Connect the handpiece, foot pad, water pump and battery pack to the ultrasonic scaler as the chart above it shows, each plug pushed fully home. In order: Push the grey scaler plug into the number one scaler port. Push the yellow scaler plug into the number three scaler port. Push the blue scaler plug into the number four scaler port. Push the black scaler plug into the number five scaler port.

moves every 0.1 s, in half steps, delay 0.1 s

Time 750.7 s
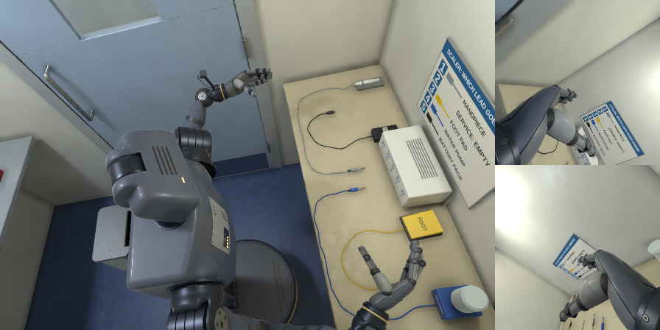C559 R551691298496491599600494504096t515488623i521606624m504606625r487607622l472604602e465747252 L478698450589490456456495410096t515512623i521394624m504394625r487393622l472396602e388735385

hold
B502500504
B506500515
B512500529
L501502502 B517501543
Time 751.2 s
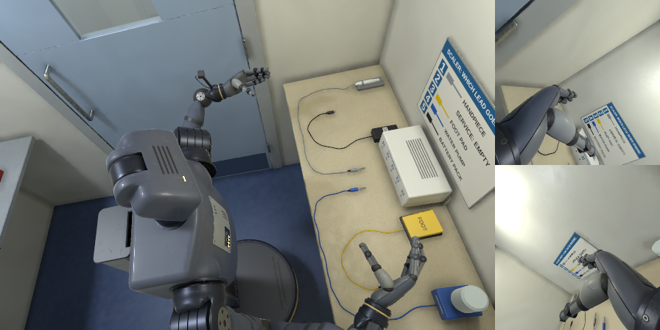C559 R554691303491490599599493508096t515488623i521606624m504606625r487607622l472604602e470747254 L474697452591490460459496409096t515512623i521394624m504394625r487393622l472396602e387735384

R504502505 L501502504 B522501555
B526502564
R501500504 B529502570
B530502572
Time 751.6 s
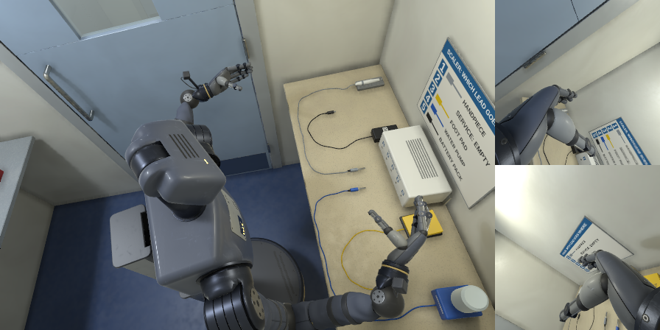C559 R563691331473490596596494527096t515488623i521606624m504606625r487607622l472604602e490747267 L457697462597490478477495403096t515512623i521394624m504394625r487393622l472396602e384735379

L500500500 B530502572
B528502570
B526502564
B523501554
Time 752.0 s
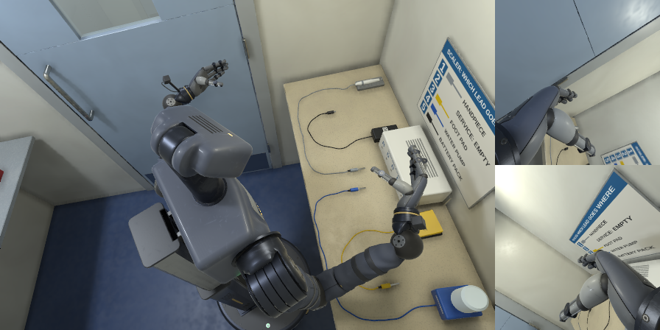C559 R568691364453490588588494546096t515488623i521606624m504606625r487607622l472604602e510747285 L436698469600491499498495400096t515512623i521394624m504394625r487393622l472396602e382735372

L499500498 B518501543
B513501531
R498498494 L500498497 B507500517
R499498493 L502498499
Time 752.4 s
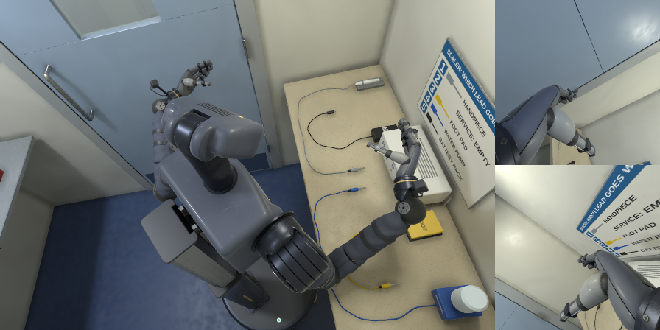C559 R568691379445490583583494555096t515488623i521606624m504606625r487607622l472604602e517747295 L426698472599491509508495400096t515512623i521394624m504394625r487393622l472396602e382735370

hold
hold
L500500500
hold
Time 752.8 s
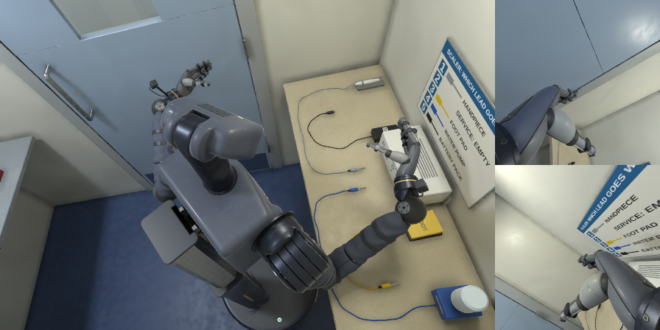C559 R568691378445490583584494555096t515488623i521606624m504606625r487607622l472604602e517747295 L426697471599490508508495400096t515512623i521394624m504394625r487393622l472396602e382735370

hold
hold
hold
Rm500499500
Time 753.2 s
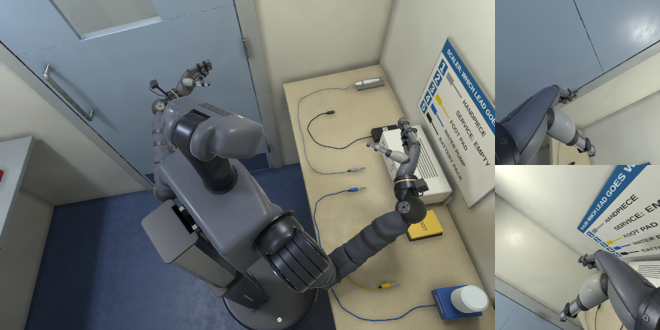C559 R568691378445490583584494555096t515488623i521606624m504606625r487607622l472604602e517747295 L426697471599490508508495400096t515512623i521394624m504394625r487393622l472396602e382735370

Ri498500500m500485500r500492501l500499501
Ri496500500m500453485r500462496l502480507
Ri495500500m501445465r502437471l505448498
Rm502458453r502446450l507437471
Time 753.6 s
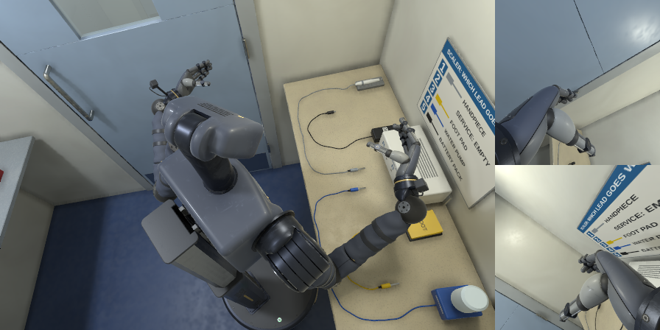C559 R568691378445491583584494555081t515488623i517606624m504562611r487567616l474581609e517747295 L426698471599490508508495400096t515512623i521394624m504394625r487393622l472396602e382735370

Ri498500500m502482464r502473451l505458452
Rr501495472
Rm501498494l500500482
hold
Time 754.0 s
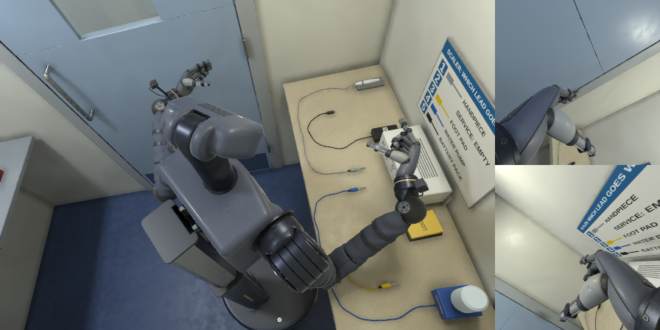C559 R568691378445491583584494555072t515488623i516605624m506544575r490540567l478539562e517747295 L426698471599490508508495400096t515512623i521394624m504394625r487393622l472396602e382735370

Rr500500499l501500498 Lm500501500
Li498500500m500515500r500508501l500501501
Li496500500m500547485r500538496l502520507
Li495500500m501555465r502563471l505552498
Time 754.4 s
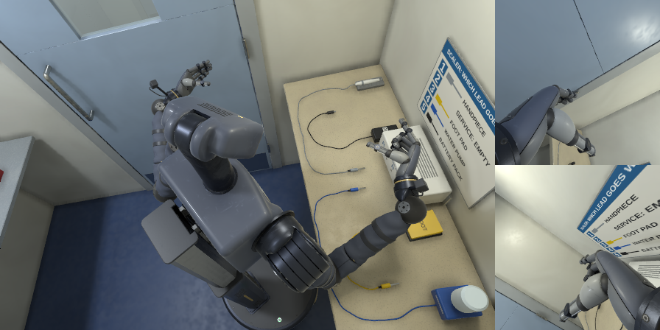C559 R568691378445491583584494555072t515488623i516605624m506543574r490540566l479539560e517747295 L426698471599490508508495400093t515512623i519394624m504414624r487406623l472400605e382735370

Lm502542453r502554450l507563471
Li498500500m502518464r502527451l505542452
Lr501505472
Ll500500482
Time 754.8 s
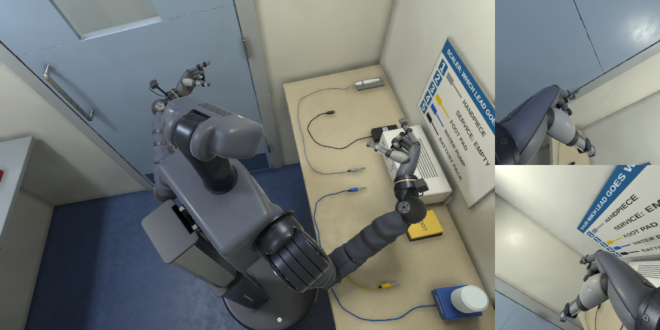C559 R568691378445490583584494555072t515488623i516605624m506543574r490540566l479539560e517747295 L426698471599490508508495400072t515512623i516395624m506456576r490460569l478462565e382735370

hold
R503506498498502501500t500508501i500492501e501500489 L508506501498500501500t500492501i500508501m500500499r500500499l501500498
R508514494494508502500t500512501i500489501e504500466 L524516501498500504500t500488501i500511501
R514528489490514503500t500512501i500488501e505500445 L546530500497502510500t500487501i500512501
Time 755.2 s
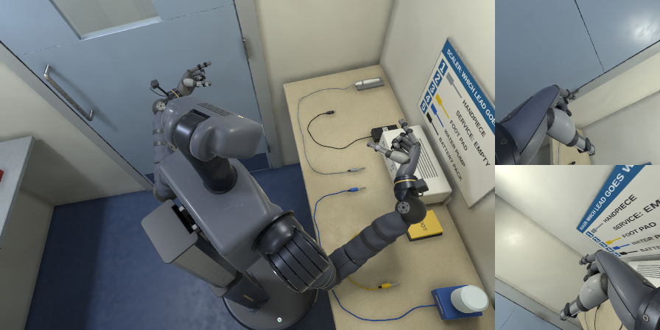C559 R569693378447492585585495552061t515495624i516598625m506543574r490540566l479539560e518747291 L429699472599492509508495400061t515505624i516402625m506456574r490460567l479461560e383735370

R522542483485520507500t500511498i499487492e504500431 L566544499496502514500t500489497i499513491
R525550477481526508500t500511491i500486486e500496426 L580554501494502515500t500489491i500514486
R525552477479528506500t501513483i501488483e485498448 L587560500495502517500t501487483i501512483
R525554477481530508500t500510485i501490490e469504476 L588562499495504517500t500490485i501510490
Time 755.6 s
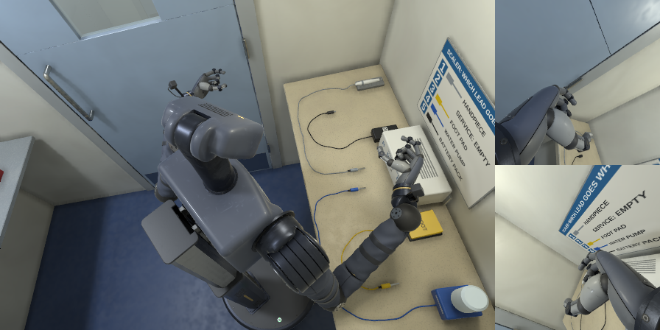C559 R574703374463501593593505536036t516511616i516580612m506543574r490540566l479539560e517747278 L445711471600503507507492401036t516489616i516420612m506456574r490460566l479461560e384736370

R525554477479530509500t500511490i501490496e471504480 L589562496494504518500t500489490i501510496
R523552477478530507500t501511496i501490499e475502479 L589560493495502519500t501489496i501510499
R522550473478530507500t502510499i501494500e477500480 L590558488495502519500t502490499i501505500
R519550469481530508500t501502500i501496500e472502487 L592556484495502519500t501498500i501504500e534520511
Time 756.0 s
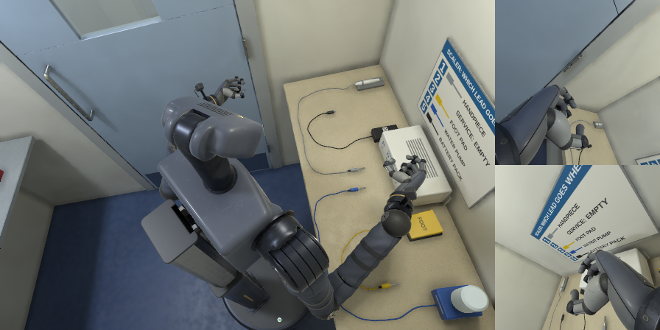C559 R580715369485515598598515513017t517524606i517568608m506543574r490540566l479539560e511748274 L464725470599516504506489401017t517476606i517431608m506456574r490460566l479461560e389740373

R518548468481530508500t500499500i500498500e473502488 L591556479496502518500t500501500i500502500e530516512
R515546468479532506500t499499500e479500486 L589554473496502518500e523512513
R513542464479532506500t500503500e482498484 L586552467496502518500t500497500e521510511
R510542461481532508500t500502500e482498484 L586550460499502518500t500498500e526512510
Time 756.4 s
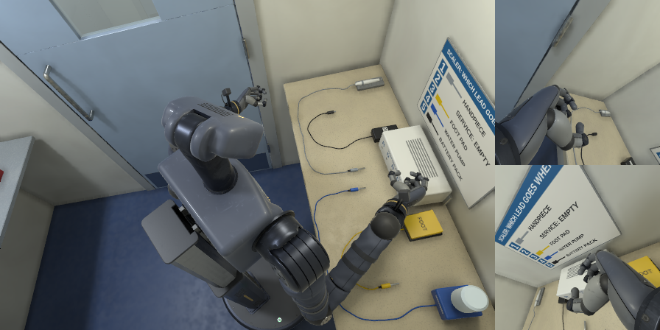C559 R584725362504527596597520490016t517524607i517567608m507543574r490540566l479539560e507748271 L482736465596527502506487401017t517477606i517433608m506456574r490460566l479461560e393742375

R509540460482532506500t500503499i500496499m500500499r500501499l500501499e477500493 L586548455499502518500t500497499i501504498m500500499r500500499l500499499e531514506
R505536458481532505500t500502500i500500499m500501500e478500495 L586544450501502517500t500498500i500501500m500501500e535514503
R501534456481532505500i500501500e487498487 L585542446501502517500t500497499i500503499m500500499e538514500
R500532454482532506500m500500501e487498490 L581540441501502517500t500499501i499498501m500500501e539512497
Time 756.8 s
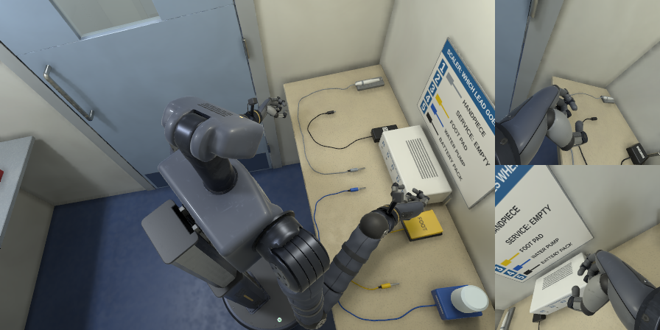C559 R586734352527542587590521462013t517527607i517566607m507544574r490541566l479539559e502747267 L503748453591541500506488401012t517473606i518435607m506457574r490460566l479461559e402746376

R499532450482532506500r500500501e488498492 L579538435502500516500r500500501e538512496
R496528450482532506500e487498493 L575534430502500516500i500498501l500500501e538510496
R492526448485532507500e491496489 L574530426504502515500e539510497
R489524445485534507500e490498490 L573528424504502515500e538508503
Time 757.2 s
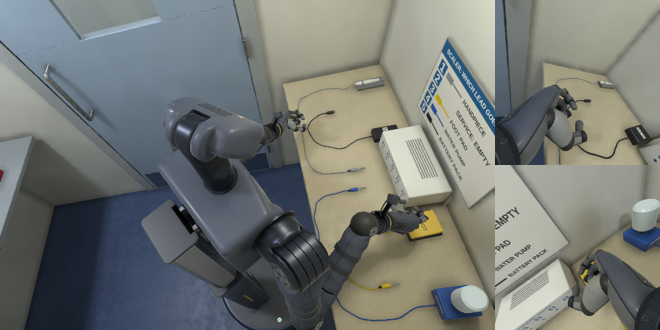C559 R586741340544554572576519439013t517527607i517567608m507543575r490541566l479540559e499747265 L519756438586551501507490401012t517472607i518433608m506457574r490460566l479461560e411748375

R487524442485534507500e486500496 L570526421503500513500e539508507
R486522440485534507500e493496491 L566524419503500513500e543506512
R483518440485532507500e494498492 L565524418506500513500e548506518
R483516437485532507500e484500502 L565522415506500513500e554504523
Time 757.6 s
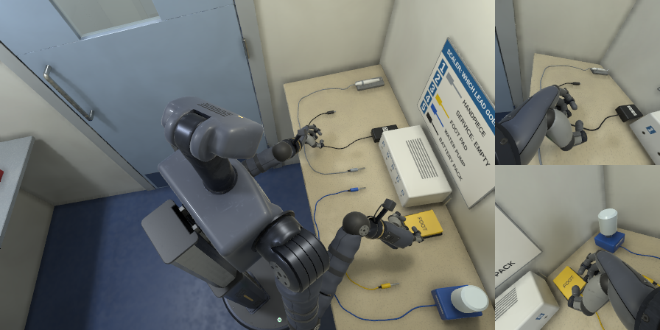C559 R584746328556562555560515421013t517527607i517567608m507543575r490541566l479540559e497746263 L532761423581558502507493401012t517472607i518433608m506457575r490460566l478461560e418749376

R482518435485534510500e482500506 L565520415504500512500e562502527
R482516438486534508500e492498499 L562518418504500512500e566498529
R480514442488530507500e503498490 L558518421504500512500e571496525
R484512451489524506500e501498492 L546514433503500510500e562496504
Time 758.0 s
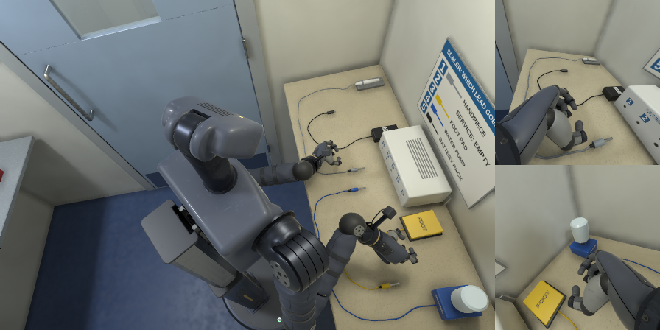C559 R579750311564571531536509407013t517527607i517567608m507543575r490541566l479540559e494745262 L547766402575566506509499400012t517472607i518433608m506457575r490460566l478461560e435749382

R490508465491518505500e497500500 L533510451502500506500e543496486
R493504478495512504500 L519506472501500504500
L507502489
hold
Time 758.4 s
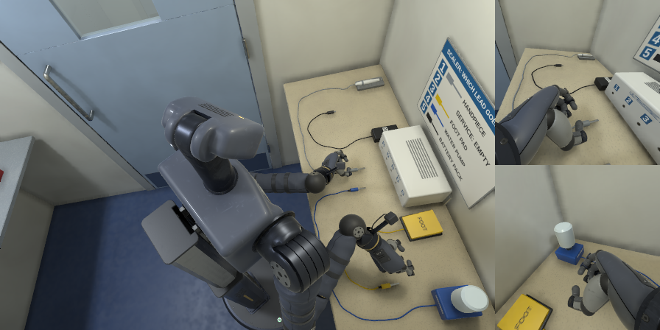C559 R578751306564573522527506404013t517527607i517567608m507543575r490541566l479540559e493745262 L552768395573568507509500400012t517472607i518433608m506457575r490460566l478461560e441749380

hold
hold
L503504500498500504500e509498508
L506510501499500511500e520496515
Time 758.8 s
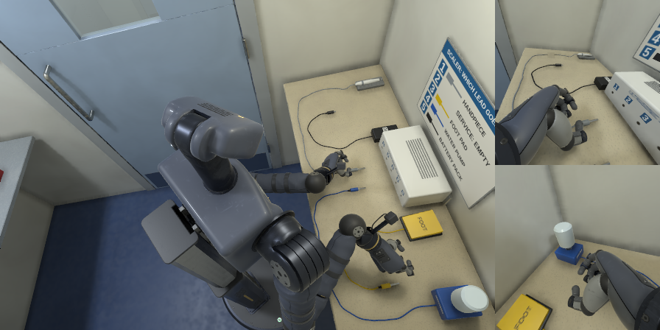C559 R578751306564573522527506404013t517527607i517567608m507543575r490541566l479540559e493745262 L552768395572569506509500400012t517472607i518433608m506457575r490460566l478461560e442749380

L510514503498500517500e533494522
L514518502497500522500e541490526
L515518503499500524500e546486530
L514518502499500524500e546484530
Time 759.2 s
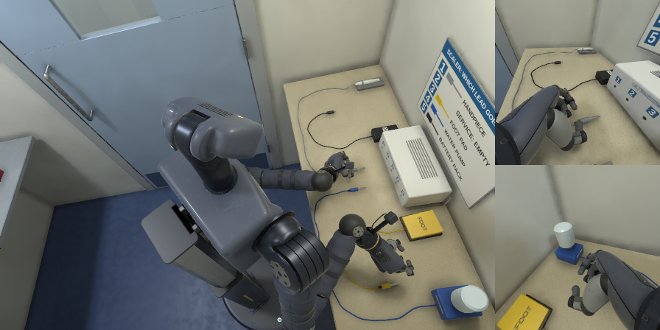C559 R578751306564573522527506404013t517527607i517567608m507543575r490541566l479540559e494746262 L554772396562578506509500400012t517472607i518433608m506457575r490460566l478461560e447748384

L514520502496500524500e545482528
L514524502496500521500e543480525
L510526503498500514500e530484525
L507526502e517488525
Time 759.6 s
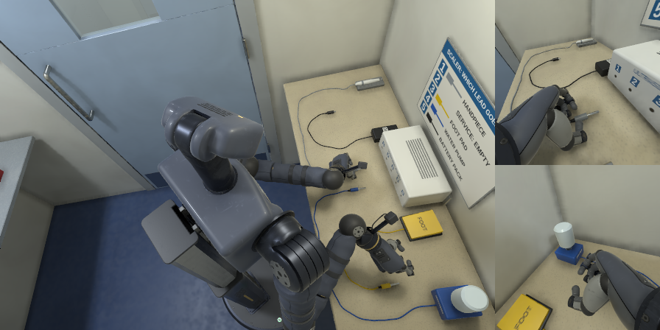C559 R578751306564573522527506404013t517527607i517567608m507543575r490541566l479540559e493745262 L557778396549587504510500400012t517472607i518433608m506457575r490460566l478461560e458743391

L502522503e509492521
L500518500e504496515
hold
L498510501
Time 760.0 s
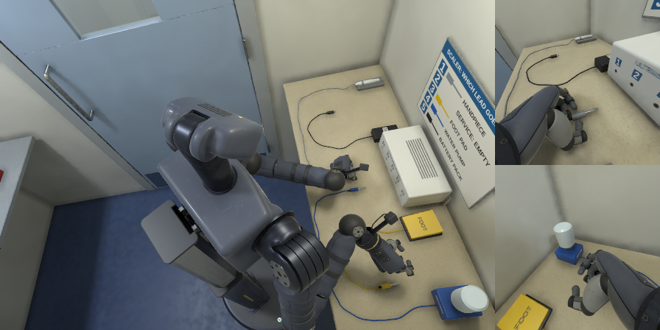C559 R578751306564573522527506404013t517527607i517567608m507543575r490541566l479540559e493746262 L557780396549587504509500400012t518472606i518433608m506457575r490460566l478461560e460742395

hold
R501502502 Li499500500
L498508501t500496500i500504500
L498502501
L498498501t500496500i501504500
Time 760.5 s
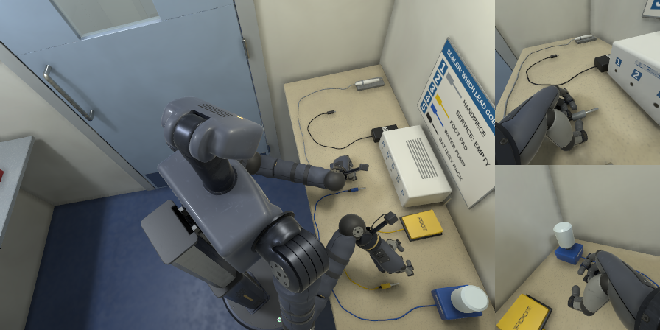C559 R578751306564573522527506404013t517527607i517567608m507543575r490541566l479540559e493746262 L557780396549587504509500400010t518471606i518435607m506457575r490460566l478461560e460742395

L500496500i500504500
Li500505500
Lt499498500
Lt500497500i501505500
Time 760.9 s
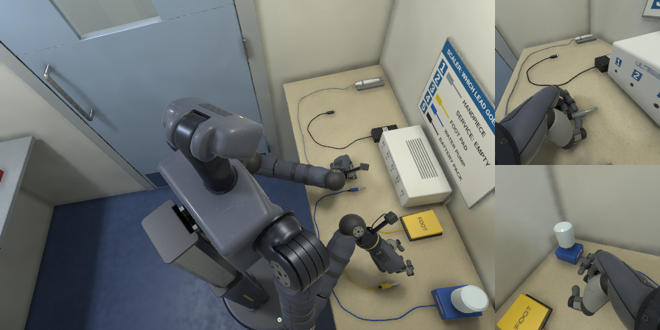C559 R578751306564573522527506404013t517527607i517567608m507543575r490541566l479540559e493746262 L557780396548588504509500400004t518468606i518440608m506457574r490460566l478461560e460742395

Lt500499500i500501500
Lt501494497i501507496m500500498r500500498l501500498
Lt502486492i503514491m500500497r500500497
L500498500t502481488i504518487m500500497l501500497
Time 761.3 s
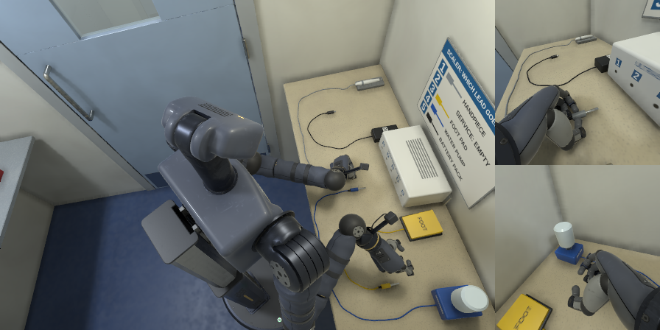C559 R578751306564573522527506404013t517527607i517567608m507543575r490541566l479540559e493746262 L557780396548587504509500400001t518466606i518442607m506457573r490460566l479461559e460742394

L501484502497500500500m500500497r500500497
L504468505494500499500t502482490i504518489m500500497r500500497l501500497
L510470515486500498500t501486493i503514492m500500497r500500497
L515480526475500497500t501491496i502511495m500500497r500500497l500500498
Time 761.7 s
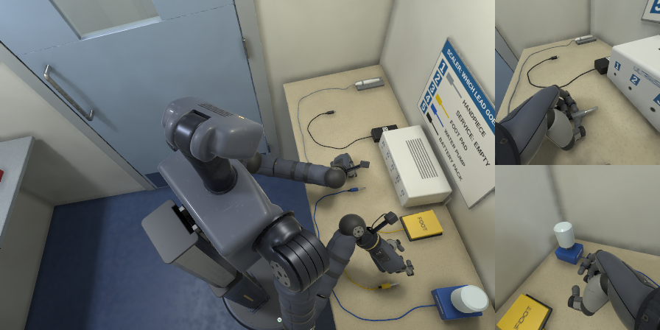C559 R578751306564573522527506404013t517527607i517567608m507543575r490541566l479540559e493746262 L558776397549587501509496401001t518465606i518442608m506456570r490460562l479460556e460741396

L519488531469500496500t501492495i502510494m500500497r500500497l500500498
L520492532468500498500m500500497l500500498e506490523
L520494532466500496500m500500497r500499497l500499498
L519496531466500496500t501490495i502510494m500500497l500499498
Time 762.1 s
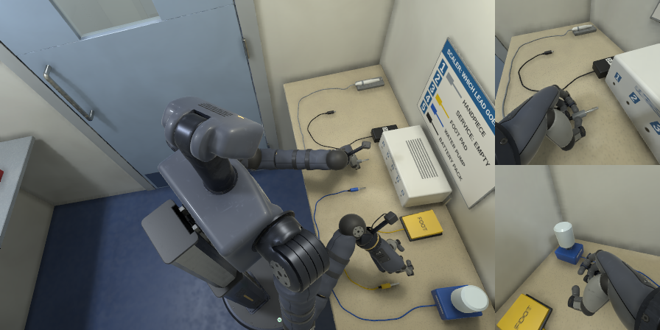C559 R578751306564573522527506404013t517527607i517567608m507543575r490541566l479540559e493746262 L562773403550584481509473404001t518466606i518443608m506456566r490460559l479460553e461739400

L519496531466500496500m500499498
L522496531466500496500r500499499l500499499
L521496529469500496500m500499499
L523496525473500498500t501489494i502511493r499498499l500499499e518478529
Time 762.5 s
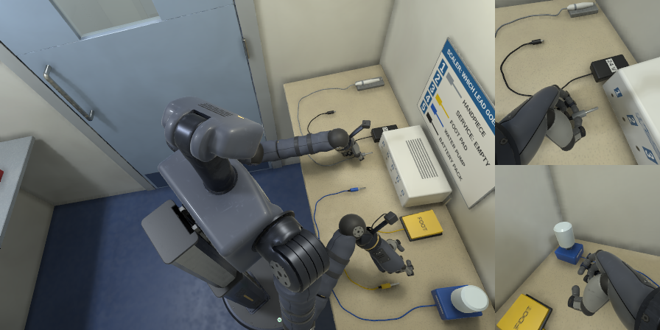C559 R578751306564573522527506404013t517527607i517567608m507543575r490541566l479540559e493746262 L567772408553575461508450414001t518466606i518443608m506456563r490459557l478459551e464737403

L525500519482500499500e520474535
L526502513490500497500t501488494i503512493e522478521
L517502505t501487493i503513492r500499500e514490504
Lt501488494
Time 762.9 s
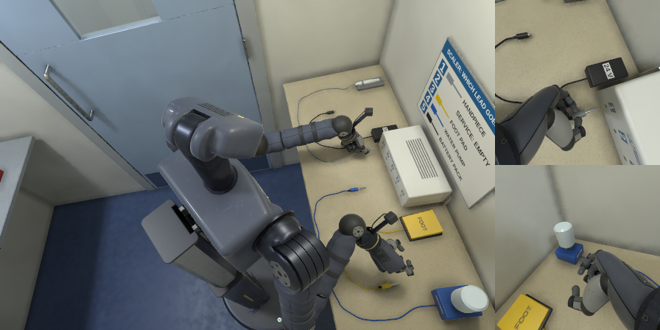C559 R578751306564573522527506404013t517527607i517567608m507543575r490541566l479540559e493745262 L571772411554570452508440420002t518466606i519443608m506455563r490458556l478458551e467733408

Lt501489494i500512493
Lt501491496i502510495
Li502509495
L503500500
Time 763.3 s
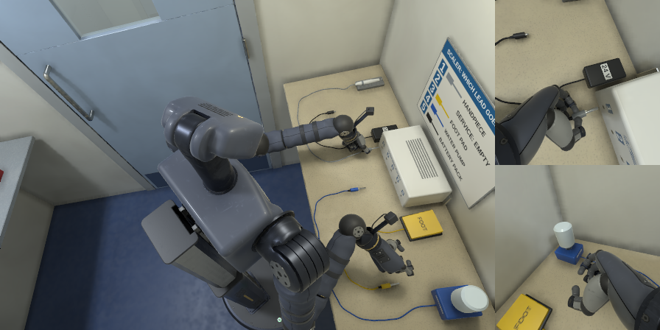C559 R578751306564573522527506404013t517527607i517567608m507543575r490541566l479540559e493745262 L572772411554569452507440421002t518466606i518443608m506455563r490457556l478458551e468733408

L509502498
L515502496
L516500498
L516500500
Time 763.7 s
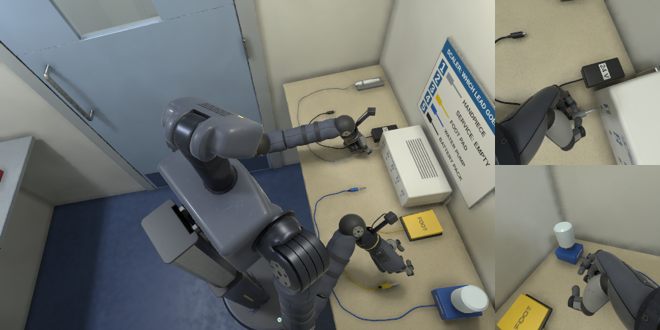C559 R578751306564573522527506404013t517527607i517567608m507543575r490541566l479540559e493745262 L574772411554569452507440421002t518466606i519443608m506455563r490457556l478458551e470732407

L512496503
L514494504
L515496503500498500500
L517498502500496500500
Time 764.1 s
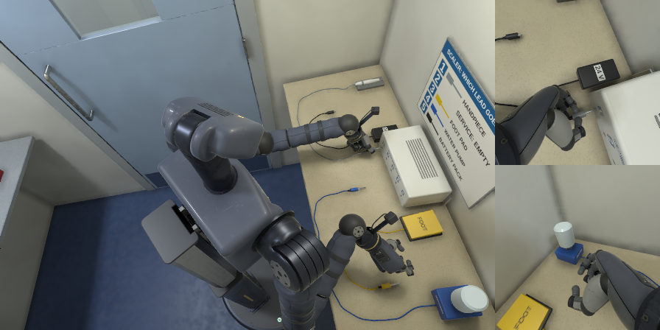C559 R578751306564573522527506404013t517527607i517567608m507543575r490541566l479540559e493745262 L577772412554569452507440421002t518466606i519443608m506455563r490457556l478458551e473730407

L520498502500494503500t502490495i502510493
L524498501498492504500t503488494i503512492e530478502
L527498502499490506500t504486493i503514491e529474505
L525502503499490506500t504484491i504516489e529474505
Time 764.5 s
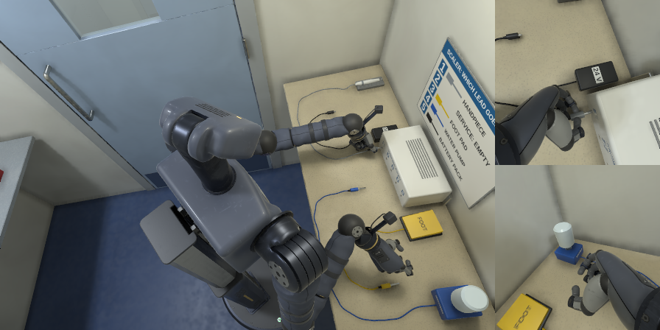C559 R577751306564573522527506404013t517527607i517567608m507543575r490541566l479540559e493746262 L580771412555570455513439422002t516465606i518442608m506455563r490457556l478458551e478726406

L522500503t504482490i504518488e524476504
L525500503500498500500t505480488i504519487e521478504
L528502503e521478504
L525502503e519480505
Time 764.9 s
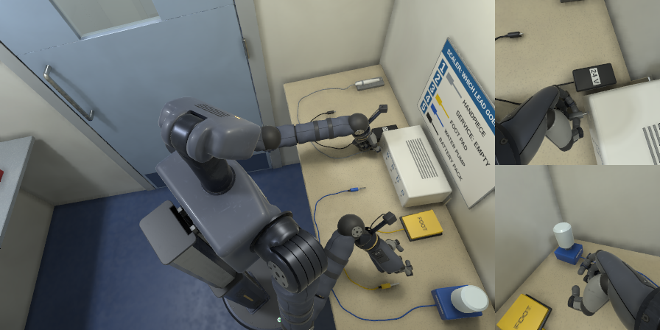C559 R577751306564573522527506404013t517527607i517567608m507543575r490541566l479540559e493746262 L583772412555572457517440422001t514465605i519442608m506455563r490457556l478458551e481723408

L518500504
hold
hold
hold
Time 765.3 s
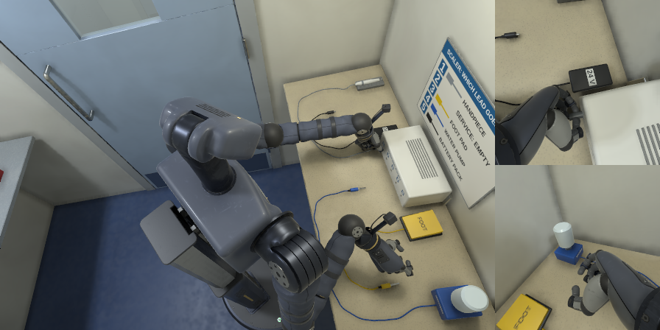C559 R577751306564573522527506404013t517527607i517567608m507543575r490541566l479540559e493746262 L584771412555572457517440422001t514465605i519442608m506455563r490457556l478458551e482722408

L515500503
L517500502e512486503
hold
hold
L510500503500504497500
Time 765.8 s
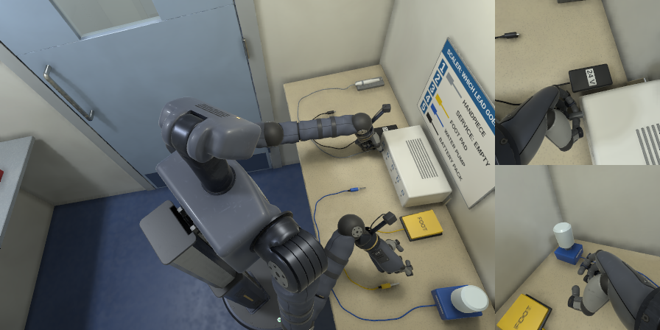C559 R577750306565573523527506404013t517527607i517567608m507543575r490541566l479540559e493745262 L584771412555572457517440422001t514465605i519442608m506455563r490457556l478458551e483721409

L503502500502510493500e484504518
L497502500501510492500
L493500501499508493500
L492500499
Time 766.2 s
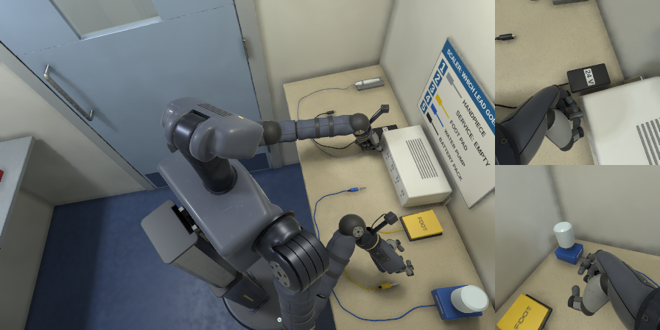C559 R578751306564573522527506404013t517527607i517567608m507543575r490541566l479540559e493745262 L584771412556569454510440421001t516465606i519442608m506455563r490457556l478458551e479723412

L496500498500504500500t503484491i503516490r500499499
L499500498
L502500499498498501500t502485491
Lt503484491
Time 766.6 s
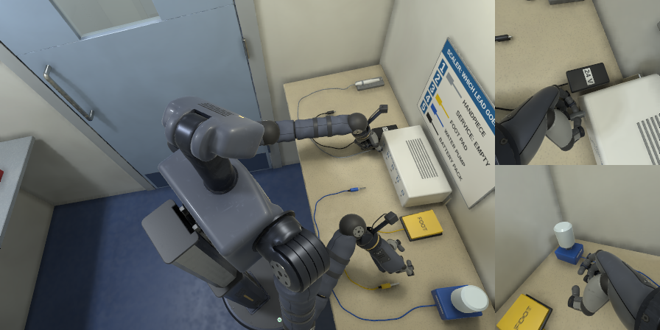C559 R578751306564573522527506404013t517527607i517567608m507543575r490541566l479540559e493745262 L584771412555569453508440421001t516465606i518442608m506455563r490456555l478458551e479722412

Lt502488494i503513493m500499499
L500500500t501492496i502510495
hold
Lt501493497i501507496
Lt500498499i500503499
Lt500501500i500499500
Lt500502500i500498500
Lt500503500i499497500
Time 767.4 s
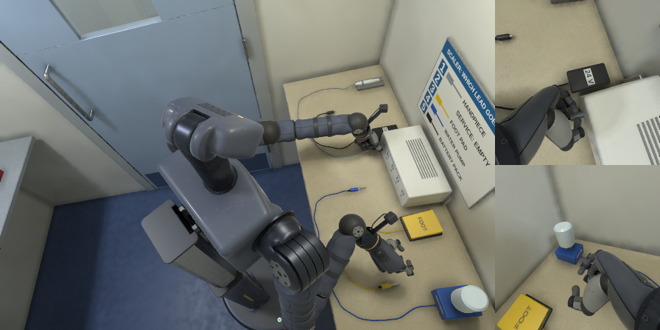C559 R578751306564573522527506404013t517527607i517567608m507543575r490541566l479540559e493745262 L584771412555569453510439421003t516466606i518441608m506454562r490456555l478458551e479722412

Lt500504500i499496500
Lt501507500i499492499m500501505r500502504l500502504
Lt501504500i499494499l500501503
Lm500502508r500502507l501502506
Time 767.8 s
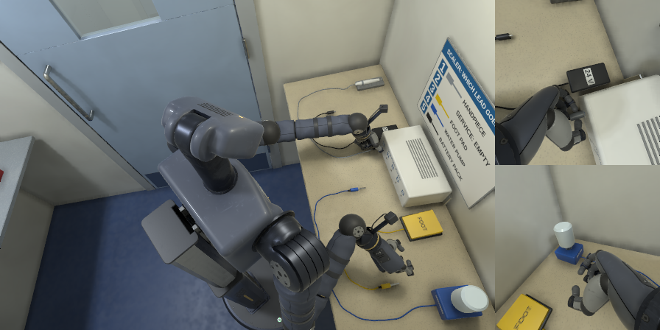C559 R578751306564573522527506404013t517527607i517567608m507543575r490541566l479540559e493745262 L584772412555569453510439421012t516472606i517435608m506455564r490458557l478459552e479722412

Lm500501508r500501503l501501503
L498498501l500500502
L492484506i500501500m500500504r500500502l500500502
L482468512
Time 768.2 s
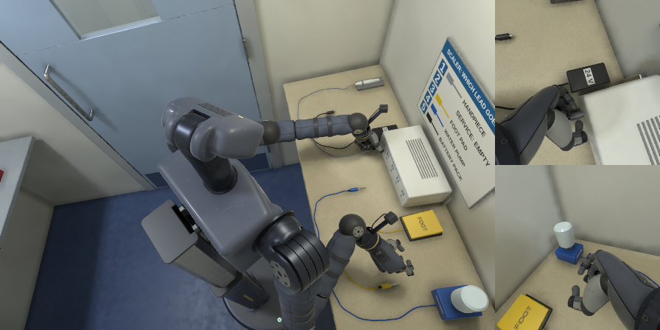C559 R578751306564573522527506404013t517527607i517567608m507543575r490541566l479540559e493745262 L584771412555569453510439421013t517473606i517433607m506456573r490459562l478461556e479722412

L468454518
L458448521502498499500r500500502l500500502
L436456522506492495500
L413468523509486493500l501500501
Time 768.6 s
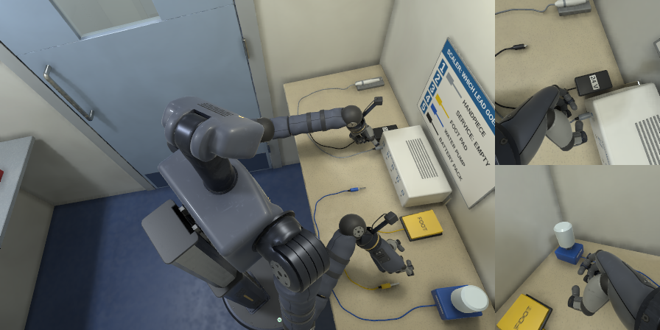C559 R578751306564573522527506404013t517527607i517567608m507543575r490541566l479540559e493745262 L576761416557569455510440420013t517473606i517434607m506457574r490459564l478461559e469725419

L399476521511482491500r500501501e402532531
R496500498 L397478521510480490500e400526528
R491508492499504498500 L395482522510480490500
R481516482497506500500 L395482522513480490500
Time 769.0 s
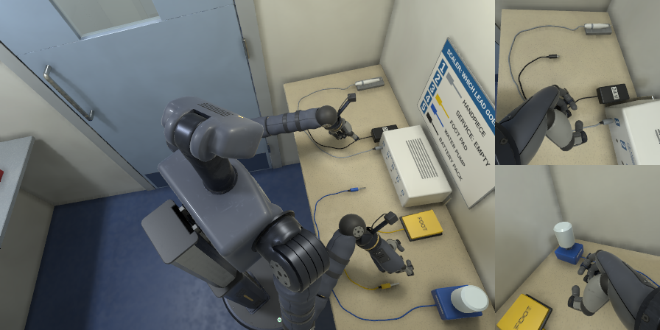C559 R577751306564573522526506404013t517527607i517567608m507543575r490541566l479540559e492745262 L555756422567568469517446418013t517473606i517434607m506457574r490460566l479461559e448732425

R469526471497510500500 L395482522513480490500
R457536462497514500500e453484473 L395480522511480489500
R450544456496516501500e446478471 L395480522511480489500e398496509
R446546451494516502500e442476472 L397482521513480490500e399488508
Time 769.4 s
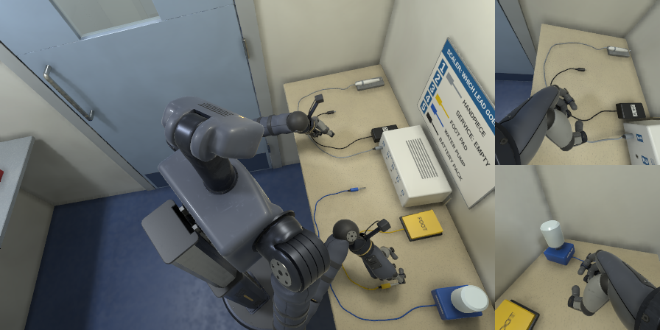C559 R570758299566573515518504402013t517527607i517567608m507543575r490541566l479540559e482742257 L532751427575564486526452416013t517473606i517434607m506457574r490460566l479461559e425733427

R450542456496516501500e446476477 L401484520511480491500e401482504
R456538461496514501500e456478484 L410484518511482491500
R468528469497510500500 L433486515508486494500
R479520481497508500500 L456492509505492496500
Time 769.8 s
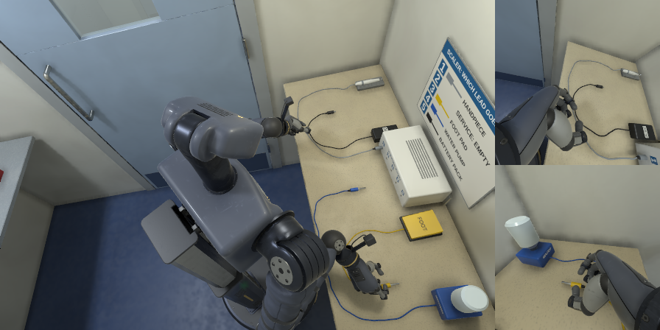C559 R560767289567574505507500400013t517527607i517567608m507543575r490541566l479540559e472737252 L512747432580560502534457417013t517473606i517434607m506457574r490460566l479461559e407729427

R491510492 L479498506503496498500
L495500504
L500500500
hold
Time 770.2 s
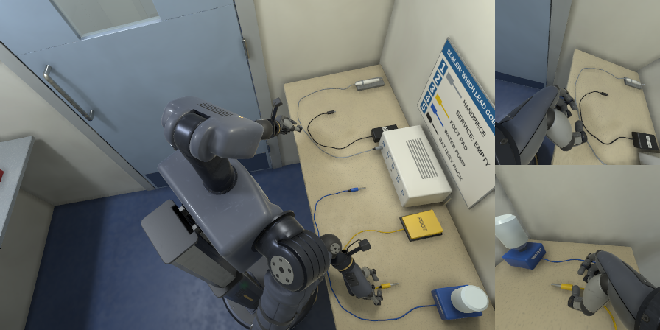C559 R558768287567574503505499400013t517527607i517567608m507543575r490541566l479540559e471736252 L508746433581558505536458417013t517473606i517434607m506457574r490460566l479461559e403728427

R502500499501500502500
R504504499499500506500
R510510500499500511500
R516516500500500516500
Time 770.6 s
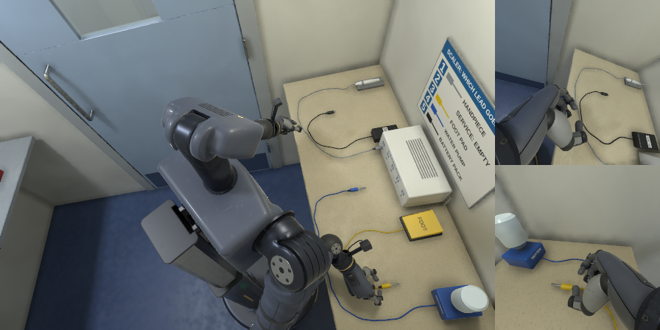C559 R558769287565576503505499400013t517527607i517567608m507543575r490541566l479540559e472737253 L508746433581558505536458417013t517473606i517434607m506457574r490460566l479461559e403728427

R520522499501500520500
R520524499500498523500
R520524499499498521500
R516528500498500514500e527512509
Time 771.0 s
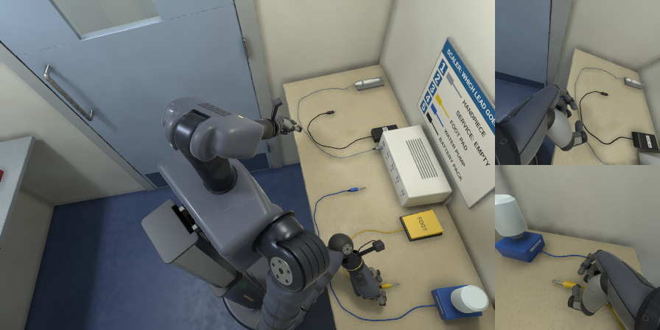C559 R562774287553585503506500400013t517527607i517567608m507543575r490541566l479540559e478741257 L508746433581558505536458417013t517473606i517434607m506457574r490460566l479461559e403728427

R511528501501500507500
R506524501500500503500
R502518499
hold
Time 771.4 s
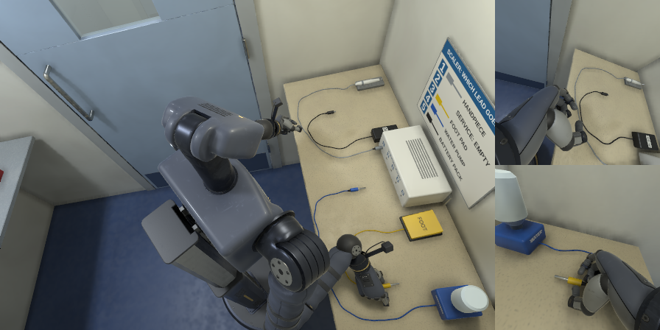C559 R564780287549587503506500400012t517528606i517567608m507543575r490541566l479540559e480742257 L508746433581558505536458417013t517473606i517434607m506457574r490460566l479461559e403728427

R499508498
hold
hold
hold
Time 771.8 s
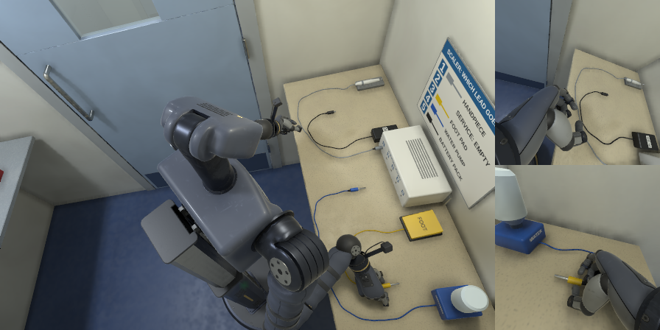C559 R564780287549587503506500400012t518528606i518567607m507543575r490541566l479540559e480742257 L508746433581558505536458417013t517473606i517434607m506457574r490460566l479461559e403728427

R500502500t499505501i500496501
R500498500
R500496500t500504500i501495500
Rt500502500i501494500
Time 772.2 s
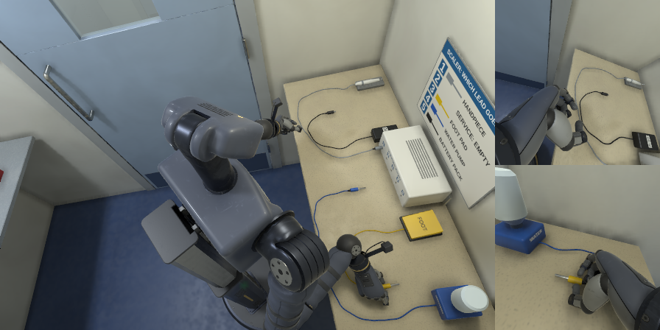C559 R564779287548588503506500400006t517532607i518563608m507543575r490541566l479540559e480742258 L508746433581558505536458417013t517473606i517434607m506457574r490460566l479461559e403728427

hold
Rt500501500i500495500
R500500500i500499500
Rt501506496i501493496m500500498r500500498
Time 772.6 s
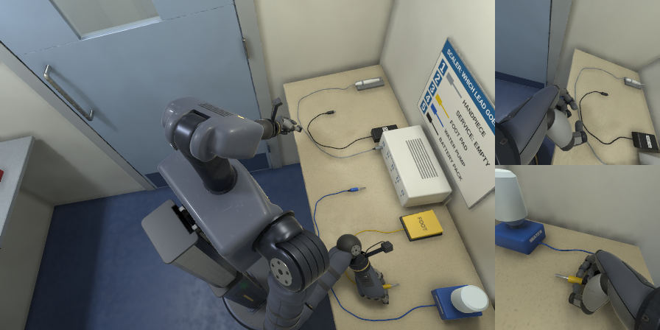C559 R564779287548587503505500400003t517532607i518558609m507543575r490541566l479540559e480742258 L508746433581558505536458417013t517473606i517434607m506457574r490460566l479461559e404728427

Rt502514492i503486491m500500497r500500497l500500497
R500498500t502519488i504481487m500500497
R500482503m500500497r500500497l501500497
R500466510503498500500t502520488i504481487m500500497r500500497l501501498
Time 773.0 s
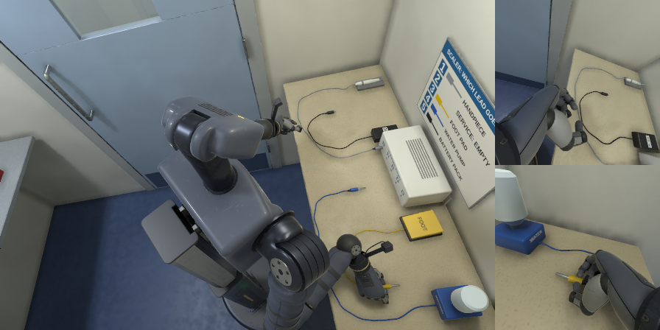C559 R564778287548587503505500400001t518534606i519557607m507543571r490541563l479540556e480742258 L508746433581558505536458417013t517473606i517434607m506457574r490460566l479461559e404728427

R500458536510492503500t501516491i503483490m500500497l501501498e515506509
R500458564517488505500t500512494i502487493m500500497r500500497l500500498e522512521
R501466586519484505500t500508495i502490494m500500497l500500498
R502474596522480505500t500509495m500500497r500501497l500500498
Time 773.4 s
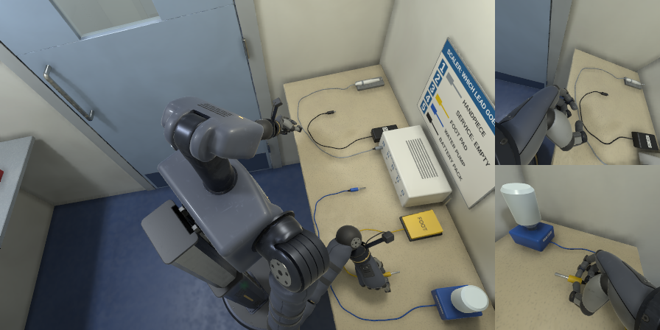C559 R564769300545588516513511401001t518534607i522557608m507544567r490540560l479540554e484744263 L508746433581558505536458417013t517473606i517434607m506457574r490460566l479461559e403728427

R500478600525480506500i499490494m500500497r500501497l500501498
R500478600525482506500e524516550
R501480598524484504500t501509495m500501498r500501498l500501499e527514553
R501484598522486505500t501510495i501489494m500501498l500501499e522512559
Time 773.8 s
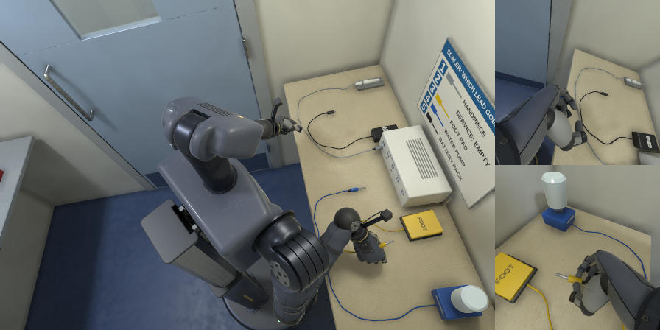C559 R564765323539585537526528408001t517534606i519557608m507544564r490541557l478541552e489748274 L508746433581558505536458417013t517473606i517434607m506457574r490460566l479461559e403728427

R500490600522488505500t502511494i502488493e518510565
R499492602521492504500m500501499r499501499e520508564
R498496601518496504500e535506554
R498500601517498505500e549502546
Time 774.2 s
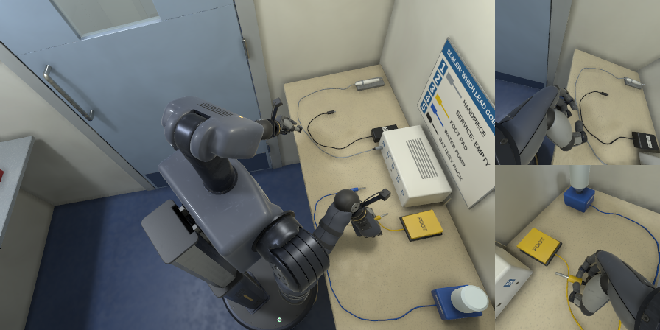C559 R564763345533579551530543415002t518534606i518557608m507545563r490543556l478542551e494750287 L508746433581558505536458417013t517473606i517434607m506457574r490460566l479461559e404728427

R500506600517502505500t501512493e549498546
R501508598517504505500t501515492i503486491e548496548
R499510598514506504500t502517490i504484489e548494548
R500510597514508504500t502518489i504482488e556488548
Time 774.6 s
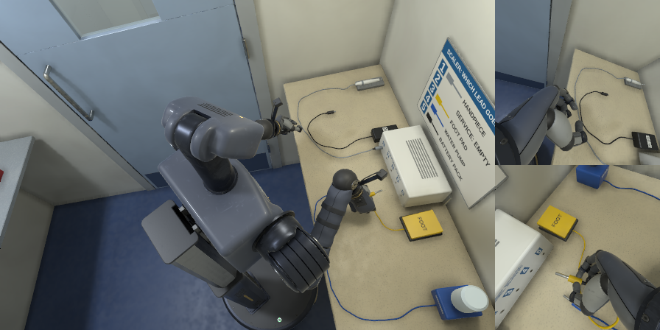C559 R564764368532574559526553419002t518534606i518557608m507545562r490543556l478542551e505749298 L508746433581558505536458417013t517473606i517434607m506457574r490460566l479461559e404728427

R508514593514512504500t502520487i504481486e554484549
R519520582511514504500e554482546
R532524559507516502500e548482538
R543524535504520502500e542484528
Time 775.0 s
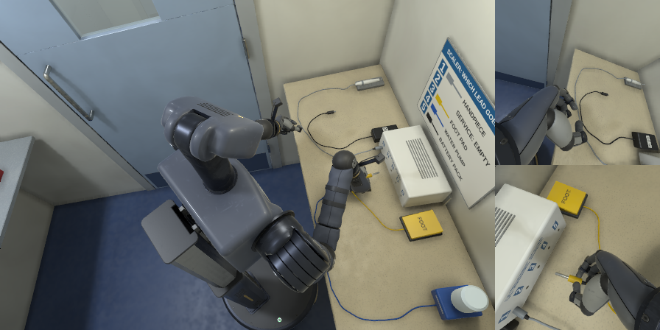C559 R568768385537571560516559421002t518534606i519557608m507545562r490543556l478542551e516745308 L508746433581558505536458417013t517473606i517434607m506457574r490460566l479461559e403728427

R541522516504518502500e531488519
R532516505503514500500
R517508499t502520488i504480487
Rt502515491i503484490m500500499r500501499l500500499
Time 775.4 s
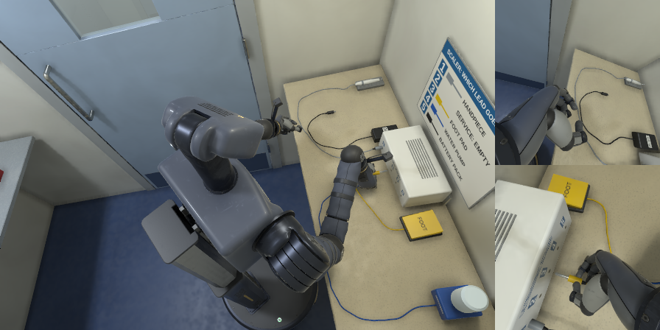C559 R575772388543570557508561421002t518534606i519557608m507545562r490543556l478542551e521743311 L508746433581558505536458417013t517473606i517434607m506457574r490460566l479461559e403728427

Rt501511494i502488493
Rt501510495i503488494
R503500500
R510500503498502501500m500500501l501500501
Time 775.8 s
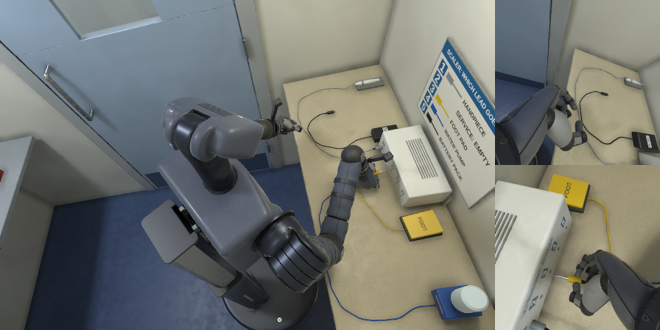C559 R575772387543570557508560421002t518533607i525556609m507545562r490543555l478542550e521744311 L508746433581558505536458417013t517473606i517434607m506457574r490460566l479461559e403728427

R514500504500504503500
R514500504t503512493i494492495
R514500502
R514496499
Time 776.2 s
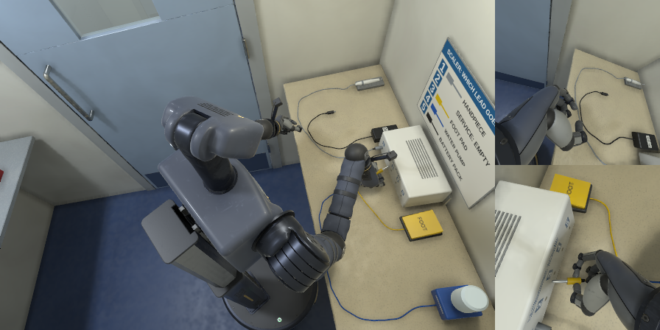C559 R578772388543570556506560420002t516534607i522556609m507545563r490544555l478542551e522742313 L508746433581558505536458417013t517473606i517434607m506457574r490460566l479461559e403728427

R514496499500502500500i498489493
R520496499t504514492i500486492
R527496502500504497500t504516491i499485490
R528500503500506500500t506518490i498484490e521490507
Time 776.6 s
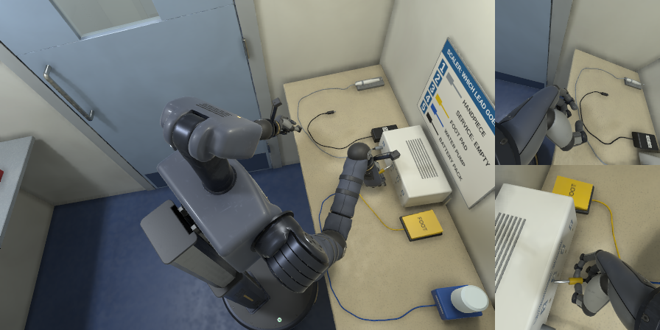C559 R580771388544570556505560420001t511535607i521556609m507545563r490544555l478542551e523742314 L508746433581558505536458417013t517473606i517434607m506457574r490460566l479461559e403728427

R525498503500508503500t508519489i502481487e525488509
R524496501501508504500t510521487i504480485e521488511
R524498501501508504500t511521487i504479484
R524498501
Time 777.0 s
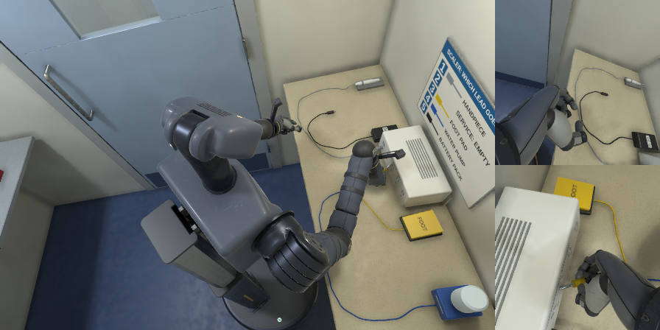C559 R584771388545571554500560420000t507536605i519555609m507545563r490544555l478542551e527740315 L508746433581558505536458417013t517473606i517434607m506457574r490460566l479461559e403728427

R524500501
R521500501
R518498501
R514498502t516520489i504481485
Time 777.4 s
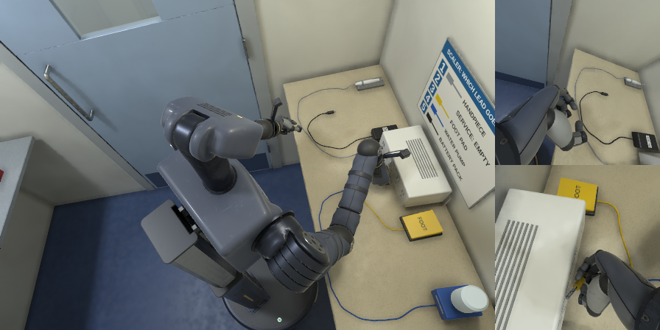C559 R587771389545571553499560420000t503538603i520551607m507545563r490544555l478542551e529739317 L508746433581558505536458417013t517473606i517434607m506457574r490460566l479461559e403728427

hold
hold
Rt518521489i504482486
hold
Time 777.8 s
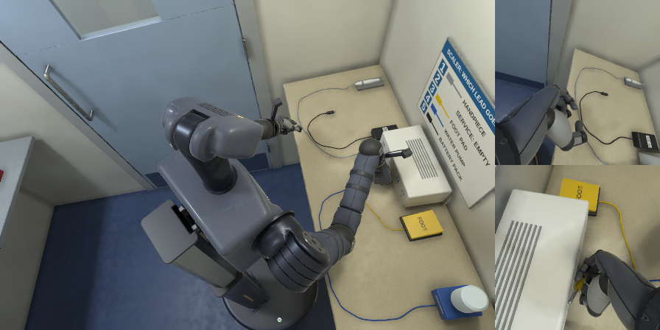C559 R588771389545571553499560420000t502538604i520550607m507545563r490544555l478542551e529739317 L508746433581558505536458417013t517473606i517434607m506457574r490460566l479461559e403728427

hold
Rt518522488i504482485
hold
hold
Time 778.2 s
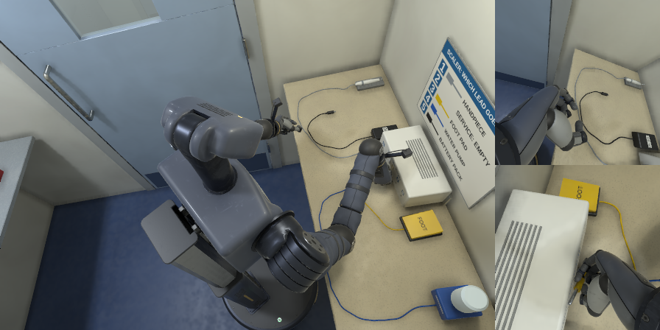C559 R588771389545571553499560420000t501538604i520549608m507545563r490544555l478542551e529738317 L508746433581558505536458417013t517473606i517434607m506457574r490460566l479461559e403728427

hold
hold
hold
hold
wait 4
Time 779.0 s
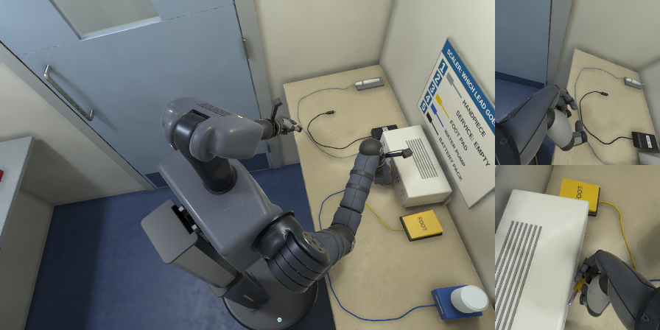C559 R588771389545571553498560420000t501538604i520549608m507545563r490544555l478542551e529738317 L508746433581558505536458417013t517473606i517434607m506457574r490460566l479461559e403728427

hold
hold
hold
hold
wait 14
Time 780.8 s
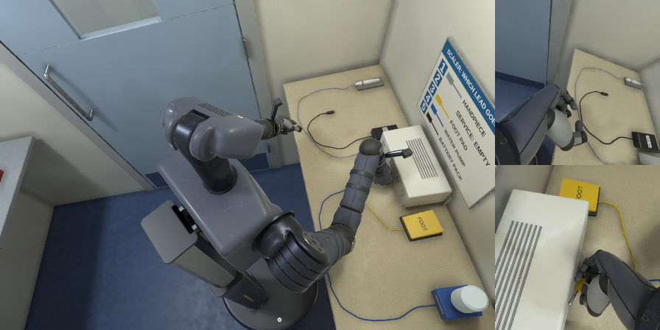C559 R588771389545571553498560420000t501538604i520549608m507545563r490544555l478542551e529738317 L508746433581558505536458417013t517473606i517434607m506457574r490460566l479461559e403728427

hold
hold
hold
hold
hold
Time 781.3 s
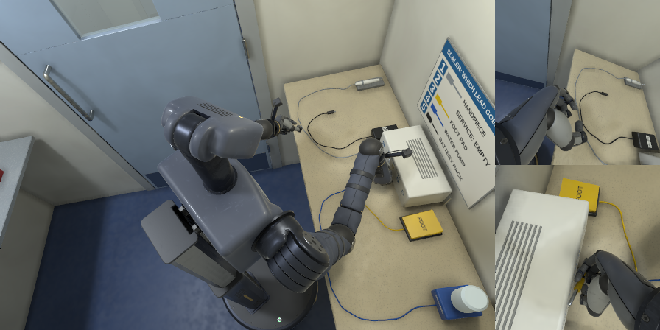C559 R588771389545571553498560420000t501538604i520549608m507545563r490544555l478542551e529738317 L508746433581558505536458417013t517473606i517434607m506457574r490460566l479461559e403728427

hold
hold
hold
hold
hold
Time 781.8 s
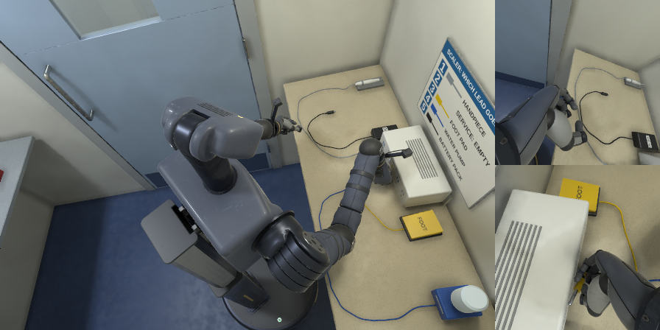C559 R588771389545571553498560420000t501538604i520549608m507545563r490544555l478542551e529738317 L508746433581558505536458417013t517473606i517434607m506457574r490460566l479461559e403728427

hold
hold
hold
hold
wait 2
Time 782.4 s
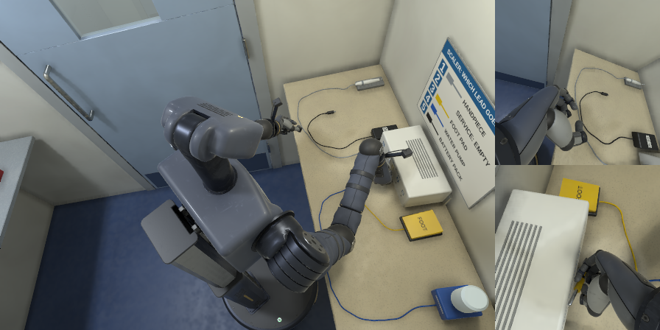C559 R588771389545571553498560420000t501538604i520549608m507545563r490544555l478542551e529738317 L508746433581558505536458417013t517473606i517434607m506457574r490460566l479461559e403728427

hold
hold
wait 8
R489500499
R476500496499498498500
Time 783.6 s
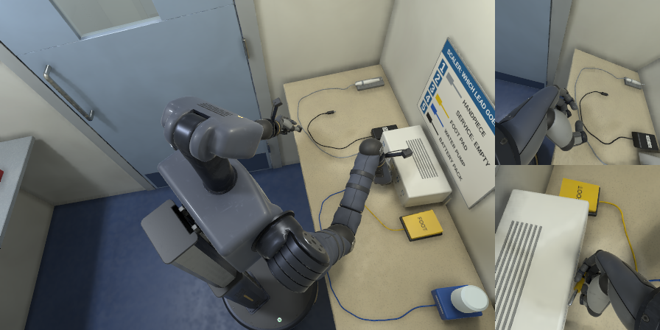C559 R587771389545571553498560420000t501538604i520549608m507545563r490544555l478542551e529739317 L508746433581558505536458417013t517473606i517434607m506457574r490460566l479461559e403728427

R468502495499494498500
R466500496500494497500
R465500497502494499500
R465500497t519523487i504482483
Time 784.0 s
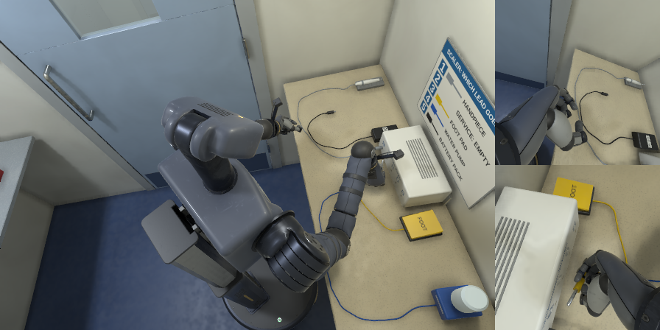C559 R580771388544571555503560420000t501538604i520548608m507545563r490544555l478542551e524741314 L508746433581558505536458417013t517473606i517434607m506457574r490460566l479461559e403728427

R469502496500496500500
R472500497499496498500
R483500498
R494500499500498500500
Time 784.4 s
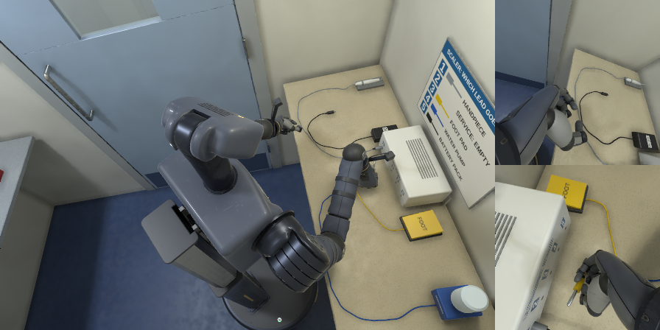C559 R574771387543571556505560420000t501538604i520548608m507545563r490544555l478542551e522743312 L508746433581558505536458417013t517473606i517434607m506457574r490460566l479461559e403728427

hold
hold
R499500493496496498500
R499498486491490495500e513500484
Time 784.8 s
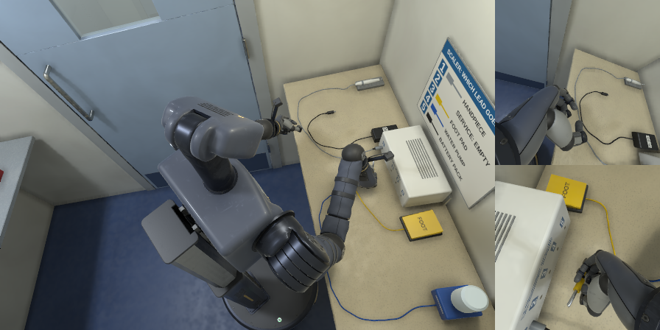C559 R574771387542571556506559420000t501538604i520548608m507545563r490544555l478542551e521743312 L508746433581558505536458417013t517473606i517434607m506457574r490460566l479461559e403728427

R500498477487484493500
R502498473483480491500
R502500470480478491500
R499500470478478492500
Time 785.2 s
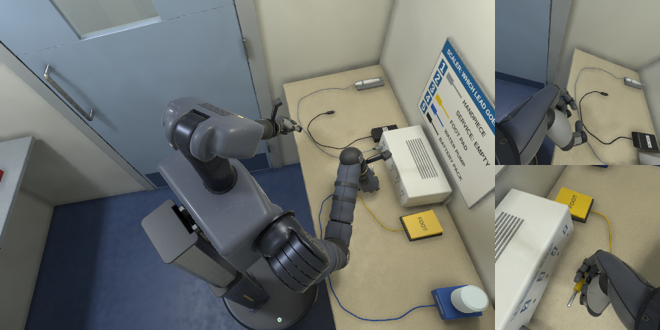C559 R574771381539576552522548415000t501538604i520548608m507545563r490544555l478542551e525743306 L508746433581558505536458417013t517473606i517434607m506457574r490460566l479461559e403728427

R499500470480478491500
R501498469480478491500
R499498470480478491500
R499498470480478491500
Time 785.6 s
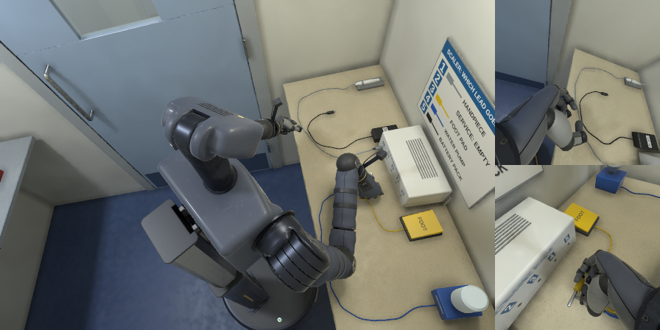C559 R574771375537581547539532414000t501538604i520548608m507545563r490544555l478542551e528743299 L508746433581558505536458417013t517473606i517434607m506457574r490460566l479461559e403728427

R501500469479478489500
R502500470479478489500t518516494i502491492r500500501
R499506470478480492500m500499502r500499502l500499501e500502472
R500510467481484492500e496504472
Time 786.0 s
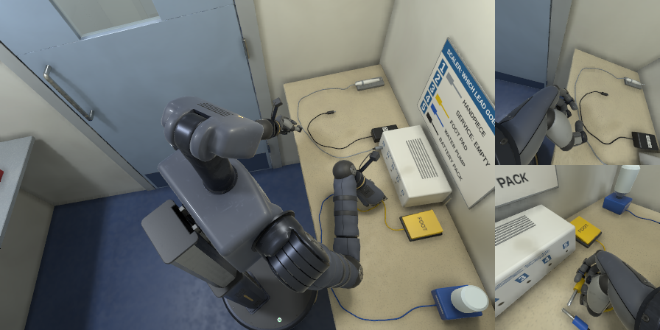C559 R574771369536584540553517417000t501538605i520548608m507545563r490543556l478542551e531743294 L508746433581558505536458417013t517473606i517434607m506457574r490460566l479461559e403728427

R500518464481488492500t518518492i503488490m500499502r500499502l501499502 L500500500
R500524464483492491500t518519491i503487489
R499528473487496493500
R499526486492498496500
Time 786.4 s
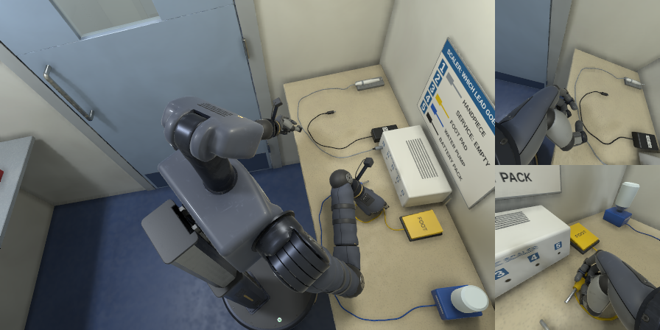C559 R574776360538587531560502420000t501538605i519550609m507544565r490542558l479541553e531743287 L508746433581558505536458417013t517473606i517434607m506457574r490460566l479461559e403728427

R501516494
hold
Rt518521489i504484486r500500499l500500499
Rt518522488i504483485m500501499
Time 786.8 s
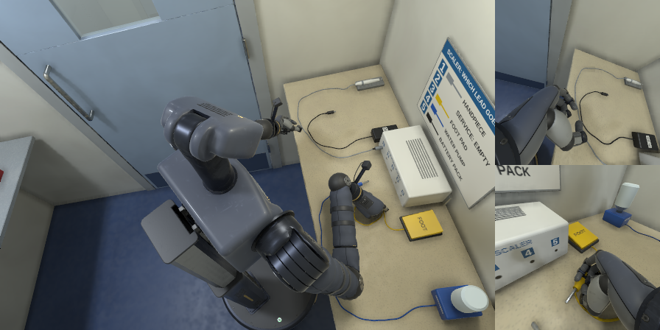C559 R574778360539587530561500421000t501538605i519550609m507544565r490542558l479541553e530743287 L508746433581558505536458417013t517473606i517434607m506457574r490460566l479461559e404728427

R498502497
R487496487
R477490475500498500500e480506475
R464490465t518519491i503486488r500501499l500501499e459514464
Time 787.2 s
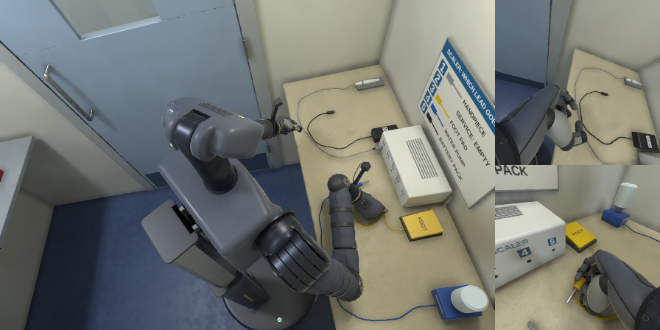C559 R571777357538587530561500421000t501539605i520550609m507545564r490542557l478541552e528744284 L508746433581558505536458417013t517473606i517434607m506457574r490460566l479461559e403728427

R459496458500498500500t517515494i502489491m500500499e441516460
R464506465t517512496i502492493r500501498e438514467
R476512476r500500499e449510477
R489510489e470506488
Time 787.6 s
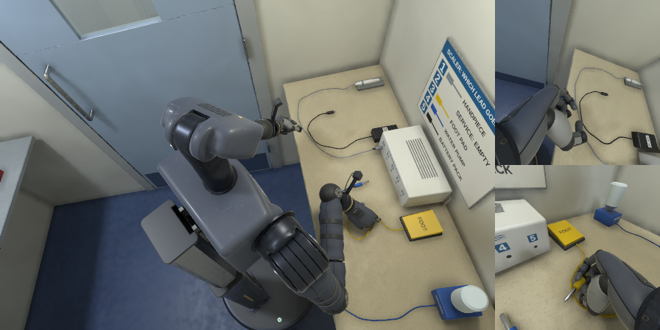C559 R564778349538588530562500421000t504537606i519553610m507545563r490543556l478542551e516747277 L508746433581558505536458417013t517473606i517434607m506457574r490460566l479461559e404728427

Ri503486490
Rt512517492i504483488
Rt510519490i504480486
Rt510521488i505479484
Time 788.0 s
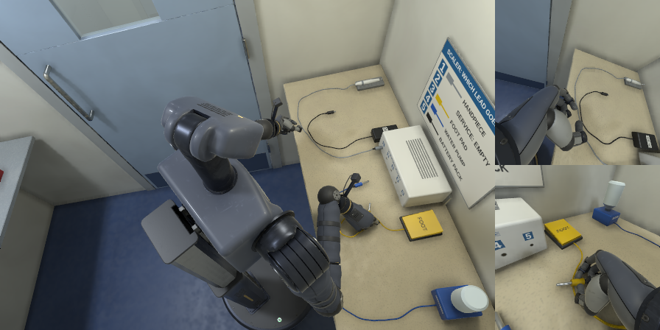C559 R563778349538587530562500422000t508536607i519555610m507545563r490543556l478542551e515747276 L508746433581558505536458417013t517473606i517434607m506457574r490460566l479461559e403728427

Rt510523486i505477482
Rt510525484i505476480
Rt511526484i506475479
hold
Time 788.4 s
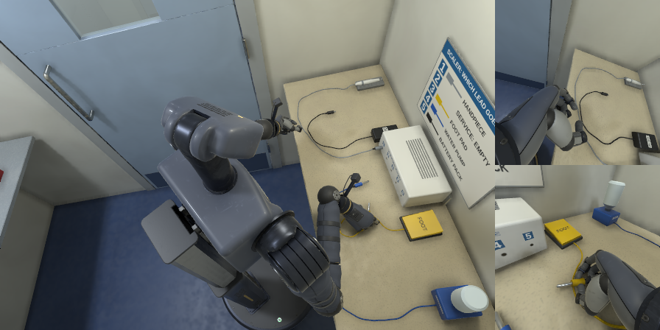C559 R563778349538587530562500422000t507536607i519554610m507545563r490543556l478542551e515747277 L508746433581558505536458417013t517473606i517434607m506457574r490460566l479461559e403728427

Rt512525485i505476480
Rt507515493i503485490
Rt501501500i500499500
Rt501498500i500502500
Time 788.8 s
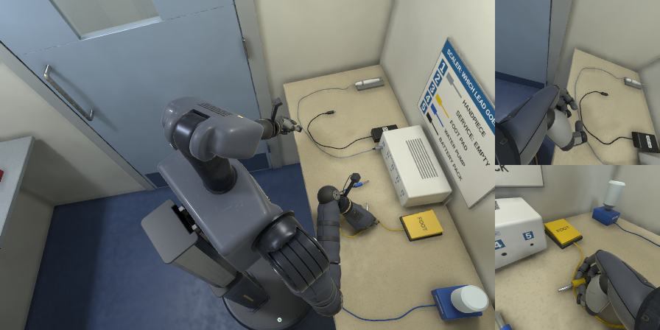C559 R563778349538587530562500422000t505536606i519553610m507545563r490543556l478542551e515747277 L508746433581558505536458417013t517473606i517434607m506457574r490460566l479461559e403728427

Rt502497500i500503500
Rt502496501i500504500
Rt503493500i499509499m500499502r500499502l500499501
Rt506489501i498514498m500499506r500497503l501498503
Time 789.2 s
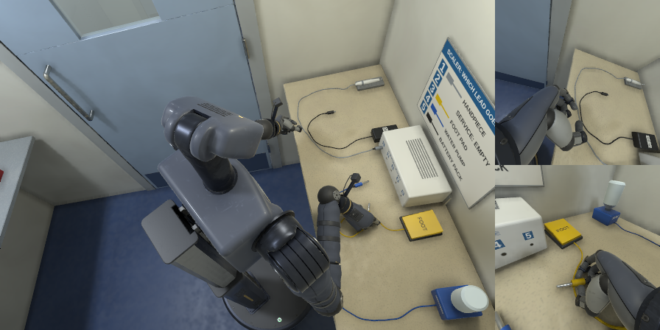C559 R563778349538588530562500421005t507532606i519559610m507545563r490543556l478542551e515747277 L508746433581558505536458417013t517473606i517434607m506457574r490460566l479461559e403728427

Rt508488502i498510498m500498507r500498506l501498506
Rt511493500i499503499m500499507r500499504l501499504
Rt508500499m500500505r500500503
Rt503505499m500501504r500500502l500500502
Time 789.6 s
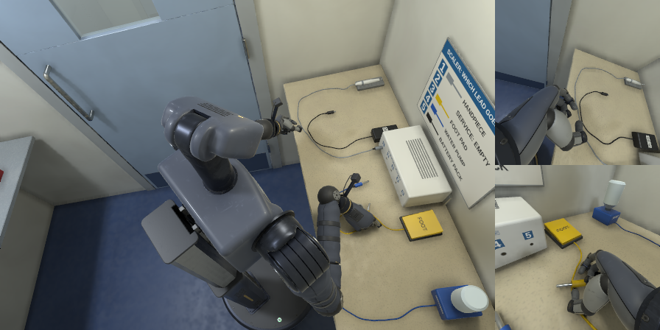C559 R563779349538588530562500422019t517521607i517568608m507543571r490540562l479539556e515747277 L508746433581558505536458417013t517473606i517434607m506457574r490460566l479461559e404728427

Rt499505500r500500502
Rt498504500r500500502
Rr500500502l500500502
Rr500500502
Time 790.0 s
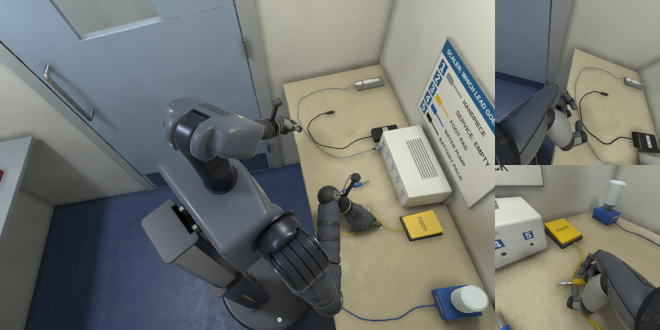C559 R563779349538587530562500421014t518527607i517567608m507544574r490540564l478539558e515747277 L508746433581558505536458417013t517473606i517434607m506457574r490460566l479461559e404728427

Rr500500502
Rl501500501
hold
hold
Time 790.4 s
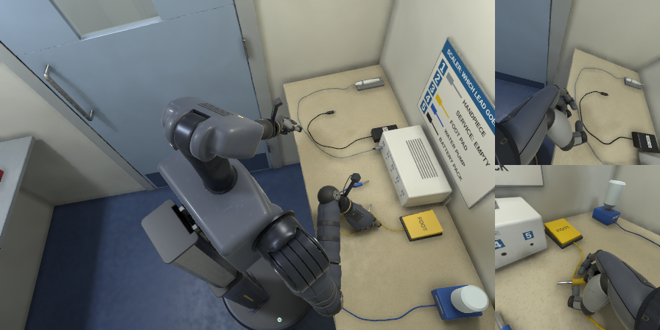C559 R563779349538587530562500421013t517528606i517567608m507544574r490540566l479539560e515747277 L508746433581558505536458417013t517473606i517434607m506457574r490460566l479461559e403728427

hold
hold
R500500497500494500500
R500500497500486500500
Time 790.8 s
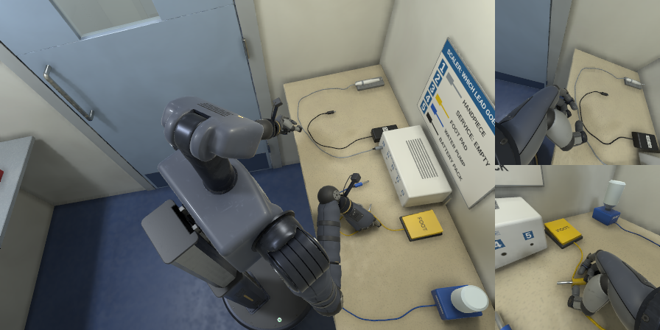C559 R564779349538587531563500423013t517528606i517567608m507544574r490540566l479539560e515747276 L508746433581558505536458417013t517473606i517434607m506457574r490460566l479461559e403728427

R499500496500478500500
R498500494500474500500
R496500495501472502500
R496500495501470502500
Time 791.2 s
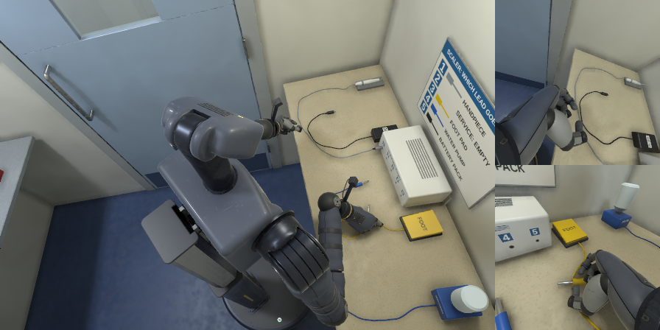C559 R563779348532588536574500433013t517528606i517567608m507544574r490540566l479539560e517746270 L508746433581558505536458417013t517473606i517434607m506457574r490460566l479461559e403728427

R499500496500470500500
R499500496502474499500e526480459
R499502496502480499500
R500506497500486500500
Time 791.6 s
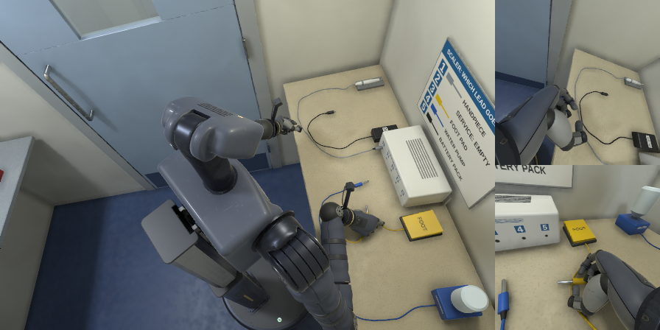C559 R562779348524587543587500451013t517528606i517567608m507544574r490540566l479539560e523741259 L508746433581558505536458417013t517473606i517434607m506457574r490460566l479461559e404728427

hold
Rm499500501
hold
hold
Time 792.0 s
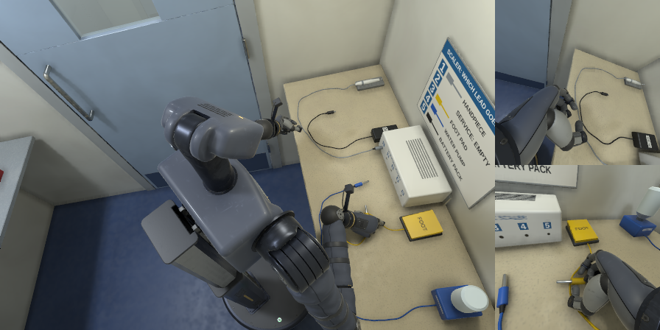C559 R562779347523587543589500454013t517528606i517567608m506544574r490540566l479539560e523740258 L508746433581558505536458417013t517473606i517434607m506457574r490460566l479461559e404728427

hold
R500494500
R500488500
R500490497500496500500
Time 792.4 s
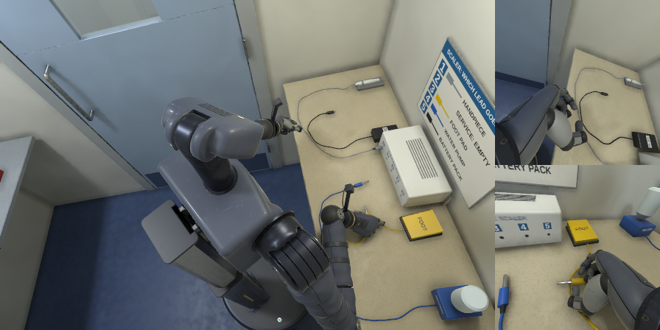C559 R562778348522587543589500454013t517528606i517567608m506544574r490540566l479539560e523740258 L508746433581558505536458417013t517473606i517434607m506457574r490460566l479461559e404728427

R499494493500492500500
R500500490500490500500
R501504492500492500500
R501510494500494500500
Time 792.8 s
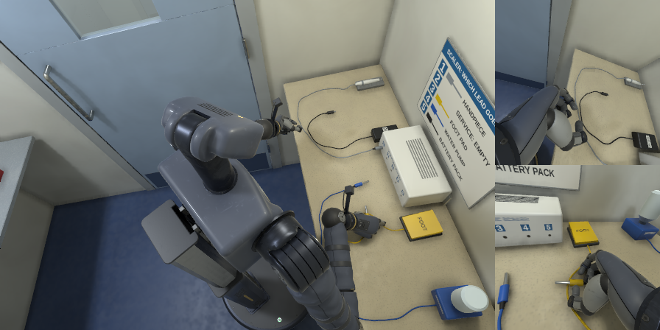C559 R562778346520587544591500459013t517528606i517567608m506544574r490540566l479539560e524739255 L508746433581558505536458417013t517473606i517434607m506457574r490460566l479461559e404728427

R500512497
R500510500
hold
hold
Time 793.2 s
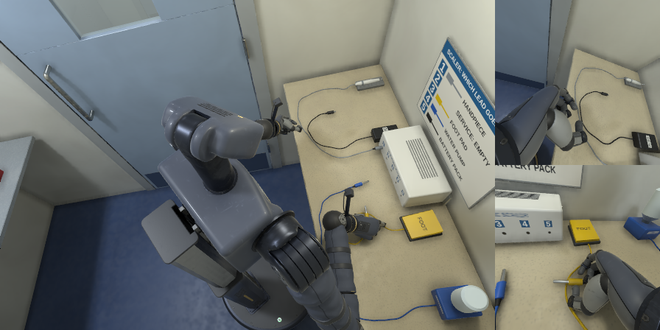C559 R562780346519587545592500460013t517528606i517567608m506544574r490540566l479539560e524738254 L508746433581558505536458417013t517473606i517434607m506457574r490460566l479461559e404728427

hold
Ri500499500
Rt500505500i500495500
hold
Ri500495500
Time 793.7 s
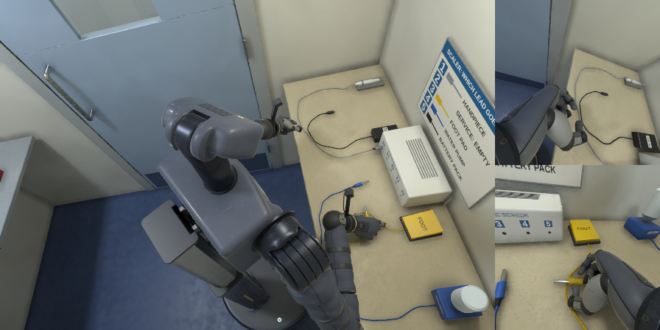C559 R562780346519587544592500460010t517530607i517565608m506544574r490540566l479539560e524738254 L508746433581558505536458417013t517473606i517434607m506457574r490460566l479461559e404728427

Ri501494500
hold
Rt500501500i501494500
Rt501502498i501495497m500500499l500500499
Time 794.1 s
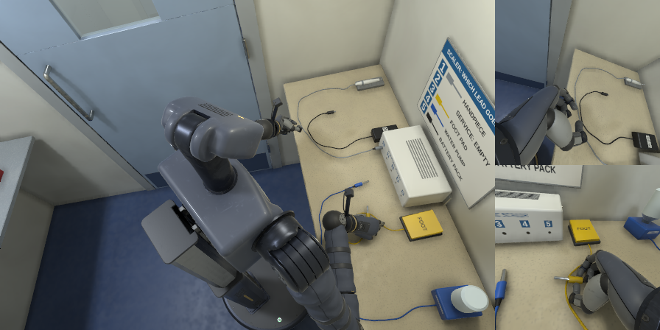C559 R562780346519587544592500460004t517532607i518560609m506544574r490540566l479539560e524738254 L508746433581558505536458417013t517473606i517434607m506457574r490460566l479461559e404728427

Rt501512494i502488493m500500497r500500497l500500498
Rt503520489i504481487l500500497
Rt502516492i503485492m500500497r500500497
Rt501511495i502490495m500500497r500500497l501501497
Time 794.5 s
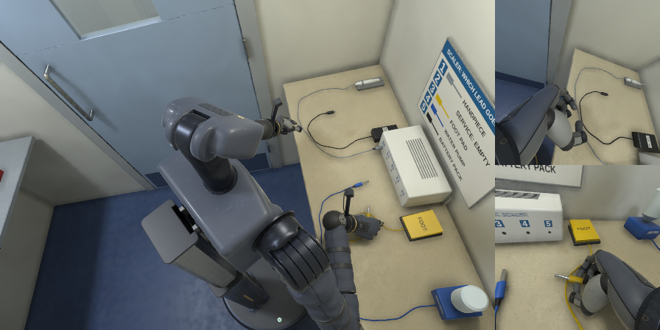C559 R562780346519588544592500460001t518533606i519556607m506543571r490540564l479539557e524738254 L508746433581558505536458417013t517473606i517434607m506457574r490460566l479461559e404728427

Rt501509495i502492496m500500497r500500497
R501488502m500500497r500500497l501501498
R504472505m500500497r500500497l500500498
R506462513504508502500
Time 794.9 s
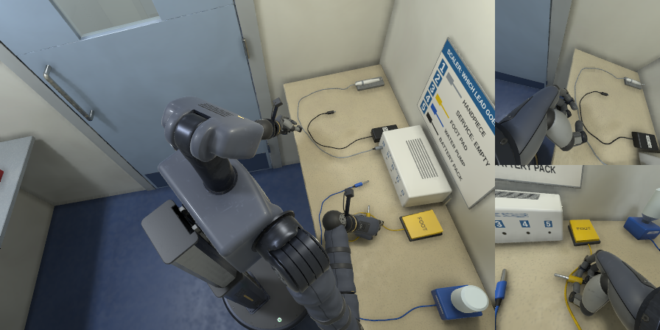C559 R562778346519587544592500460001t519534606i520557607m506544568r490540560l479540555e525738254 L508746433581558505536458417013t517473606i517434607m506457574r490460566l479461559e404728427

R506460523508516507500i500491495m501500497r500501497l500500498e501516537
R508466532511524507500e497522554
R509478537512528508500
R508486539513530510500m500501498r499501499l500501499
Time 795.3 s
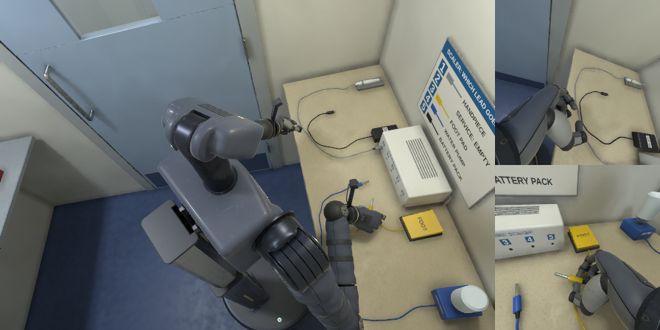C559 R564770352522585547585507448001t519534606i519557607m507544565r490541557l479540552e524742265 L508746433581558505536458417013t517473606i517434607m506457574r490460566l479461559e404728427

R507488538514532512500
R506488536513532510500
R507488538513530510500r500501499l500501499
R508490539515530509500
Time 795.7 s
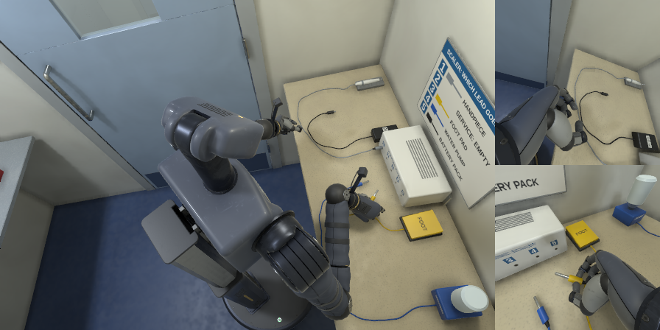C559 R566768360526582550570519431002t519534606i519557607m507545563r490542557l478541552e519747280 L508746433581558505536458417013t517473606i517434607m506457574r490460566l479461559e404728427

R508492539515530509500e488506566
R507494541513530510500e491502566
R508496542514530512500e489500567
R509502544514530512500
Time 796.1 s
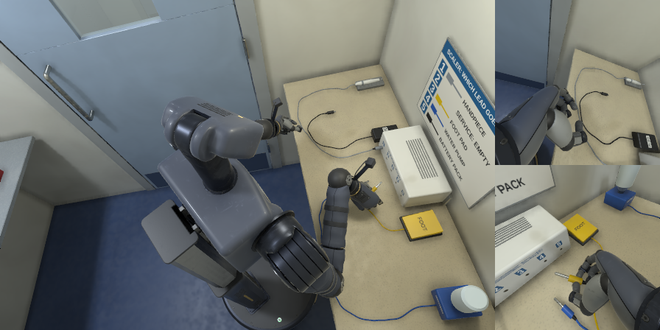C559 R567766368531579552554530421002t519534606i519557607m507545563r490542556l478542551e517748291 L508746433581558505536458417013t517473606i517434607m506457574r490460566l479461559e404728427

R510506545514530512500
R512508547513530510500e497490561
R512510547515530509500e512486554
R513512546515528509500e520484545
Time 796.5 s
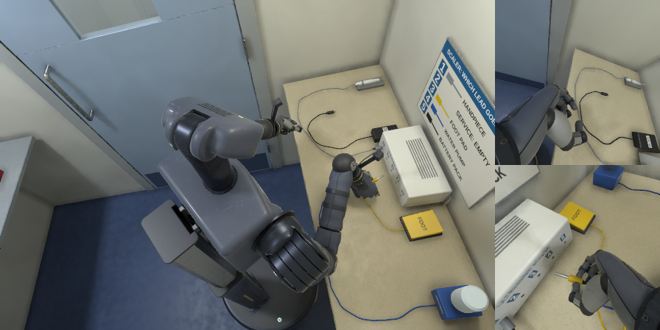C559 R570767379538576553529544415002t519534606i519557607m507545563r490542556l478542551e516746308 L508746433581558505536458417013t517473606i517434607m506457574r490460566l479461559e404728427

R515512542513526510500t500510495i502490494r500501500e522482541
R515514532509522508500t500512494i503488493e526484530
R519518518505516503500t501515492i503485492e531486514
R518514506t500511495i502489495m500501499r500500499e525492503
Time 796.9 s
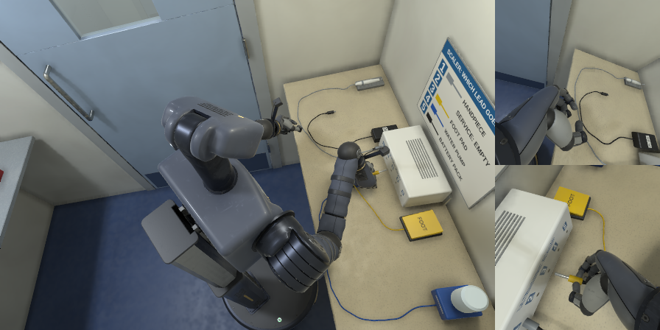C559 R574770387543574551510552415002t518534606i518557607m507545563r490543556l478542551e522742314 L508746433581558505536458417013t517473606i517434607m506457574r490460566l479461559e404728427

R508506501501502502500t500511494e512496498
Rt500511495i502490495
hold
hold
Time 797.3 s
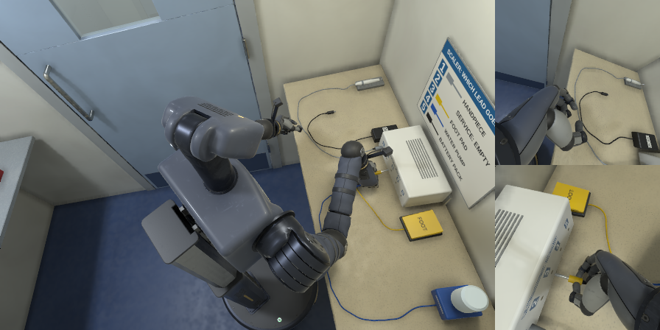C559 R576772387544574551508553416002t518534607i518557608m507546562r490543555l478542551e523742314 L508746433581558505536458417013t517473606i517434607m506457574r490460566l479461559e404728427

R501500502501502502500i502489494
R501500502500506503500e509496505
R502500503499508506500e515492509
R504502502499508506500e516490510
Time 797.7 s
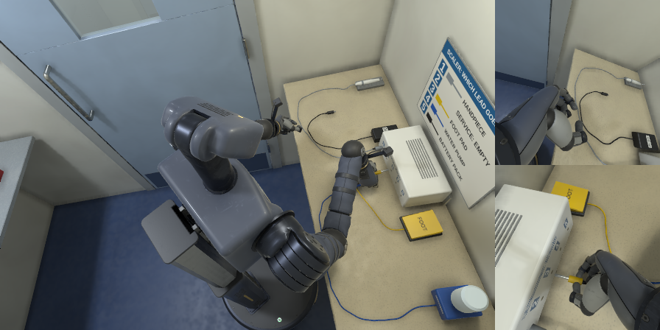C559 R576772388544575550505553415002t518534607i518557608m507546562r490543555l478542551e525741315 L508746433581558505536458417013t517473606i517434607m506457574r490460566l479461559e403728427

R502504503499508506500
R502502503499510506500e515492509
R502500503
R503500500
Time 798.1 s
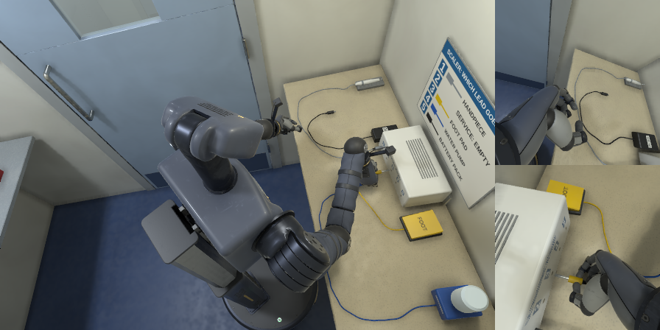C559 R576772388544577547498553415002t518534607i518557608m507546562r490543555l478542551e527739317 L508746433581558505536458417013t517473606i517434607m506457574r490460566l479461559e403728427

hold
hold
hold
R506500501500504503500
R510498500
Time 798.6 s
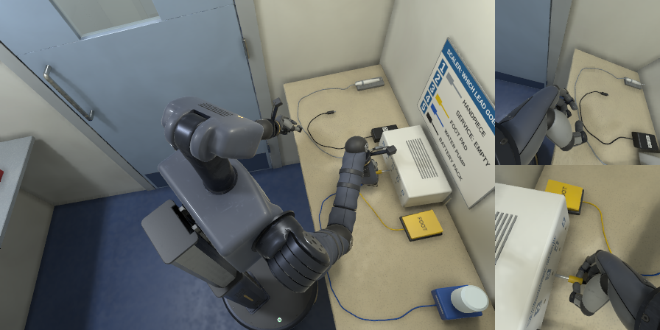C559 R577773388544577546497553415002t518534607i518557608m507546562r490543555l478542551e528739318 L508746433581558505536458417013t517473606i517434607m506457574r490460566l479461559e404728427

R512496498
R510496497500502500500
R507496499
R503498500
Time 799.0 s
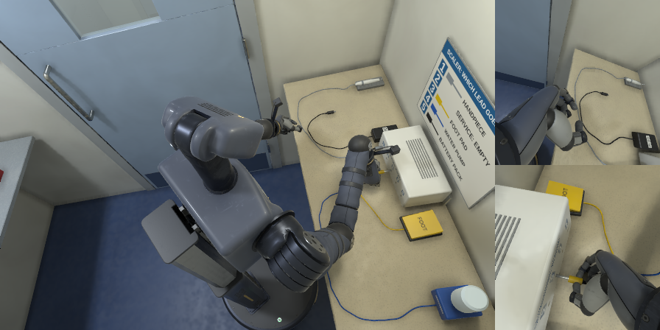C559 R579772388544578545494553415002t517534607i518557608m507546562r490543555l478542551e529738318 L508746433581558505536458417013t517473606i517434607m506457574r490460566l479461559e404728427

hold
hold
R503498498
R506496498
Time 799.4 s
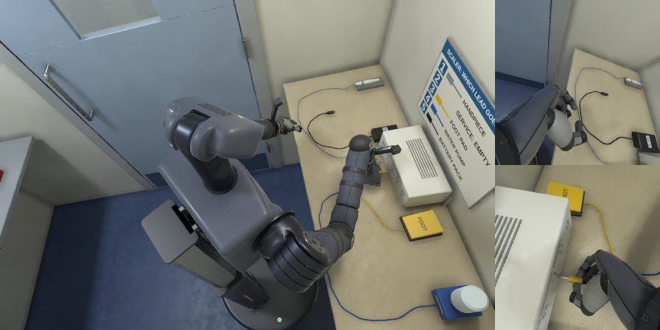C559 R579772388544578545494553415003t517534607i518557608m507546562r490543555l478542551e529738318 L508746433581558505536458417013t517473606i517434607m506457574r490460566l479461559e404728427

R512496498500500497500
R516498500
R520500502500502497500
R524500501t502513493i502487493m500500501
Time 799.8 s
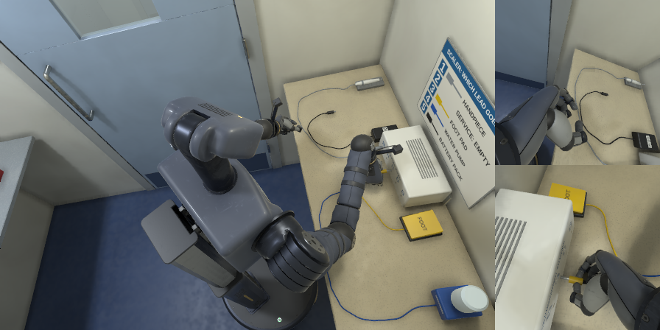C559 R582771388545577545495553415002t517534607i518557608m507546562r490543555l478542551e530737319 L508746433581558505536458417013t517473606i517434607m506457574r490460566l479461559e403728427

R524500501t502515491i503485491
R524500501500502497500t503517490i502484490
R527500502t505519489i501482488
R527500502t506520488i503480486
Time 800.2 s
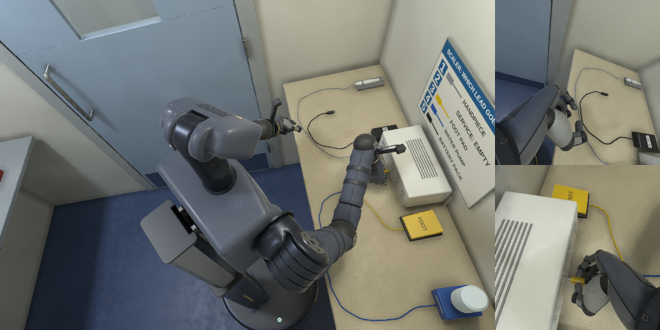C559 R584771388546576545494553415001t513535606i519557608m507546563r490543555l478542551e531737319 L507746433581558505536458417013t517473606i517434607m506457574r490460566l479461559e403728427

R530500502t507521488
R531502501
R521502501
hold
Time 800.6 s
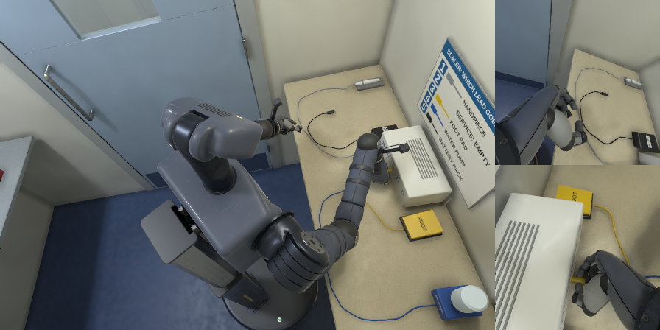C559 R587771389547576545494553415001t513535606i519557608m507546563r490543555l478542551e532736320 L508746433581558505536458417013t517473606i517434607m506457574r490460566l479461559e403728427

hold
hold
R510500500
R504500499
R497500500
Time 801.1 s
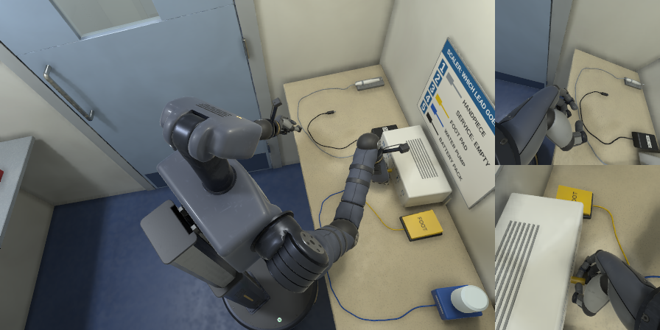C559 R587771389547576545494553415001t513535606i519557608m507546563r490543555l478542551e532736320 L508746433581558505536458417013t517473606i517434607m506457574r490460566l479461559e404728427

R494500499
R494500499
Rt505518490i503483489m500500499
R497500500t504513493i502487492m500500498r499501499l500500499
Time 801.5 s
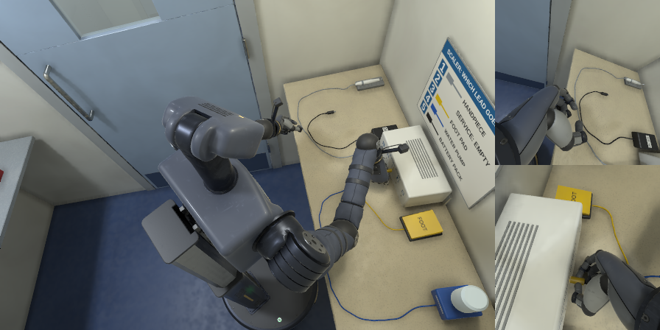C559 R586771389547576545494553415001t514535606i519556608m507546563r490543555l478542551e531736320 L508746433581558505536458417013t517473606i517434607m506457574r490460566l479461559e404728427

R500500500i502487493m500500499
Rt504512494i501488493
R503500500t503510495i500489494
Rr500500501l500500501
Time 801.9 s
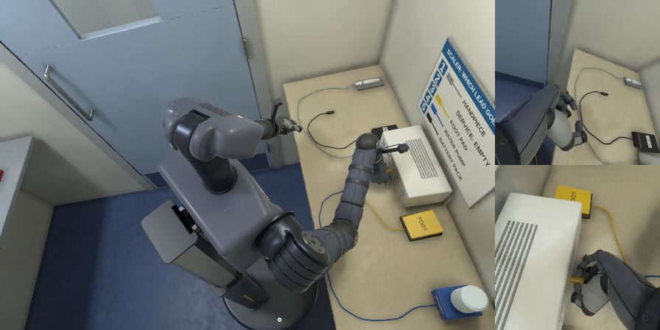C559 R586771389547576545494553415002t516534606i522557609m507546562r489544555l478542550e531736320 L508746433581558505536458417013t517473606i517434607m506457574r490460566l479461559e404728427

Rt503513493i499487492
Rt504515492i503485491m500500501
Rt505517490i504483489
Rt505518490
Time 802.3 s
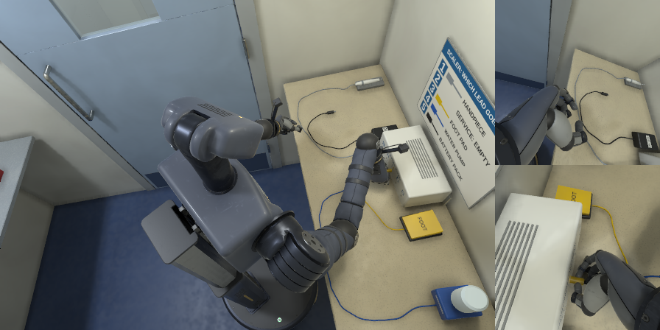C559 R586771389547576545495553415002t515534606i520557608m507546562r490543556l477542551e532736320 L508746433581558505536458417013t517473606i517434607m506457574r490460566l479461559e404728427

Rt504512494i502489492m500499503r500499502l501500501
Rt503502499i500501497m500499506r500498506l501497503
Rt503494500i499509499m500498509r501496507l502496506
Rt503492501i499510500m500500505r500498507l501498507
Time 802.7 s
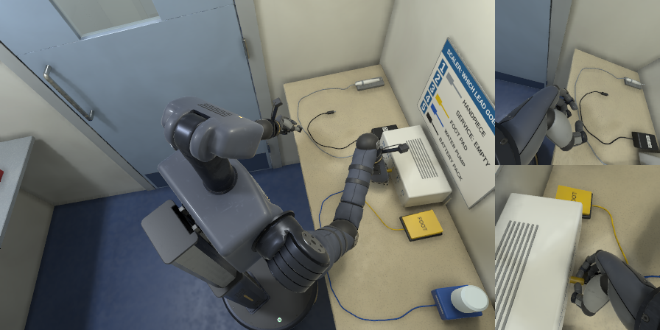C559 R586771389547576545495553415003t516533606i518560607m507544568r490541561l478540554e532736320 L508746433581558505536458417013t517473606i517434607m506457574r490460566l479461559e404728427

Rt502492502i499509501m499501504l501499506
Rt500497500i499504500m499500504r500501503l500500505
Ri500501500r500500502l500500504
R499496498i500499500m500500501
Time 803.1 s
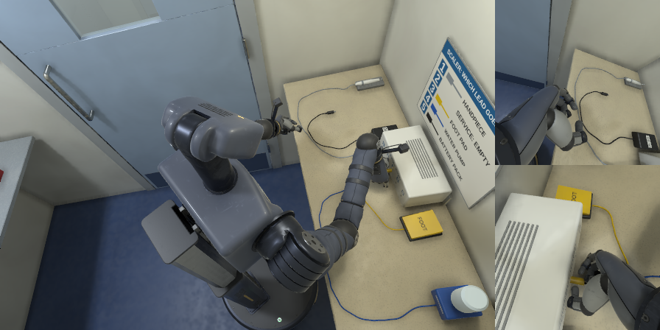C559 R586771389547576545494553415014t517527607i517568607m506544573r490540566l479539561e532736320 L508746433581558505536458417013t517473606i517434607m506457574r490460566l479461559e404728427

R492484493500496500500m500500501e506502488
R484470487500494500500e505504481
R477454480500490500500l501500500e503508478
R474446477504488502500l500500498
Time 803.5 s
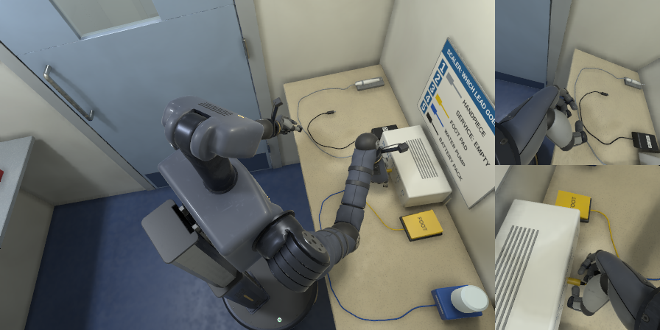C559 R583765386545576547498553415014t517527606i517567608m506544574r490540566l479539562e532737316 L508746433581558505536458417013t517473606i517434607m506457574r490460566l479461559e404728427

R485452474513484500500
R497460474523480500500l500500498
R507466474528478500500
R510468474530478502500
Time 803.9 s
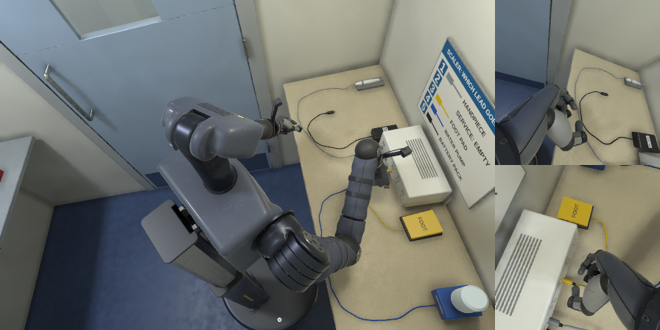C559 R581755381537568563509565425013t517527606i517567608m506544574r490540566l479539560e532741306 L508746433581558505536458417013t517473606i517434607m506457574r490460566l479461559e403728427

R509468475528478500500
R507468477528478500500e500508439
R507470477528480500500e500506442
R507474479526482500500e497504448
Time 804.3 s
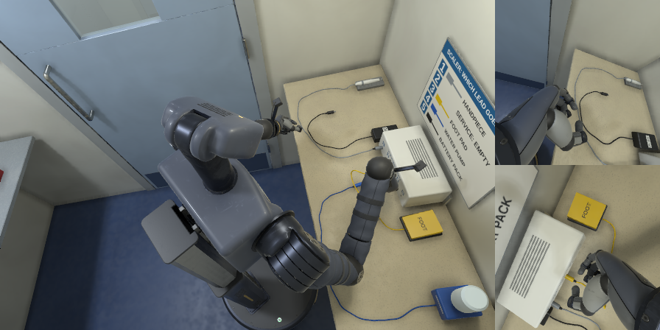C559 R582748377525553581520579443013t517527606i517567608m506544574r490540566l479539560e532743293 L508746433581558505536458417013t517473606i517434607m506457574r490460566l479461559e403728427

R505480483520486499500
R504486489513490500500
hold
R502498499
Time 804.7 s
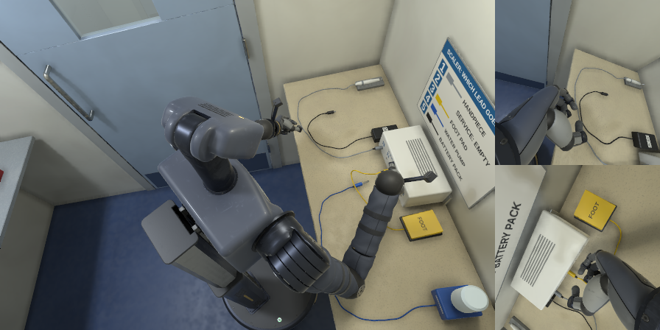C559 R583744374518544588524585453013t517527606i517567608m506544574r490540566l479539560e531743287 L508746433581558505536458417013t517473606i517434607m506457574r490460566l479461559e403728427

R500500500
hold
B500500499
B500500491
B500500477
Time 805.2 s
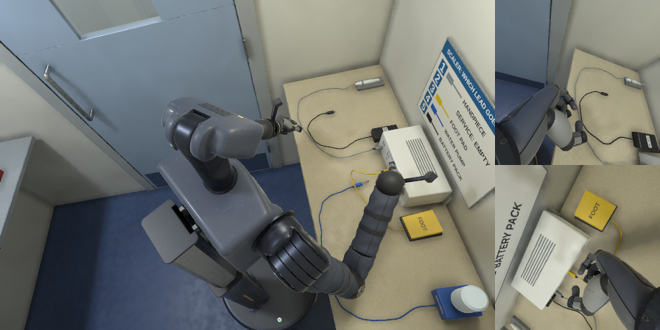C559 R583744374518544588524585453013t517527606i517567608m506544574r490540566l479539560e531743287 L508746433581558505536458417013t517473606i517434607m506457574r490460566l479461559e404728427

L502500499 B500500461
R502500496 B500500447
L503498498 B500500437
R502500496 L503498498 B500500431
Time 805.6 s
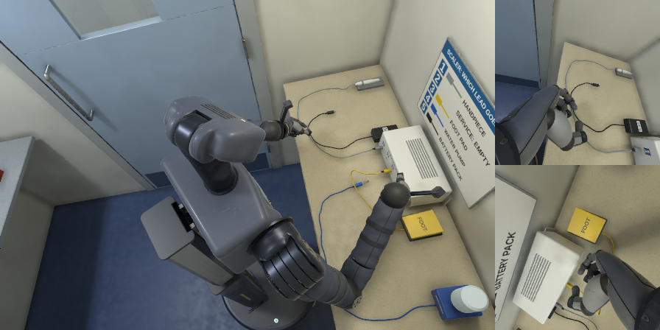C559 R589744357529544585517585450013t517527606i517567608m506544574r490540566l479539560e525743275 L522746425581558495525458413013t517473606i517434607m506457574r490460566l479461559e421728433

R500500497 B500500430
B500500433
B500500440
R498500501 B500500450
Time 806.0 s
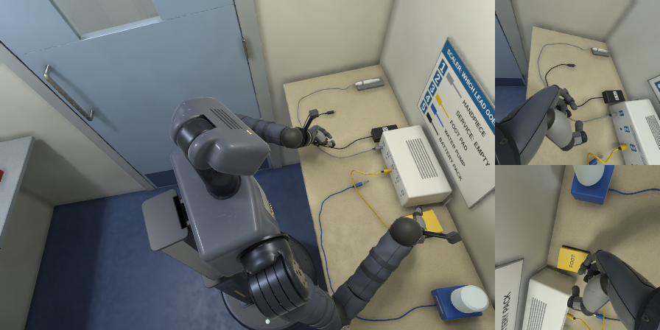C559 R593744330544544578508585448013t517527606i517567608m506544574r490540566l479539560e517743263 L540746409579558480508458410013t517473606i517434607m506457574r490460566l479461559e439728436

L498500501 B500500463
R500500503 B499500479
L497500502
R499498506502500499500 L495500504
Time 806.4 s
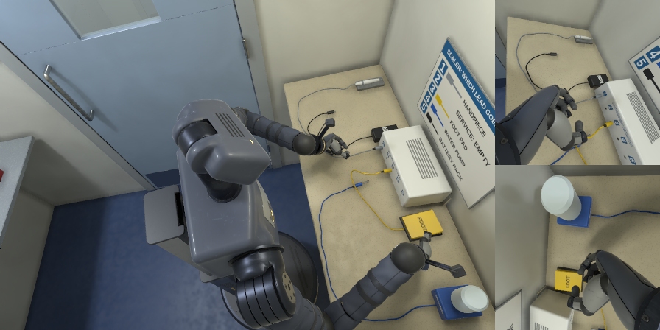C559 R593745313553544572502585447013t517527606i517567608m506544574r490540566l479539560e509743256 L550746398576559471498458409013t517473606i517434607m506457574r490460566l479461559e452728436

hold
hold
L502500499
hold
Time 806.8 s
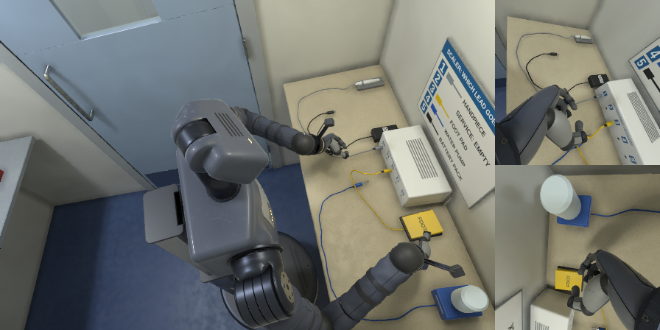C559 R593744314553543573502585448013t517527606i517567608m506544574r490540566l479539560e509743256 L549746399576558471498458409013t517473606i517434607m506457574r490460566l479461559e452728437

hold
hold
L506506482505500503500
L515512460512500508500
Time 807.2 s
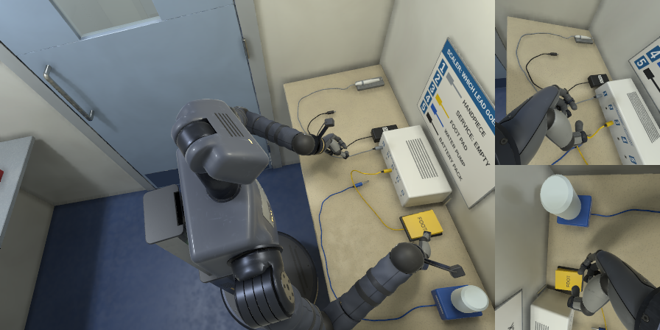C559 R593744314553543573502585448013t517527606i517567608m506544574r490540566l479539560e509743256 L549747397575559472498459409013t517473606i517434607m506457574r490460566l479461559e453729435

L523520433518502516500
L531524414523502520500e596544421
L534528404526502520500e603534411
L532534406526502520500e585532397
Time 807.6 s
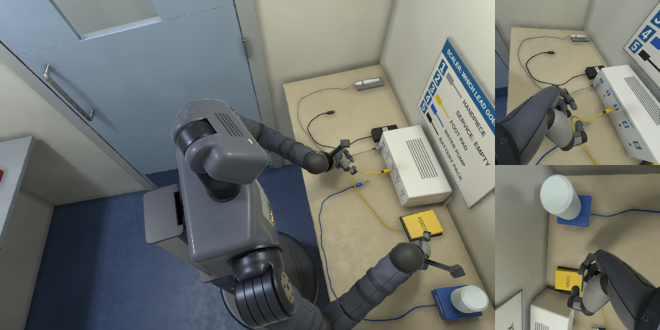C559 R593744314553543573502585448013t517527606i517567608m506544574r490540566l479539560e509743256 L555753381566573482501474403013t517473606i517434607m506457574r490460566l479461559e472738419

L527548418521502517500e540538389
L518558435514502512500e507532405
L507556461
L504544482501500502500
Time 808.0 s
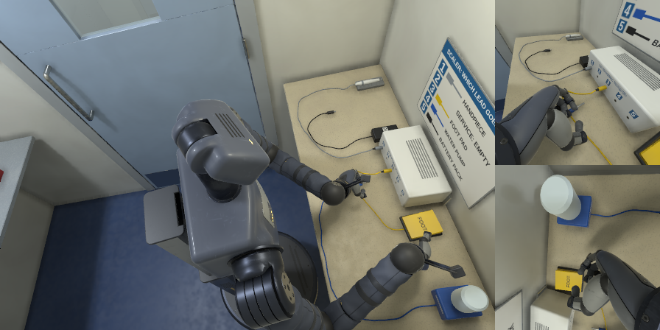C559 R593744314553543573502585448013t517527606i517567608m506544574r490540566l479539560e509743256 L559764367559580490502486401013t517473606i517434607m506457574r490460566l479461559e476744400

L501524494500500500500
hold
hold
hold
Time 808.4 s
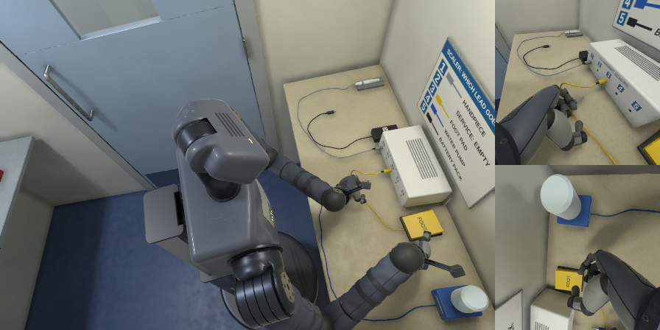C559 R593744314553543573502585448013t517527606i517567608m506544574r490540566l479539560e509743256 L559767366559580490502486401013t517473606i517434607m506457574r490460566l479461559e476744399

L501508502501498507500
L505516503500498513500
L509524505502498519500
L511526507503496523500
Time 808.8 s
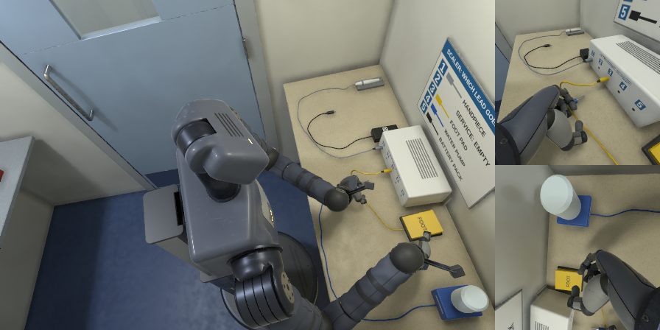C559 R593744314553543573502585448013t517527606i517567608m506544574r490540566l479539560e509743256 L560770367554584491504486401013t517473606i517434607m506457574r490460566l479461559e477744398

L509526511505494522500
L504522515505492519500
L499514521506488513500
L495508527506488508500
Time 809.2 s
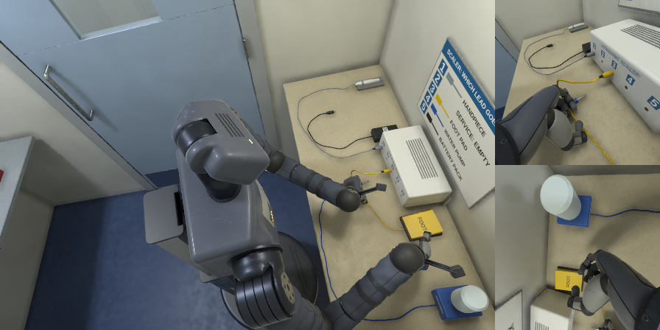C559 R593744314553543573502585448013t517527606i517567608m506544574r490540566l479539560e509743256 L561775370540592497512492401013t517473606i517434607m506457574r490460566l479461559e482743394

L494508531504492505500e502498512
L494508531502494503500e498498520
L494510528
L495512522
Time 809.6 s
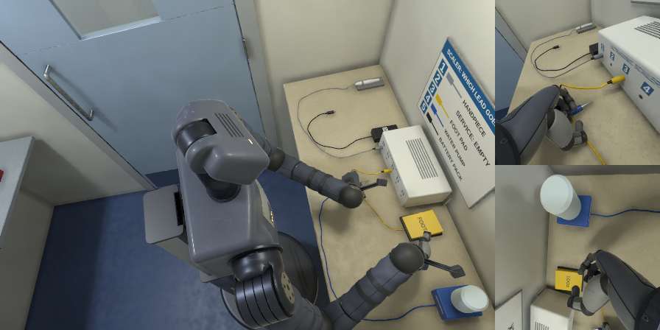C559 R593744314553543573502585448013t517527606i517567608m506544574r490540566l479539560e509743256 L559777377538593501517494402012t517473606i518435607m506457574r490460566l479461559e482743397

L495516517i500499501
L494518512i499497502
L497516505i499496504
hold
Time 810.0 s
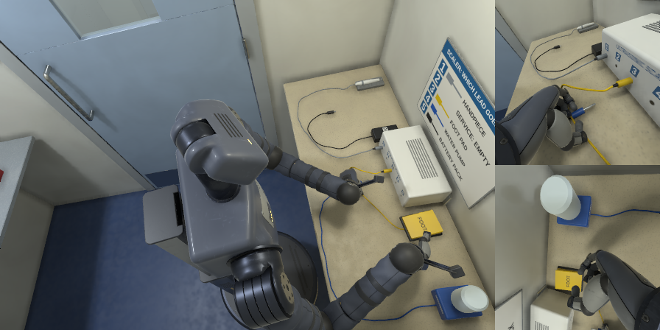C559 R593744314553543573502585448013t517527606i517567608m506544574r490540566l479539560e509743256 L558780379538593501517494402013t517473606i517433608m507457574r490460566l479461559e480743399

L500502500t500500501
Lm499499501
hold
L500502503
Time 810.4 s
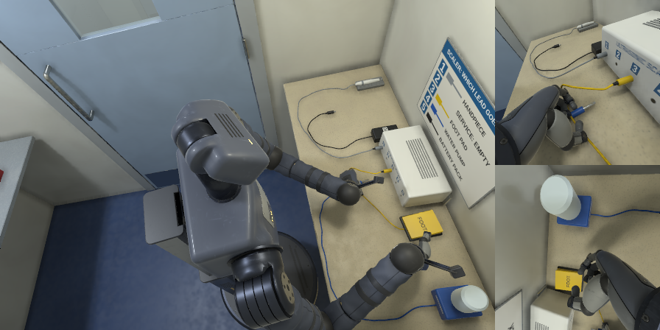C559 R593744314553543573502585448013t517527606i517567608m506544574r490540566l479539560e509743256 L558780379538593501517494402013t517473607i517432609m506457574r490460566l479461559e480743399

Li500500499
Li500501499
hold
Lt500495500i500505500
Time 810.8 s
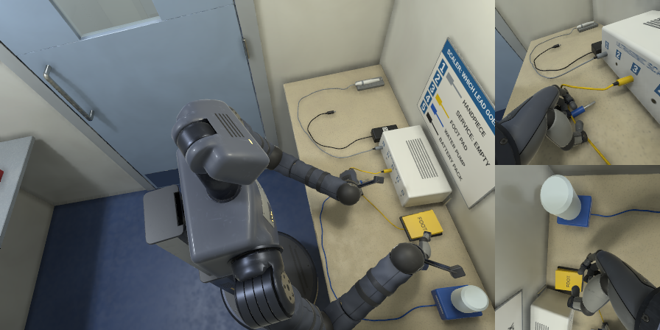C559 R593744314553543573502585448013t517527606i517567608m506544574r490540566l479539560e509743256 L558780379538593501517494402013t517473607i517433608m506456574r490460566l479461559e480743399

L501502502m501500500
Li501505500
Li500499499
hold
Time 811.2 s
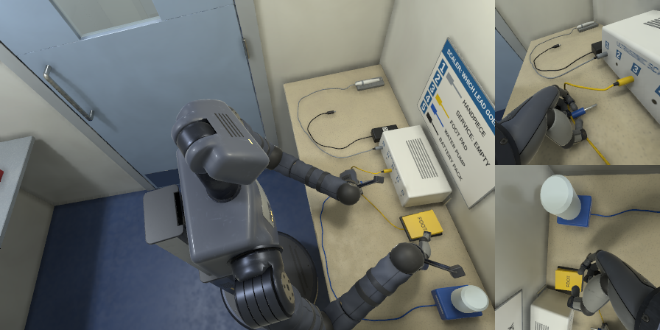C559 R593744314553543573502585448013t517527606i517567608m506544574r490540566l479539560e509743256 L559780380538593501517494402007t518469607i518437608m507457574r490460566l479461559e480743399

Lt500498500
Lt500497499
hold
Lt500497500
L500500500497498500500t500497500
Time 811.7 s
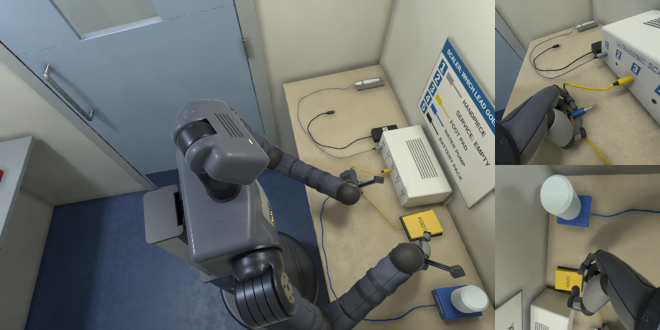C559 R593744314553543573502585448013t517527606i517567608m506544574r490540566l479539560e509743256 L559780380538593501517494402006t518467606i518435607m507456574r490460566l479461559e480743399

L500498503490494497500
L500498503490494497500
L500500503494496499500
hold
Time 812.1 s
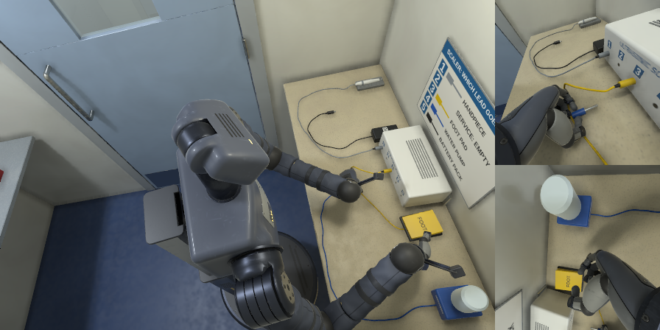C559 R593744314553543573502585448013t517527606i517567608m506544574r490540566l479539560e509743256 L559780380539592498520489403004t518464607i518435607m507456574r490460566l479461559e479744399

Lt500499498i501503499
Lt501491494i502511495m500500497r500499498l500500498
Lt502484489i503517491r500500497
Lt502483489i503517491m500500497l500500497
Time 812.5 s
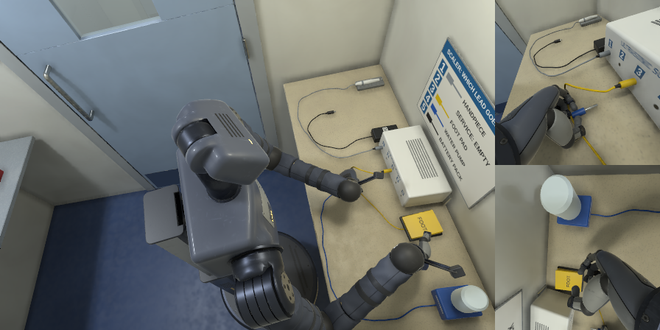C559 R593744314553543573502585448013t517527606i517567608m506544574r490540566l479539560e509743256 L559780380538592498521489403001t518463605i518438606m507456574r490460565l479461559e479744398

Lm500500497r500500497
Lt502482489m500500497r500500497l501499498
Li503518490m500500497r500500497l501499498
Lt502482488m500500497r500500497l501499498
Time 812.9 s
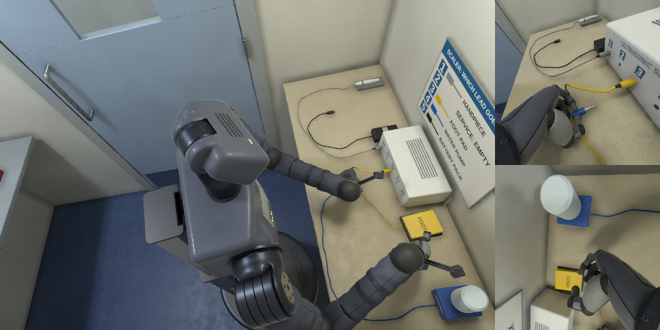C559 R593744314553543573502585448013t517527606i517567608m506544574r490540566l479539560e509743256 L559780380538592498521489403000t519462605i519439607m507456569r490460562l479460556e479744398

L505496496
L511486491500502500500m500500497r500499497l500500498
L526478485504506499500t502481487i503519488m500500497l499500498
L541476478511510501500
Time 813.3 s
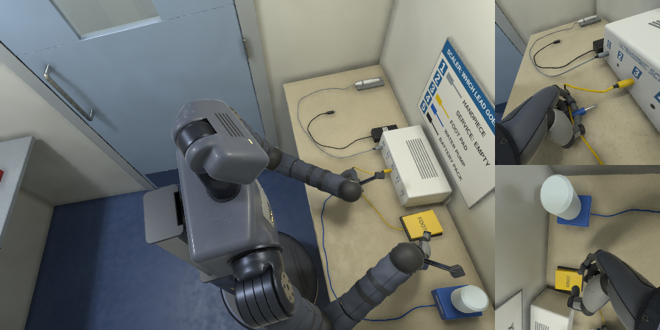C559 R593744314553543573502585448013t517527606i517567608m506544574r490540566l479539560e509743256 L560778379538592497520489403000t519462606i519439607m507456566r490460559l479459554e480744398

L551478475514512502500
L555480477514514502500m500499499r499499499l500499499
L550484483508512501500e546478487
L538490493e535482493
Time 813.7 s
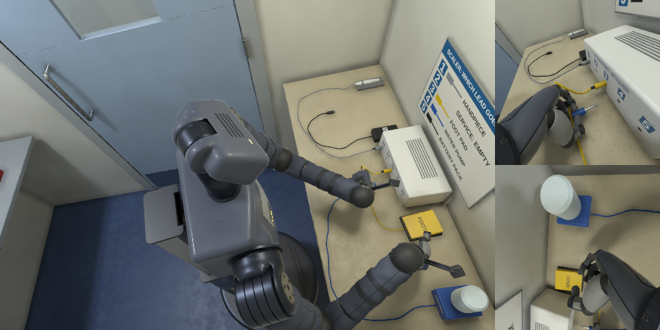C559 R593744314553543573502585448013t517527606i517567608m506544574r490540566l479539560e509743256 L571773374537593503511499401000t518462606i519439607m507456563r490458557l478459552e493739393

L523496500502502499500r500498499
L508498501
L500498500500500500500
hold
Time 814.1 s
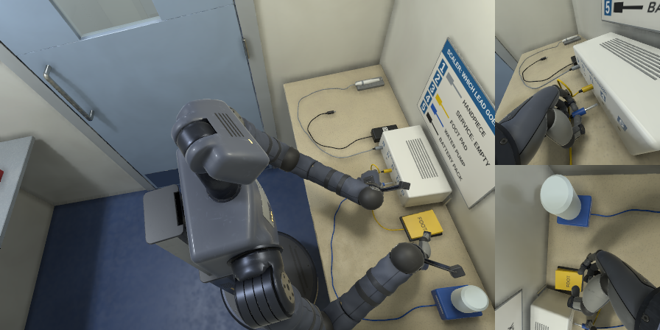C559 R593744314553543573502585448013t517527606i517567608m506544574r490540566l479539560e509743256 L575772373538593504509500400000t518462606i519439607m507455563r490457556l478458551e495738392

hold
hold
L507502499500502500500
L514502499500504500500
L512500498
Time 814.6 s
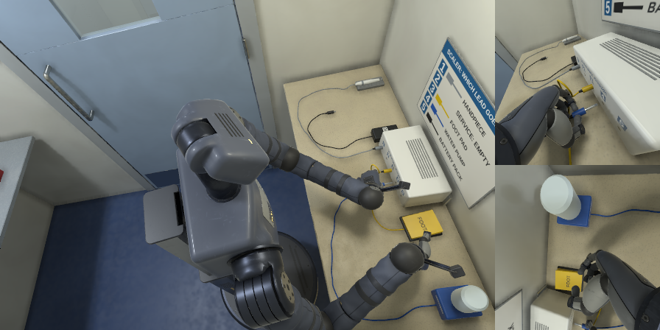C559 R593744314553543573502585448013t517527606i517567608m506544574r490540566l479539560e509743256 L576773373538593503509500400000t518462606i519439607m507455563r490457556l478458551e496737392

hold
hold
hold
L507500502
L512500503
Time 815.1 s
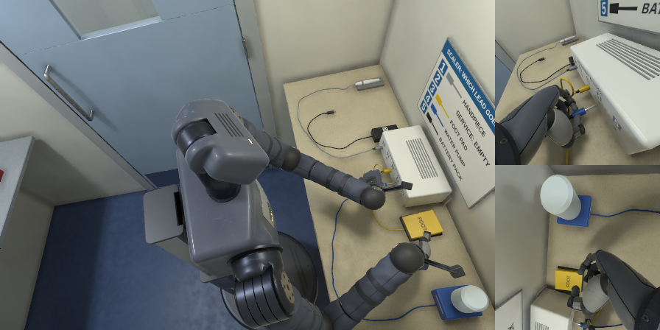C559 R593744314553543573502585448013t517527606i517567608m506544574r490540566l479539560e509743256 L577773373538593503508500400000t518462606i519439607m507455563r490457556l478458551e496737392

L514496502
L511496501
L511496501
L511496501
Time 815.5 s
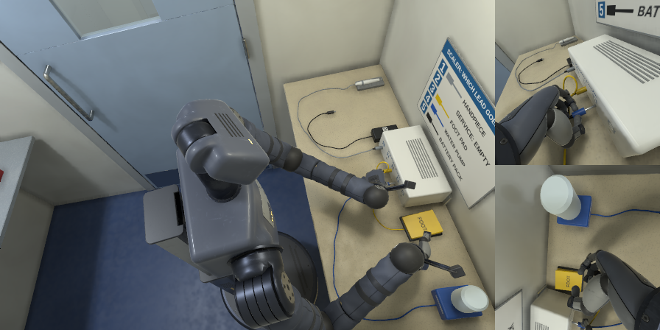C559 R593744314553543573502585448013t517527606i517567608m506544574r490540566l479539560e509743256 L580772373538593503508500400000t518462606i518439607m507455563r490457556l478458551e498736391

hold
hold
hold
L504498499510500500500
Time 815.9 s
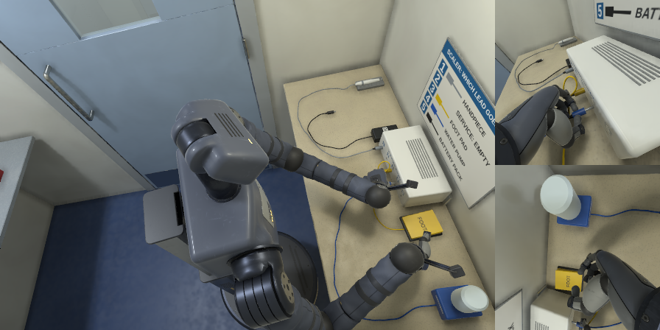C559 R593744314553543573502585448013t517527606i517567608m506544574r490540566l479539560e509743256 L581772374537593503508500400000t518462606i518439608m507455563r490457556l478458551e499736391

L507498499520500499500
L510498500518498496500
L516500500511496494500
L518500501507492492500
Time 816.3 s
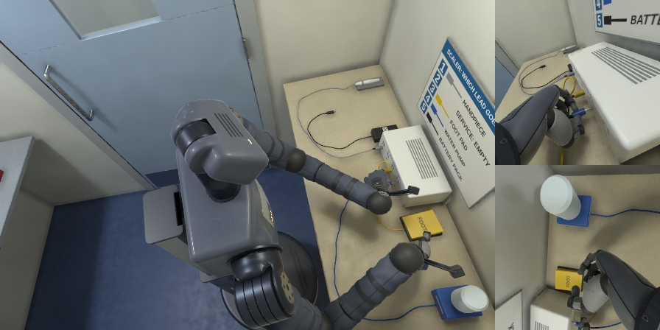C559 R593744314553543573502585448013t517527606i517567608m506544574r490540566l479539560e509743256 L582772374539591513509510401000t517462606i518439608m507455563r490457556l478458551e500735389

L518500501502490493500
L520498502502490493500e520486489
L522498503501490494500e523482494
L525498503e523482497
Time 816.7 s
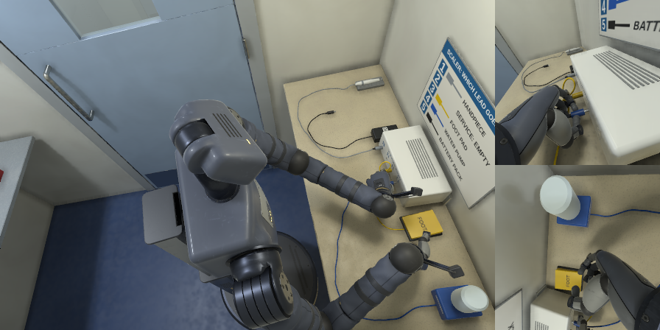C559 R592744314553543573502585448013t517527606i517567608m506544574r490540566l479539560e509743256 L584772374541589519518512402000t515461605i518439608m507455563r490457556l478458551e504732385

L528498503500498497500e521482501
L527500505e520484502
L521498504e517486502
L518498504
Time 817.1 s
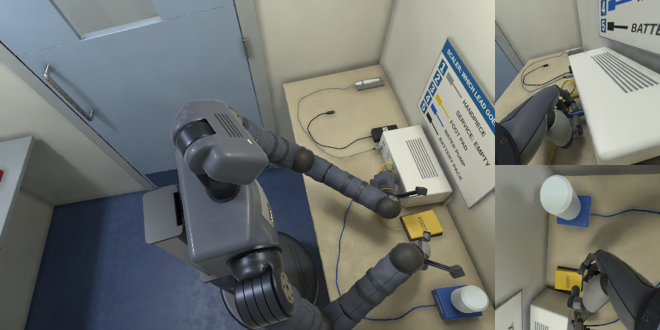C559 R592744314553543573502585448013t517527606i517567608m506544574r490540566l479539560e509743256 L587772374542589520519513403000t515461605i518438608m507455563r490457556l478458551e507730386

hold
hold
L511498504500508500500
L504500502498512501500
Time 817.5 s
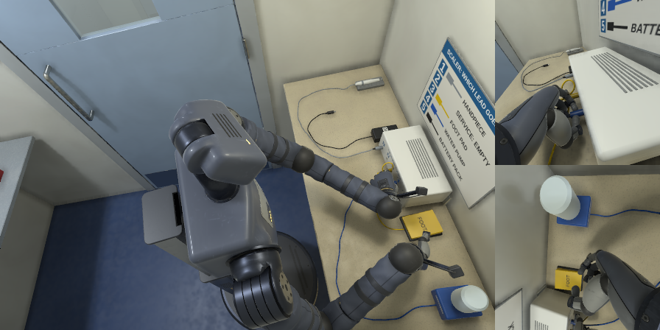C559 R592744314553543573502585448013t517527606i517567608m506544574r490540566l479539560e509743256 L587772374542589519517512402000t515461605i518438608m507455563r490457556l478458551e507730387

L498500501498514501500
L494500499501512502500
L494500499501508502500
hold
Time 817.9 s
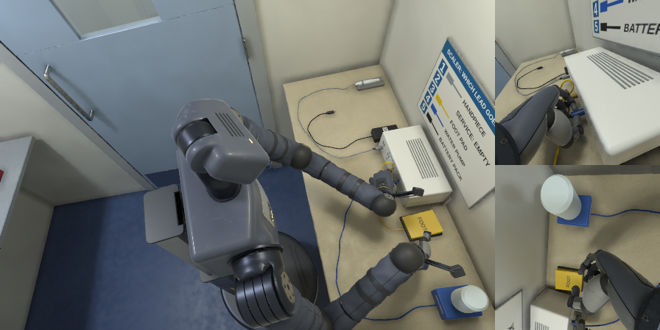C559 R593744314553543573502585448013t517527606i517567608m506544574r490540566l479539560e509743256 L587772374543589516510513401000t517461606i518439608m507455563r490457556l478458551e505731390

L500500500
L503500500500498500500
hold
hold
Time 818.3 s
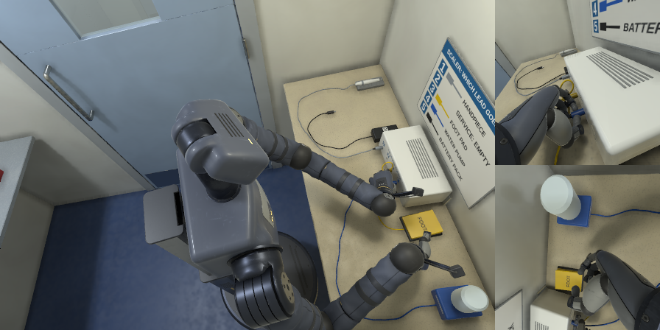C559 R593744314553543573502585448013t517527606i517567608m506544574r490540566l479539560e509743256 L587772374542589516510513401000t517461606i518439608m507455563r490457556l478458551e505731390

hold
Lt503483489i503518489r500501501
Lt502493496i501510494m500501504r500502503l501501503
Lt501505501i499500499m500500506r500501505l501503505
Lt501510501i499496500m500502508r500502506l500502504
L502500499t501511501i499495500m499501509r500501504
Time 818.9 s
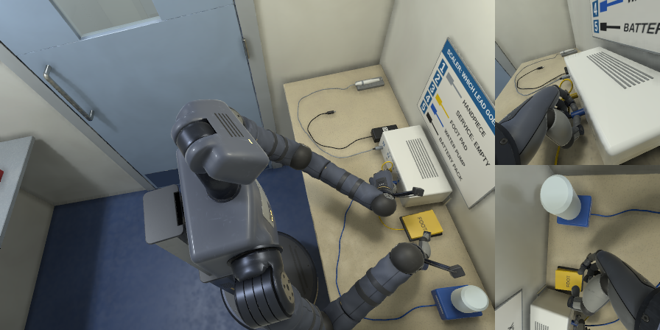C559 R593744314553543573502585448013t517527606i517567608m506544574r490540566l479539560e509743256 L587772374542589516510513401000t517462606i518439607m507456566r490458559l479460554e505731390

Li499495501m499500508r500500502l500500502
Lt500502500i500498500m499498506r500500502
Lm500498504r500500502
L496492501r500500502l501500502
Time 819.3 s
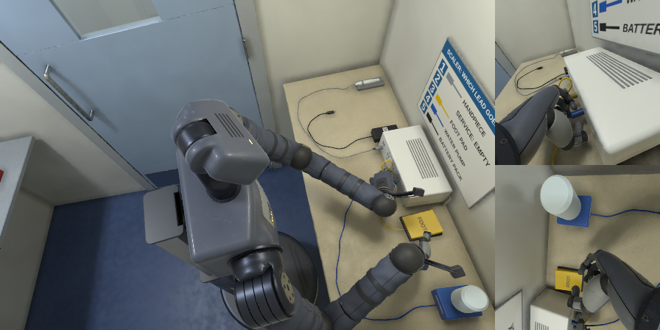C559 R593744314553543573502585448013t517527606i517567608m506544574r490540566l479539560e509743256 L587772374543589516510513401013t518473606i517433608m506457575r490459563l478461557e505731389

L488476502r500500502
L478462502496500498500i500502500
L470452504488500494500m500500499r500501501l500500501
L465452505480500491500e474510541
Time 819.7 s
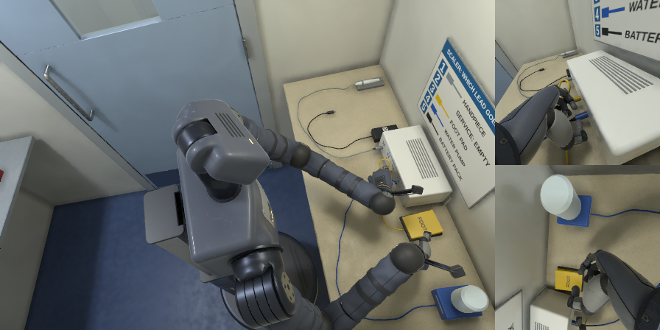C559 R593744314553543573502585448013t517527606i517567608m506544574r490540566l479539560e509743256 L584765374544589513510510401012t518472606i518434608m506456578r490459566l479461559e503732394

L468460508476502489500m500500498
L475472507479502489500m500501498
L481480505483500491500
L490488503489500496500
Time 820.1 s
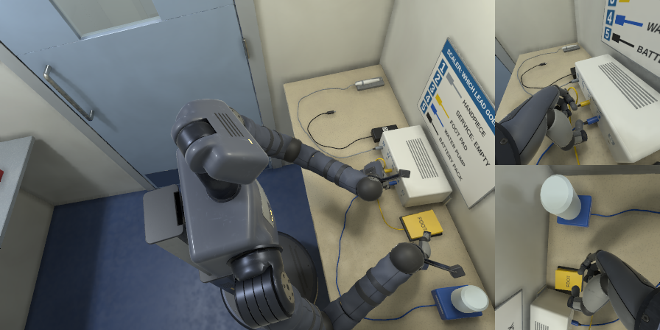C559 R593744314553543573502585448013t517527606i517567608m506544574r490540566l479539560e509743256 L577757375551586499509493401011t518472606i518435608m506456575r490460566l479461559e496735401

L494496499496500498500
hold
hold
hold
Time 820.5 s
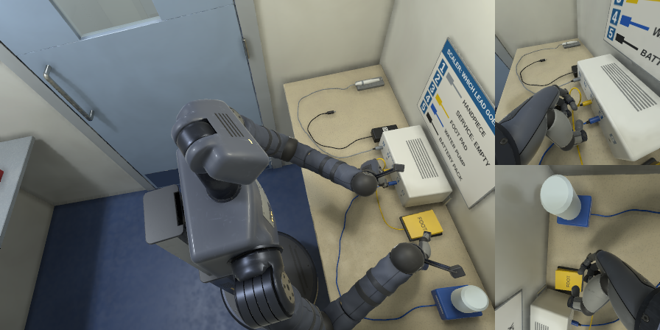C559 R593744314553543573502585448013t517527606i517567608m506544574r490540566l479539560e509743256 L576756375552585496509490401011t518472606i518435608m506457575r490460566l479461559e495735401

L491496515t500501500i500499500
L479492532500500497500
L465492553503500495500e463502553
L455492569505500493500e451500567
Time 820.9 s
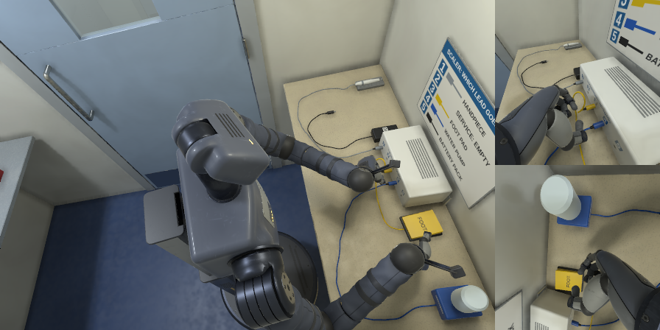C559 R593744314553543573502585448013t517527606i517567608m506544574r490540566l479539560e509743256 L572755381554584497509490401012t517472606i518434608m506457575r490460566l479461559e491736407

L452492581504500492500e437496572
L451496587504500492500e430492573
L454500590504498492500e426486574
L455504592504498492500e423480571
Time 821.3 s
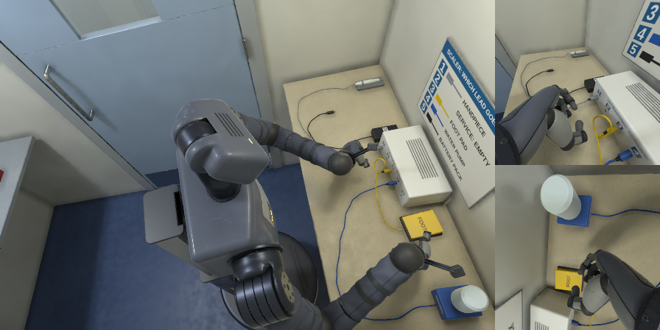C559 R593744314553543573502585448013t517527606i517567608m506544574r490540566l479539560e509743256 L562754400559581499509493401012t517472606i518434608m506457575r490460566l479461559e476734424

L458508592502500493500e421472568
L461514592503500495500e423464564
L466516593504500492500e426458558
L466518593504498492500e428454554
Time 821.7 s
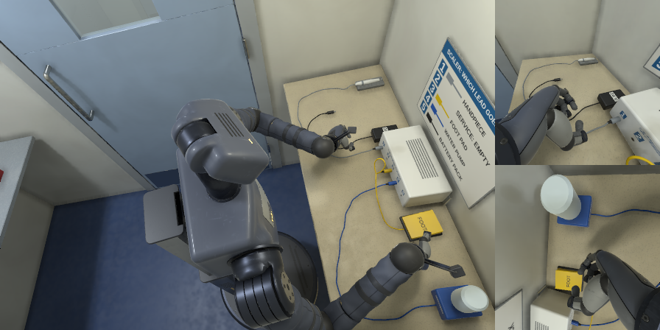C559 R593744314553543573502585448013t517527606i517567608m506544574r490540566l479539560e509743256 L555756418562578501509494401012t517472606i518434608m506457575r490460566l479461559e464729435

L466520593505498493500e434450549
L466522593505500493500e439444546
L468522594502500493500
L468520594502500493500
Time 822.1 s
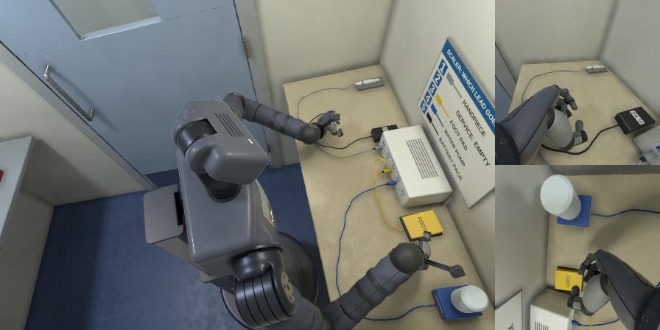C559 R593744314553543573502585448013t517527606i517567608m506544574r490540566l479539560e509743256 L547761441567574503509497400012t517472606i518434608m506457575r490460566l479461559e446714448

L466520593505498493500
L468520592505498493500
L470518585502500493500
L472516578502500493500e465476505
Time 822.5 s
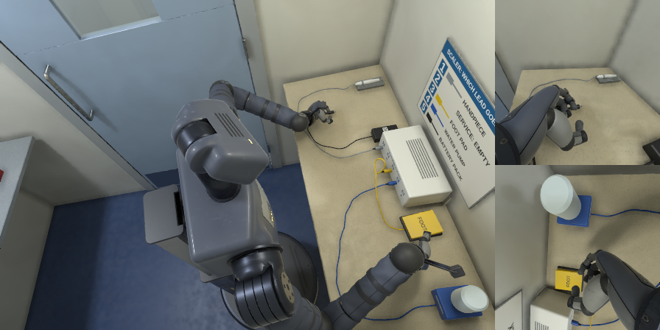C559 R593744314553543573502585448013t517527606i517567608m506544574r490540566l479539560e509743256 L541765459571571506509499400012t517472606i518434608m506457575r490460566l479461559e439706452

L479512560e468500492
L484510538502500499500e476510489
L492504519
L497502505502498499500
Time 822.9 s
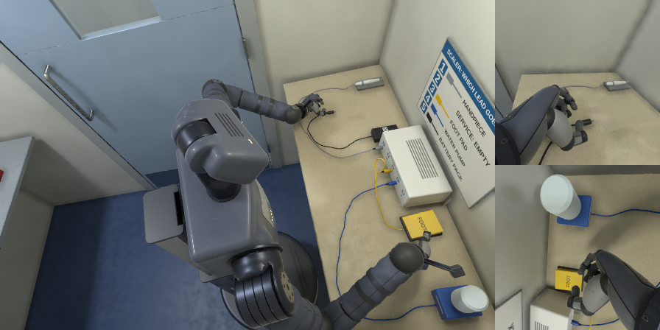C559 R593744314553543573502585448013t517527606i517567608m506544574r490540566l479539560e509743256 L537767470572569506509500400012t517472606i518434608m506457575r490460566l479461559e433704452

hold
L502500499
hold
L504504499501500507500
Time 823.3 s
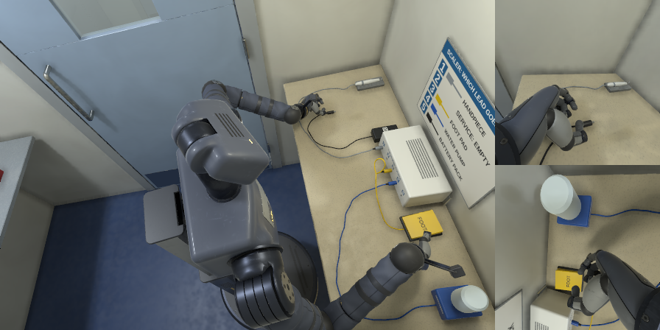C559 R593744314553543573502585448013t517527606i517567608m506544574r490540566l479539560e509743256 L538767470573568507509500400012t517472606i518434608m506457575r490460566l479461559e432704451

L510510500498500514500
L517514502498500520500
L520518502499500524500
L521520501497500525500
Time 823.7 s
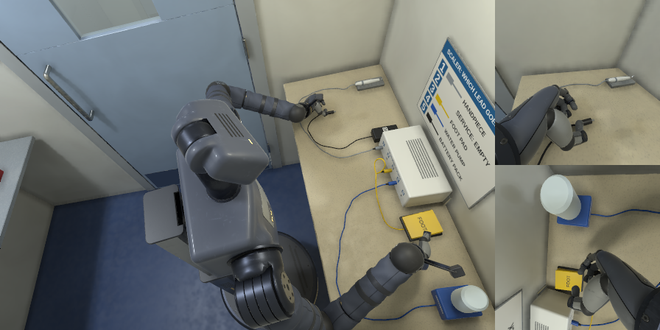C559 R593744314553543573502585448013t517527606i517567608m506544574r490540566l479539560e509743256 L540771471563578506509500400012t517472606i518434608m506457575r490460566l479461559e438707451

L520522499497500525500
L520524499497502522500
L519528498498502517500
L512526498500500510500
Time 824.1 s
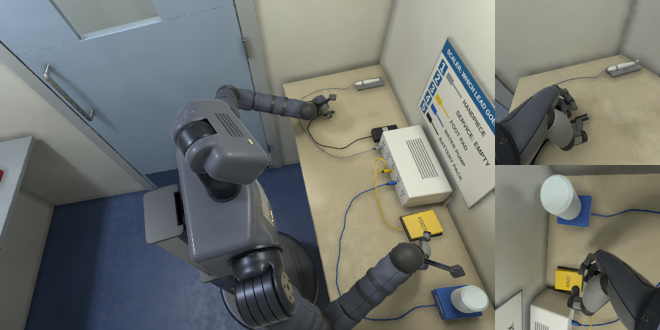C559 R593744314553543573502585448013t517527606i517567608m506544574r490540566l479539560e509743256 L544776470551586504509500400012t517472606i518434608m506457575r490460566l479461559e444711450

L504522499
L500514500
hold
hold
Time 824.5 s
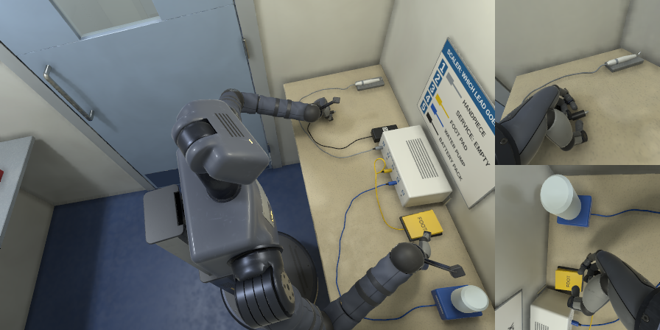C559 R593744314553543573502585448013t517527606i517567608m506544574r490540566l479539560e509743256 L545780470548588504509500400012t517472606i518434608m506457575r490460566l479461559e447715448

hold
Lt500495500i500505500
L500498500
Li500505500
Lt500498500i501505500
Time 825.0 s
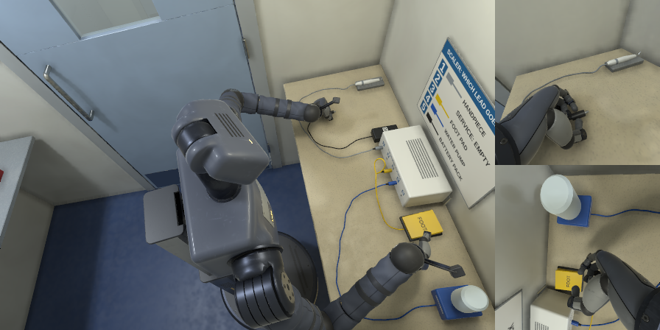C559 R593744314553543573502585448013t517527606i517567608m506544574r490540566l479539560e509743256 L545780470548588504509500400005t518468606i518438608m506457574r490460566l479461559e447715448

Li501505500
Lt500498500i501505500
Lt500502499i500501499
Lt501493496i501507495m500500498r500500499l500500499
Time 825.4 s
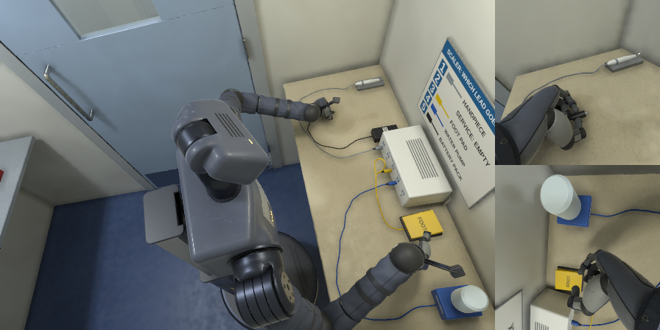C559 R593744314553543573502585448013t517527606i517567608m506544574r490540566l479539560e509743256 L545780470548588505509500400003t517468607i519442608m506457574r490460566l479461559e447715448

Lt502485492i503514491m500500497r500500497l501500497
Lt503480489i504518488m500500497
L500490500m500500497r500500497l501499497
L500472497i504518488m500500497r500500497l501499497e497480512
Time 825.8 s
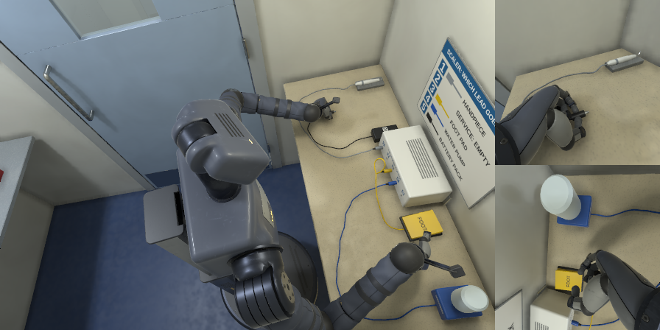C559 R593744314553543573502585448013t517527606i517567608m506544574r490540566l479539560e509743256 L545779470548588504509500400001t518466606i518443608m506457571r490460563l479461556e447714448

L505456481496498498500t501486492i503515491m500500497
L514452450488496494500t501491495i502511494m500500497r500500497l500500498
L522456424482494494500i502510495m500500497r500500497l500500498
L526464410479492493500t501490495i502511494m500500497l500500498
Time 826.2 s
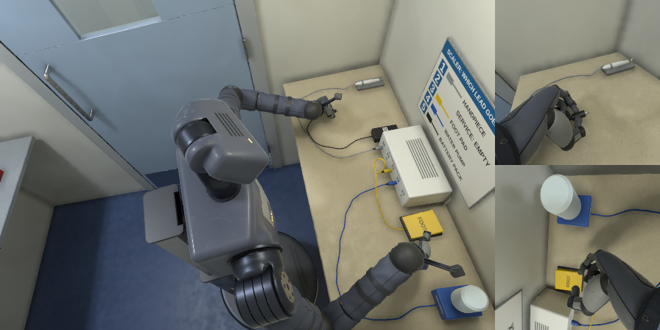C559 R593744314553543573502585448013t517527606i517567608m506544574r490540566l479539560e509743256 L547769461551586499512492401001t518466606i518443608m506457567r490460559l479460553e448713449

L527470402478492492500t501488493i502513492m500500497r500499498l500499498e524528481
L529472401477494490500t502487493i503514492m500500497e528530478
L527472402477494490500t502485491i503516490m500499498r500499499e532536472
L527472402478492492500t502484491r499499499l500499499e536540469
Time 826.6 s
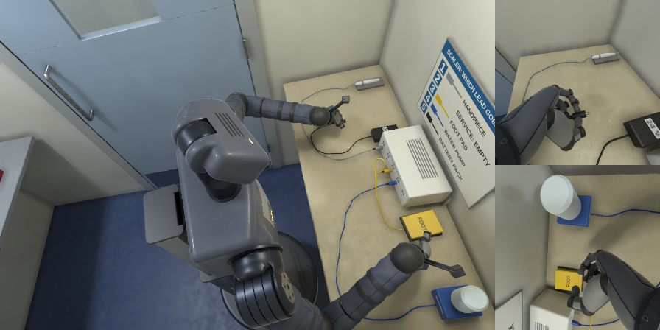C559 R593744314553543573502585448013t517527606i517567608m506544574r490540566l479539560e509743256 L553763439557581488516475404001t518466606i519443608m506456564r491459557l479459552e454720444

L529474401481492492500i503515490m500498499e541540462
L530476400481494492500t501489494i502512493m500499499r499499499e545540457
L529480401485496494500t501491495i502510494r500499499e550538453
L527486399489498496500e551536449
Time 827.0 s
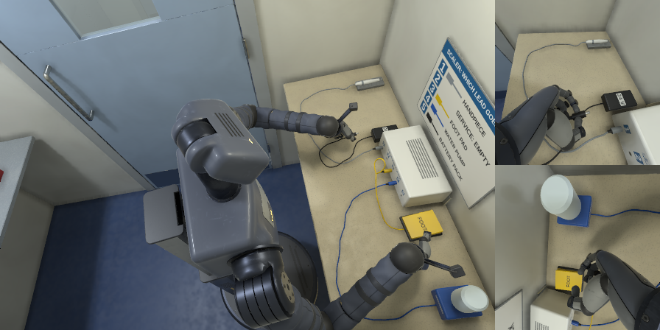C559 R593744314553543573502585448013t517527606i517567608m506544574r490540566l479539560e509743256 L560757417562576481519462410002t517466607i524443609m506455563r490458556l478458551e464729435

L529490401493500498500r500498499e556532445
L530496400497502500500e558528441
L529502398501504502500e560524437
L527508399507506502500e562518436
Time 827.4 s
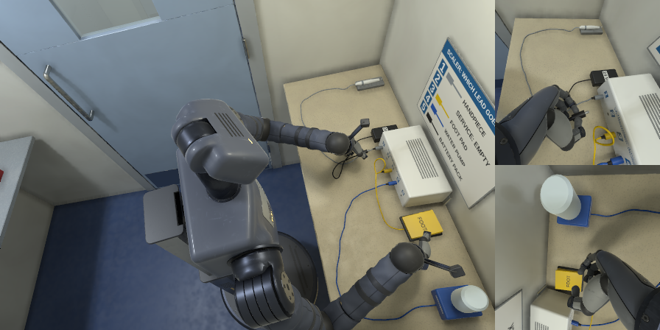C559 R593744314553543573502585448013t517527606i517567608m506544574r490540566l479539560e509743256 L565756398562575478518459411002t517466606i518443608m506455562r490457556l478458551e473734425

L527514402512508506500e562512433
L528518404516510508500e562506430
L528522404518510506500e561502429
L530524405519510508500e558498426
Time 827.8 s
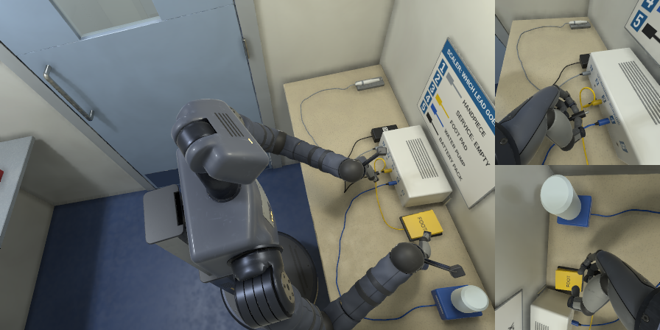C559 R593744314553543573502585448013t517527606i517567608m506544574r490540566l479539560e509743256 L572761374557580483513471405002t517466606i518443608m506455562r490457556l478458551e490737407

L531526420520508509500e554492429
L532528444522506508500
L529530469523504507500t502490495
L527528489521502507500t502487493i503512492
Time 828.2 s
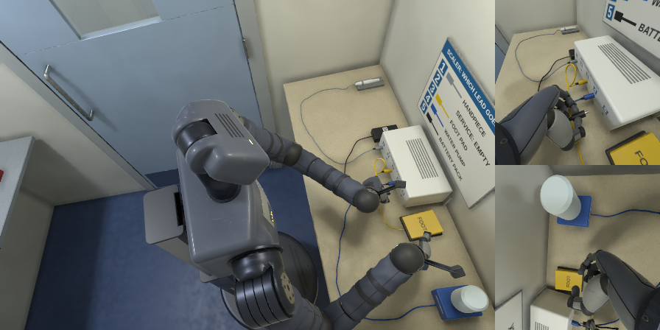C559 R593744314553543573502585448013t517527606i517567608m506544574r490540566l479539560e509743256 L578766362552585493510485402002t517466606i518443608m506455562r490457556l478458551e498735396

L524524499518502506500t502488494
L518520501514502504500t502491495i502509494
L514512502510500503500
L504506502506500501500
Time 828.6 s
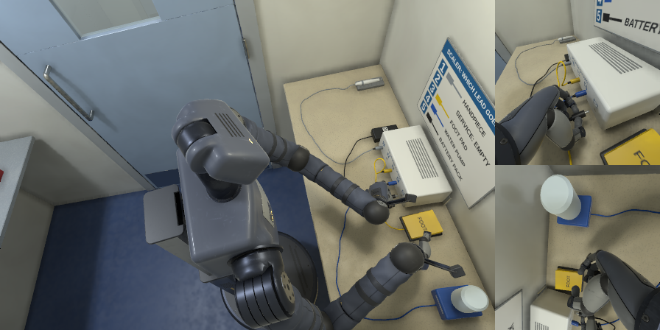C559 R593744314553543573502585448013t517527606i517567608m506544574r490540566l479539560e509743256 L583771362548588504510499400002t518466606i518443608m506455562r490457556l478458551e504732388

hold
hold
hold
L508502501
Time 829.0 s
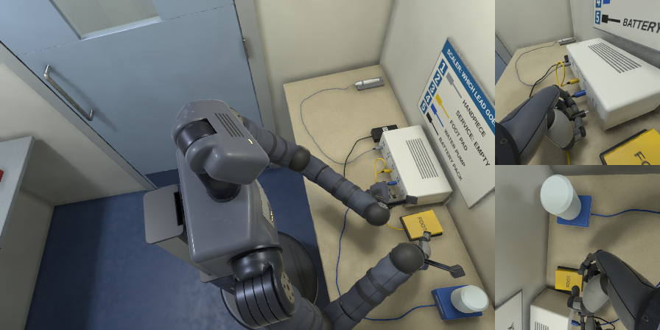C559 R593744314553543573502585448013t517527606i517567608m506544574r490540566l479539560e509743256 L583772362548587505509500400002t518466606i518443608m506455562r490457556l478458551e504732388

L515502503500502500500
L514500502
L511500501
L508496501
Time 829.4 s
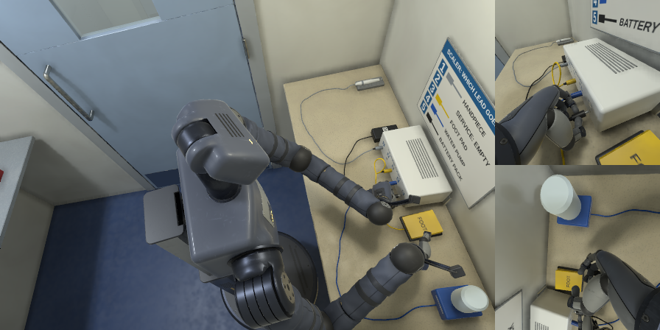C559 R593744314553543573502585448013t517527606i517567608m506544574r490540566l479539560e509743256 L586772362548588504509500400002t518466606i518443608m506455562r490457556l478458551e505731387

L507494502
L506494501t501490495i502511494
Lt502488493i503513492
Lt502485492i503514491
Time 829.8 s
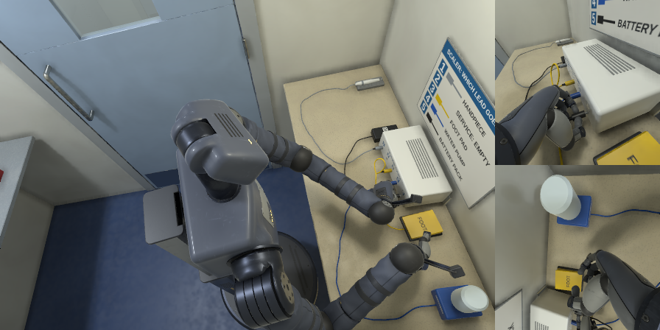C559 R593744314553543573502585448013t517527606i517567608m506544574r490540566l479539560e509743256 L586771362548588504509500400002t518466606i518443608m506455562r490457556l478458551e506731387

Lt503483491i504516489
L503498500500500500500t503481488i505519486
L508498501499492508500t503480487e522480493
L511498501497484515500e539466485
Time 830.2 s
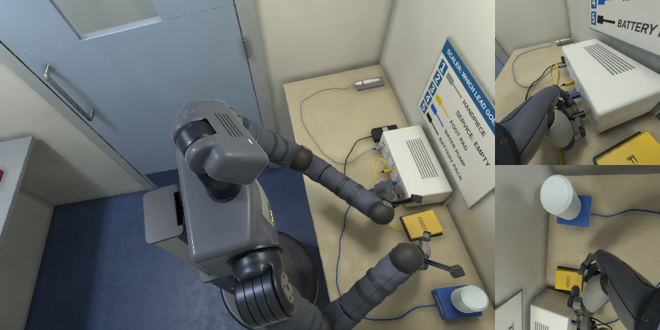C559 R593744314553543573502585448013t517527606i517567608m506544574r490540566l479539560e509743256 L586771362546589505511500401002t517466606i518443608m506455562r490457556l478458551e507729387

L514498502499482511500e535470480
L515500503501484504500e525478480
L517500505500488500500e518482488
L516498508e516484495
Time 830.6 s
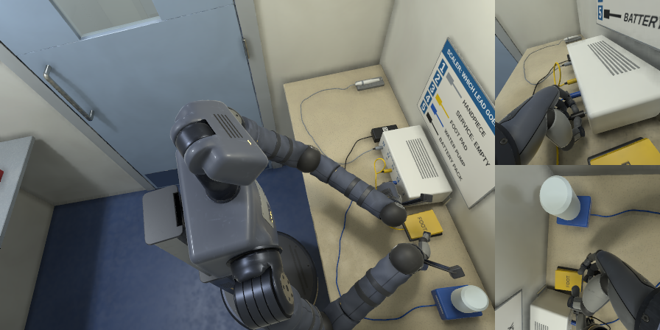C559 R593744314553543573502585448013t517527606i517567608m506544574r490540566l479539560e509743256 L587771361540591509521500402001t516465606i518443608m506455562r490457556l478458551e512725383

L518498506e514484502
L518498506e514486504
L518500506500502500500e509490505
L512500506
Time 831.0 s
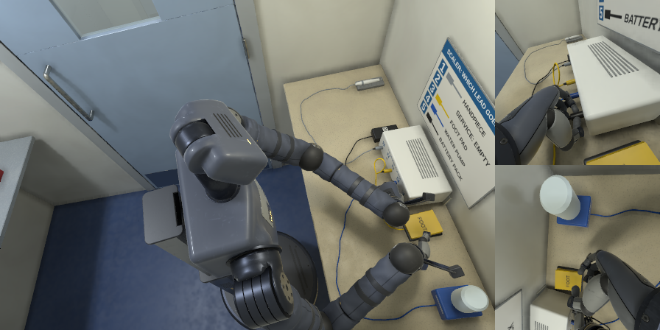C559 R593744314553543573502585448013t517527606i517567608m506544574r490540566l479539560e509743256 L588771362540591509521500402001t515465606i518442609m506455562r490457556l478458551e515723384

hold
Lt506481489i505520485
hold
L507498502500506500500e503494513
L501500502500514500500e498498527
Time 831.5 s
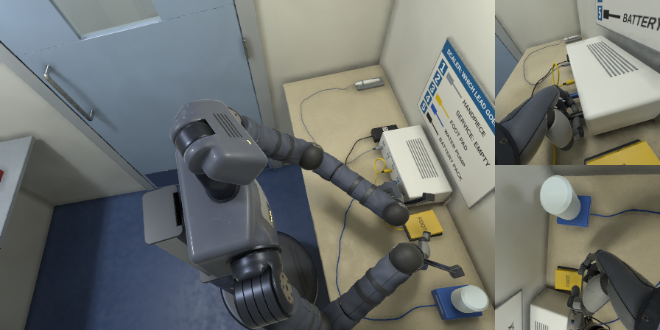C559 R593744314553543573502585448013t517527606i517567608m506544574r490540566l479539560e509743256 L588771362540591509520500402001t515465606i518442609m506455562r490457556l478458551e515723385

L498500501500518500500
L494500499500516500500
L494498499500510500500
Lt503482489i504518486
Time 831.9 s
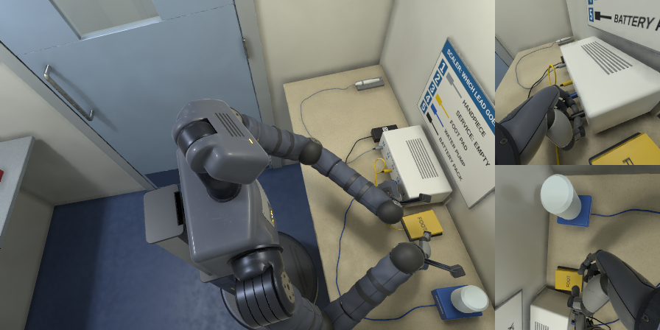C559 R593744314553543573502585448013t517527606i517567608m506544574r490540566l479539560e509743256 L588772362541591504509500400001t518465606i518443608m506455562r490457556l478458551e513723390

L499498498500498500500t503481489i505519486
L502498499t503480488i505520485
hold
hold
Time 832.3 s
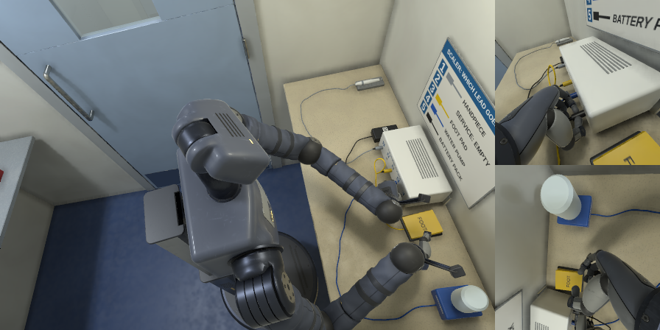C559 R593744314553543573502585448013t517527606i517567608m506544574r490540566l479539560e509743256 L588772362541591504509500400001t518465606i518443608m506455562r490457556l478458551e513723390

hold
Lt501490495i502511493
Lt501500500i500501500
Lt500502500i500499500
Lt500503501i500497500
Lt500504500i500496500
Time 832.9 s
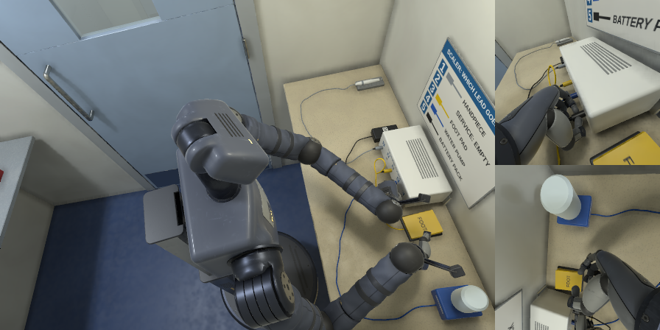C559 R593744314553543573502585448013t517527606i517567608m506544574r490540566l479539560e509743256 L588771362541591504509500400003t518467607i518442609m506455562r490457556l478458551e514723390

Lt500506500i499492499m500501503r500501502l500501501
Lt499503499m500501506r500504504l501503503
Li499496499r500501505l500502505
Lm500500506r500501503
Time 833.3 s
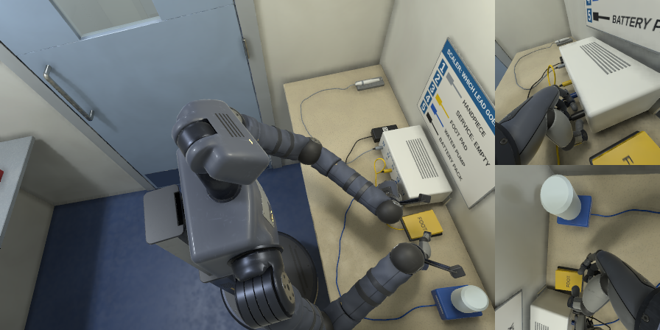C559 R593744314553543573502585448013t517527606i517567608m506544574r490540566l479539560e509743256 L588771362541591504509500400012t518472606i517435608m506456565r490458557l478460552e514723390

Li500501500m500500506r500499504l500500502
L494492499499500498500r500500503l500499503
L484478500498502494500m500500503r500499503
L473464501494504489500r500500502
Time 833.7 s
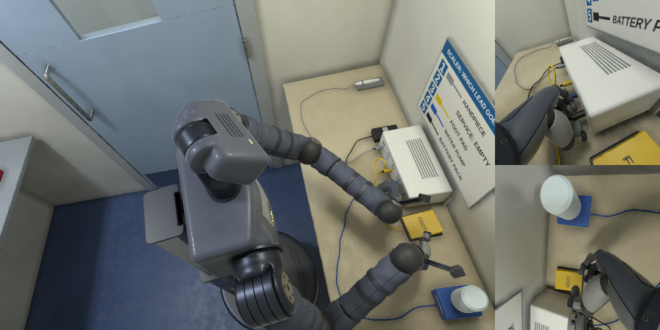C559 R593744314553543573502585448013t517527606i517567608m506544574r490540566l479539560e509743256 L587770362542591503509500400011t517472606i517434608m506456573r490459563l478460557e513724392

L460454504490506485500r500500502l501500501
L451446508485506481500
L444442516479504481500r500501501e459512571
L439442523477502480500l500501501e453508573
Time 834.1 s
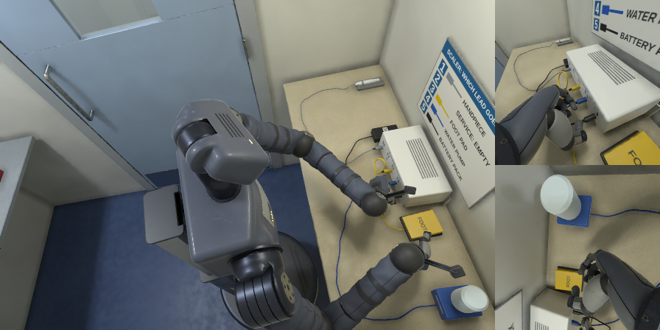C559 R593744314553543573502585448013t517527606i517567608m506544574r490540566l479539560e509743256 L578759362553585494504490401011t517472606i517434608m506456574r490459565l479460558e505727404

L437442524474502480500r500501501e445512566
L439444523475502481500e432526546
L442448520478502482500e423536525
L452456517480502485500e429536510
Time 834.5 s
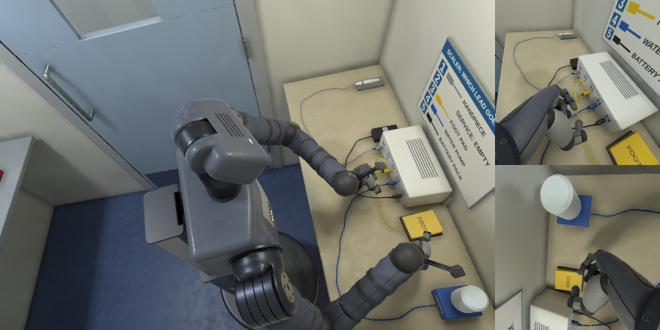C559 R593744314553543573502585448013t517527606i517567608m506544574r490540566l479539560e509743256 L566746367564573478500471404011t517472606i517434608m506456574r490460566l478461559e491732415

L466468512486502488500e444530501
L481482508491500492500e463520496
hold
L500500500
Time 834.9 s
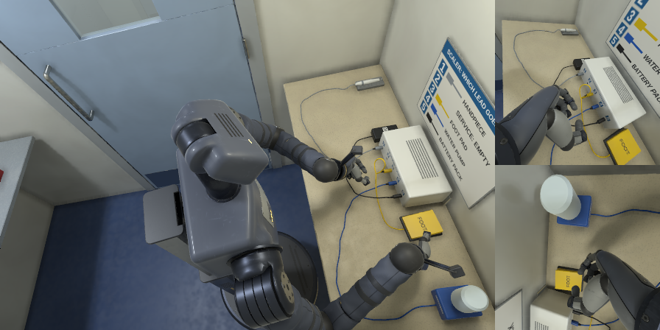C559 R593744314553543573502585448013t517527606i517567608m506544574r490540566l479539560e509743256 L559740369569566470496462407011t517472606i517434608m506456574r490460566l478461559e483736415

hold
hold
hold
hold
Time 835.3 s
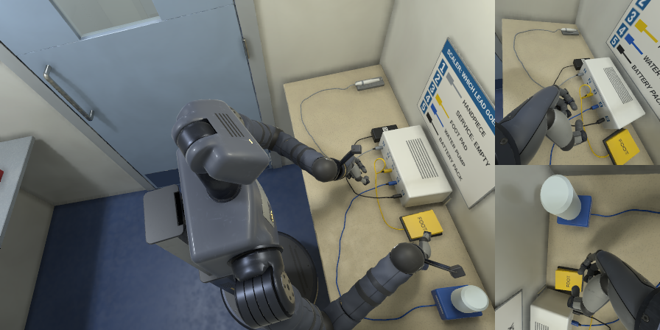C559 R593744314553543573502585448013t517527606i517567608m506544574r490540566l479539560e509743256 L559740369570566471496462407011t517472606i517434608m506456574r490460566l478461559e483736415

hold
hold
hold
hold
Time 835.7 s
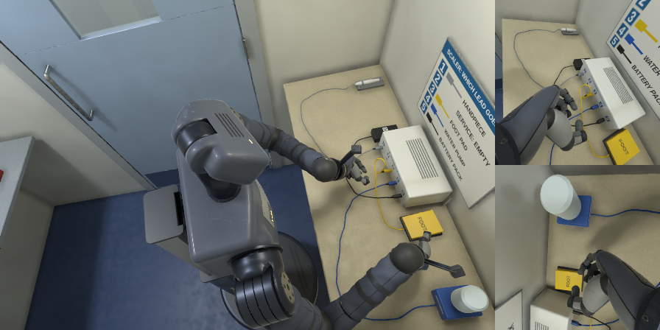C559 R593744314553543573502585448013t517527606i517567608m506544574r490540566l479539560e509743256 L559740369570566471496462407011t517472606i517434608m506456574r490460566l478461559e483736415

done
